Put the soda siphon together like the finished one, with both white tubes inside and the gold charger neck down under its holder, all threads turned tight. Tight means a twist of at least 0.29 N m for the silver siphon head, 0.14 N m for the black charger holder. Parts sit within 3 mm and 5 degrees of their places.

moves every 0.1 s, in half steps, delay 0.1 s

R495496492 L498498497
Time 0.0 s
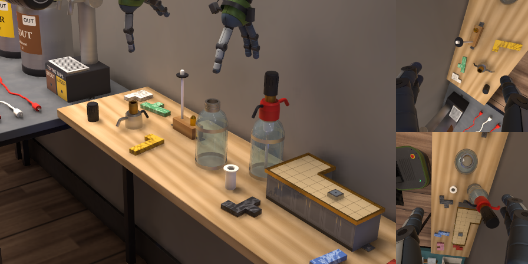C526 R522638627500600500562500579126t500425646i512574647m488574647e494551569 L465637686530588538446548431126t500575645i512426647m488426647e404590609

hold
R495500496502504496500
R495504503504510491500e492526498
R492510514505518485500e480540491
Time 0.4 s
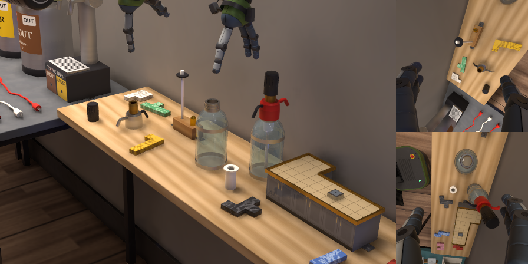C526 R523638628501600500563499578126t500425646i512574647m488574647e494552569 L465637686530588537446548431126t500575645i512426647m488426647e404590609

R489514521508526479500e474566488
R483516525509534473500e466578483
R478516525510542470500
R472514522513546471500
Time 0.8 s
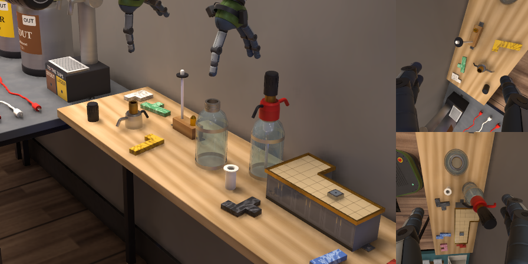C526 R521641632514599503573488567126t500425646i512574647m488574647e489563566 L465637686530588537446548431126t500575645i512426647m488426647e404590609

R465510515515550472500
R458506508516550476500
R455502500516548481500
R456498494514542484500
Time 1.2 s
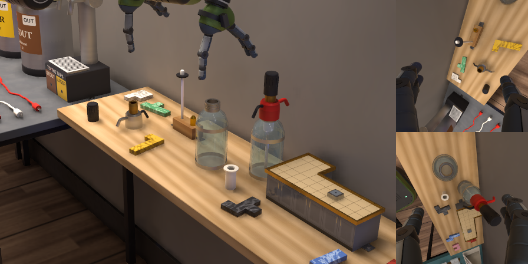C526 R516642635528596504585473545126t500425646i512574647m488574647e481577560 L465637686530588537446548431126t500575645i512426647m488426647e404590609

R461496491511536488500
R469496488509526492500
R479496492507518496500
hold
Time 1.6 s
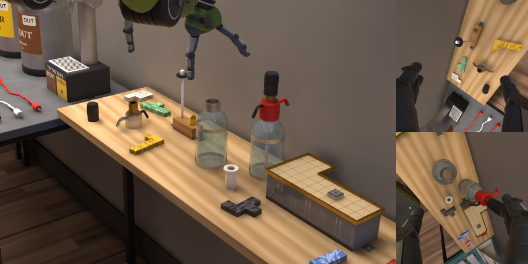C526 R511642634534594504590466529126t500425646i512574647m488574647e476585555 L465637686530588537446548431126t500575645i512426647m488426647e404590609

hold
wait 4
R500496496
R499496494
hold
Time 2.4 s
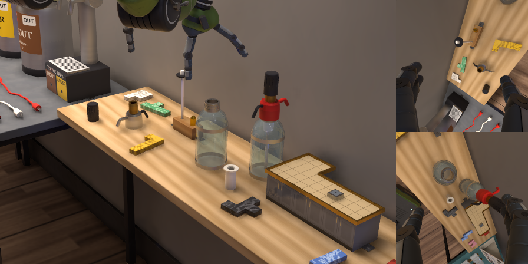C526 R511642634534594504590466527126t500425646i512574647m488574647e476586555 L465637686530588537446548431126t500575645i512426647m488426647e404590609

hold
hold
R499502484501510502500t500502500i500498500m500498500 L504506483496502493500
R500510469503522501500t500511500i500489500m500489500 L508516467489502486500
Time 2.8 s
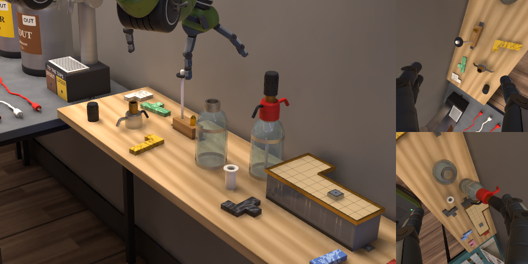C526 R510642633534594504590466526126t500426646i512573647m488573647e476586554 L465637686530588537446548431126t500575645i512426647m488426647e404590609

R502518450504538502500t500512500i500488500m500488500 L512532443480504475500
R503526432508552505500t500511499i500489499m500489499 L515542422472506466500
R504530420510562505500t500510499i500490499m500490499 L518552404465506458500
R502532412511570507500t500511500i500489500m500489500 L521556393462506453500
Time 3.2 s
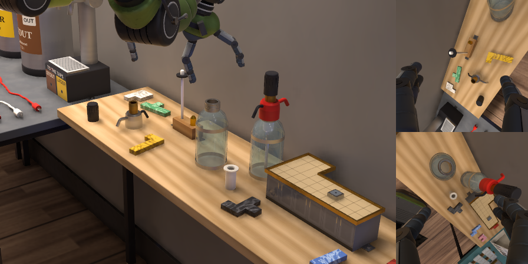C526 R511646623533595499595467499097t500442645i512556646m488556646e475594546 L468644674546585523452546425126t500575645i512426647m488426647e400595606

R501534407513572506500t500512500i500488500m500488500 L519558387459506450500
R501532403514574508500t500512500i500487500m500487500 L520556384459504450500
R501532403512574509500t500512500i500488500m500488500 L518554381459502450500
R498528402514576510500t500505500i500496500m500496500 L517552379459500450500
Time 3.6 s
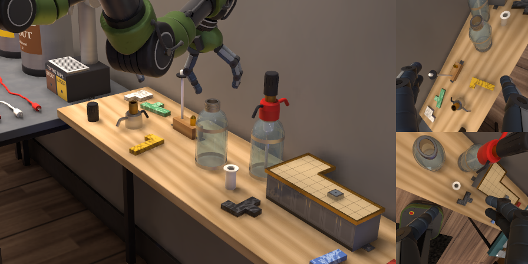C526 R511650611528596494590472466071t500455645i512543646m488543646e472604531 L471652659565576507461541418126t500575645i512426647m488426647e392602598

R498528402514576510500t500517498i500488499m500488499 L514550378461498449500
R497526401514576510500t500504500i500497500m500497500 L513548377462496451500
R497524401515574512500t500515498i500488499m500488499 L510546376462494453500
R497522401515574512500t500495501i500503501m500503501 L509544374462492453500
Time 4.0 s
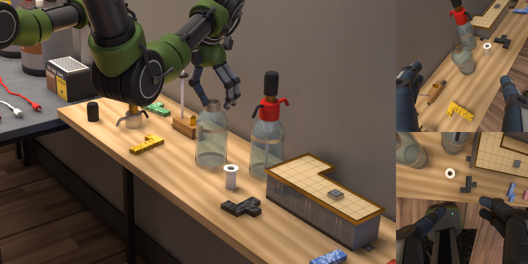C526 R511655596520598492570480431052t500466645i512535646m488535646e467610516 L474659640582557495472533410126t500575645i512426647m488426647e385608588

R494522400515574512500 L508542373461490456500
R494522400513574513500i500506500m500506500 L507540371462488458500
R493520401513574513500t500496500 L504538370463486459500
R493518401513574513500 L502536371464486461500
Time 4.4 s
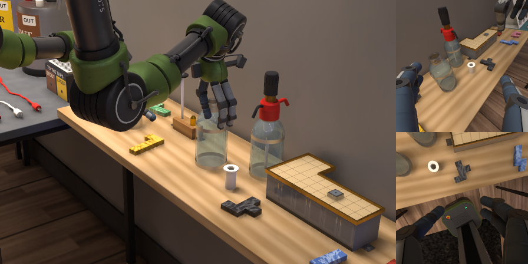C526 R510658582509599493539490409061t500461646i512539647m488539647e460614501 L476665621593535490483519403126t500575645i512426647m488426647e378612578

R492516408515568512500 L501532377467486466500
R493514417514562510500 L500528390470486471500
R494510433510548508500 L499522411477488479500
R495508451506536506500 L499516434482492486500
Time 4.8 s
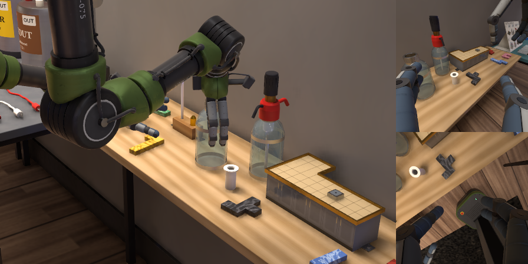C526 R509661568501600499504499400062t500460645i512539646m488539646e450615490 L476669602598517494493504400126t500575645i512426647m488426647e374614569

R496504472504522502500 L499508461489496490500
R498502485501512502500
R499500494
L498500497
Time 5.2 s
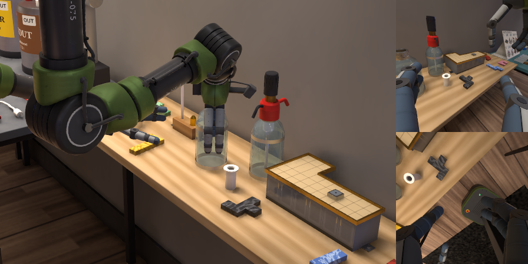C526 R509661565500600500497500400062t500460645i512539646m488539646e447615487 L476670599599514494494500400126t500575645i512426647m488426647e373614568

hold
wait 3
R497500499 L498498497
hold
hold
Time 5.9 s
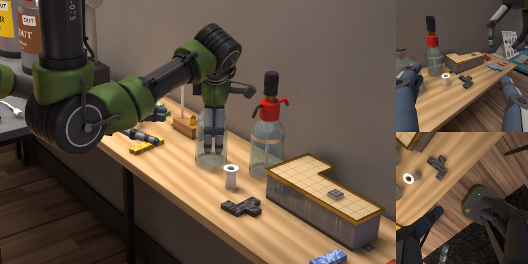C526 R509661565500600500497500400062t500460645i512539646m488539646e447615487 L476670599599514494494500400126t500575645i512426647m488426647e373615567

R497500499
hold
hold
B503501500
B511505500
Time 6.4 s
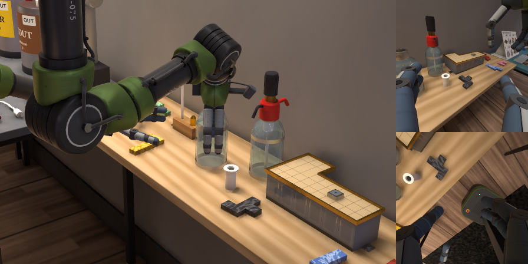C526 R509662565500600500497500400062t500460645i512539646m488539646e447615487 L476670598599514494494500400126t500575645i512426647m488426647e373615567

B523510500
B536515500
B546518501
B553521501
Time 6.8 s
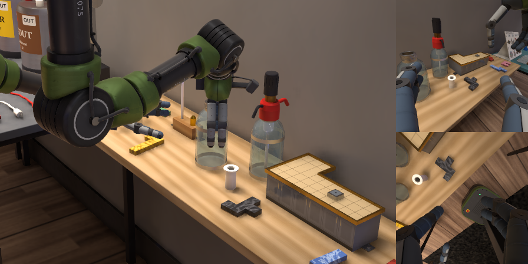C526 R513661581500600500497500400062t500460645i512539646m488539646e451615500 L480670614599514495494501400126t500575645i512426647m488426647e376615581

B555522501
B555522500
L497496495 B551521500
B544518500
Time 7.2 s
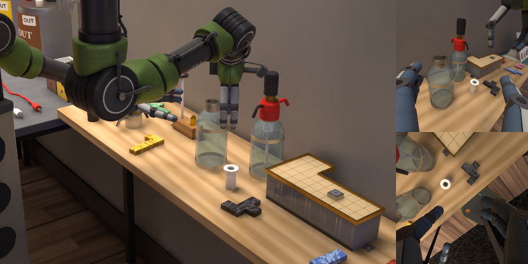C526 R519662603500600500497500400062t500460645i512539646m488539646e458615524 L487671636599514494494500400126t500575645i512426647m488426647e383615604

B534514501
B523509501
B511505500
hold
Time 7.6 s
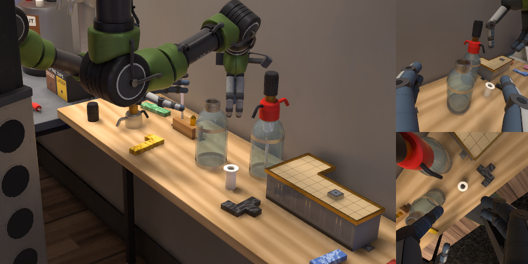C526 R522662614500600499497499400062t500460645i512539646m488539646e461615534 L490670647599514494494500400126t500575645i512426647m488426647e385615614

hold
hold
hold
hold
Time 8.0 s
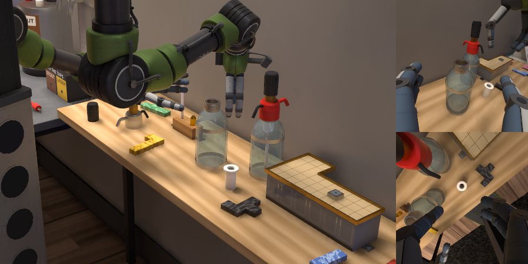C526 R522661612500600500497500400062t500460645i512539646m488539646e461615534 L489670645599514494494501400126t500575645i512426647m488426647e386615614

hold
hold
hold
hold
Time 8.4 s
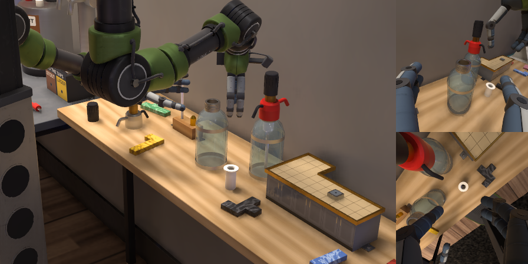C526 R522662614500600500497500400062t500460645i512539646m488539646e461615535 L490670647599514495494500400126t500575645i512426647m488426647e386615615

hold
hold
hold
hold
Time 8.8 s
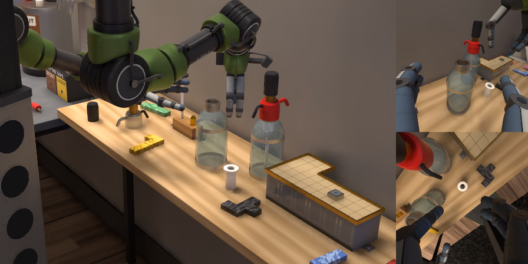C526 R522662613500600500497500400062t500460645i512539646m488539646e461615534 L489670646599514495494500400126t500575645i512426647m488426647e386615615

R499506498e500508500 L499506498e500508500
R498520497e500520500 L498520497e500520500
R498538497e500538500 L498538497e501538502
R497556499e500550500 L499556498e505550504
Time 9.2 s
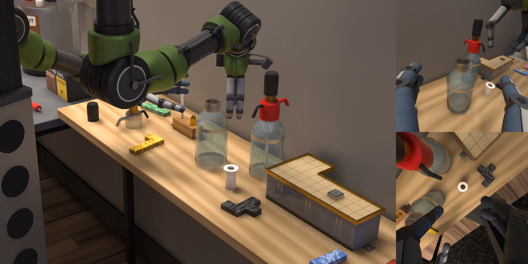C526 R522664613500600500497500400062t500460645i512539646m488539646e461617534 L489673646599514494494500400126t500575645i512426647m488426647e386617615

R497568499e500558500 L498568501e507556507
R498566501e500560500 L498566501e506558506
R499564498e500560500 L497564499e503558505
R499558498e500558500 L499558498e500558500
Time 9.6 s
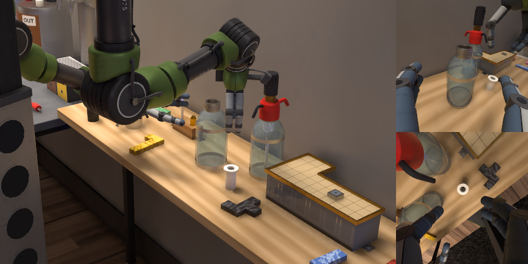C526 R522675613500600500497500400062t500460645i512539646m488539646e461626534 L489684646599514494494500400126t500575645i512426647m488426647e387625616

R499556498e500558500 L498556497e500558500
R499556498e501558502 L499556498e500558500
R499556498e501558502 L499556498e500558500
R499550498e501560502 L499550498e498560497
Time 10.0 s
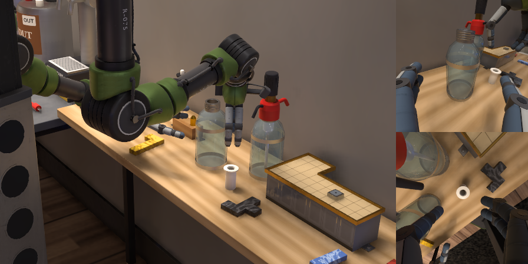C526 R522684613500600500497500400062t500460645i512539646m488539646e461635534 L489693646599514495494500400126t500575645i512426647m488426647e387634616

R499536498e501550502 L499536498e494552494
hold
hold
hold
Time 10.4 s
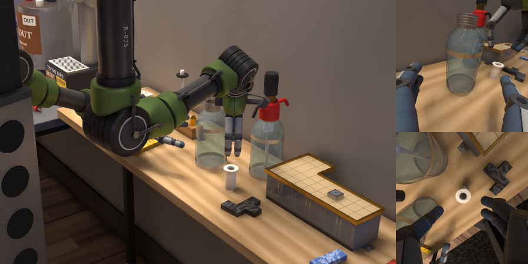C526 R522687613500600500497500400062t500460645i512539646m488539646e461641534 L489696646599514494494500400126t500575645i512426647m488426647e386640615

hold
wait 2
R499508498t500505500i500495500m500495500
R497518499
R496536498t500505500i500495500m500495500
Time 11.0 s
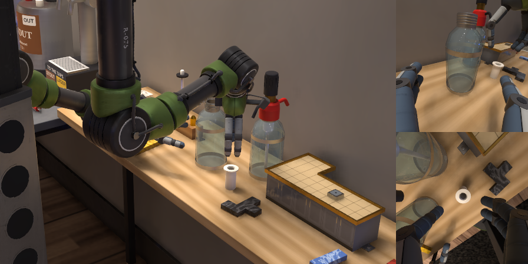C526 R522688613500600500497500400058t500462646i512537646m488537646e461641534 L489696646599514494494500400126t500575645i512426647m488426647e386641615

R496554498t500505500i500495500m500495500
R498570497t500505500i500495500m500495500
R498578497t500505500i500495500m500495500
R499574498t500505500i500495500m500495500
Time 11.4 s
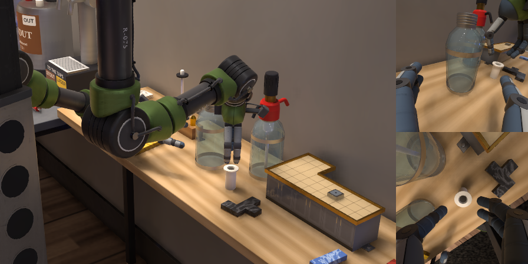C526 R522696613500600500497500400046t500468646i512532646m488532646e460641534 L489696646599514495494500400126t500575645i512426647m488426647e386641615

R499566498t500505500i500495500m500495500
R499548498t500505500i500495500m500495500
R499532498t500505500i500495500m500495500
Rt500505500i500495500m500495500
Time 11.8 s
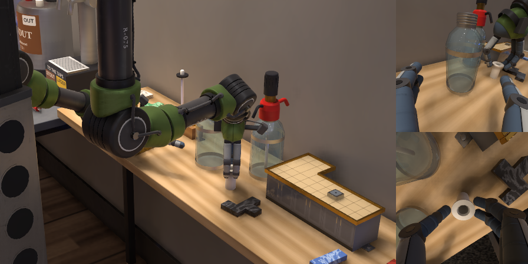C526 R522706613500600500497500400033t500475646i512525646m488525646e461641534 L489696646599514495494500400126t500575645i512426647m488426647e386641615

Rt500505500i500496500m500496500
Rt500505500i500495500m500495500
Rt500505500i500496500m500496500
Rt500505500i500496500m500496500
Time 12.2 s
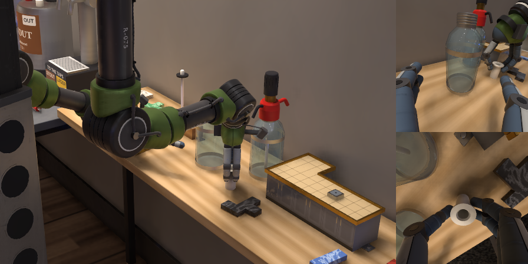C526 R522707613500600500497500400023t500480646i512520646m488520646e461641534 L489696646599514495494500400126t500575645i512426647m488426647e386641615

Rt500503500i500495500m500495500
Ri500499500m500499500
Rt500507497i500496498m500496498
R497498499t500513495i500492497m500492497 L500500500t500496500i500504500m500504500
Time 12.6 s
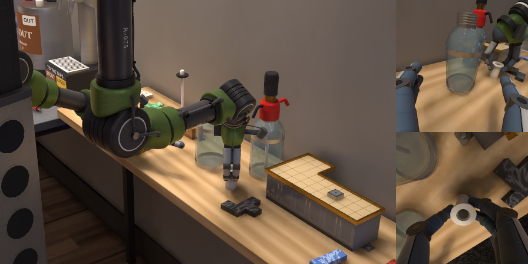C526 R522707613500600500497500400020t500482646i512519647m488519647e461641534 L489696646599514495494500400126t500575645i512426647m488426647e386641615

R497486499t500516493i500489496m500489496 L506504499t500495500i500505500m500505500
R497472499t500514494i500488496 L517510497t500495500i500505500m500505500
R494454499502502499500m500488496 L534516493t500495500i500504500m500504500
R489442497503502498500 L550520493t500495500i500505500m500505500
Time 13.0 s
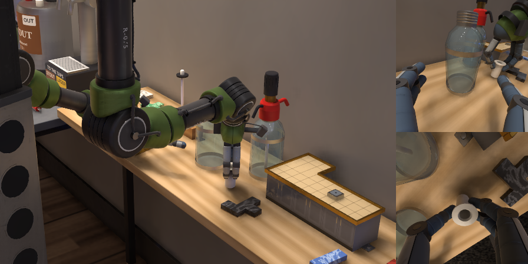C526 R521704613500600500497500400017t500484645i512519646m488518646e460641534 L492697646599514495494500400119t500569646i512432647m488432647e388640616

R484428501505502497500 L561520493t500496500i500504500m500504500
R478418506505502497500 L569516493t500496500i500504500m500504500
R478410514505500497500 L567512494t500496500i500504500m500504500
R480406522 L561508495t500496500i500504500m500504500
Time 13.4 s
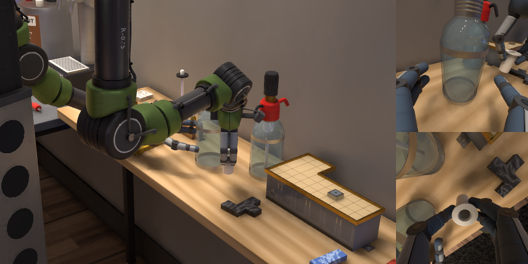C526 R519691614502600503496503400017t500484645i512519646m488518646e458641531 L503700645599514495494500400106t500562646i512439647m488439647e396638622

R486406530503498501500 L545506496t500496500i500504500m500504500
R489406535501496502500 L531504497t500496500i500504500m500504500
R492408540498496501500 Lt500496500i500504500m500504500
R492408545497496502500 L508500497500498500500t500496500i500504500m500504500
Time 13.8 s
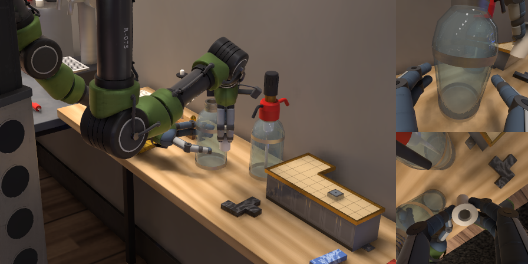C526 R517679619502600503498503400017t500484645i512519646m488518646e461641534 L508701645599514495494500400098t500558646i512443647m488443647e402636626

R493410549497496502500 Lt500496500i500504500m500504500
R492412552497496502500 L499498498500500500500t500496500i500504500m500504500
R490416556 Lt500496500i500504500m500504500
R487422560498496501500 L497498499500500500500t500496500i500504500m500504500
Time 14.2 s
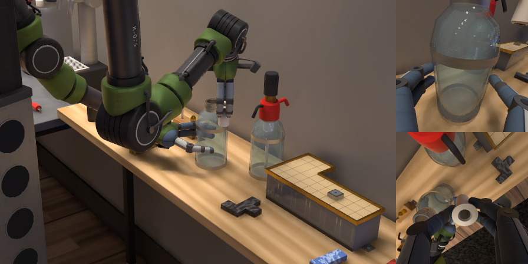C526 R516666626501600502500502400017t500484645i512519646m488518646e468641543 L508701645599514495495500400089t500553646i512447647m488447647e403636626

R481436564 Lt500496500i500505500m500505500
R475450567 L500498500500500500500t500496500i500505500m500505500
R470472570501498502500 L499502498t500496500i500505500m500505500
R471490567 L499504498t500500499i500501500m500501500
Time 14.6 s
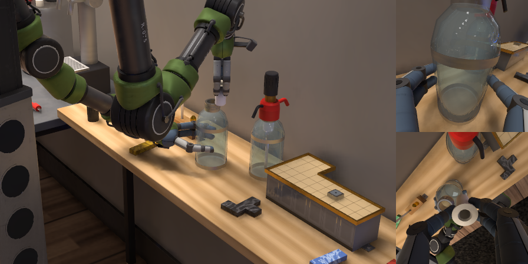C526 R513657636500600501501501400017t500484645i512519646m488518646e473640552 L508701645599514495495500400082t500550646i512451647m488451647e403636626

R475504558498498501500 L499506498t500486499i500510500m500510500
R480510543 L499508498t500472496i500521498m500521498
R486508527 Lt500462492i500530496m500530496
hold
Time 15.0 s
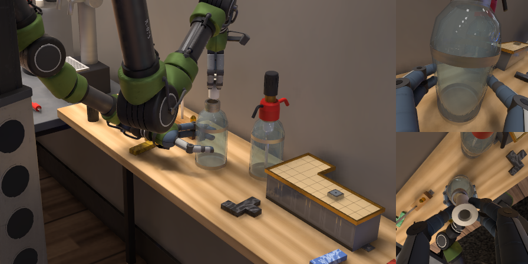C526 R510658644500600500502500400017t500484645i512519646m488518646e474639557 L508702645599513495495500400078t500547645i512452646m488453647e404635627

Lt500462491i500533495m500533495
hold
hold
Rt500512496i500487496
hold
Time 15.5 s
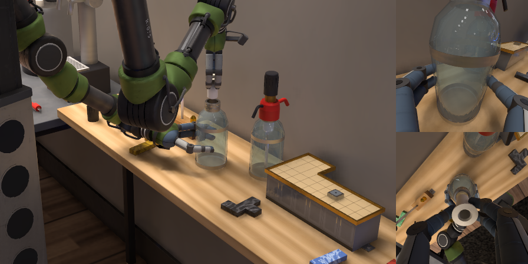C526 R510658645500600500502500400017t500484645i512519646m488518646e475639557 L508702645599513495495500400077t500546644i512452646m488452646e404635627

R500500500496500500500
R500502504491500501500
R501506506490500499500
R501512506490500499500
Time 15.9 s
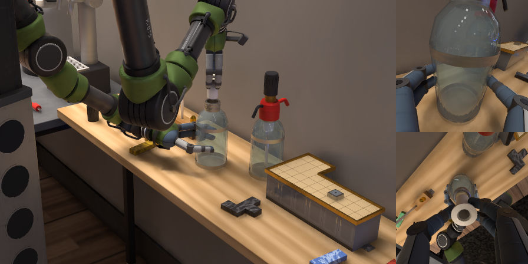C526 R510659646500600497502497400017t500483645i512518646m488518646e475638559 L508702645599513495495500400077t500546644i512452646m488452646e404635627

R499520503
R498530501
R499538498
R499542498
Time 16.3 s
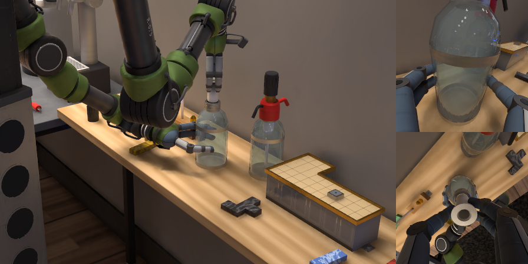C526 R510663646500600494502494400017t500483645i512518646m488518646e475638559 L508702645599513495495500400077t500546644i512452646m488452646e404635627

R499538498
R499530498
hold
R499510498
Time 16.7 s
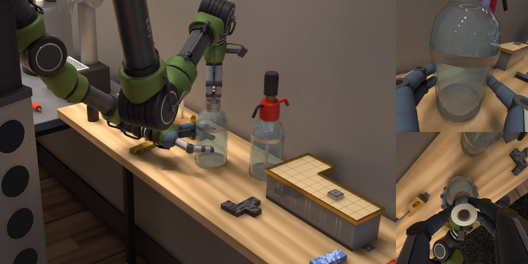C526 R510668646500600494502494400017t500483645i512518646m488518646e474639558 L508702645599513495495500400077t500546644i512452646m488452646e404635627

hold
hold
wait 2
R500500500t500507498i500494498m500494498
R500502500t500500501i500499500m500499500
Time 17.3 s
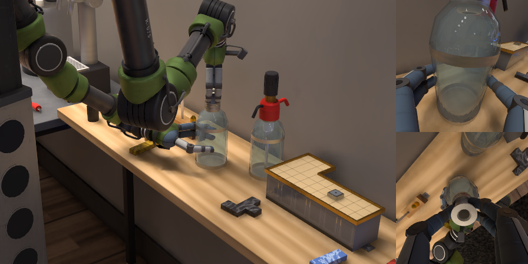C526 R510669646500600494502494400017t500483645i512518646m488518646e474639557 L508702645599513495495500400077t500546644i512452646m488452646e404635627

R500504500t500499500i500502500m500502500
R499506498t500498499i500503500m500503500
R499508498t500497499i500504500m500504500
R499510498t500491499i500509500m500509500
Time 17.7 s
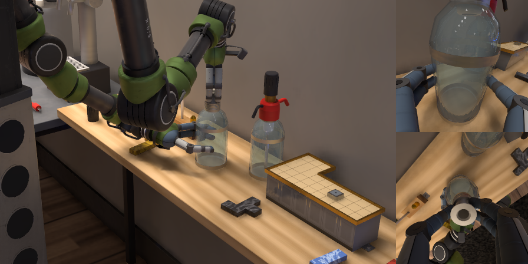C526 R510669646500600495502495400022t500480645i512520646m488519646e474639558 L508702645599513495495500400077t500546644i512452646m488452646e404635627

Rt500487500i500515500m500515500
Ri500517501m500517501
Rt500495501i500507501m500510501
R499500498i500500501m500501500
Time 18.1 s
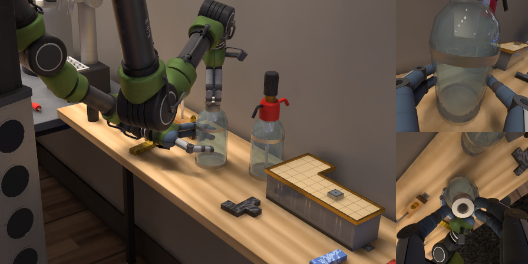C526 R510670646500600494502494400048t500468645i512534646m488533646e474639557 L508702645599513495495500400077t500546644i512452646m488452646e404635627

Ri500497500m500497500
hold
hold
Ri500499500m500499500
L499498498500500500500
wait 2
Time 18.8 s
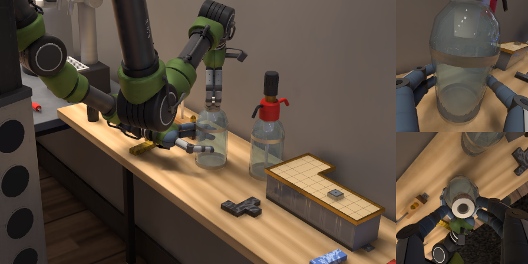C526 R510670646500600494502494400046t500468646i512531647m488532646e474639557 L508702645599513495495500400077t500546644i512452646m488452646e404635627

hold
R499482498t500498499i500502500m500502500 Lt500467494i500528496m500528496
R498470497500498500500t500489499i500511500m500510500 Lt500486500i500512500m500512500
R498468497505490497500t500481500i500519500m500518500 L496502498t500501500i500499500m500499500
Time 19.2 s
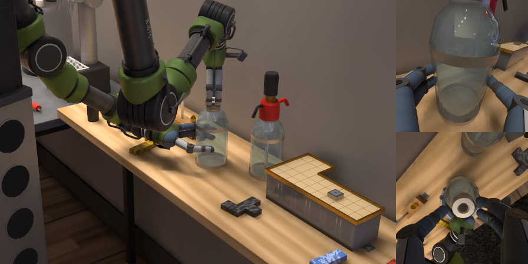C526 R510668646500600494502494400058t500462645i512537647m488537647e474639557 L508702645599513495495500400079t500547645i512451647m488452647e404635627

R500478496510482494500t500476500i500524500m500524500 L496504498t500502500i500498500m500498500
R499494494515472491500t500474500i500526500m500526500 L496504498t500503500i500497500m500497500
R499506491520468487500t500477500i500522500m500525500 L494504499t500503500i500497500m500497500
R497512492520468487500i500515500 L490498499t500507500i500494500m500494500
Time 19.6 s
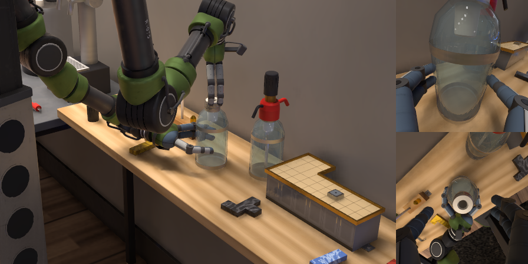C526 R510667646505600503516502401120t500431646i512567647m488569647e473639555 L508703645599513495495500400086t500551645i512448647m488448647e404635627

R497514492520472490500t500491499i500510499m500509499 L480494498i500497500m500497500
R499514494516476492500 L464490499t500503501i500499500
R497512495515478491500t500498500m500501500 L449486501
R497512495515480491500 L429482504
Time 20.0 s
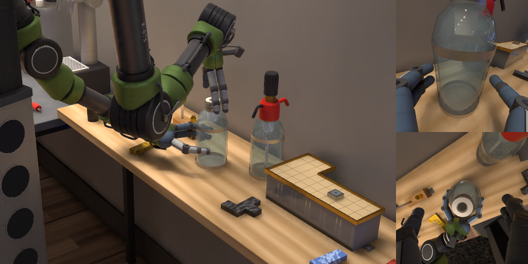C526 R510669645509599511528509404126t500425645i512574646m488574646e471640549 L504702645599513495495500400093t500556645i512445647m488446647e399637624

R496512493515482491500 L414478506498500501500
R497510492514482492500 L416476509498500504500
R497512492514482492500 L430474515496502509500
R499510494514484492500 L451476530491502520500
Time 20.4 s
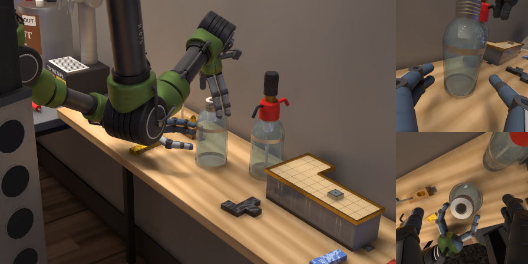C526 R510671644512597521538515409126t500425646i512574646m488574647e468641545 L491698647599516494494499400093t500555646i512445647m488446647e388640617

R499512494515484491500 L469478545488502531500
R497512492515482491500 L483480560484500543500
R496514490518480487500 L488484568480498552500
R493520485524476483500 L493486572477494559500
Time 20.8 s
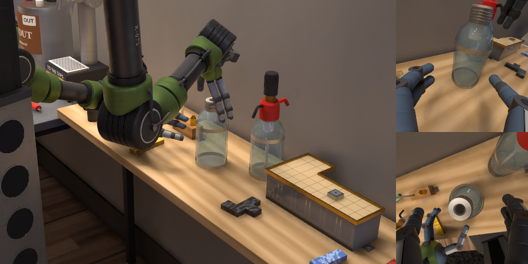C526 R510673644514595528546519413126t500425646i512574646m488574647e466641540 L488696654594533492495491401093t500555646i512445647m488446647e387640617

R491528482533470477500 L492488575477490561500
R490534476540468473500 L493488572477486561500
R490540473542468469500 L490486572478482563500
R487544471543470467500 L488482568478478563500
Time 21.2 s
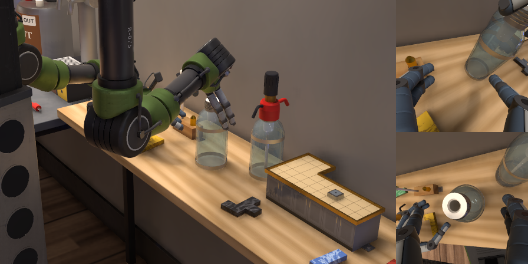C526 R508678641521584550564527428126t500425646i512574646m488574647e460641531 L486695667577563491507477403093t500555646i512445647m488446647e391639623

R487548471542474465500 L489478566478474563500
R484548470539478464500 L487472562480470562500
R482550471538480462500 L487464560481468561500
R482548471537484461500 L487456555484464562500
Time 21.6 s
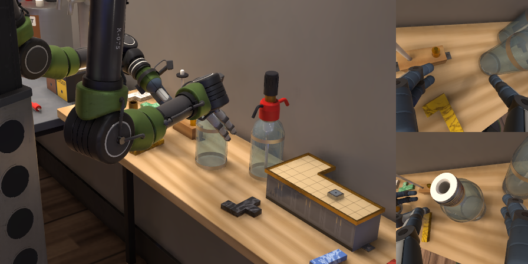C526 R507684638526570567576528441126t500425646i512574646m488574647e453639523 L484692675557582493527473408093t500555646i512445647m488446647e395637629

R480548472536486459500 L488448552486462561500
R480544472535490457500 L491438550487458560500
R482542471534494456500 L494430551490456556500
R481538469533496454500 L503418555493450554500
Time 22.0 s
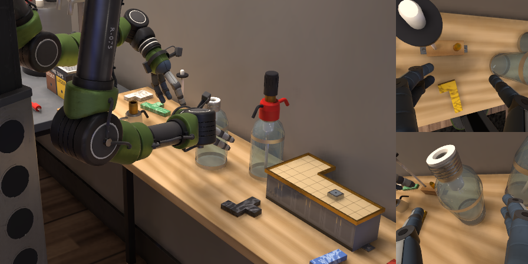C526 R504691634534549580585521451126t500425646i512574646m488574647e448637518 L482684684530595495553479418093t500555646i512445647m488446647e401634634

R483538468532498452500 L512408558497448551500
R482536467530500453500 L524408562500452545500
R482534467527502455500 L533416564502458537500
R485528472522502463500 L535436556503470524500
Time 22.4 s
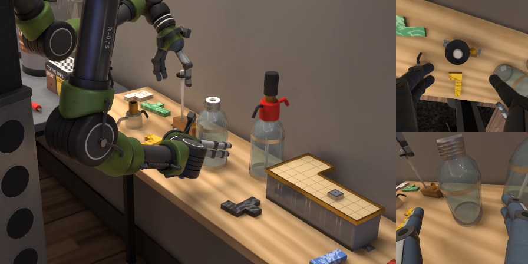C526 R502696630543527586588508454126t500425646i512574646m488574647e447637516 L485671693507600499575494434093t500555646i512445647m488446647e410628642

R488522477517502471500 L531454547502480515500
L521474530
R495506491 L511486514
hold
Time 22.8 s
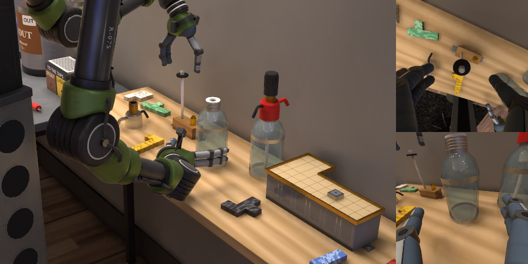C526 R500699627546515587588500453126t500425646i512574646m488574647e448637517 L489666699500600500581500441093t500555646i512445647m488446647e416623647

hold
hold
L499498498500498500500
hold
hold
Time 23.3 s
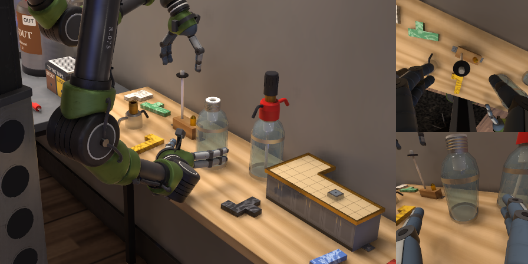C526 R500699627546515587588500453126t500425646i512574646m488574647e448637517 L489666699500600500581500441093t500555646i512445647m488446647e416623647

hold
L499512498t500496500i500504500m500504500
L499526498i500505500m500505500
L499538498t500496500i500505500m500505500
L499542498t500496500i500505500m500505500
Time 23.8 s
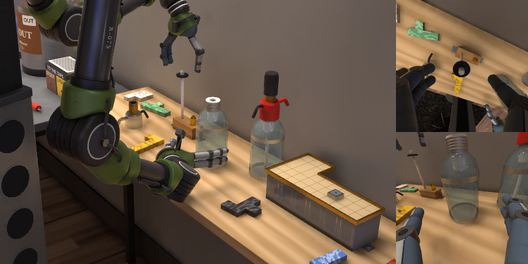C526 R500699627546515587588500453126t500425646i512574646m488574647e448637517 L489668699500600500581500442086t500552646i512449647m488449647e416623647

L499536498t500495500i500505500m500505500
L499526498i500505500m500505500
L499514498t500495500i500505500m500505500
L499506498502500499500t500495500i500505500m500505500
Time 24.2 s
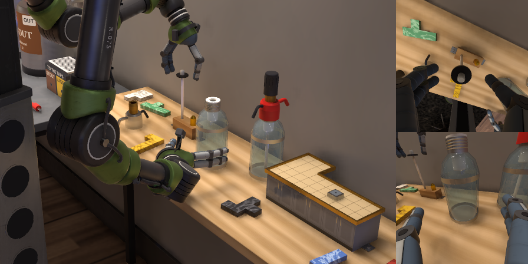C526 R500699627546515587588500453126t500425646i512574646m488574647e448637517 L489673699500600500581500441075t500547646i512455646m488455647e416624647

Lt500495500i500505500m500505500
Lt500495500i500505500m500505500
Lt500495500i500505500m500505500
Lt500495500i500505500m500505500
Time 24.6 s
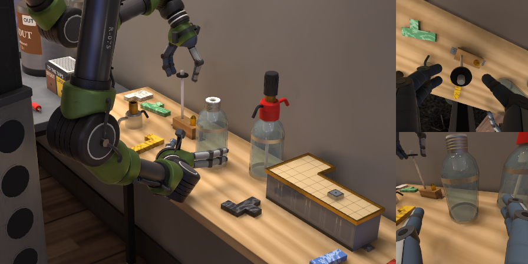C526 R500699627546515587588500453126t500425646i512574646m488574647e448637517 L489674699500600500581500441062t500540646i512461646m488461647e415624646

Lt500495500i500505500m500505500
Lt500495500i500505500m500505500
Lt500495500i500505500m500505500
Lt500495500i500505500m500505500
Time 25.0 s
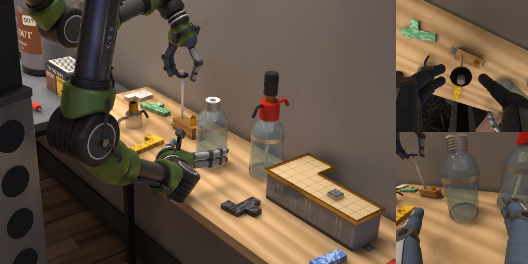C526 R500699627546515587588500453126t500425646i512574646m488574647e448637517 L489674699500600500581500441051t500535646i512467647m488467647e415624646

Lt500495500i500505500m500505500
Lt500495500i500505500m500505500
Lt500494500i500505500m500505500
Lt500494500i500505500m500505500
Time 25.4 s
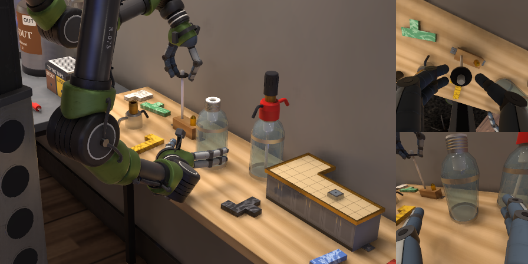C526 R500699627546515587588500453126t500425646i512574646m488574647e448637517 L489674699500600500581500441040t500529646i512472647m488472647e415624646

Lt500494500i500505500m500505500
Lt500494500i500505500m500505500
Lt500494500i500505500m500505500
Lt500498499i500501499m500501499
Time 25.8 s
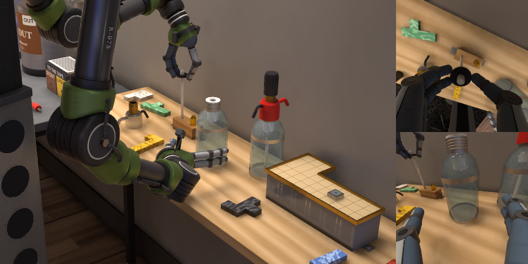C526 R500699627546515587588500453126t500425646i512574646m488574647e448637517 L489674699500600500581500441029t500523646i512476647m488477647e415624646

Rt500504500i500495500m500496500 L499496498t500495498i500504499m500503499
R501500506t500505500m500495500 L499482498
R506502517502500499500i500495500m500495500 L499466498m500504499
R514504534t500504500i500495500m500496500 L499450498
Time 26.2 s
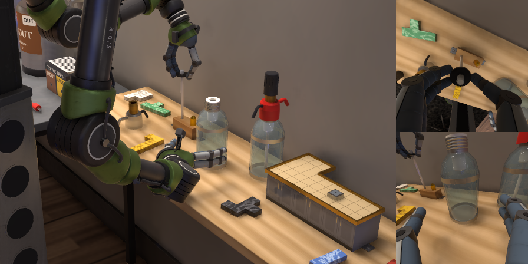C526 R501699628546515587588500453122t500430646i512569647m488569647e448637517 L489672699500600500581500441029t500522645i512476647m488477647e415624646

R521506548t500504500i500495500m500496500 L499444498
R528506560t500504500i500496500m500496500 L499438498
R532508567t500504500i500496500m500496500 L500432496
R532508563t500504500i500496500m500496500 L506422482501496502500
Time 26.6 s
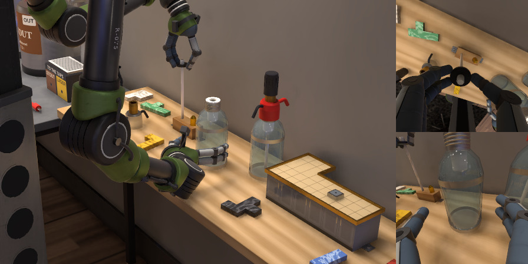C526 R504700636546514588588500453111t500435646i512563647m488564647e454639523 L489663699500600500581500441029t500522645i512476647m488477647e416623647

R527508556t500504500i500496500m500496500 L514412466499492503500
R521506541t500504500i500496500m500496500 L525406445499488503500
R515504528t500504500i500496500m500496500 L533406428499484503500
Rt500503500i500496500m500496500 L537408416501482502500
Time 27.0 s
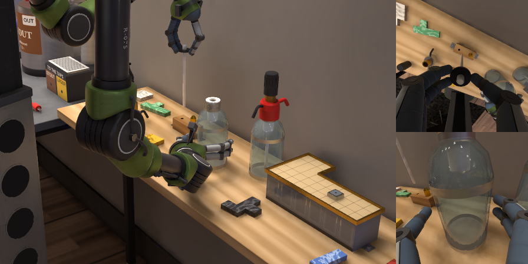C526 R508701644546514588588500453101t500440646i512558647m488559647e459641530 L492650693499600500584501446029t500522645i512476647m488477647e419623646

Rt500503500i500496500m500496500 L539412410501482502500
Rt500503500i500495500m500496500 L539412408503482501500
Rt500504500i500495500m500496500 L541414407502482499500
Ri500495500m500496500 L540416405502482499500
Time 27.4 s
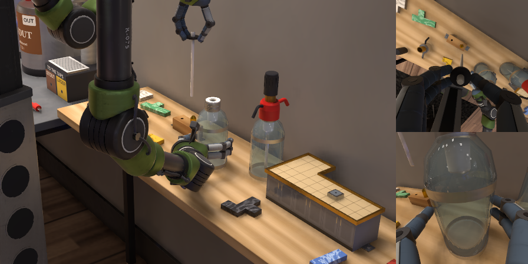C526 R509701644546514588588500453093t500444646i512553647m488554647e460641531 L498637679498600502589502454029t500522645i512476647m488477647e423622641

Rt500504500i500495500m500496500 L538420401501482497500
Rt500504500i500495500m500496500 L537428397499482498500
Ri500501500m500496500 L536438391498482497500
R497500499t500504500i500501500m500496500 L536456386498480497500
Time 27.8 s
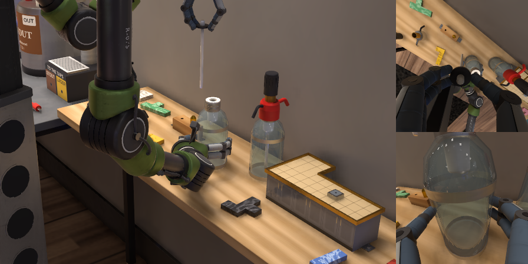C526 R509701644546514588588500453085t500448646i512550647m488550647e460641531 L505626664499600502593501463029t500522645i512476647m488477647e428621636

R497504499t500504500m500501500 L534476387498480497500
R497506499t500504500m500501500 L527494403499482498500
R497508499t500504500 L519506425497486499500
Rt500504500 L511508453
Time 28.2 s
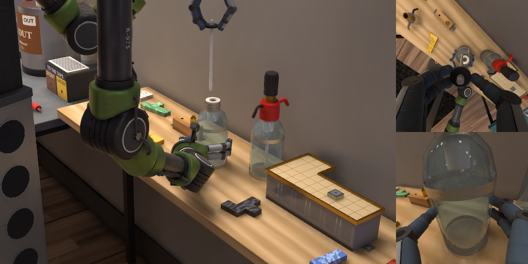C526 R509702644546514588588500453082t500452646i512551647m488551647e460641532 L509623649500600501596500472029t500522645i512476647m488477647e431622628

Rt500500499i500499500
Rt500513499i500488500m500489500 L501502490
Rt500528496i500477499m500477499
Rt500537491i500470497m500470497
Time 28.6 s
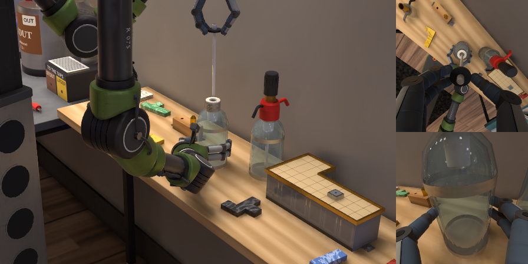C526 R509703645546514588588500453076t500455645i512549647m488549647e461641532 L510624646500600500596500474029t500522645i512476647m488477647e431623627

hold
Rt500538490i500468495m500468495
L497500495503500501500
L498502489504500502500
L498508489507500503500
L499512491
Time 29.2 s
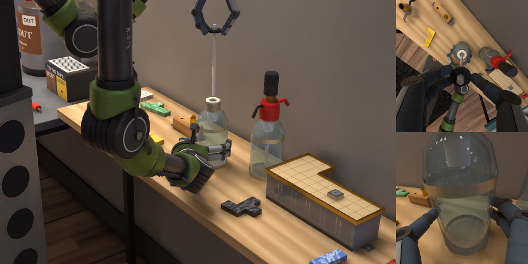C526 R509703645546514588588500453076t500456645i512549647m488549647e460641532 L510624645500600501596501474029t500522645i512476647m488477647e431623626

L499520494
L498528497
L497540499
L497552499
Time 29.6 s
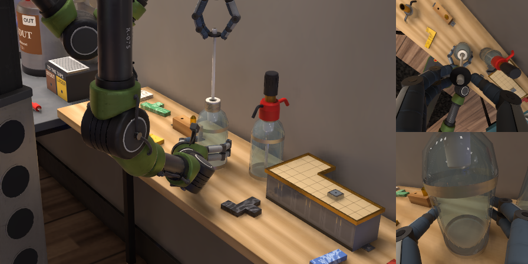C526 R509703644546514588588500453076t500456645i512549647m488549647e460641532 L510628645499600503596502474029t500522645i512476647m488477647e429624625

L497568499
L496582500
L497598499
L496610500
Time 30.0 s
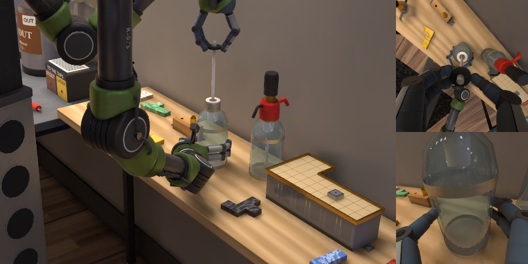C526 R509703644546514588588500453076t500456645i512549647m488549647e460641532 L510638645498600503596502474029t500522645i512476647m488477647e424628623

L497618499i500505498
L496618500
L497610499
L497596499
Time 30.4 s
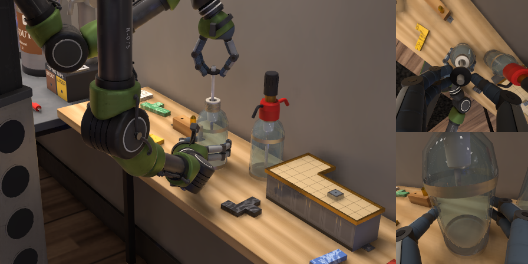C526 R509703644546514588588500453076t500456645i512549647m488549647e460641532 L510656645498600503596502474029t500523645i512477646m488477646e418631621

L497574499
L497556499
L497536499
L498522501
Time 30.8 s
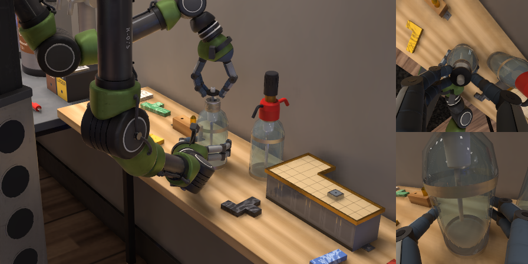C526 R509703644546514588588500453076t500456645i512549647m488549647e460641532 L510668645498600503596502474029t500523645i512477646m488477646e415633620

hold
hold
L497502499
hold
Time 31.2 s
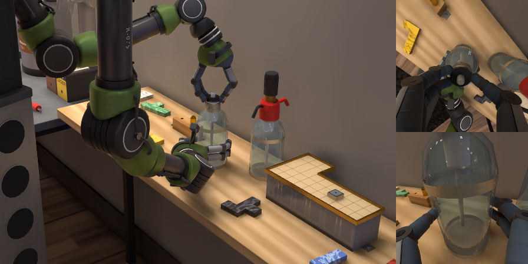C526 R509703644546514588588500453076t500456645i512549647m488549647e460641532 L510669645499600503596502474028t500523645i512477646m488477646e415633620

hold
Lt500498500i500502500m500502500
Lt500500501i500500501m500500501
Lt500502500i500498500m500498500
L497498499t500503500i500497500m500497500
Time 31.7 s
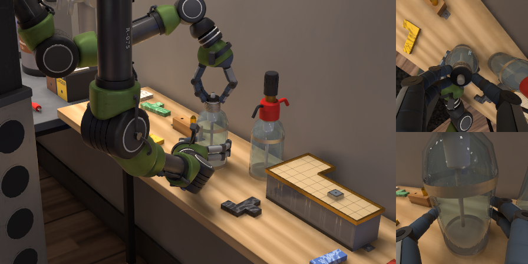C526 R509703644546514588588500453076t500456645i512549647m488549647e460641532 L510669645499600503596502474031t500524646i512476647m488476647e415633620

L497482499t500504499i500496499m500496499
L497464502t500509500i500492500m500492500
L495448515499504498500t500508500i500494500
L489444535499508498500
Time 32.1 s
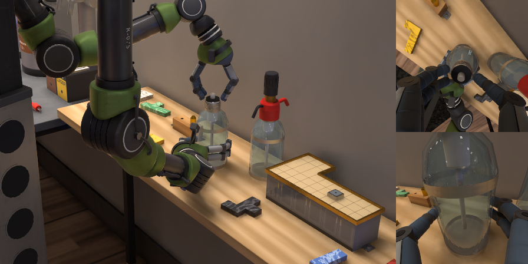C526 R509703645546514588588500453076t500456645i512549647m488549647e460641532 L510666645499600503596502473045t500532646i512469646m488469647e415632620

L474456568501516497500i500498500
L455474598501522497500
L434500618500526500500m500499500
L418520621498528501500
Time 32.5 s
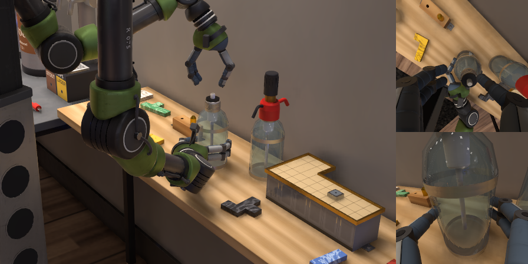C526 R509703644546514588588500453076t500456645i512549647m488549647e460641532 L505661658500600503593501464049t500534646i512467646m488468647e415632625

L404536615498528504500
L396546606499526506500
L388552597498524508500
L387556591498524508500
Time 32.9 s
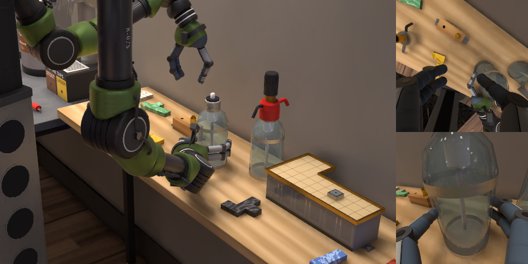C526 R509703645546514588588500453076t500456645i512549647m488549647e460641532 L491667675498600502587503451049t500534646i512467646m488467647e410632631

L384558586498522508500
L383562584499522506500
L383564584499520506500
L384566586499520503500
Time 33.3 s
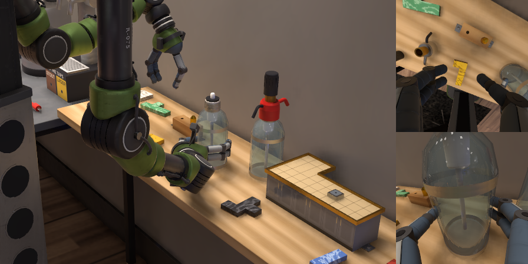C526 R509703645546514588588500453076t500456645i512549647m488549647e460641532 L473676688495600501581505442049t500534646i512467646m488467647e404633635

L387570584499518498500
L394572580499518494500
L412568566499514491500
L432560549499512491500
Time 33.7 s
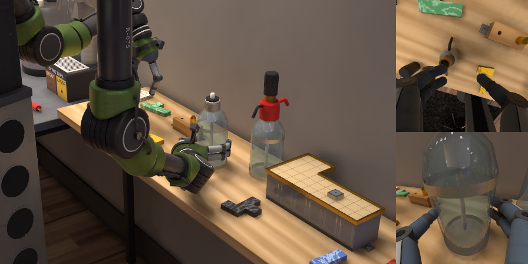C526 R509703645546514588588500453076t500456645i512549647m488549647e460641532 L457687701497600501575502434049t500534646i512467646m488467647e399633639

L457540529
L476522515
hold
hold
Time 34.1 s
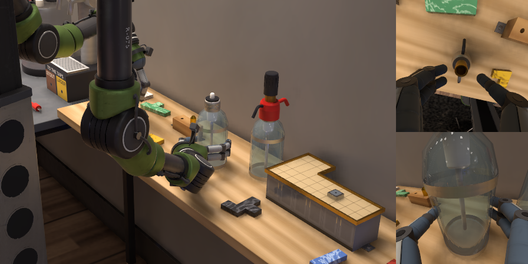C526 R509703645546514588588500453076t500456645i512549647m488549647e460641532 L452692705500600500573500432049t500534646i512467646m488467647e397633641

hold
hold
L501512497t500495500i500505500m500505500
L501528494
L501542494t500495500m500505500
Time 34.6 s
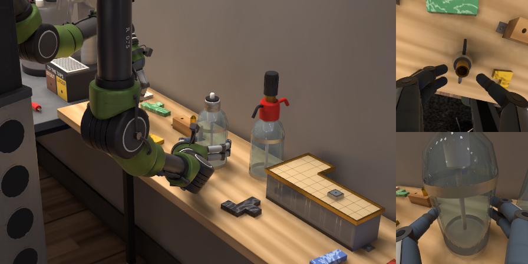C526 R509703645546514588588500453076t500456645i512549647m488549647e460641532 L452694704500600500573500432043t500531646i512470646m488470647e397633641

L500546496t500495500i500505500m500505500
L500538496t500494500m500505500
L499528498t500494500i500504500m500505500
L499516498t500494500i500504500m500505500
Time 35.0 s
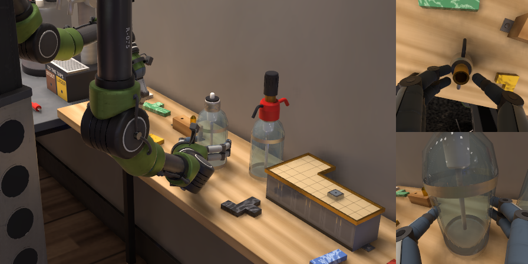C526 R509703645546514588588500453076t500456645i512549647m488549647e460641532 L452700704500600500573500432031t500524646i512475646m488476647e397633641

Lt500494500i500504500m500505500
Lt500494500i500504500m500505500
Lt500494500i500504500m500505500
Lt500500499i500504500m500505500
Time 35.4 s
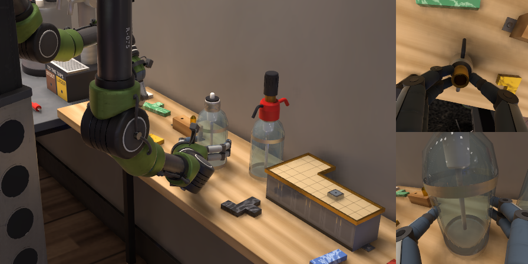C526 R509703645546514588588500453076t500456645i512549647m488549647e460641532 L452701704500600500573500432021t500518646i512479647m488481647e397633641

Lt500498499i500501500m500501500
Lt500492497i500504499m500505498
Lt500486495i500508497m500508497
Lt500483493i500511496m500511496
Lt500485494
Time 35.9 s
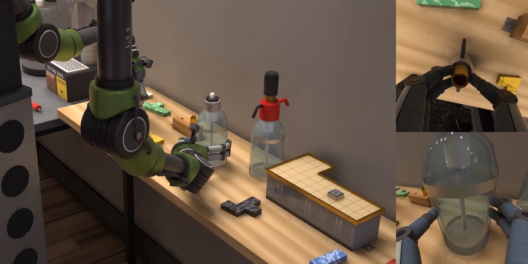C526 R509703645546514588588500453076t500456645i512549647m488549647e460641532 L452701704500600501573500432018t500516645i512480646m488483647e397633641

L499494498i500512496m500511496
L502474496
L506450491498498501500
L527424476499492503500
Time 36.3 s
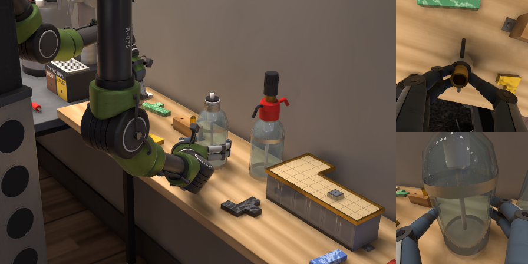C526 R509703645546514588588500453076t500456645i512549647m488549647e460641532 L452699704500600500573500432018t500516645i512480646m488483646e397633641

L550408455500484507500
L572404437501478509500
L585406424500476507500
L592408417500476504500
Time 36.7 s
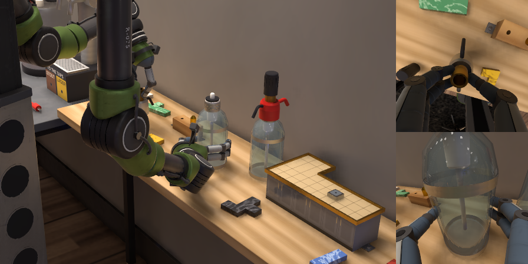C526 R509703645546514588588500453076t500456645i512549647m488549647e460641532 L463684695495600500580504440018t500516645i512480646m488483646e399634636

L593410414499478503500
L594412412500478500500
L592412413502478499500
L591412411502478499500
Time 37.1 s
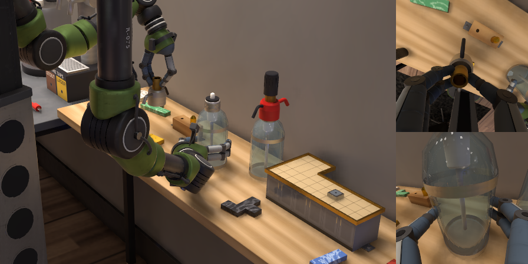C526 R509703645546514588588500453076t500456645i512549647m488549647e460641532 L475672684495600500586505449018t500516645i512480646m488483646e404634632

L590412409503480498500
L590414407502478496500
L589416405502476496500
L589422400502474496500
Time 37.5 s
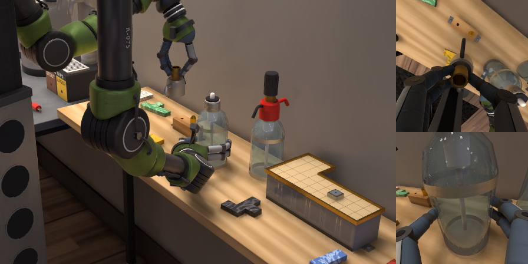C526 R509703645546514588588500453076t500456645i512549647m488549647e460641532 L489660670495600501591505459018t500516645i512480646m488483646e410633629

L590428398502470496500
L589436393501468494500
L585448394500466493500
L574466403499468494500
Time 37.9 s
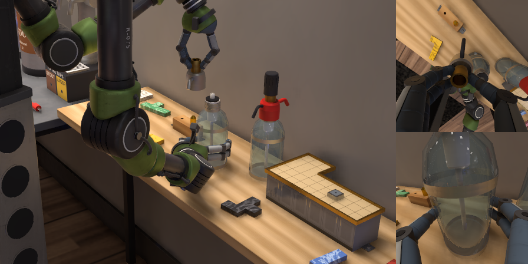C526 R509703645546514588588500453076t500456645i512549647m488549647e460641532 L503650655497600502597503474018t500516645i512480646m488483646e417631625

L559484421499474494500
L537510449498482497500
L518528472t500487495i500513495
L504528488499496498500
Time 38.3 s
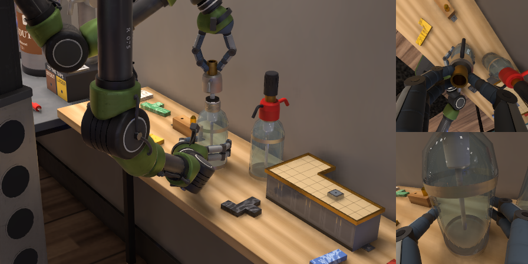C526 R509703644546514588588500453076t500456645i512549647m488549647e460641532 L510649645499600501599501486018t500516645i512480646m488483646e420630621

hold
hold
hold
hold
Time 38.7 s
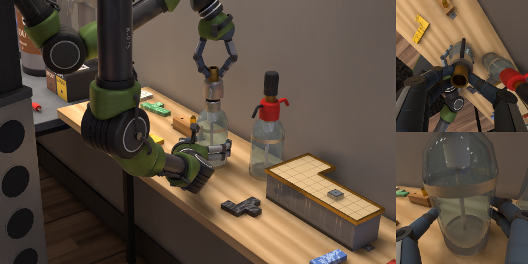C526 R509703644546514588588500453076t500456645i512549647m488549647e460641532 L511652644499600501599501486017t500516645i512480646m488483646e419631621

hold
L498500501
L500502500499500503500
L500506500499500506500
L499508498
L499512498
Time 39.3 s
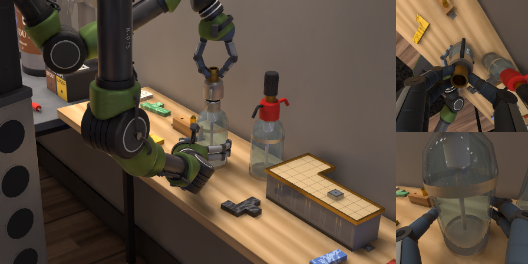C526 R509703644546514588588500453076t500456645i512549647m488549647e460641532 L511653644497600500599503486017t500516645i512480646m488483646e420630621

L497512499
L497514499
L497514499
L497514499
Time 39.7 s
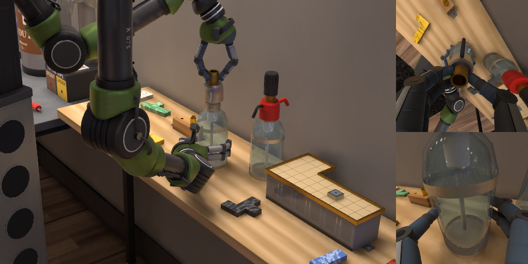C526 R509703644546514588588500453076t500456645i512549647m488549647e460641532 L511655644497600500599503486017t500516645i512480646m488483646e419631621

L499514498
L499512498
L499512498
L497512499
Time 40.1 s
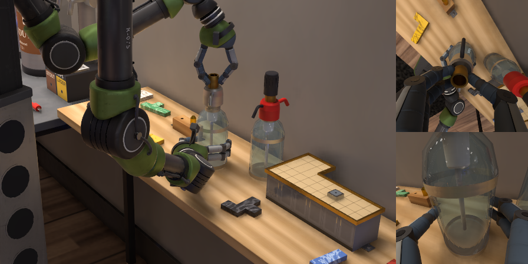C526 R509703644546514588588500453076t500456645i512549647m488549647e460641532 L511657644497600500599503486017t500516645i512480646m488483646e418631620

L497514499
L497498499t500488496m500512495
hold
hold
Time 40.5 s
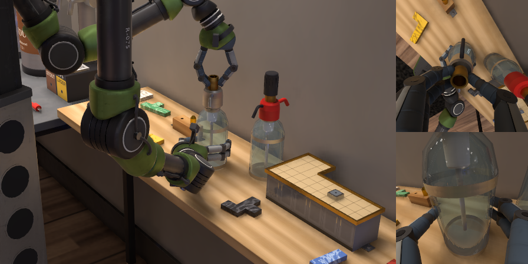C526 R509703644546514588588500453076t500456645i512549647m488549647e461641532 L511658644497600500599503486017t500516645i512480646m488483646e418631620

hold
hold
hold
L496498498500548500500
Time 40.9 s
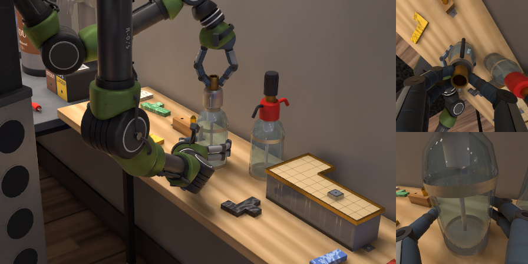C526 R509703644546514588588500453076t500456645i512549647m488549647e460641532 L511658644497600500599503486017t500516645i512480646m488483646e418631620

L496498498501594502500
L496498498500636500500
L496498498500646500500
L498498497499616498500
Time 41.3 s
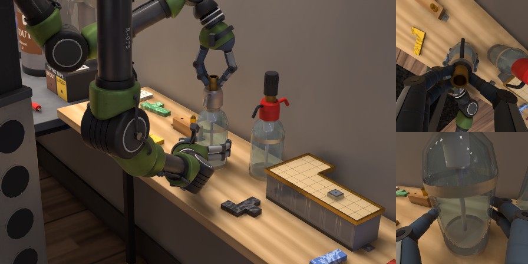C526 R509703644546514587588500453076t500456645i512549647m488549647e460641532 L510658644496600502583504445017t500517645i512480646m488484646e422628624

hold
hold
hold
hold
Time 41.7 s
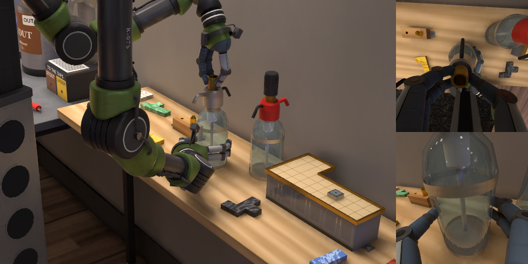C526 R509703644546514587588500453076t500456645i512549647m488549647e460641532 L510658644498600503556503417017t500516645i512480646m488483646e425626626

hold
Lt500490497i500510497m500508497
Lt500497499i500503499m500503499
Lt500501500i500499500m500499500
Lt500502500i500498500m500498500
Lt500503500i500497500m500497500
Lt500504500i500497500m500496500
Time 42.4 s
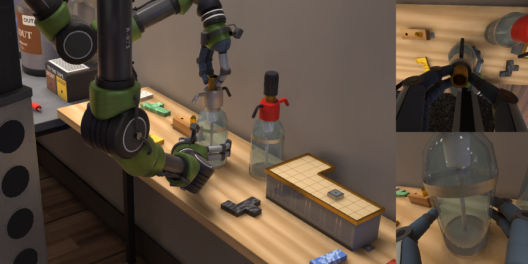C526 R509703644546514588588500453076t500456645i512549647m488549647e460641532 L510658644498600503555503417022t500518645i512478646m488481646e425626626

Lt500514500i500488500m500490500
Lt500518501i500482501m500479500
Rt500537491i500469495m500469495 L497500499t500521501i500475500m500477501
Lt500526500i500473500m500475500
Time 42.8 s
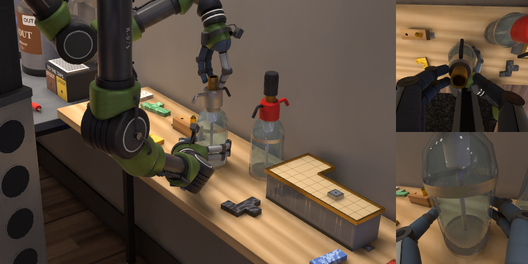C526 R509703644546514588588500453076t500456645i512549647m488549647e460641532 L511658644498600503555503416051t500534646i512464647m488466647e425626626

Lt500528499i500474499m500472499
Lt500530499i500476500m500472500
Lm500483500
hold
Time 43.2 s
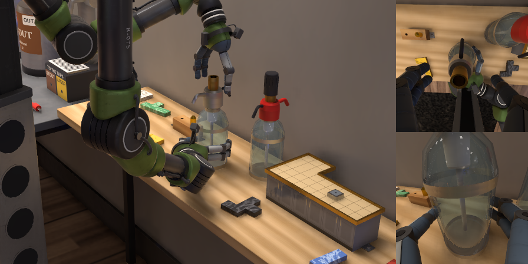C526 R509703644546514588588500453076t500456645i512549646m488549646e460641532 L510658644498600503555503416120t500568646i512431647m488432647e425626626

Lt500504499i500498499m500496499
L483500492502488503500t500493500i500506500m500505500
L446506474510456508500t500488500i500511500m500511500
L407514459518424517500t500488500i500511500
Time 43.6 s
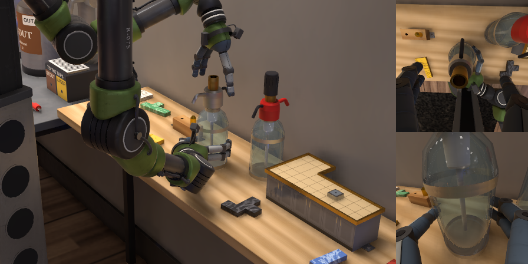C526 R509703644546514588588500453076t500456645i512549646m488549646e460641532 L510658643497600503557504418122t500570646i512431647m488431647e423628625

L373524458523400526500t500499500i500501500m500499500
L369528471521388530500t500494501i500504500m500503500
L393530486514384522500t500497499i500503499m500503499
L425528509506396513500t500494500i500504500m500504500
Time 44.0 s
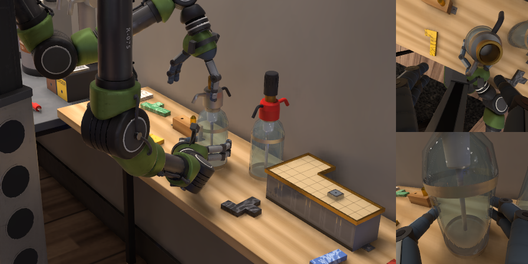C526 R509703644546514588588500453076t500456645i512549646m488549646e461641532 L492661638481598508587520456106t500562646i512438647m488438647e409635616

L450520538503428505500t500501499i500500499m500499499
L469512564501460502500t500501500i500500499m500500499
L490506583i500501500m500501500
L514504588m500501500
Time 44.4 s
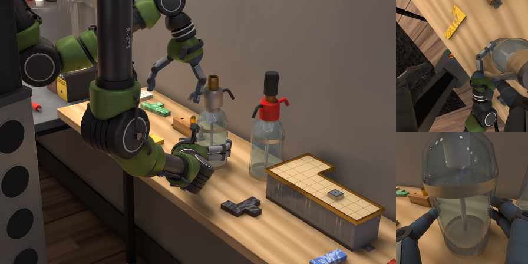C526 R509703644546514587588500453076t500456645i512549646m488549646e461641532 L484665645476597501597524492103t500561645i512441646m488441646e405637617

L541502581
L560502566
L578500546
L588498521i500499500
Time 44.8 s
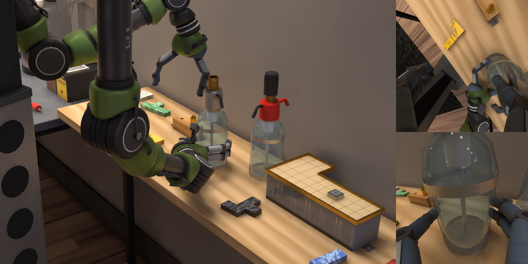C526 R509703644546514587588500453076t500456645i512549646m488549646e460641532 L490665655475597501597525493102t500560646i512442647m488441647e413633623

L589498492
L583498463
L566500436
L544500419
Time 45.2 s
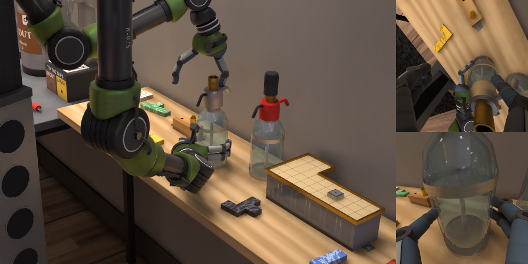C526 R509703645546514587588500453076t500456645i512549646m488549646e460641532 L504665653475597501597525493101t500560646i512441647m488441647e423628624

L519500409
L490500408
L462500415
L438498430t500501499
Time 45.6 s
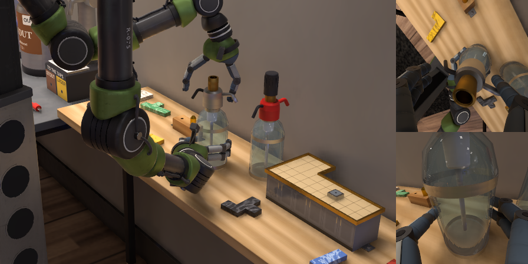C526 R509703645546514587588500453076t500456645i512549646m488549646e460641532 L506665642476597502597525493102t500560646i512441647m488441647e422630618

L418500452
L408500477
L405500507
L413500535
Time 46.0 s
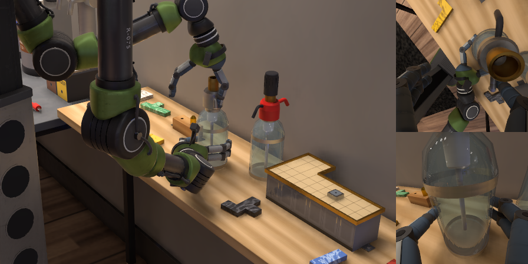C526 R509703644546514587588500453076t500456645i512549646m488549646e461641532 L495665634476597502597524493104t500562645i512441647m488441647e411635615

L429500560t500498501
L450500578t500497501
L476500587
L504498589t500497501
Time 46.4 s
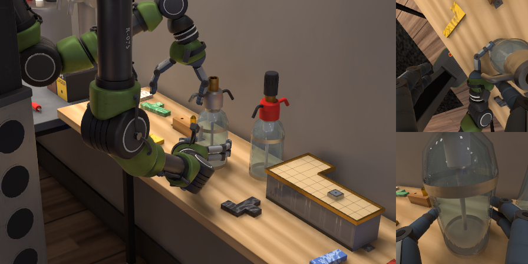C526 R509703644546514587588500453076t500456645i512549646m488549646e461641532 L485666645476597501597524493103t500561645i512441647m488441647e405637617

L533500583
L555500570
L575500550
L587500524t500501500
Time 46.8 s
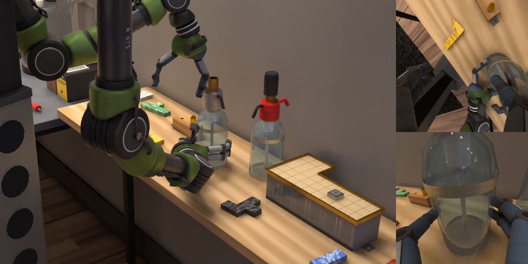C526 R509703644546514587588500453076t500456645i512549646m488549646e460641532 L491666656475597501597525493100t500558646i512441647m488441647e413633622

L590500494
L584500465t500502500
L568498439
L548498421t500503499
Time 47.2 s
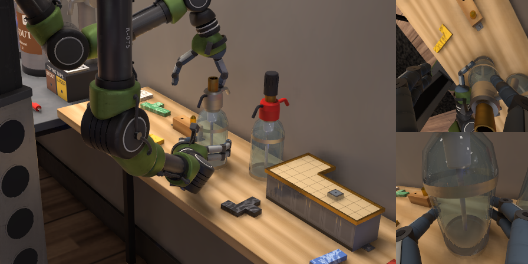C526 R509703645546514587588500453076t500456645i512549646m488549646e460641532 L503666655475597501597525493100t500558646i512441647m488441647e423628624

L521498409
L494500407
L463500413
L439500427
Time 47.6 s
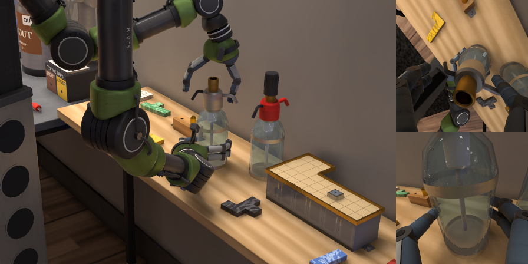C526 R509703645546514587588500453076t500456645i512549646m488549646e460641532 L507666642475597502597525493103t500561645i512441647m488441647e422630618

L419500449
L410500476
L406500504
L412500533
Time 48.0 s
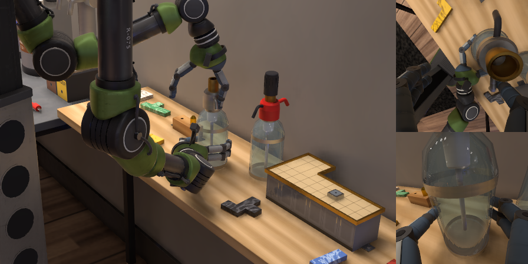C526 R509703644546514587588500453076t500456645i512549646m488549646e461641532 L496666634476597502597524493104t500562645i512441647m488441647e411635615

L427500557t500498501
L447500575
L474500587t500497501
L502500591t500497501
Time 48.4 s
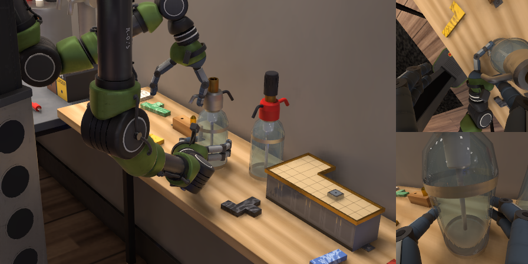C526 R509703644546514587588500453076t500456645i512549646m488549646e461641532 L485666644476597501597524493103t500561646i512441647m488441647e405637616

L530500587t500497500
L554500572
L574500551
L586498525
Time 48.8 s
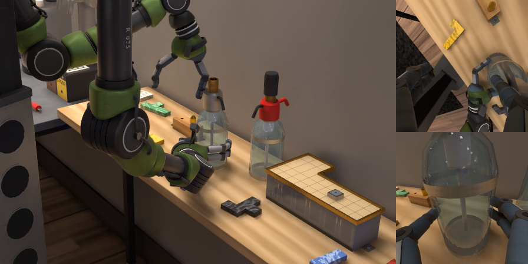C526 R509703644546514587588500453076t500456645i512549646m488549646e460641532 L490667655476597501597524493100t500558646i512441647m488441647e412633622

L588498495t500502500
L583498467
L569500441t500503500
L552500424
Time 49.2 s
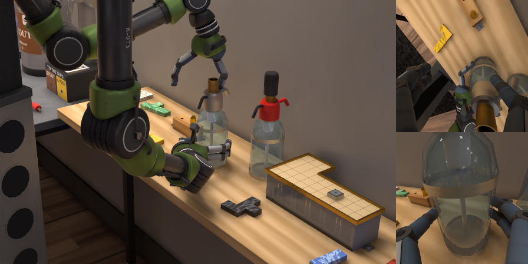C526 R509703645546514587588500453076t500456645i512549646m488549646e460641532 L503667655475597501597525493100t500558646i512441647m488441647e422628624

L524500410t500503499
L497498408
L467500412
L448500427
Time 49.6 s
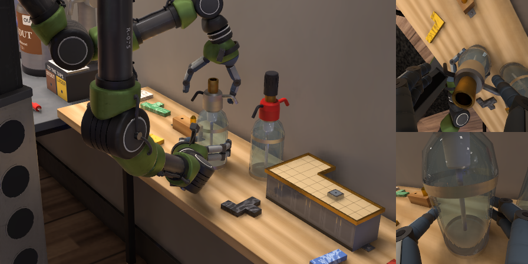C526 R509703645546514587588500453076t500456645i512549646m488549646e460641532 L507667642476597502597525493103t500561645i512441647m488441647e422630619

L437500447
L442500467
L463498483t500499500
L490498495
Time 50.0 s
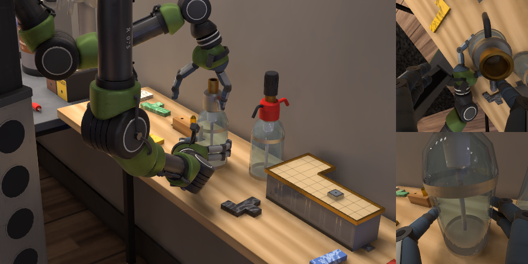C526 R509703644546514587588500453076t500456645i512549646m488549646e461641532 L499667634476597502597524493104t500562645i512441647m488441647e414634615

L513498502t500498501
L523498507t500498501
L520498506
hold
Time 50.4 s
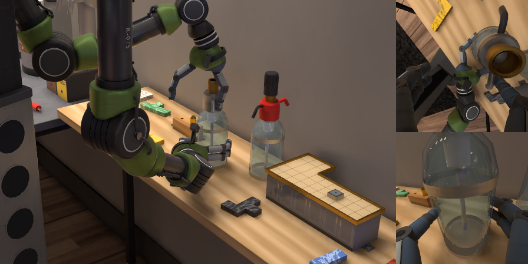C526 R509703644546514588588500453076t500456645i512549646m488549646e461641532 L500667634476597501597524493102t500560646i512441647m488441647e416633616

hold
hold
hold
L508502502500500493500t500496500i500505500m500505500
L518504506499500487500
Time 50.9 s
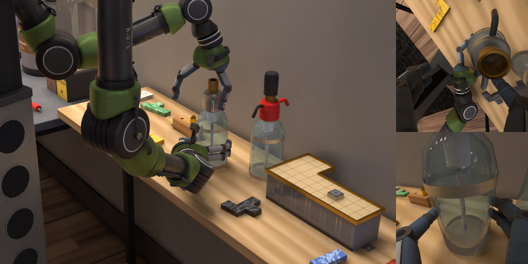C526 R509703644546514588588500453076t500456645i512549646m488549646e460641532 L501667635476597501597524493102t500560646i512441647m488441647e417632616

L529506517499500479500t500496500i500505500m500505500
L536506527498500478500t500496500i500505500m500505500
L536508539500500477500t500496500i500505500m500505500
L532508544500500477500t500496500i500505500m500505500
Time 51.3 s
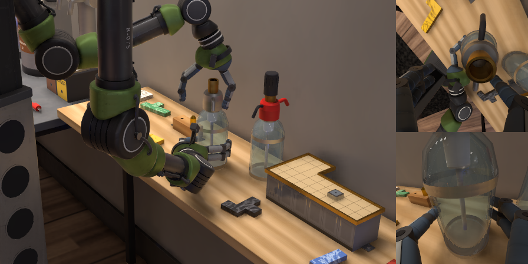C526 R509703644546514588588500453076t500456645i512549646m488549646e460641532 L506668637485599501599515493090t500555646i512448647m488448646e416633617

L522508543499500475500t500496500i500505500m500505500
L513508537498500478500t500496500i500505500m500505500
L504506526498500482500t500496500i500505500m500505500
Lt500495500i500505500m500505500
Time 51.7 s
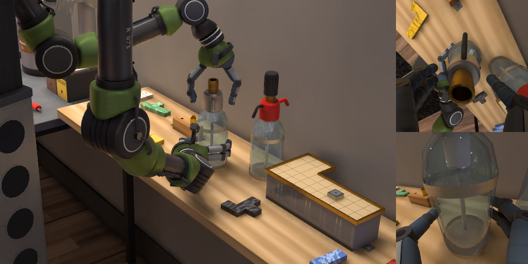C526 R509703644546514588588500453076t500456645i512549646m488549646e460641532 L510670644498600500600502493078t500549646i512454647m488454646e414633619

Lt500495500i500505500m500505500
Lt500495500i500505500m500505500
Lt500495500i500505500m500505500
Lt500495500i500505500m500505500
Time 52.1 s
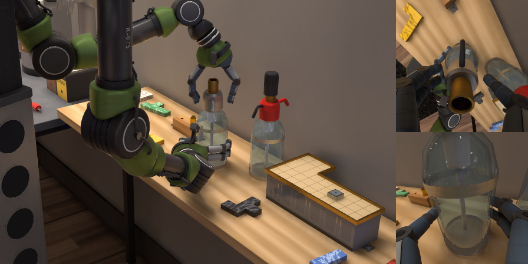C526 R509703644546514588588500453076t500456645i512549646m488549646e460641532 L510670645500600500600500493068t500544646i512459647m488459646e413634619

Lt500495500i500505500m500505500
Lt500495500i500505500m500505500
Lt500495500i500505500m500505500
Lt500495500i500505500m500505500
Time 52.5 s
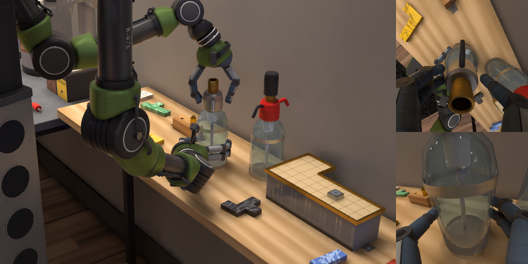C526 R509703644546514588588500453076t500456645i512549646m488549646e460641532 L510670645500600500600500493056t500538646i512465647m488465646e413634619

Lt500495500i500505500m500505500
Lt500495500i500505500m500505500
Lt500495500i500501500m500501500
Lt500492498i500506499m500506499
Lt500479493i500517496m500516496
L499498498500504500500t500467487i500527492m500526492
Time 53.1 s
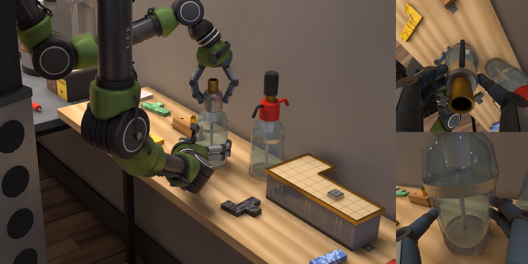C526 R509703645546514588588500453076t500456645i512549646m488549646e460641532 L510670645500600500600500493045t500531645i512470647m488470646e413634619

L499498498500518500500t500466486i500528491m500528491
L497498499500532500500t500466486i500529490m500529491
L497498499500546500500
L497498499499552498500
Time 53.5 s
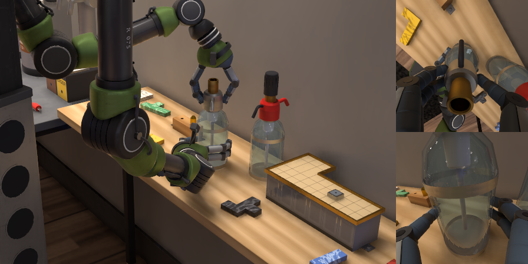C526 R509703645546514587588500453076t500456645i512549646m488549646e460641532 L510670645499600500598501480043t500530645i512470646m488470646e414633620

L497498499499552498500
L497498499499548498500
L497498499499546498500
L497498499499544498500
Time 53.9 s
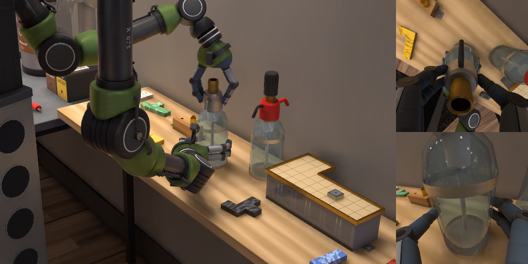C526 R509703644547514587588500453076t500456645i512549646m488549646e460641532 L510670645499600500588500453043t500530645i512470646m488470646e416632621

L497498499500544500500
L497498499500544500500
L497498499500544500500
L497498499499542498500
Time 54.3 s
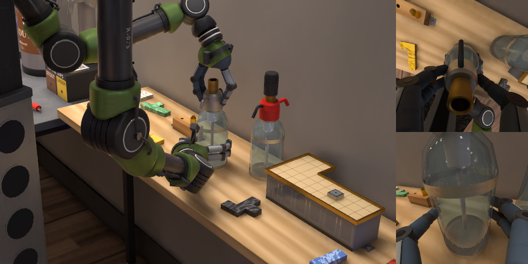C526 R509703644547514587588500453076t500456645i512549646m488549646e460641532 L510670644499600500576501435043t500530645i512470646m488470646e418630623

L497498499499536498500
L497498499499528498500
R497498499500500500500 L497498499500494500500
hold
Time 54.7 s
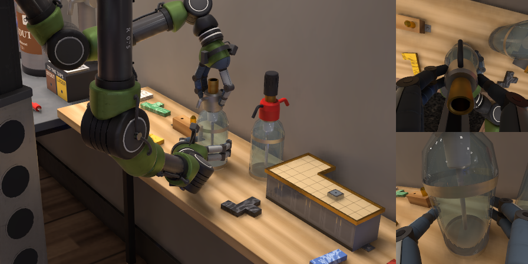C526 R509703644548514587588500452076t500456645i512549646m488549646e460641531 L510670644500600500568500427043t500530645i512470646m488470646e420630624

hold
hold
hold
Lt500477493i500519495m500519495
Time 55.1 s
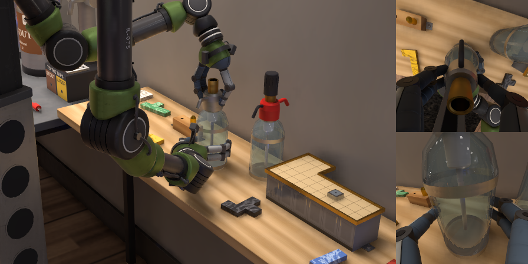C526 R509703644547514587588500453076t500456645i512549646m488549646e460641531 L510670644499600500572501431044t500531645i512470646m488470646e419630624

Lt500495499i500505499m500505499
Lt500501500i500499500m500499500
L497496499t500502500i500498500m500498500
L497482499t500502500i500497500m500497500
L497462499t500504500i500495500m500495500
L497434499t500505500i500495500m500495500
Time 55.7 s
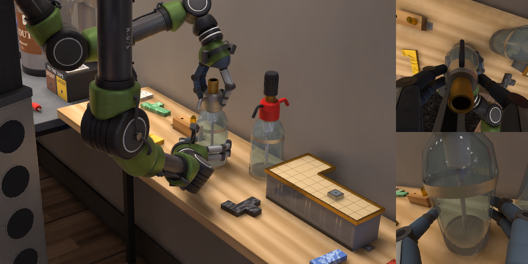C526 R509703644547514587588500452076t500456645i512549646m488549646e460641532 L510668644499600500572500431051t500535645i512466647m488466646e419630624

L498412501t500503500
L503408508501498497500
L510418520504496495500
L519444547508490490500
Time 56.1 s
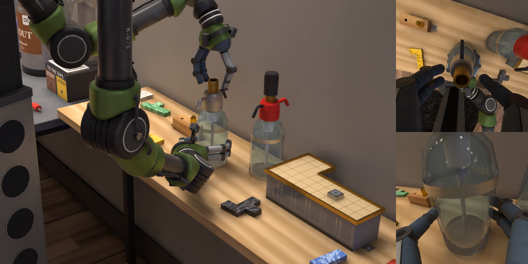C526 R509703644547514587588500452076t500456645i512549646m488549646e460641532 L511656645501600501573500432058t500538645i512463646m488463646e422628625

L525470574513486487500
L518510597517482489500
L505544610516478492500
L486572610513478499500
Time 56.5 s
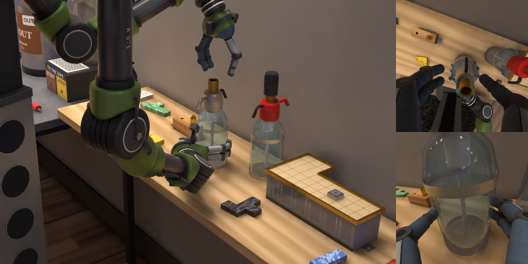C526 R509703644547514587588500452076t500456645i512549646m488549646e460641532 L514654658506600508578501438058t500538645i512463646m488463646e424626629

L470592603509476504500
L457604590504476507500
L449610581500474507500
L445614574494472506500
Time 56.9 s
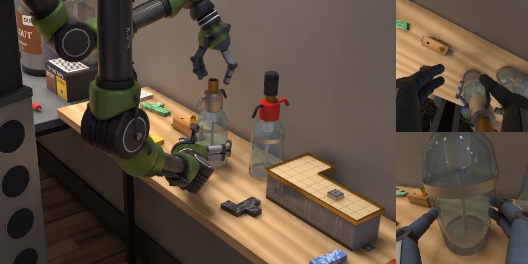C526 R509703644547514587588500452076t500456645i512549646m488549646e460641531 L508671675501599511586505450058t500538645i512463646m488463646e420627632

L444618570490468504500
L444618565487464501500
L450612559485460498500
L459594549486464497500
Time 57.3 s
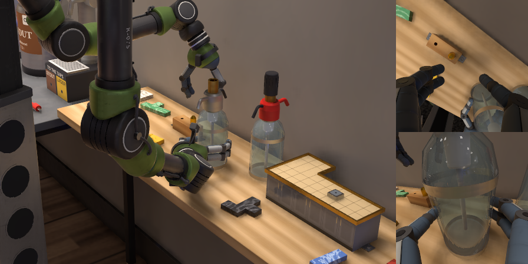C526 R509703644547514587588500452076t500456645i512549646m488549646e460641531 L501687683498600505593503464058t500538645i512463646m488463646e416628635

L469572538490470495500
L480544522
hold
L494508501499496498500
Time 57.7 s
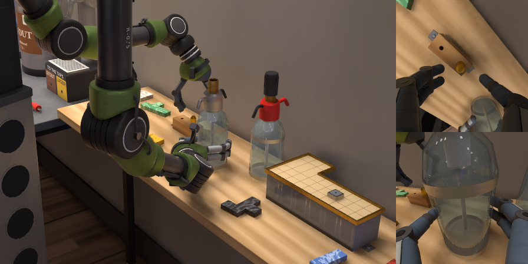C526 R509703644547514587588500452076t500456645i512549646m488549646e460641531 L498696688500600500597500476058t500538645i512463646m488463646e415628637

L497500499500498500500
hold
hold
L499512498t500496500i500504500m500504500
L501526497i500505500m500505500
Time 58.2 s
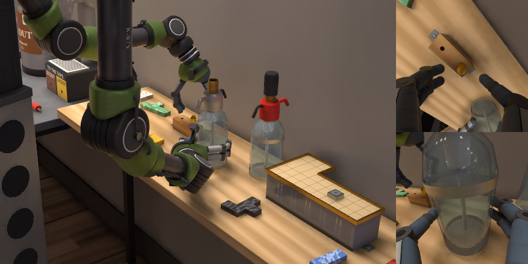C526 R509703644547514587588500452076t500456645i512549646m488549646e460641531 L497697688500600500597500477058t500538645i512463646m488463646e415628637

L501540497t500495500i500505500m500505500
L501544497t500496500i500505500m500505500
L499538498t500496500i500505500m500505500
L499528498t500496500i500505500m500505500
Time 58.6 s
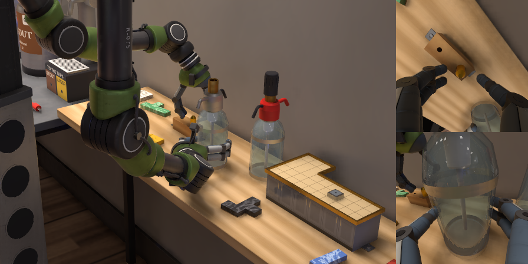C526 R509703644547514587588500452076t500456645i512549646m488549646e460641531 L498702688500600500597500477046t500532645i512469647m488469647e416627638

L497516499t500496500i500505500m500505500
Lt500496500i500505500m500505500
Lt500496500i500505500m500505500
Lt500496500i500505500m500505500
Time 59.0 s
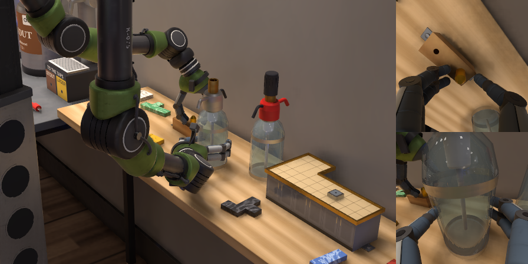C526 R509703644547514587588500452076t500456645i512549646m488549646e460641531 L498705688500600500597500477036t500528645i512475647m488475647e416627639

Lt500496500i500505500m500505500
L499498498t500496500i500505500m500505500
Lt500496500i500505500m500505500
Lt500496501i500505500m500505500
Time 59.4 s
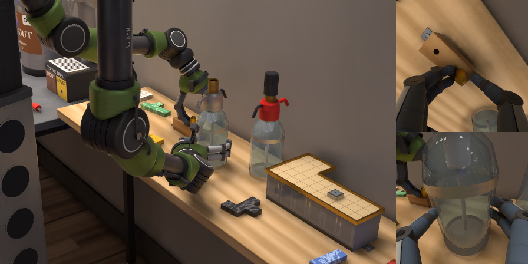C526 R509703644547514587588500452076t500456645i512549646m488549646e460641531 L498705688500600500597500477025t500523645i512480647m488480647e416627639

Lt500496501i500505500m500505500
Lt500496500i500505500m500505500
Lt500494500i500505500m500505500
Lt500494500i500505500m500505500
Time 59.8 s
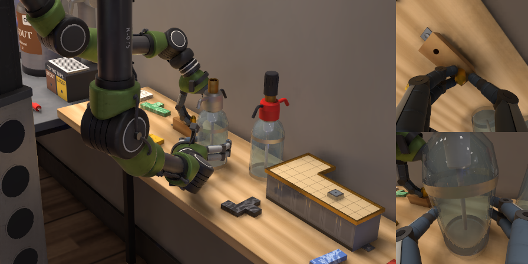C526 R509703644547514587588500452076t500456645i512549646m488549646e460641531 L498705688500600500597500477015t500518646i512486647m488486647e416627639

Lt500495500i500505500m500505500
Lt500498499i500501499m500501499
Lt500496498i500504498m500503498
Lt500492496i500506497m500505497
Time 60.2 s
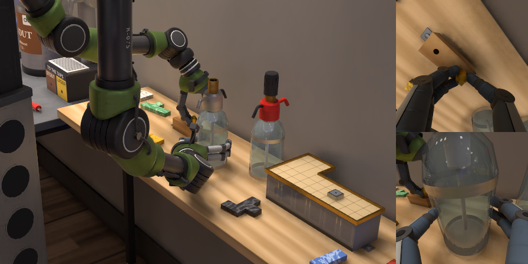C526 R509703644547514587588500452076t500456645i512549646m488549646e460641531 L498705688500600500597500477010t500515646i512488647m488488647e416627639

L499496498t500491496i500507497m500507497
L499478498m500506498
L499458498
L499440498
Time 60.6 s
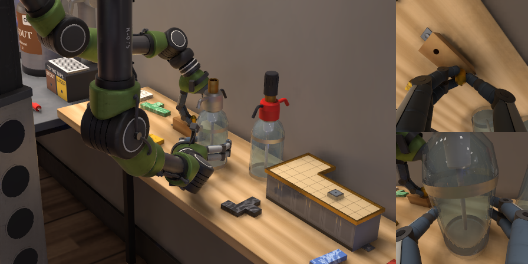C526 R509703644547514587588500452076t500456645i512549646m488549646e460641531 L498704688500600500597500477008t500513645i512488646m488489646e416627638

L498426497
L503406486
L510386475
L519372458499502503500
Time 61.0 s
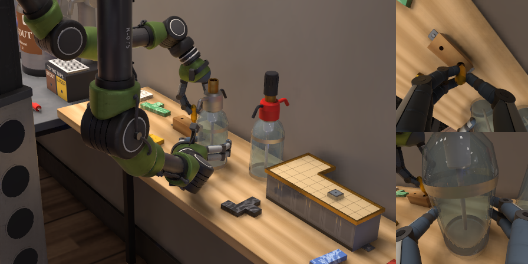C526 R509703644547514587588500452076t500456645i512549646m488549646e460641531 L498693687500600500597500477008t500513645i512488646m488489646e414629636

L524368443
L527366429
L530368423
L529368418500498500500
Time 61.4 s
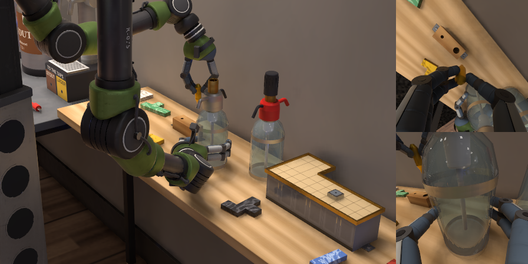C526 R509703644547514587588500452076t500456645i512549646m488549646e460641531 L502673679499600500597501476008t500513645i512488646m488489646e416629633

L528370417
L527374410502498499500
L525380404501498497500
L524396394
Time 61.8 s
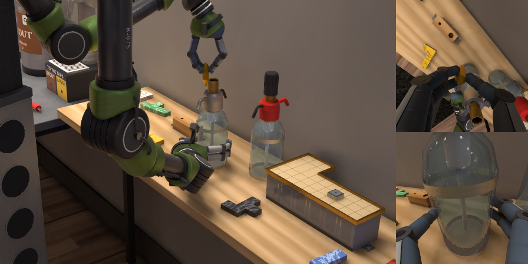C526 R509703644547514587588500452076t500456645i512549646m488549646e460641532 L507654667500600501597500477007t500513645i512488646m488489646e420628630

L521416386499496498500
L518448392
L511478408498496501500
L507496439
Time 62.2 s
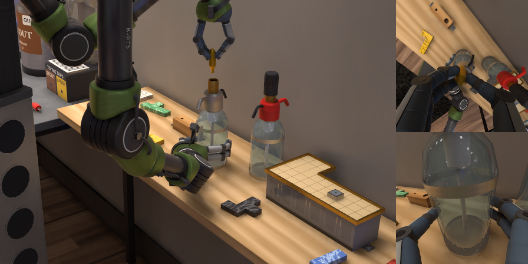C526 R509703644547514587588500452076t500456645i512549646m488549646e460641532 L510642650501600501598500479007t500513645i512488646m488489646e423628624

Lt500494498i500508497m500506498
hold
hold
L498498497
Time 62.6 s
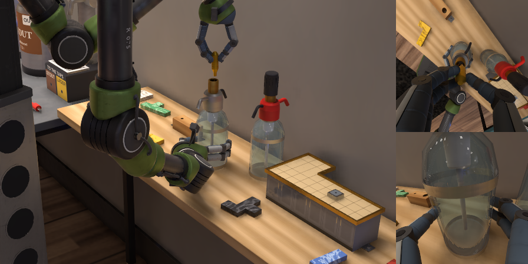C526 R509703644547514587588500452076t500456645i512549646m488549646e460641532 L511642645500600500598500480008t500514645i512489646m488489646e423628623

hold
L496498498
L494500499498500501500
L494502499498500504500
L494506499
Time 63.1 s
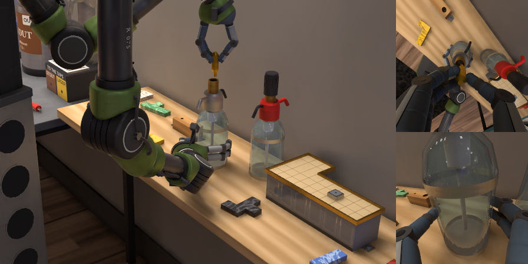C526 R509703644547514587588500452076t500456645i512549646m488549646e460641532 L511642644499600500598500480008t500514645i512489646m488489646e423628623

L494508499498500504500
L494514499
L494522499
L496532498
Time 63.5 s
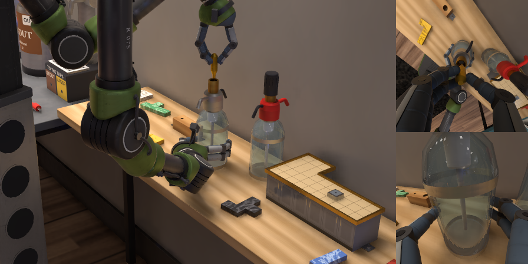C526 R509703644547514587588500452076t500456645i512549646m488549646e460641532 L510644644498600499598502480008t500514645i512489646m488489646e423628623

L497538499
L499538498
L497534499
L497526499
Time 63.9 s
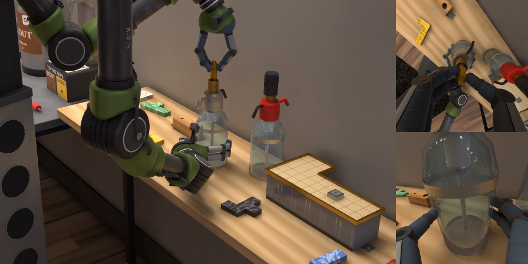C526 R509703644547514587588500452076t500456645i512549646m488549646e460641532 L511650644498600498598502480008t500514645i512489646m488489646e421630622

L497518499
hold
hold
hold
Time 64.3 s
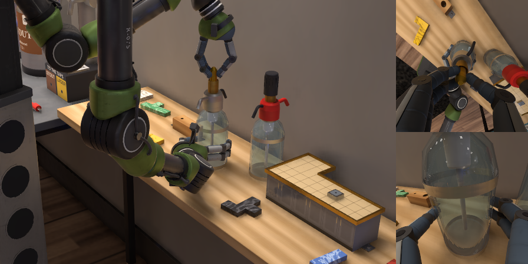C526 R509703644547514587588500452076t500456645i512549646m488549646e460641532 L510652644498600498598502480008t500514645i512489646m488489646e420630622

hold
Lt500495498i500506498m500505498
Lt500498499i500502499m500502499
Lt500501500i500499500m500499500
L497494499t500502500i500498500m500498500
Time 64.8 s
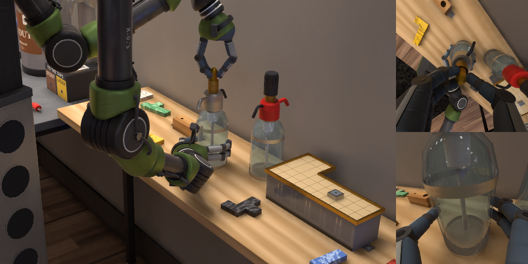C526 R509703644547514587588500452076t500456645i512549646m488549646e460641532 L510652644498600498598502480009t500515645i512488647m488489646e420630622

L497478499t500503500i500497500m500496500
L496460500t500504500i500496500m500495500
L493444511501498497500t500512500i500487500m500486500
L485442528499494494500t500519500i500480500m500480500
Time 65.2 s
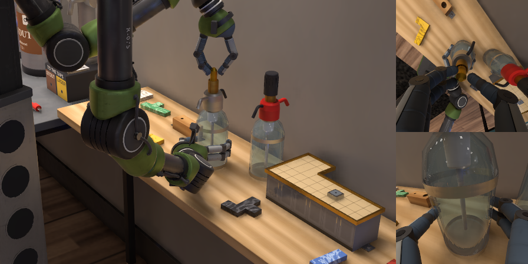C526 R509703644547514587588500452076t500456645i512549646m488549646e460641532 L510648645498600499598502480021t500521645i512482647m488482646e421629622

L466462559496490490500t500522500i500477500m500477500
L444488589495484489500t500515500
L424518608495482489500
L410538612496482490500
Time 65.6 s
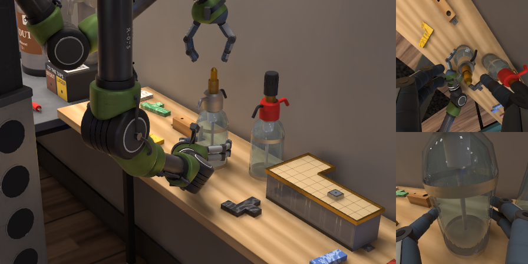C526 R509703644547514587588500453076t500456645i512549646m488549646e460641532 L504644655503600497599496486063t500541645i512461647m488461646e417631626

L397552608498484497500
L391560601499486498500
L385564592499486503500
L381570585499488506500
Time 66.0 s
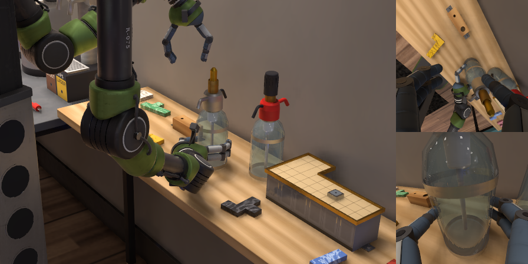C526 R509703644547514587588500453076t500456645i512549646m488549646e460641532 L489653672506600496600494494065t500542645i512460647m488460646e406635628

L380572579498488508500
L378572576498488508500
L376572574500486507500
L374572571501484509500
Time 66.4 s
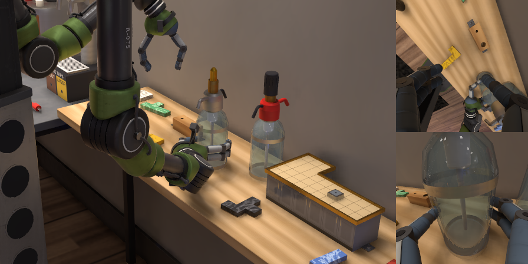C526 R509703644547514587588500453076t500456645i512549646m488549646e460641532 L471664684502600495600498501065t500542645i512460647m488460646e397637627

L376572570501484509500
L376572570503482508500
L376574570503482505500
L377574571505480504500
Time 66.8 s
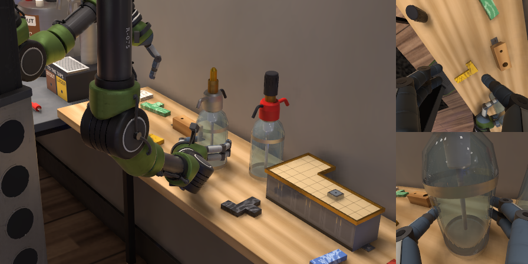C526 R509703644547514587588500453076t500456645i512549646m488549646e460641532 L452675695499600495599501510065t500542645i512460647m488460646e390639625

L377576571505480504500
L380578572507478503500
L383582570506478501500
L387584565506480499500
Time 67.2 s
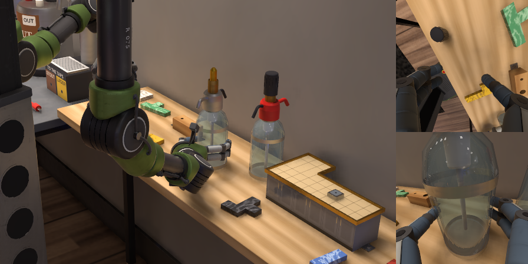C526 R509703644547514587588500452076t500456645i512549646m488549646e460641532 L434687706498600497598502521065t500542645i512460647m488460646e385639624

L403576555505482497500
L423562543505486497500
L450540526
hold
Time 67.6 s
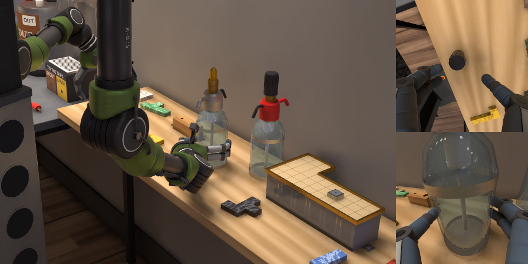C526 R509703645547514587588500452076t500456645i512549646m488549646e460641532 L421697714500600499596500529065t500542645i512460647m488460646e383639625

hold
hold
hold
L499514498t500496500i500504500m500504500
L500530500501500502500t500495500i500505500m500505500
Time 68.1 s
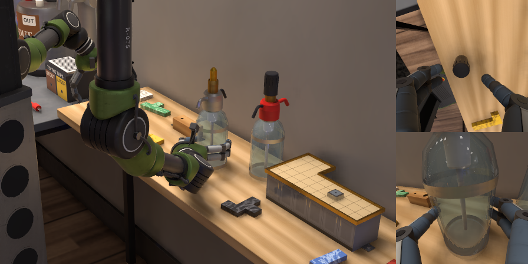C526 R509703645547514587588500452076t500456645i512549646m488549646e460641532 L420699714500600500596500529065t500542645i512460647m488460646e383639625

L500544500t500495500i500505500m500505500
L500546500t500495500i500505500m500505500
L499540498t500495500i500505500m500505500
L499528498t500495500i500505500m500505500
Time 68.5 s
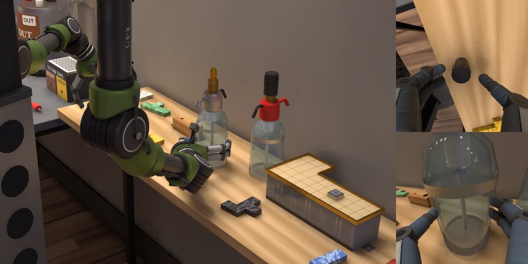C526 R509703645547514587588500452076t500456645i512549646m488549646e460641532 L420705715499600500596501529053t500536645i512465647m488465646e383639626

L499516498502500499500t500495500i500505500m500505500
Lt500495500i500505500m500505500
L499502498t500495500i500505500m500505500
Lt500495500i500505500m500505500
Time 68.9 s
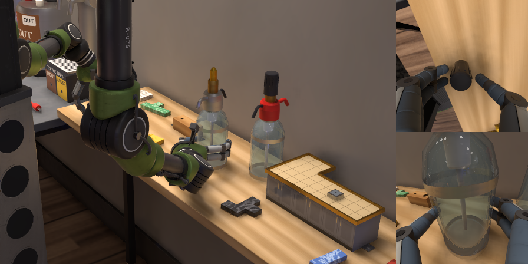C526 R509703645547514587588500452076t500456645i512549646m488549646e460641532 L420708715500600500596500529041t500530645i512471647m488471646e383639626

Lt500495500i500505500m500505500
Lt500495500i500505500m500505500
Lt500495500i500505500m500505500
Lt500495500i500505500m500505500
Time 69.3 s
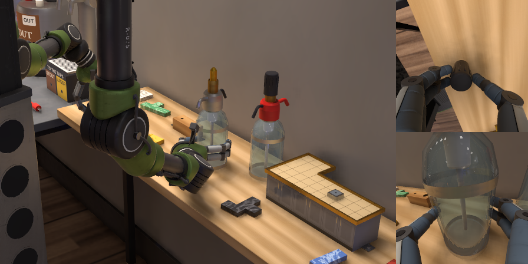C526 R509703645547514587588500452076t500456645i512549646m488549646e460641532 L420708715500600500596500529029t500524645i512477647m488477646e383639626

Lt500499500i500501500m500505500
Lt500497499i500502499m500501499
Lt500493497i500505498m500504498
Lt500489496i500508497m500506498
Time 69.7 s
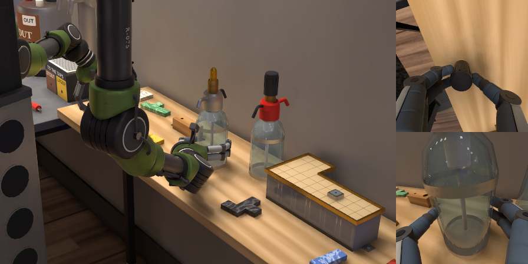C526 R509703645547514587588500452076t500456645i512549646m488549646e460641532 L420708715500600500596500529027t500523646i512478647m488479647e383639626

Lt500489497i500509498m500508498
R499500498 L499494498t500490497
Re506488510 L499486498e501488502
Re512478519 L499476498i500509497e501476502
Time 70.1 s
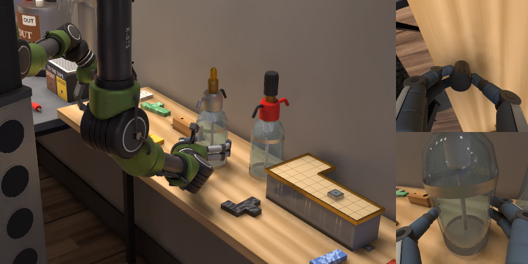C526 R509703645547514587588500452076t500456645i512549646m488549646e460641532 L420707715500600500596500529025t500521645i512479647m488479646e383639626

Re519466526 L499464498e501464502
Re524458535 L499456498e501456502
Re528452541 L499450498e501450502
Re531448547 L499446498e501446502
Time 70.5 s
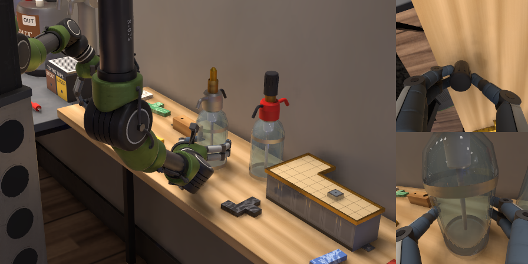C526 R509703645547514587588500453076t500456645i512549646m488549646e463635536 L420702715500600500596500529025t500521645i512479647m488479646e383633626

Re534446552 L499446498e501446502
Re536446555 L499446498e501448502
Re536448555 L502452499e501452502
Re533454550 L502458499e501458502
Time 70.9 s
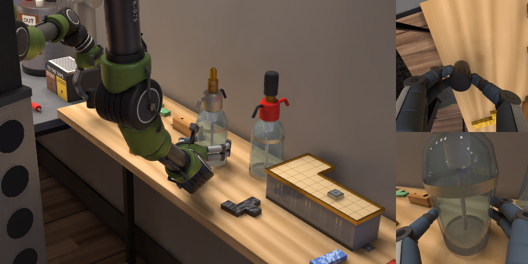C526 R509703645547514587588500453076t500456645i512549646m488549646e469627544 L420694715500600500596500529025t500521645i512479647m488479646e383625626

R501498497e528464541 L501468497e501468502
Re520476528 L499478498
hold
hold
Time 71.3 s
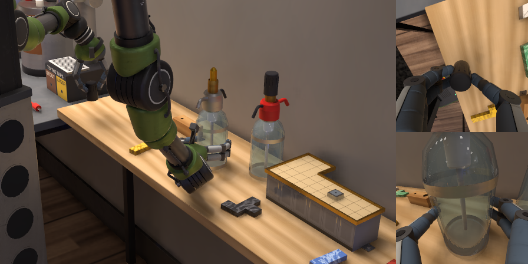C526 R509703644547514587588500452076t500456645i512549646m488549646e472622549 L420690715500600500596500529025t500521645i512479647m488479646e383621626

hold
hold
L502494496
L519486486500504500500
L540474473498508501500
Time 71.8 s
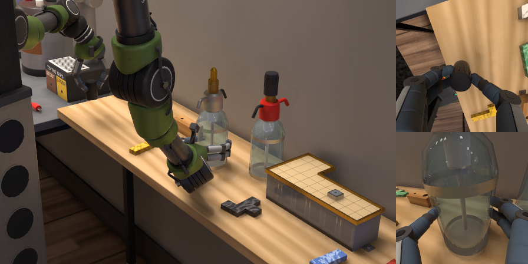C526 R509703644547514587588500452076t500456645i512549646m488549646e472622549 L420690715500600500596500529025t500521645i512479647m488479646e383621626

L569458455497512502500
L591446442496516500500
L606438432496518500500
L612434426496518500500
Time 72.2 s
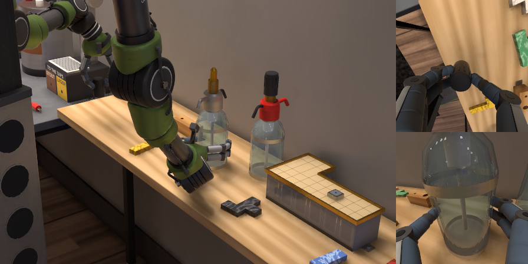C526 R509703644547514587588500452076t500456645i512549646m488549646e472622549 L430684709499600499597501523025t500521645i512479647m488479646e384621623

L614430425497518502500
L613428423498518501500
L611426424497518499500
L610424423499516498500
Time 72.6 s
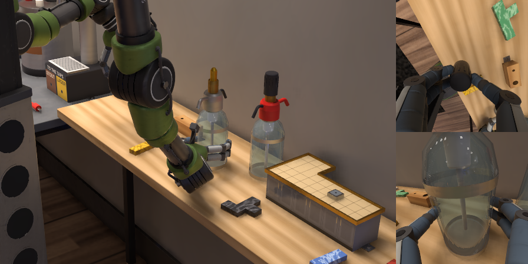C526 R509703644547514587588500452076t500456645i512549646m488549646e472622549 L447674697498600498599503514025t500521645i512479647m488479646e387621622

L607422422499516498500
L606422420499516498500
L603422420499516498500
L602422418499516498500
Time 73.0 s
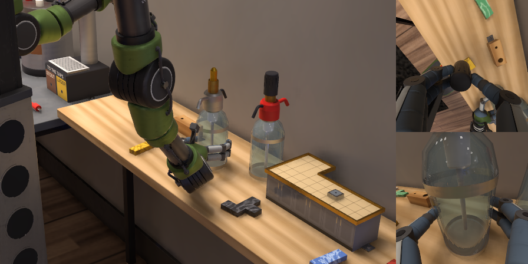C526 R509703644547514587588500452076t500456645i512549646m488549646e472622549 L463662686498600497600502505025t500521645i512479647m488479646e392621622

L601422416499516498500
L602422414499514498500
L601424412499514498500
L601428409500514500500
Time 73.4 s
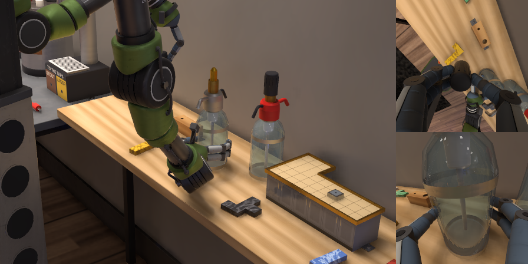C526 R509703644547514587588500452076t500456645i512549646m488549646e472622549 L479651674498600498600502497025t500521645i512479647m488479646e399619623

L600432407502512499500
L601436405503512501500
L602444402503510501500
L601452400503510501500
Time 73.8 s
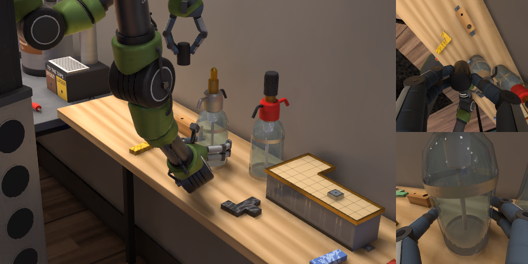C526 R509703644547514587588500452076t500456645i512549646m488549646e472622549 L495641660498600499600502491025t500521645i512479647m488479646e410616623

L589468408503508501500
L574486422
L549514446502504499500
L526536470
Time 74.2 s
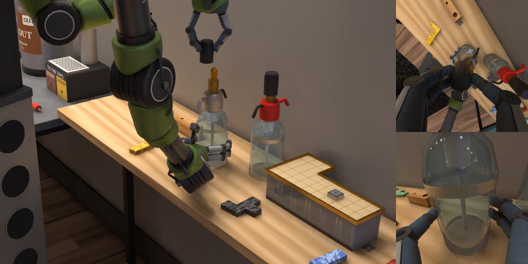C526 R509703644547514587588500452076t500456645i512549646m488549646e472622549 L508636647497600500599503487025t500521645i512479647m488479646e418613621

L510552486
L500554496
L496540498
L496524498
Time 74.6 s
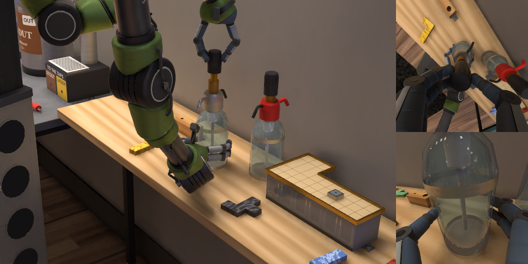C526 R509703644547514587588500452076t500456645i512549646m488549646e472622549 L511643644497600501599503486025t500521645i512479647m488479646e417614620

hold
hold
hold
hold
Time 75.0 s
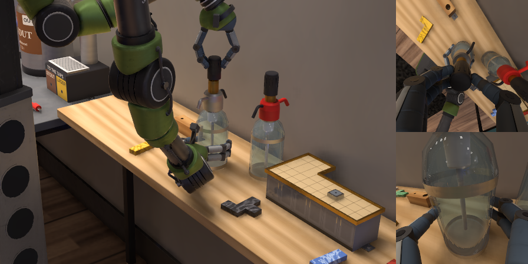C526 R509703644547514587588500452076t500456645i512549646m488549646e472622549 L511646644497600501599503486025t500521645i512479647m488479646e416614619

L496500500t500492498i500509497m500509497
L497502502
L495506503
L497508502
L496512500
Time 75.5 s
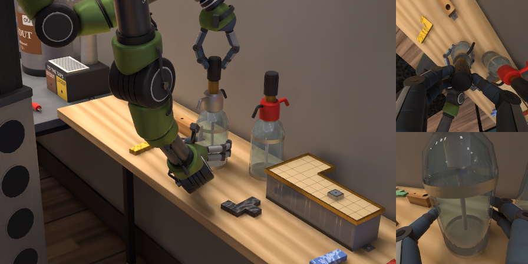C526 R509703644547514587588500452076t500456645i512549646m488549646e472622549 L511646644497600501599503486025t500522645i512479646m488480646e416614619

L497512499
L497514499
L497514499
L497514499
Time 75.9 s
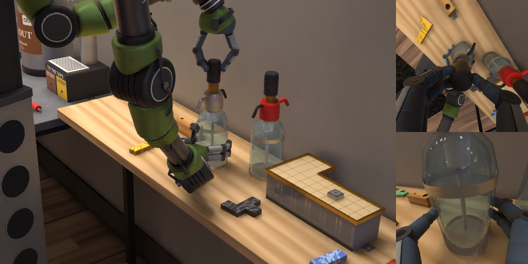C526 R509703644547514587588500452076t500456645i512549646m488549646e472622549 L511648644497600501599503486025t500522645i512479646m488480646e415614619

L497514499
L497498499
hold
hold
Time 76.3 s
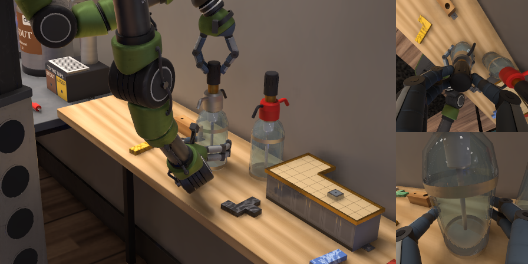C526 R509703644547514587588500452076t500456645i512549646m488549646e472622549 L510649644498600501599502486025t500521645i512479646m488480646e415614619

hold
hold
hold
L497500499501548502500
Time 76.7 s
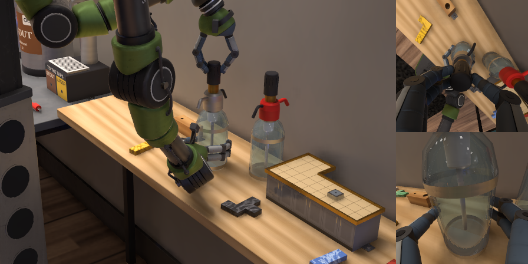C526 R509703644547514587588500452076t500456645i512549646m488549646e472622549 L510649644498600501599503486025t500521645i512479646m488480646e415614619

L498500497501596502500
L498500497500638500500
L498500497499656498500
L498500497499664498500
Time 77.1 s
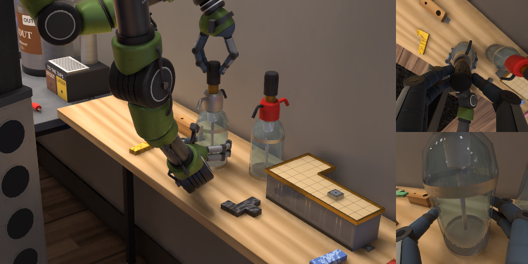C526 R509703644547514587588500452076t500456645i512549646m488549646e472622549 L510649644497600503583504444025t500521645i512479646m488480646e420612623

L496498498497658499500
L498498497497618499500
L498498497497572499500
hold
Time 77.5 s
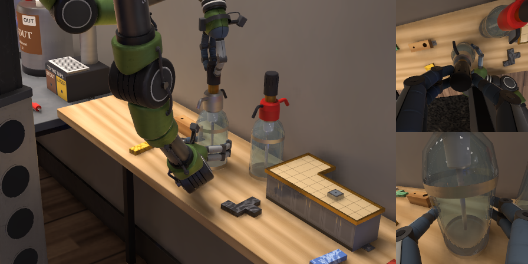C526 R509703644547514587588500452076t500456645i512549646m488549646e472622549 L510649644500600503522503403025t500521645i512479646m488480646e428606627

hold
hold
hold
L499500498500498500500t500493498i500506498m500506498
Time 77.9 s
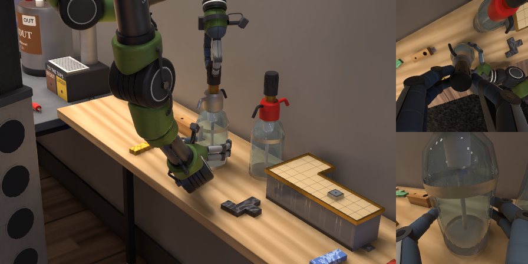C526 R509703644547514587588500452076t500456645i512549646m488549646e472622549 L510649644501600503514503401025t500521645i512479646m488480646e428606627

L499500498504494502500t500498499i500502499m500502499
L500502496523482507500t500501500i500499500m500499500
L502504492547468511500t500502500i500498500m500498500
L503508489565458518500t500504500i500497500m500497500
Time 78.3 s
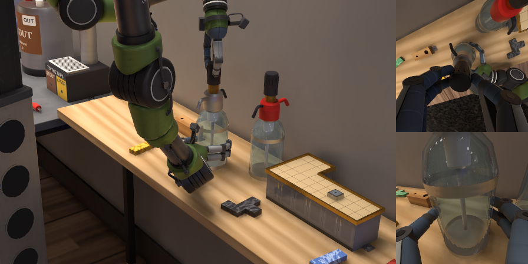C526 R509703644547514587588500452076t500456645i512549646m488549646e472622549 L510649644497599511520511403028t500523645i512477646m488477646e428606625

L504508488576452524500t500505500i500496500m500497500
L507508489577450530500t500512500i500487500m500488500
L507508489574450532500t500512500i500485500m500487500
L505506492555464525500i500490500m500491500
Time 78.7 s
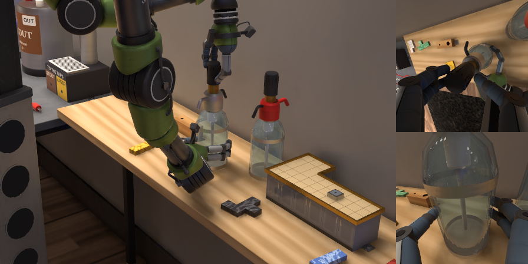C526 R509703644547514587588500452076t500456645i512549646m488549646e472622549 L511651643476586544538550422049t500533645i512466647m488467646e433605617

L501502494533478515500i500497500
L499498498
Li500501500
hold
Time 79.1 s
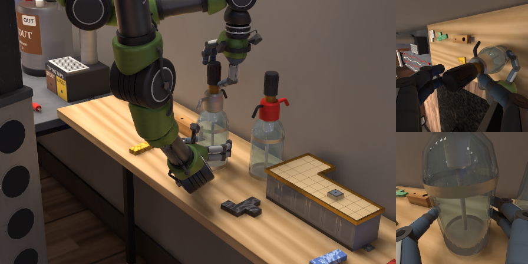C526 R509703644547514587588500452076t500456645i512549646m488549646e472622549 L511651643466577553541563434056t500537645i512463647m488464646e437602614

L497498499
Lt500496500i500504500m500504500
Lt500495500i500505500m500505500
Li500505500
L497500499500502500500t500495500i500505500m500505500
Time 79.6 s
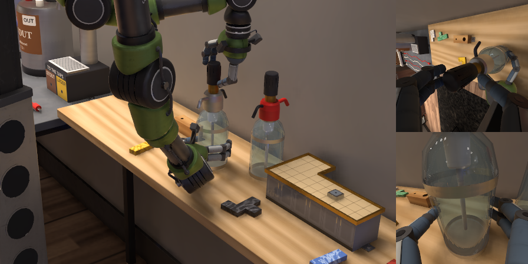C526 R509703644547514587588500452076t500456645i512549646m488549646e472622549 L511651643466577553541563434049t500534645i512467647m488467646e437602614

Lt500495500i500505500m500505500
L496500500500504500500i500505500m500500501
Lt500496500i500501500m500499500
L497498499499504498500t500496500
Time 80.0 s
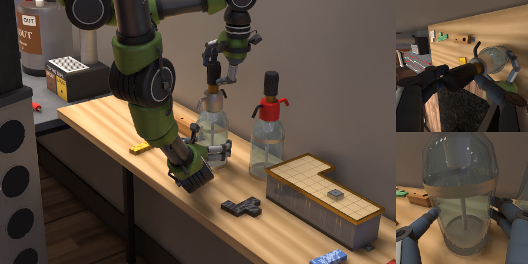C526 R509703644547514587588500452076t500456645i512549646m488549646e472622549 L511651643466577554540563434042t500529645i512471647m488469647e437602614

L496498498500512500500t500499500i500502499m500502499
L492498498500552500500t500496499i500506499m500506499
L486498497500598500500t500493498i500509498m500508499
L482500497500636500500t500491497i500509498
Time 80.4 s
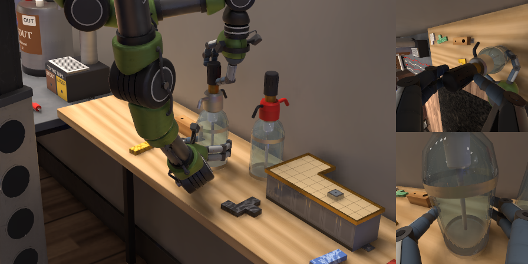C526 R509703644547514587588500452076t500456645i512549646m488549646e472622549 L511651643473578557532563429039t500527645i512471647m488470646e433605613

L478500499500654500500t500491498m500507499
L480500503500660500500t500491498i500508499
L483498506500664500500
L485500509500664500500i500508498
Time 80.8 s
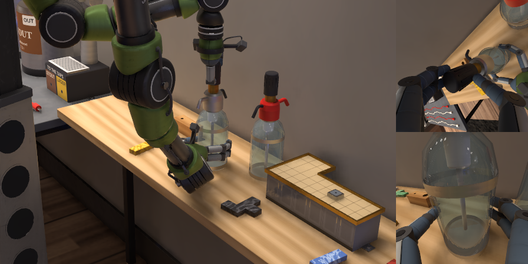C526 R509703644547514587588500452076t500456645i512549646m488549646e472622549 L510651643528578556465563430037t500527645i512473647m488472646e416615612

L486500511500666500500
L490500514500666500500
L492500514500666500500
L498500515502664499500
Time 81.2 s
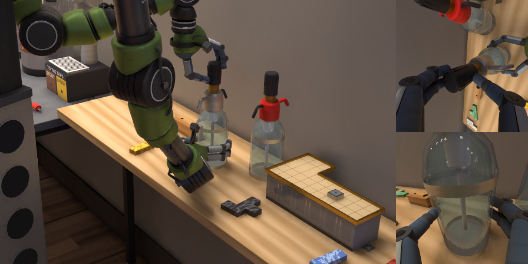C526 R509703644547514587588500452076t500456645i512549646m488549646e472622549 L509651644560578515424562481037t500527645i512473646m488472646e408618615

L501500516502664499500
L505500516501666497500
L507500515499666498500
L510500513499666498500
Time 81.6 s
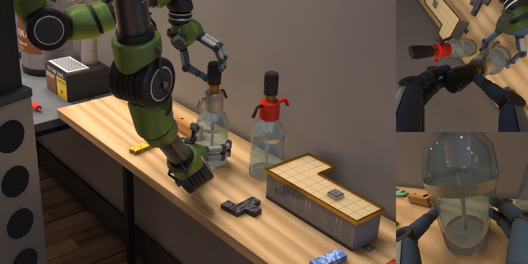C526 R509703644547514587588501452076t500456645i512549646m488549646e472622549 L509652645551578463436563544037t500527645i512473646m488472646e415614623

L514500510499666498500
L516498507499666498500
L518498503499666498500
L517498497499664498500
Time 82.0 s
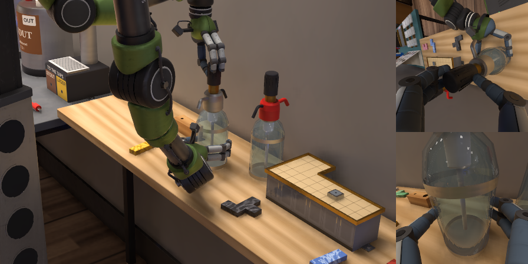C526 R509703644547514587588500452076t500456645i512549646m488549646e472622549 L510652646512578438484563576037t500527645i512473646m488472646e430603631

L517498494499664498500
L514498489499664498500
L513498487499658498500
L510498489499618498500
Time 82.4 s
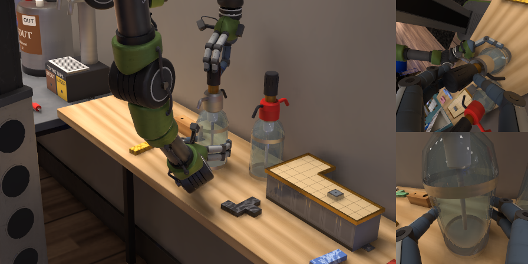C526 R509703644547514587588500452076t500456645i512549646m488549646e472622549 L511652646461577450547563562037t500527645i512473646m488472646e445590631

L505498492499572498500
hold
Lt500493499i500507499m500505499
hold
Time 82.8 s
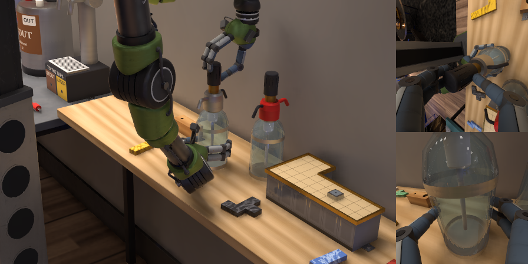C526 R509703644547514587588500452076t500456645i512549646m488549646e472622549 L512652645445578470568563538037t500526645i512473646m488472646e448588629

L499498498
Lt500494498i500506498m500503499
hold
Lt500496499i500504499
L497498499500498500500t500499500i500502500m500501500
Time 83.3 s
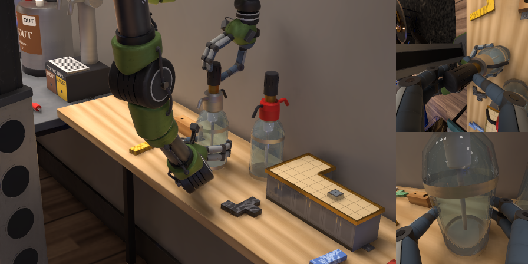C526 R509703644547514587588500452076t500456645i512549646m488549646e472622549 L512652645445578470568563537037t500527645i512472647m488472646e449587629

L497498499500488500500t500501500i500499500m500499500
L492498503500448500500t500502500i500498500m500498500
L489498505498404501500t500503500i500497500m500497500
L484498508498366501500t500504500i500496500m500496500
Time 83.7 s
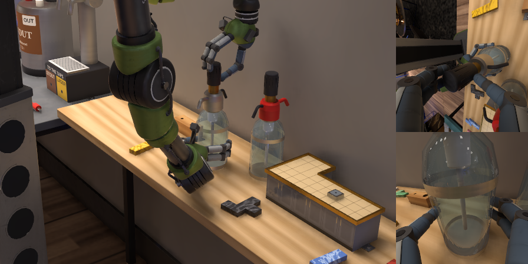C526 R509703644547514587588500452076t500456645i512549646m488549646e472622549 L512652645455578456555563555043t500530645i512469647m488469647e446589630

L482498509500346500500t500509501i500493500m500494500
L480500505501338502500t500509501
L480498503501336502500t500508501i500497500m500497500
L481498500500334500500t500502500
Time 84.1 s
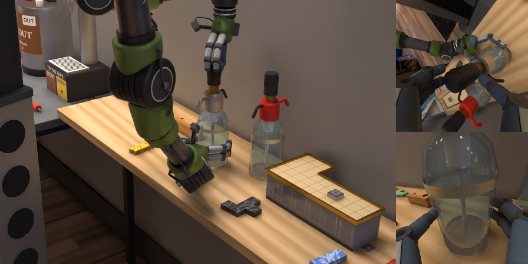C526 R509703644547514587588500452076t500456645i512549646m488549646e472622549 L510652645496578437505563578057t500539646i512464647m488464647e433602631

L483498496500336500500t500499500
L484498493500334500500
L486498490500336500500
L488498488500334500500
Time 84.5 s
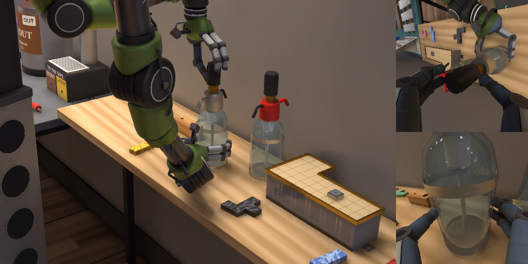C526 R509703644547514587588500452076t500456645i512549646m488549646e472622549 L510652645545578457444563554057t500538646i512464647m488464647e417613624

L490498487500334500500
L494498487500334500500
L496498486500334500500
L499500487500336500500
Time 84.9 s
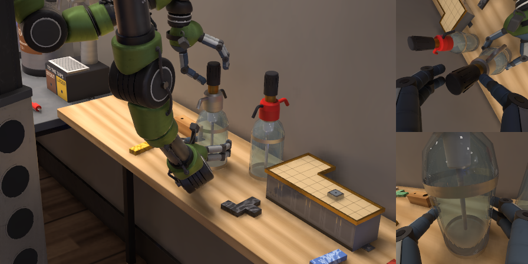C526 R509703644547514587588500452076t500456645i512549646m488549646e472622549 L510651644562578506422562493057t500538646i512464647m488464647e409617616

L502500487500334500500
L504500488500334500500
L507498489502334499500
L508498490502334499500
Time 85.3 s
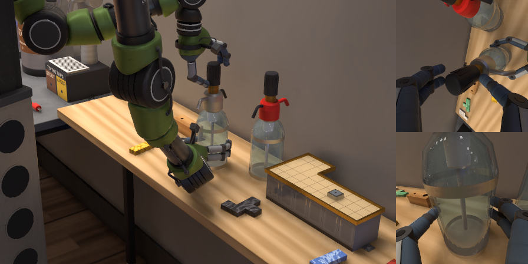C526 R509703644547514587588500452076t500456645i512549646m488549646e472622549 L510652644536578551454563437057t500538646i512464647m488464647e415615613

L509498492502334499500
L510498496499334498500
L508498497499342498500
L506496499499382498500
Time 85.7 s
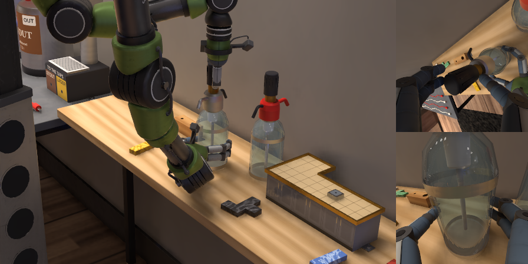C526 R509703644547514587588500452076t500456645i512549646m488549646e472622549 L511652643484578561518563425057t500538646i512464647m488464647e431606613

hold
L496498498500468500500
L494498499
hold
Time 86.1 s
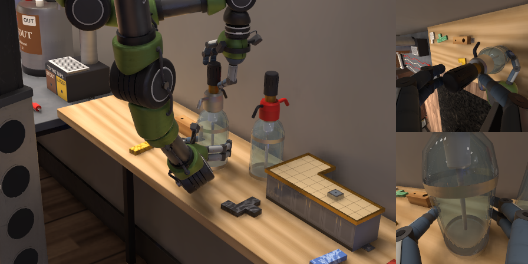C526 R509703644547514587588500452076t500456645i512549646m488549646e472622549 L511652643466578553540563434057t500538646i512464647m488464647e437602614

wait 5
L496498500
hold
hold
hold
Lt500496500i500505500m500504500
L497498499500502500500t500495500m500505500
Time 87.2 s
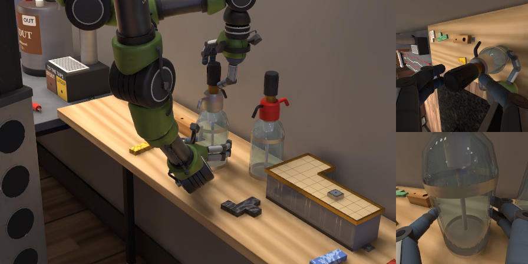C526 R509703644547514587588500452076t500456645i512549646m488549646e472622549 L511652643466578553540563434053t500536646i512466647m488466647e437602614

Lt500495500i500505500m500505500
Lt500494500i500505500m500505500
L497498499499502498500t500494500i500506500m500505500
L497500499499504498500t500494500i500506500m500505500
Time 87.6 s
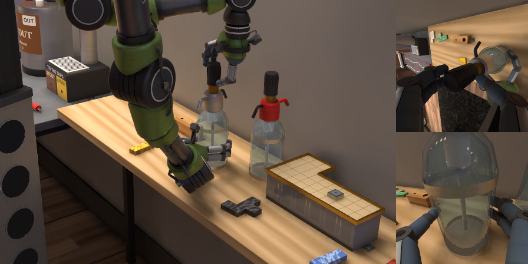C526 R509703644547514587588500452076t500456645i512549646m488549646e472622549 L511652643467578554540563433042t500531646i512471647m488471647e437602614

Lt500499500i500506500m500505500
L496498498502514499500t500497499i500502499m500502499
L492498498502552499500t500493498i500504499m500504499
L486500497500598500500t500488497i500507498m500507498
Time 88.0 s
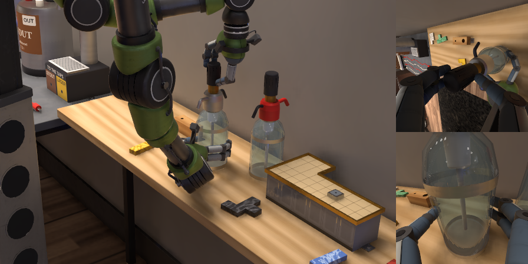C526 R509703644547514587588500452076t500456645i512549646m488549646e472622549 L511652643471578556535563431039t500529646i512473647m488472647e435603614

L482500497500634500500i500508498
L480498498500654500500m500508498
L480498503500660500500i500508498
L481498507500664500500
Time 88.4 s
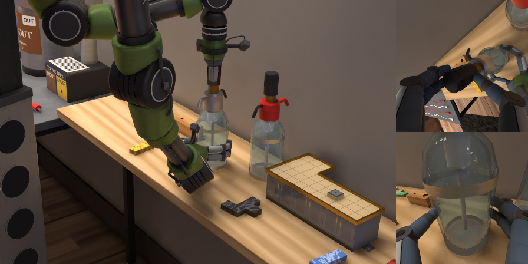C526 R509703644547514587588500452076t500456645i512549646m488549646e472622549 L510652643516578560480562424037t500528645i512474647m488473646e420613612

L485498509500664500500
L486498511502664499500
L488498512502664499500
L491500512502664499500
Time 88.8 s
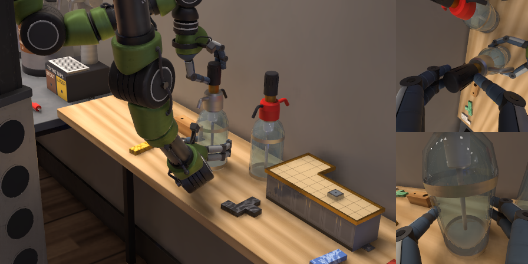C526 R509703644547514587588500452076t500456645i512549646m488549646e472622549 L509652644556578527430562465037t500528645i512474647m488473646e409617614

L495500515502666499500
L500500514502666499500
L504498514500666500500
L506498513500666500500
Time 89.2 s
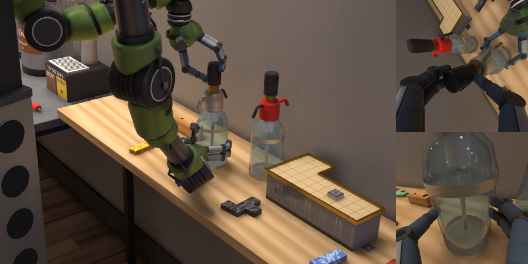C526 R509703644547514587588500452076t500456645i512549646m488549646e472622549 L509652645557578475428562530037t500528645i512474647m488473646e412615621

L509498511499666498500
L512498509499666498500
L513498506499664498500
L515498502499664498500
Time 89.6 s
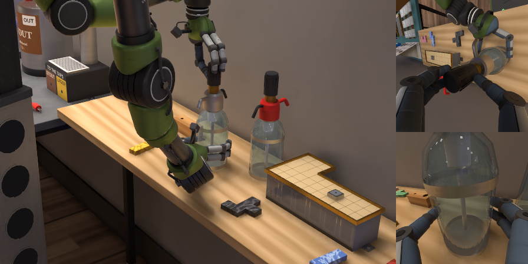C526 R509703644547514587588500452076t500456645i512549646m488549646e472622549 L510652646512578438484563576037t500528645i512474647m488473646e426606629

L515498498499664498500
L515498493499664498500
L513498490499664498500
L512498488499658498500
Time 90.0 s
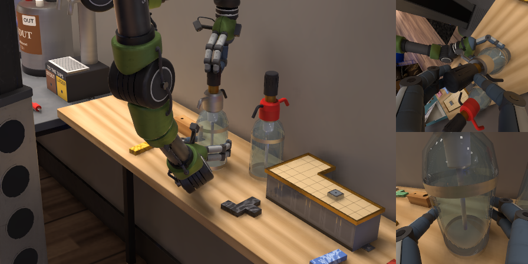C526 R509703644547514587588500452076t500456645i512549646m488549646e472622549 L511652646467577446540563566037t500528645i512474647m488473646e442593632

L508498490499618498500
hold
hold
hold
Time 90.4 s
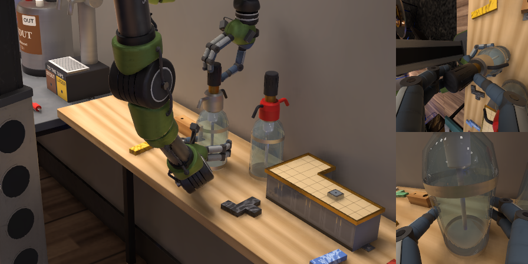C526 R509703644547514587588500452076t500456645i512549646m488549646e472622549 L512652645445578469568563538037t500527645i512474647m488473646e448587629

hold
L497498499498502501500
hold
hold
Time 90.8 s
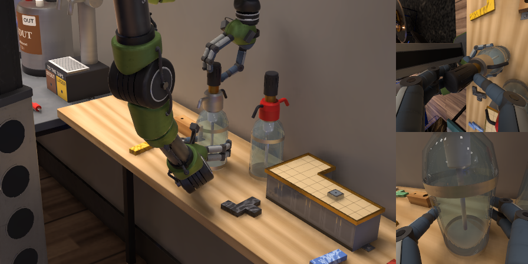C526 R509703644547514587588500452076t500456645i512549646m488549646e472622549 L512652645445578470568563537037t500527645i512474647m488473646e449587629

hold
L497498499500498500500t500493498i500506498m500505499
L496498500500488500500t500498500i500502500m500502500
L492498503500448500500t500501500i500499500m500499500
L487498506500404500500t500502500i500498500m500498500
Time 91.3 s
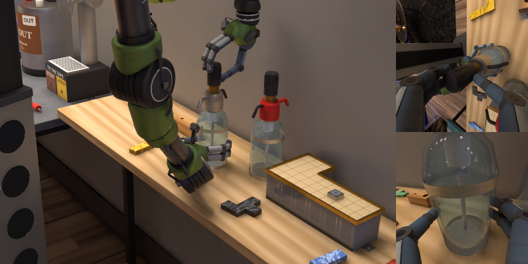C526 R509703644547514587588500452076t500456645i512549646m488549646e472622549 L512652645446578468567563539038t500528645i512473647m488472647e448588630

L484498508501366502500t500503500i500497500m500497500
L482498509501346502500t500504500i500496500m500496500
L480498505498338501500t500508500i500492499m500494500
L480498503500336500500t500508500m500495500
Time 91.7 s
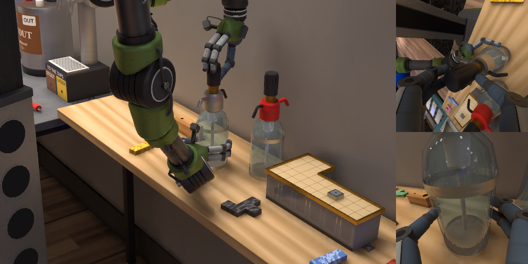C526 R509703644547514587588500452076t500456645i512549646m488549646e472622549 L511652646476578442529563572046t500533645i512469647m488469647e437598632

L483498499500334500500t500505500i500496500m500496500
L483498496500336500500t500501500
L484498493500334500500t500499500
L485498491500336500500
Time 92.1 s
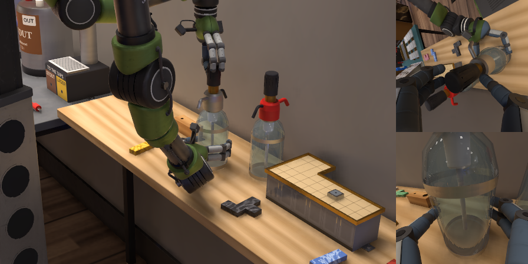C526 R509703644547514587588500452076t500456645i512549646m488549646e472622549 L510652645535578448457563565057t500538645i512464647m488464647e420611626

L488498488500334500500
L490498487500334500500
L494500487500334500500
L496500486500334500500
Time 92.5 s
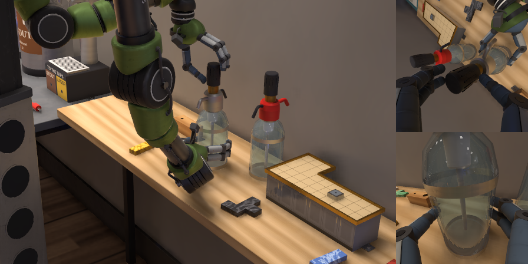C526 R509703644547514587588500452076t500456645i512549646m488549646e472622549 L509652644561578486424562518056t500538645i512464647m488464647e409617618

L499500487500334500500
L502498487500334500500
L504498488500334500500
L507498489502334499500
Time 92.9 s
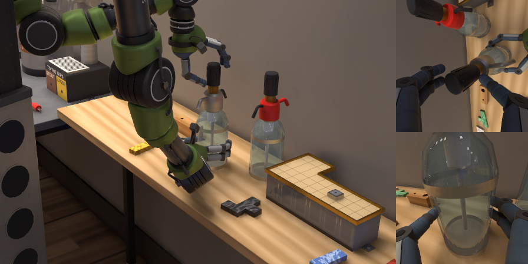C526 R509703644547514587588500452076t500456645i512549646m488549646e472622549 L510652644546578543442562448056t500538645i512464647m488464647e412616613

L508498490502334499500
L509498492502334499500
L510498496499334498500
L510498496499342498500
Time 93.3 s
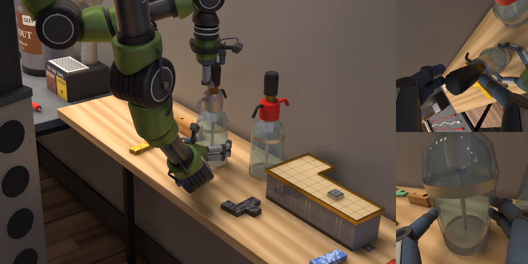C526 R509703644547514587588500452076t500456645i512549646m488549646e472622549 L511652644497577563502563423056t500538645i512464647m488464647e427609612

L506496499499382498500
hold
hold
L494498499
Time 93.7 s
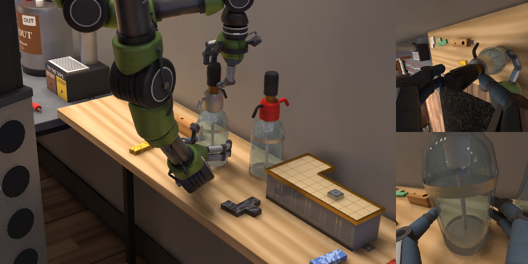C526 R509703644547514587588500452076t500456645i512549646m488549646e472622549 L511652643467578554539563433056t500538645i512464647m488464647e437602614

hold
hold
Lt500496500i500505500m500504500
L499500498t500495500m500505500
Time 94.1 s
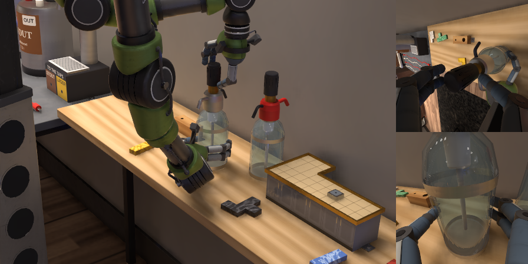C526 R509703644547514587588500452076t500456645i512549646m488549646e472622549 L511652643467578553540563433055t500537645i512465647m488465647e437602614

Lt500495500i500505500m500505500
L498498497500502500500t500495500i500506500m500505500
Lt500495500i500506500m500505500
L497498499500504500500t500495500i500506500m500505500
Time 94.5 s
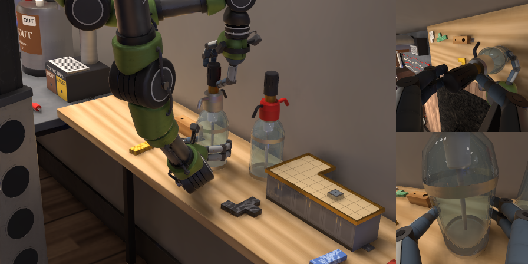C526 R509703644547514587588500452076t500456645i512549646m488549646e472622549 L511652643467578554540563433044t500531645i512471647m488470647e437602614

L497498499500504500500t500495500i500501500m500499500
L494498499500514500500t500499500i500502499m500502500
L492498498500552500500t500496499i500506499m500505499
L486498497500598500500t500492498i500509498m500509498
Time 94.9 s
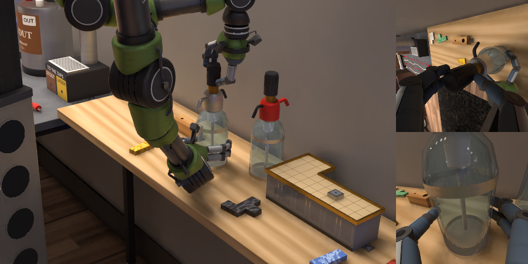C526 R509703644547514587588500452076t500456645i512549646m488549646e472622549 L511652643469578555537563432040t500529646i512472647m488470647e435603614

L482500497500634500500t500490497i500509498
L478500499500654500500t500489497i500508498m500508498
L479498504500660500500
L481498507500662500500m500508498
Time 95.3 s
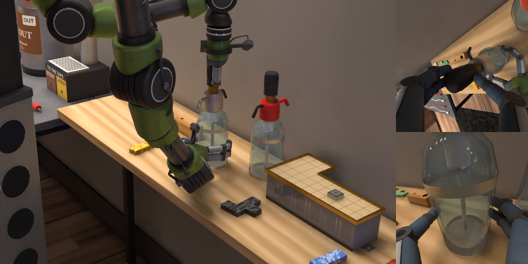C526 R509703644547514587588500452076t500456645i512549646m488549646e472622549 L510652643516578560480562425037t500528645i512475647m488472646e420613612

L484498508500664500500
L486500511502664499500
L488500512502664499500
L492500514502664499500
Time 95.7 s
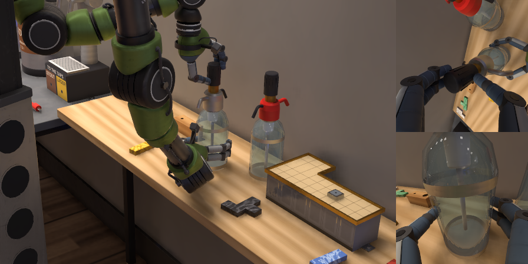C526 R509703644547514587588500452076t500456645i512549646m488549646e472622549 L509652644553578533434562458037t500528645i512475647m488472646e409617614

L495498515500666500500
L500498514500666500500
L502498515500666500500
L507500515501666497500
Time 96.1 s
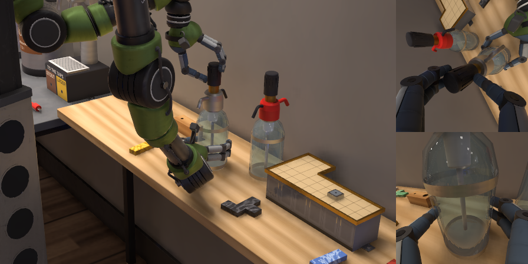C526 R509703644547514587588500452076t500456645i512549646m488549646e472622549 L509652645559578481425562522037t500528645i512475647m488472646e412615621

L510498513501664497500
L512498509499664498500
L515498505499664498500
L515498502499666498500
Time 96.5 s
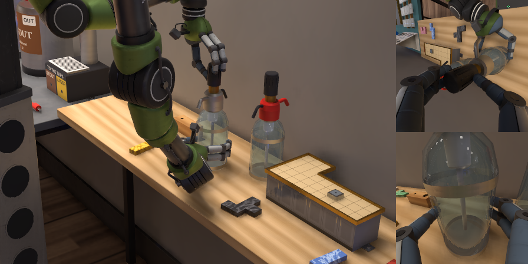C526 R509703644547514587588500452076t500456645i512549646m488549646e472622549 L510652646525578442468563571037t500527645i512475647m488472646e426607629

L518498498499666498500
L517498494499666498500
L515498491499666498500
L513498487499658498500
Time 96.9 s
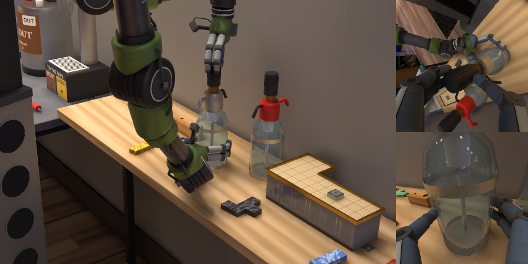C526 R509703644547514587588500452076t500456645i512549646m488549646e472622549 L511652646466577446540563566037t500527645i512474647m488472646e442593632

L510498489499616498500
L505498492499570498500
hold
Lt500494499i500505499m500506499
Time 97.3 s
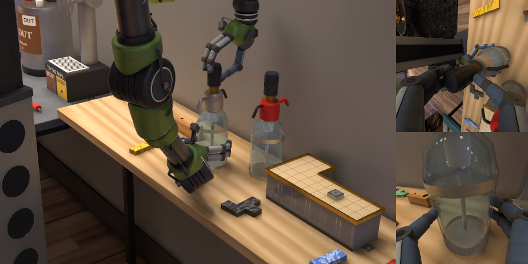C526 R509703644547514587588500452076t500456645i512549646m488549646e472622549 L512652645445577468567563539037t500527645i512474647m488472646e449587629

hold
hold
L499498498500498500500t500495499i500504499m500505499
L497498499500490500500t500498500i500502500m500502500
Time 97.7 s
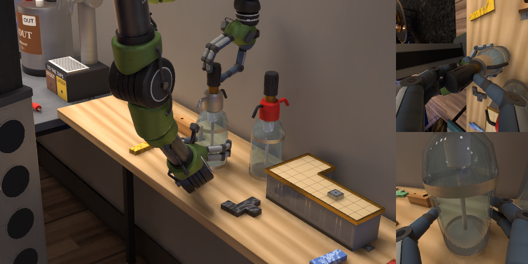C526 R509703644547514587588500452076t500456645i512549646m488549646e472622549 L512652645445578470568563537037t500527645i512474647m488472647e449587629

L494498501500450500500t500501500i500499500m500499500
L489498505500404500500t500502500i500498500m500498500
L484498508500364500500t500503500i500497500m500497500
Rt500537492i500470495m500470495 L481498507500344500500t500504500i500496500m500496500
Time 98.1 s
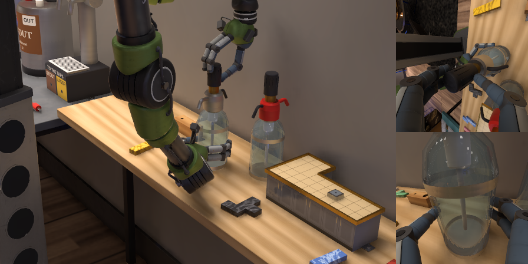C526 R509703644547514587588500453076t500456645i512549646m488549646e472622549 L512652645455578456555563555041t500529645i512472647m488470647e444592631

L480498505498338501500t500509500i500491499m500494500
L480498503498336501500t500509500i500493499
L481498500498336501500
L483498496501334502500t500501500
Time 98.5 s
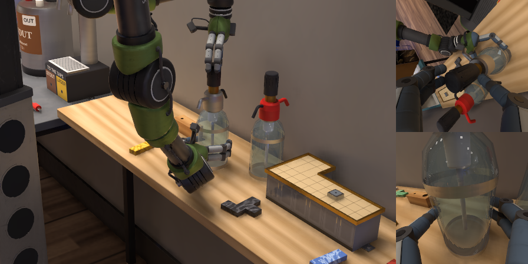C526 R509703644547514587588500452076t500456645i512549646m488549646e472622549 L510652645503578437497563578057t500538645i512464647m488465647e428605630

L484498493501334502500t500498500
L486498490500334500500
L488498488500336500500
L490500487500336500500
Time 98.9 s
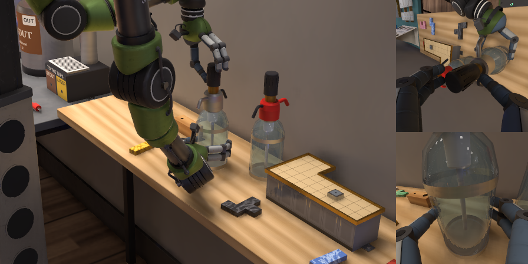C526 R509703644547514587588500452076t500456645i512549646m488549646e472622549 L509652645553578467434563541056t500537645i512464646m488464647e414615622

L494498487500336500500
L496500486500334500500
L499498487500334500500
L502500487500334500500
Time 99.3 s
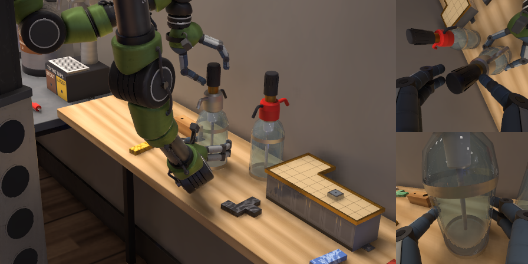C526 R509703644547514587588500452076t500456645i512549646m488549646e472622549 L510652644561578512423562485056t500537645i512464646m488464647e408617615

L504498488500334500500
L505498490502334499500
L508498490502334499500
L509498492502334499500
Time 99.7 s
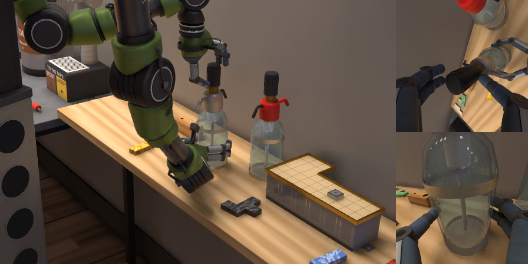C526 R509703644547514587588500452076t500456645i512549646m488549646e472622549 L510652644530578555461563432056t500537645i512464646m488464647e418614612

L510498496500334500500
L510498496499342498500
L506496499499382498500
L501496497499428498500
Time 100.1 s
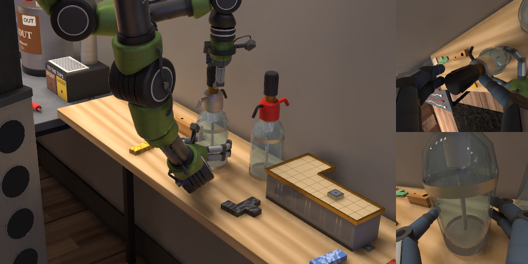C526 R509703644547514587588500452076t500456645i512549646m488549646e472622549 L511652644479577559525563427056t500537645i512464646m488464647e434604613

hold
L494498499
hold
hold
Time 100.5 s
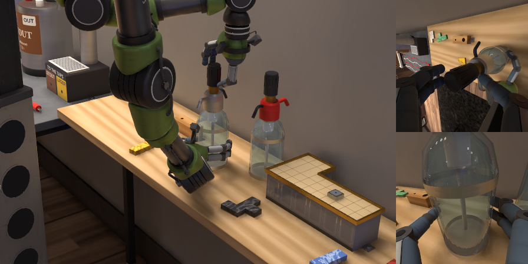C526 R509703644547514587588500452076t500456645i512549646m488549646e472622549 L511652643466578553541563434056t500537645i512464646m488464647e437602614

Lt500496500i500504500m500505499
L499498498500502500500t500495500i500505500
Lt500495500i500505500m500505500
Lt500495500i500505500m500504500
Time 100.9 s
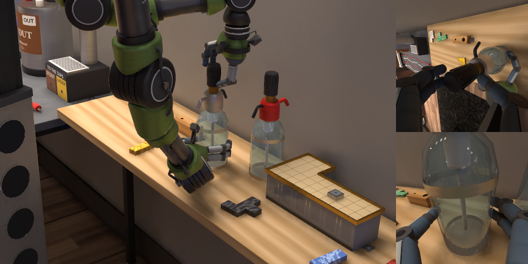C526 R509703644547514587588500452076t500456645i512549646m488549646e472622549 L511652643467578553540563433048t500533645i512468646m488468646e437602614

L497498499502502499500t500495500i500505500m500504500
L497498499502504499500t500495500i500505500m500505500
L497500499500506500500t500495500i500505500m500499500
L494500499500514500500t500501500i500505500m500499500
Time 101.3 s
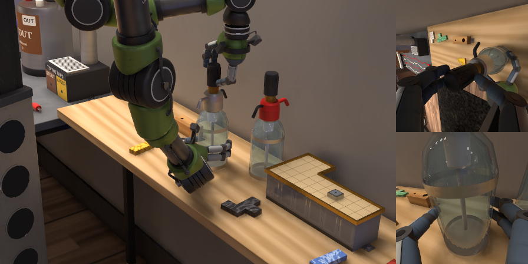C526 R509703644547514587588500452076t500456645i512549646m488549646e472622549 L511652643468578554539563433040t500529645i512472647m488470647e436602614

L492500498500550500500t500498500i500501500m500503500
L486500497500592500500t500494499i500503499m500507499
L482500497500628500500t500489497i500506498m500508498
L478500499500648500500
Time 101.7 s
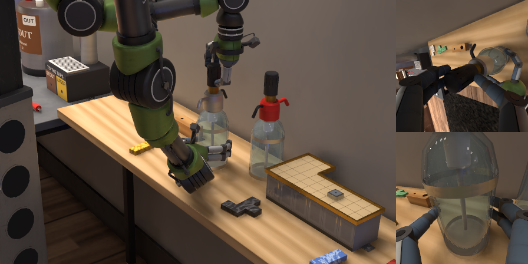C526 R509703644547514587588500452076t500456645i512549646m488549646e472622549 L511652643495578562506563422038t500528645i512474646m488472646e429608612

L479498504500654500500t500490497i500507498m500508498
L480498505500658500500m500508499
L482498509500658500500
L486498511502658499500i500506499
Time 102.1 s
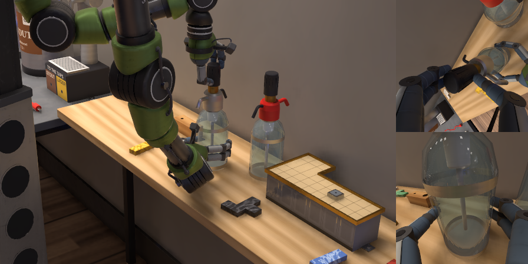C526 R509703644547514587588500452076t500456645i512549646m488549646e472622549 L509652643538578550453562437037t500527645i512474646m488472647e413616613

L488498512502658499500
L492500514502658499500
L495500515502658499500
L498500515502658499500
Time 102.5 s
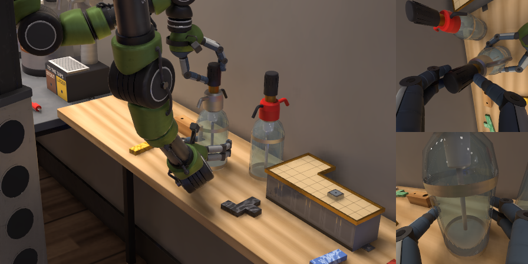C526 R509703644547514587588500452076t500456645i512549646m488549646e472622549 L509652644562578506422562491037t500527644i512474646m488472647e408617616

L502500515500658500500
L504500514500652500500
L503498512500614500500
hold
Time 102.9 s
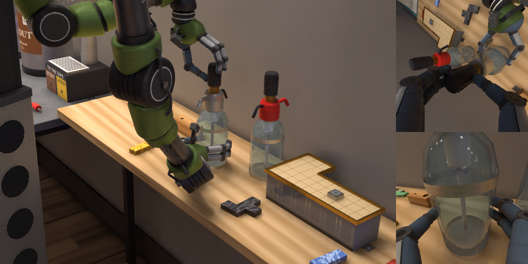C526 R509703644547514587588500452076t500456645i512549645m488549646e472622549 L509652645548578460438562548036t500526644i512474646m488472647e416613624

L501500502501530497500
hold
hold
hold
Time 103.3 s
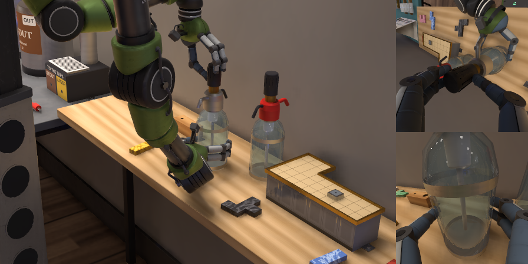C526 R509703644547514587588500452076t500456645i512549645m488549646e472622549 L509652646543578455445562556035t500526644i512474646m488472647e417612625

L501500502499516498500t500491499i500509498m500510498
L503500501499532498500t500485496i500513496m500514496
L504500502499546498500i500514496m500515496
L506500501499550498500t500485496
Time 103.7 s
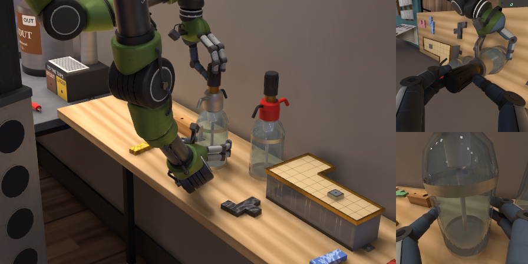C526 R509703644547514587588500452076t500456645i512549645m488549646e472622549 L509652646537578450452562562034t500525644i512475646m488472647e419611626

L506500501499552498500
L506500501497554499500
L506500501497554499500
L506500501497554499500
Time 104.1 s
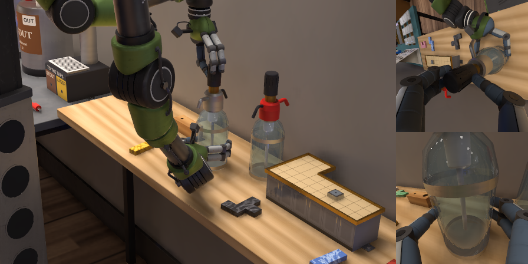C526 R509703644547514587588500452076t500456645i512549645m488549646e472622549 L509652646522578442471562573033t500524644i512475646m488473647e425607629

L504500500497554499500
L506500499498554497500
L506500499496556498500
L506500499496556498500
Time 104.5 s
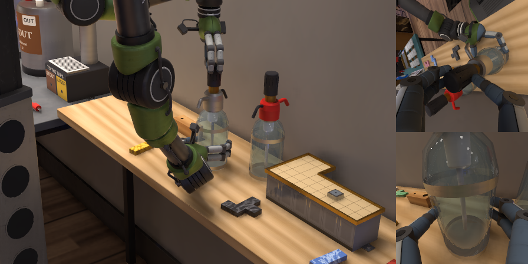C526 R509703644547514587588500452076t500456645i512550645m488550646e472622549 L510652646503578438495562578033t500524644i512475646m488473647e430603631

L506500499497556499500
L505500497497552499500
L503500498499544498500
L502500496498534497500
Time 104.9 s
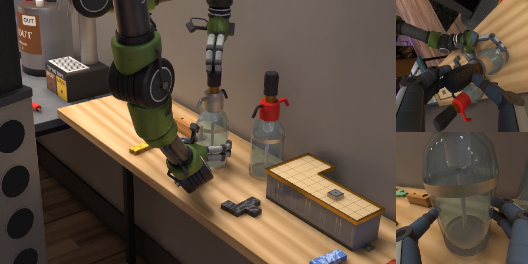C526 R509703644548514587588500452076t500456645i512550645m488550645e472622549 L510652646488578439513562577033t500524644i512475647m488473647e436599632

L501500497498526497500
L501500497496522498500
R497498499500500500500 L497498499500498500500
Lt500487497i500515495m500514496
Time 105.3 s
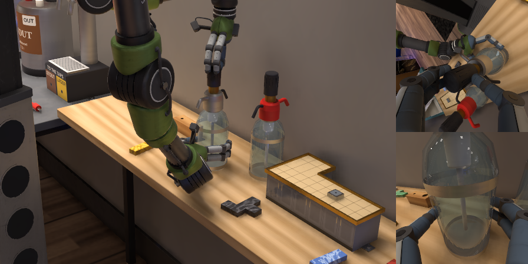C526 R509703644548514587587500451076t500456645i512550645m488550645e472622548 L511652646482578441521562575033t500524644i512474647m488473647e438597632

hold
hold
L497500499
Rt500530495i500475498m500475498 Lt500489497i500512496m500511496
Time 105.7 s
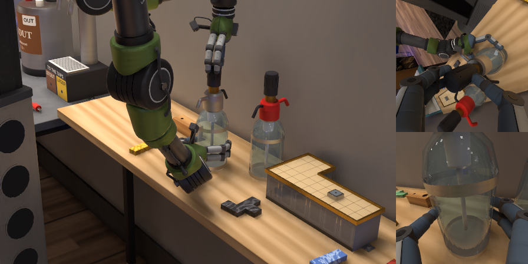C526 R509703644548514587587500451077t500456645i512550645m488550645e471622548 L511652646484579441518561577033t500524644i512474646m488473646e437598632

Rt500512499i500490500m500490500 Lt500496499i500504499m500504499
R501500502500498500500t500499500i500501500m500501500 L497500499497500499500t500501500i500499500m500499500
Rt500498500i500502500m500502500 Lt500502500i500498500m500498500
R501498502t500497500i500503500m500503500 Lt500503500i500498500m500498500
R498494501t500497500i500504500m500504500 L498494501t500504500i500497500m500497500
R496488498t500486500i500509501m500509501 L497488499499498498500t500514501i500489500m500489500
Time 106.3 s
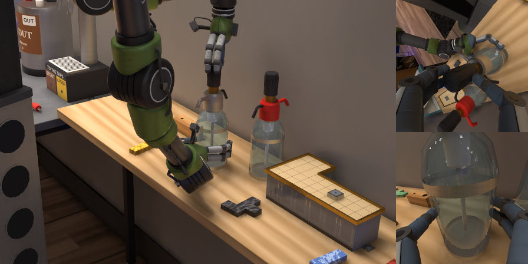C526 R509703644548514587588500452083t500453645i512553645m488553645e472622548 L511652646485579440518562577039t500527644i512471647m488470647e436598632

R494486494t500480500i500516501m500516501 L497474499499494498500t500521501i500478499m500479499
R492488491t500476500i500518501m500518501 L496464500499488498500t500523501i500471498m500471498
R488492481t500485500m500511500 L491448512497482499500i500480498m500484499
R483494473t500492500m500505500 L485438528497478499500i500494500m500495500
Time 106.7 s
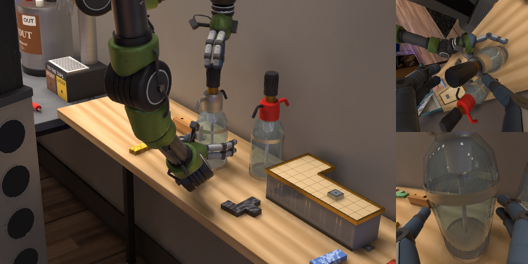C526 R509701643547514587588500452125t500429646i512572647m488572647e469623545 L511649646487578439515562577085t500549646i512447646m488446646e435599632

R476492458 L480428543497476499500i500502501m500503501
R469490446 L477426550497474499500i500504501
R463488436 L476440545497476499500
R460486431 L478458540497478499500
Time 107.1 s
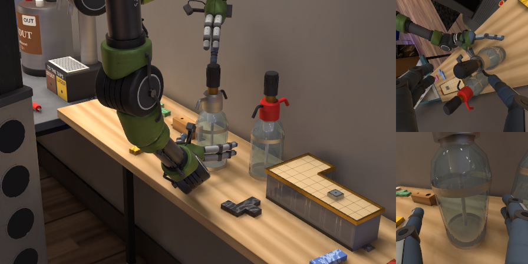C526 R506700637547514587588500452126t500425646i512574647m488574646e464623537 L508639652496578437506563577090t500554645i512446647m488447647e433599635

R462486434 L482478532498482501500
R466488441 L487490525500486500500
R474490455 L491496515500492500500
R481494469
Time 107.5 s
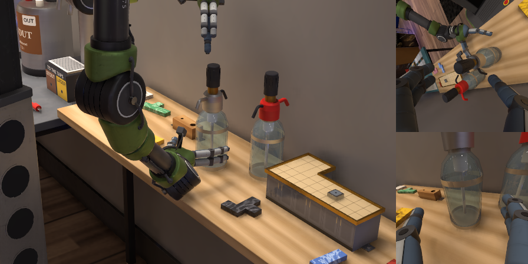C526 R500698628547514587588500452126t500425646i512574647m488574646e457622528 L506635657502577436498564577090t500554645i512446647m488447647e432600637

R488496481
L498500501
hold
hold
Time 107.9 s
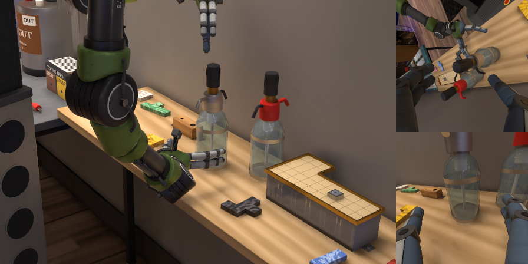C526 R498698625547514587588500452126t500425646i512574647m488574646e455621526 L506635658502577436498564577090t500554645i512446647m488447647e432600638

hold
hold
hold
hold
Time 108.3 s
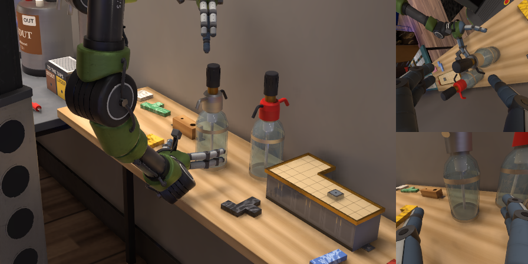C526 R498698625547514587588500452126t500425646i512574647m488574646e455621526 L506635658502577436498564577090t500554645i512446647m488447647e432600638

hold
hold
hold
hold
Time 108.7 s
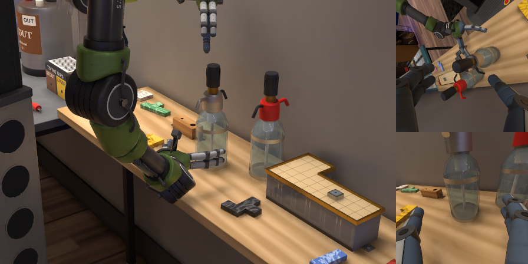C526 R498698625547514587588500452126t500425646i512574647m488574646e455621526 L506635658502577436498564577090t500554645i512446647m488447647e432600638

done
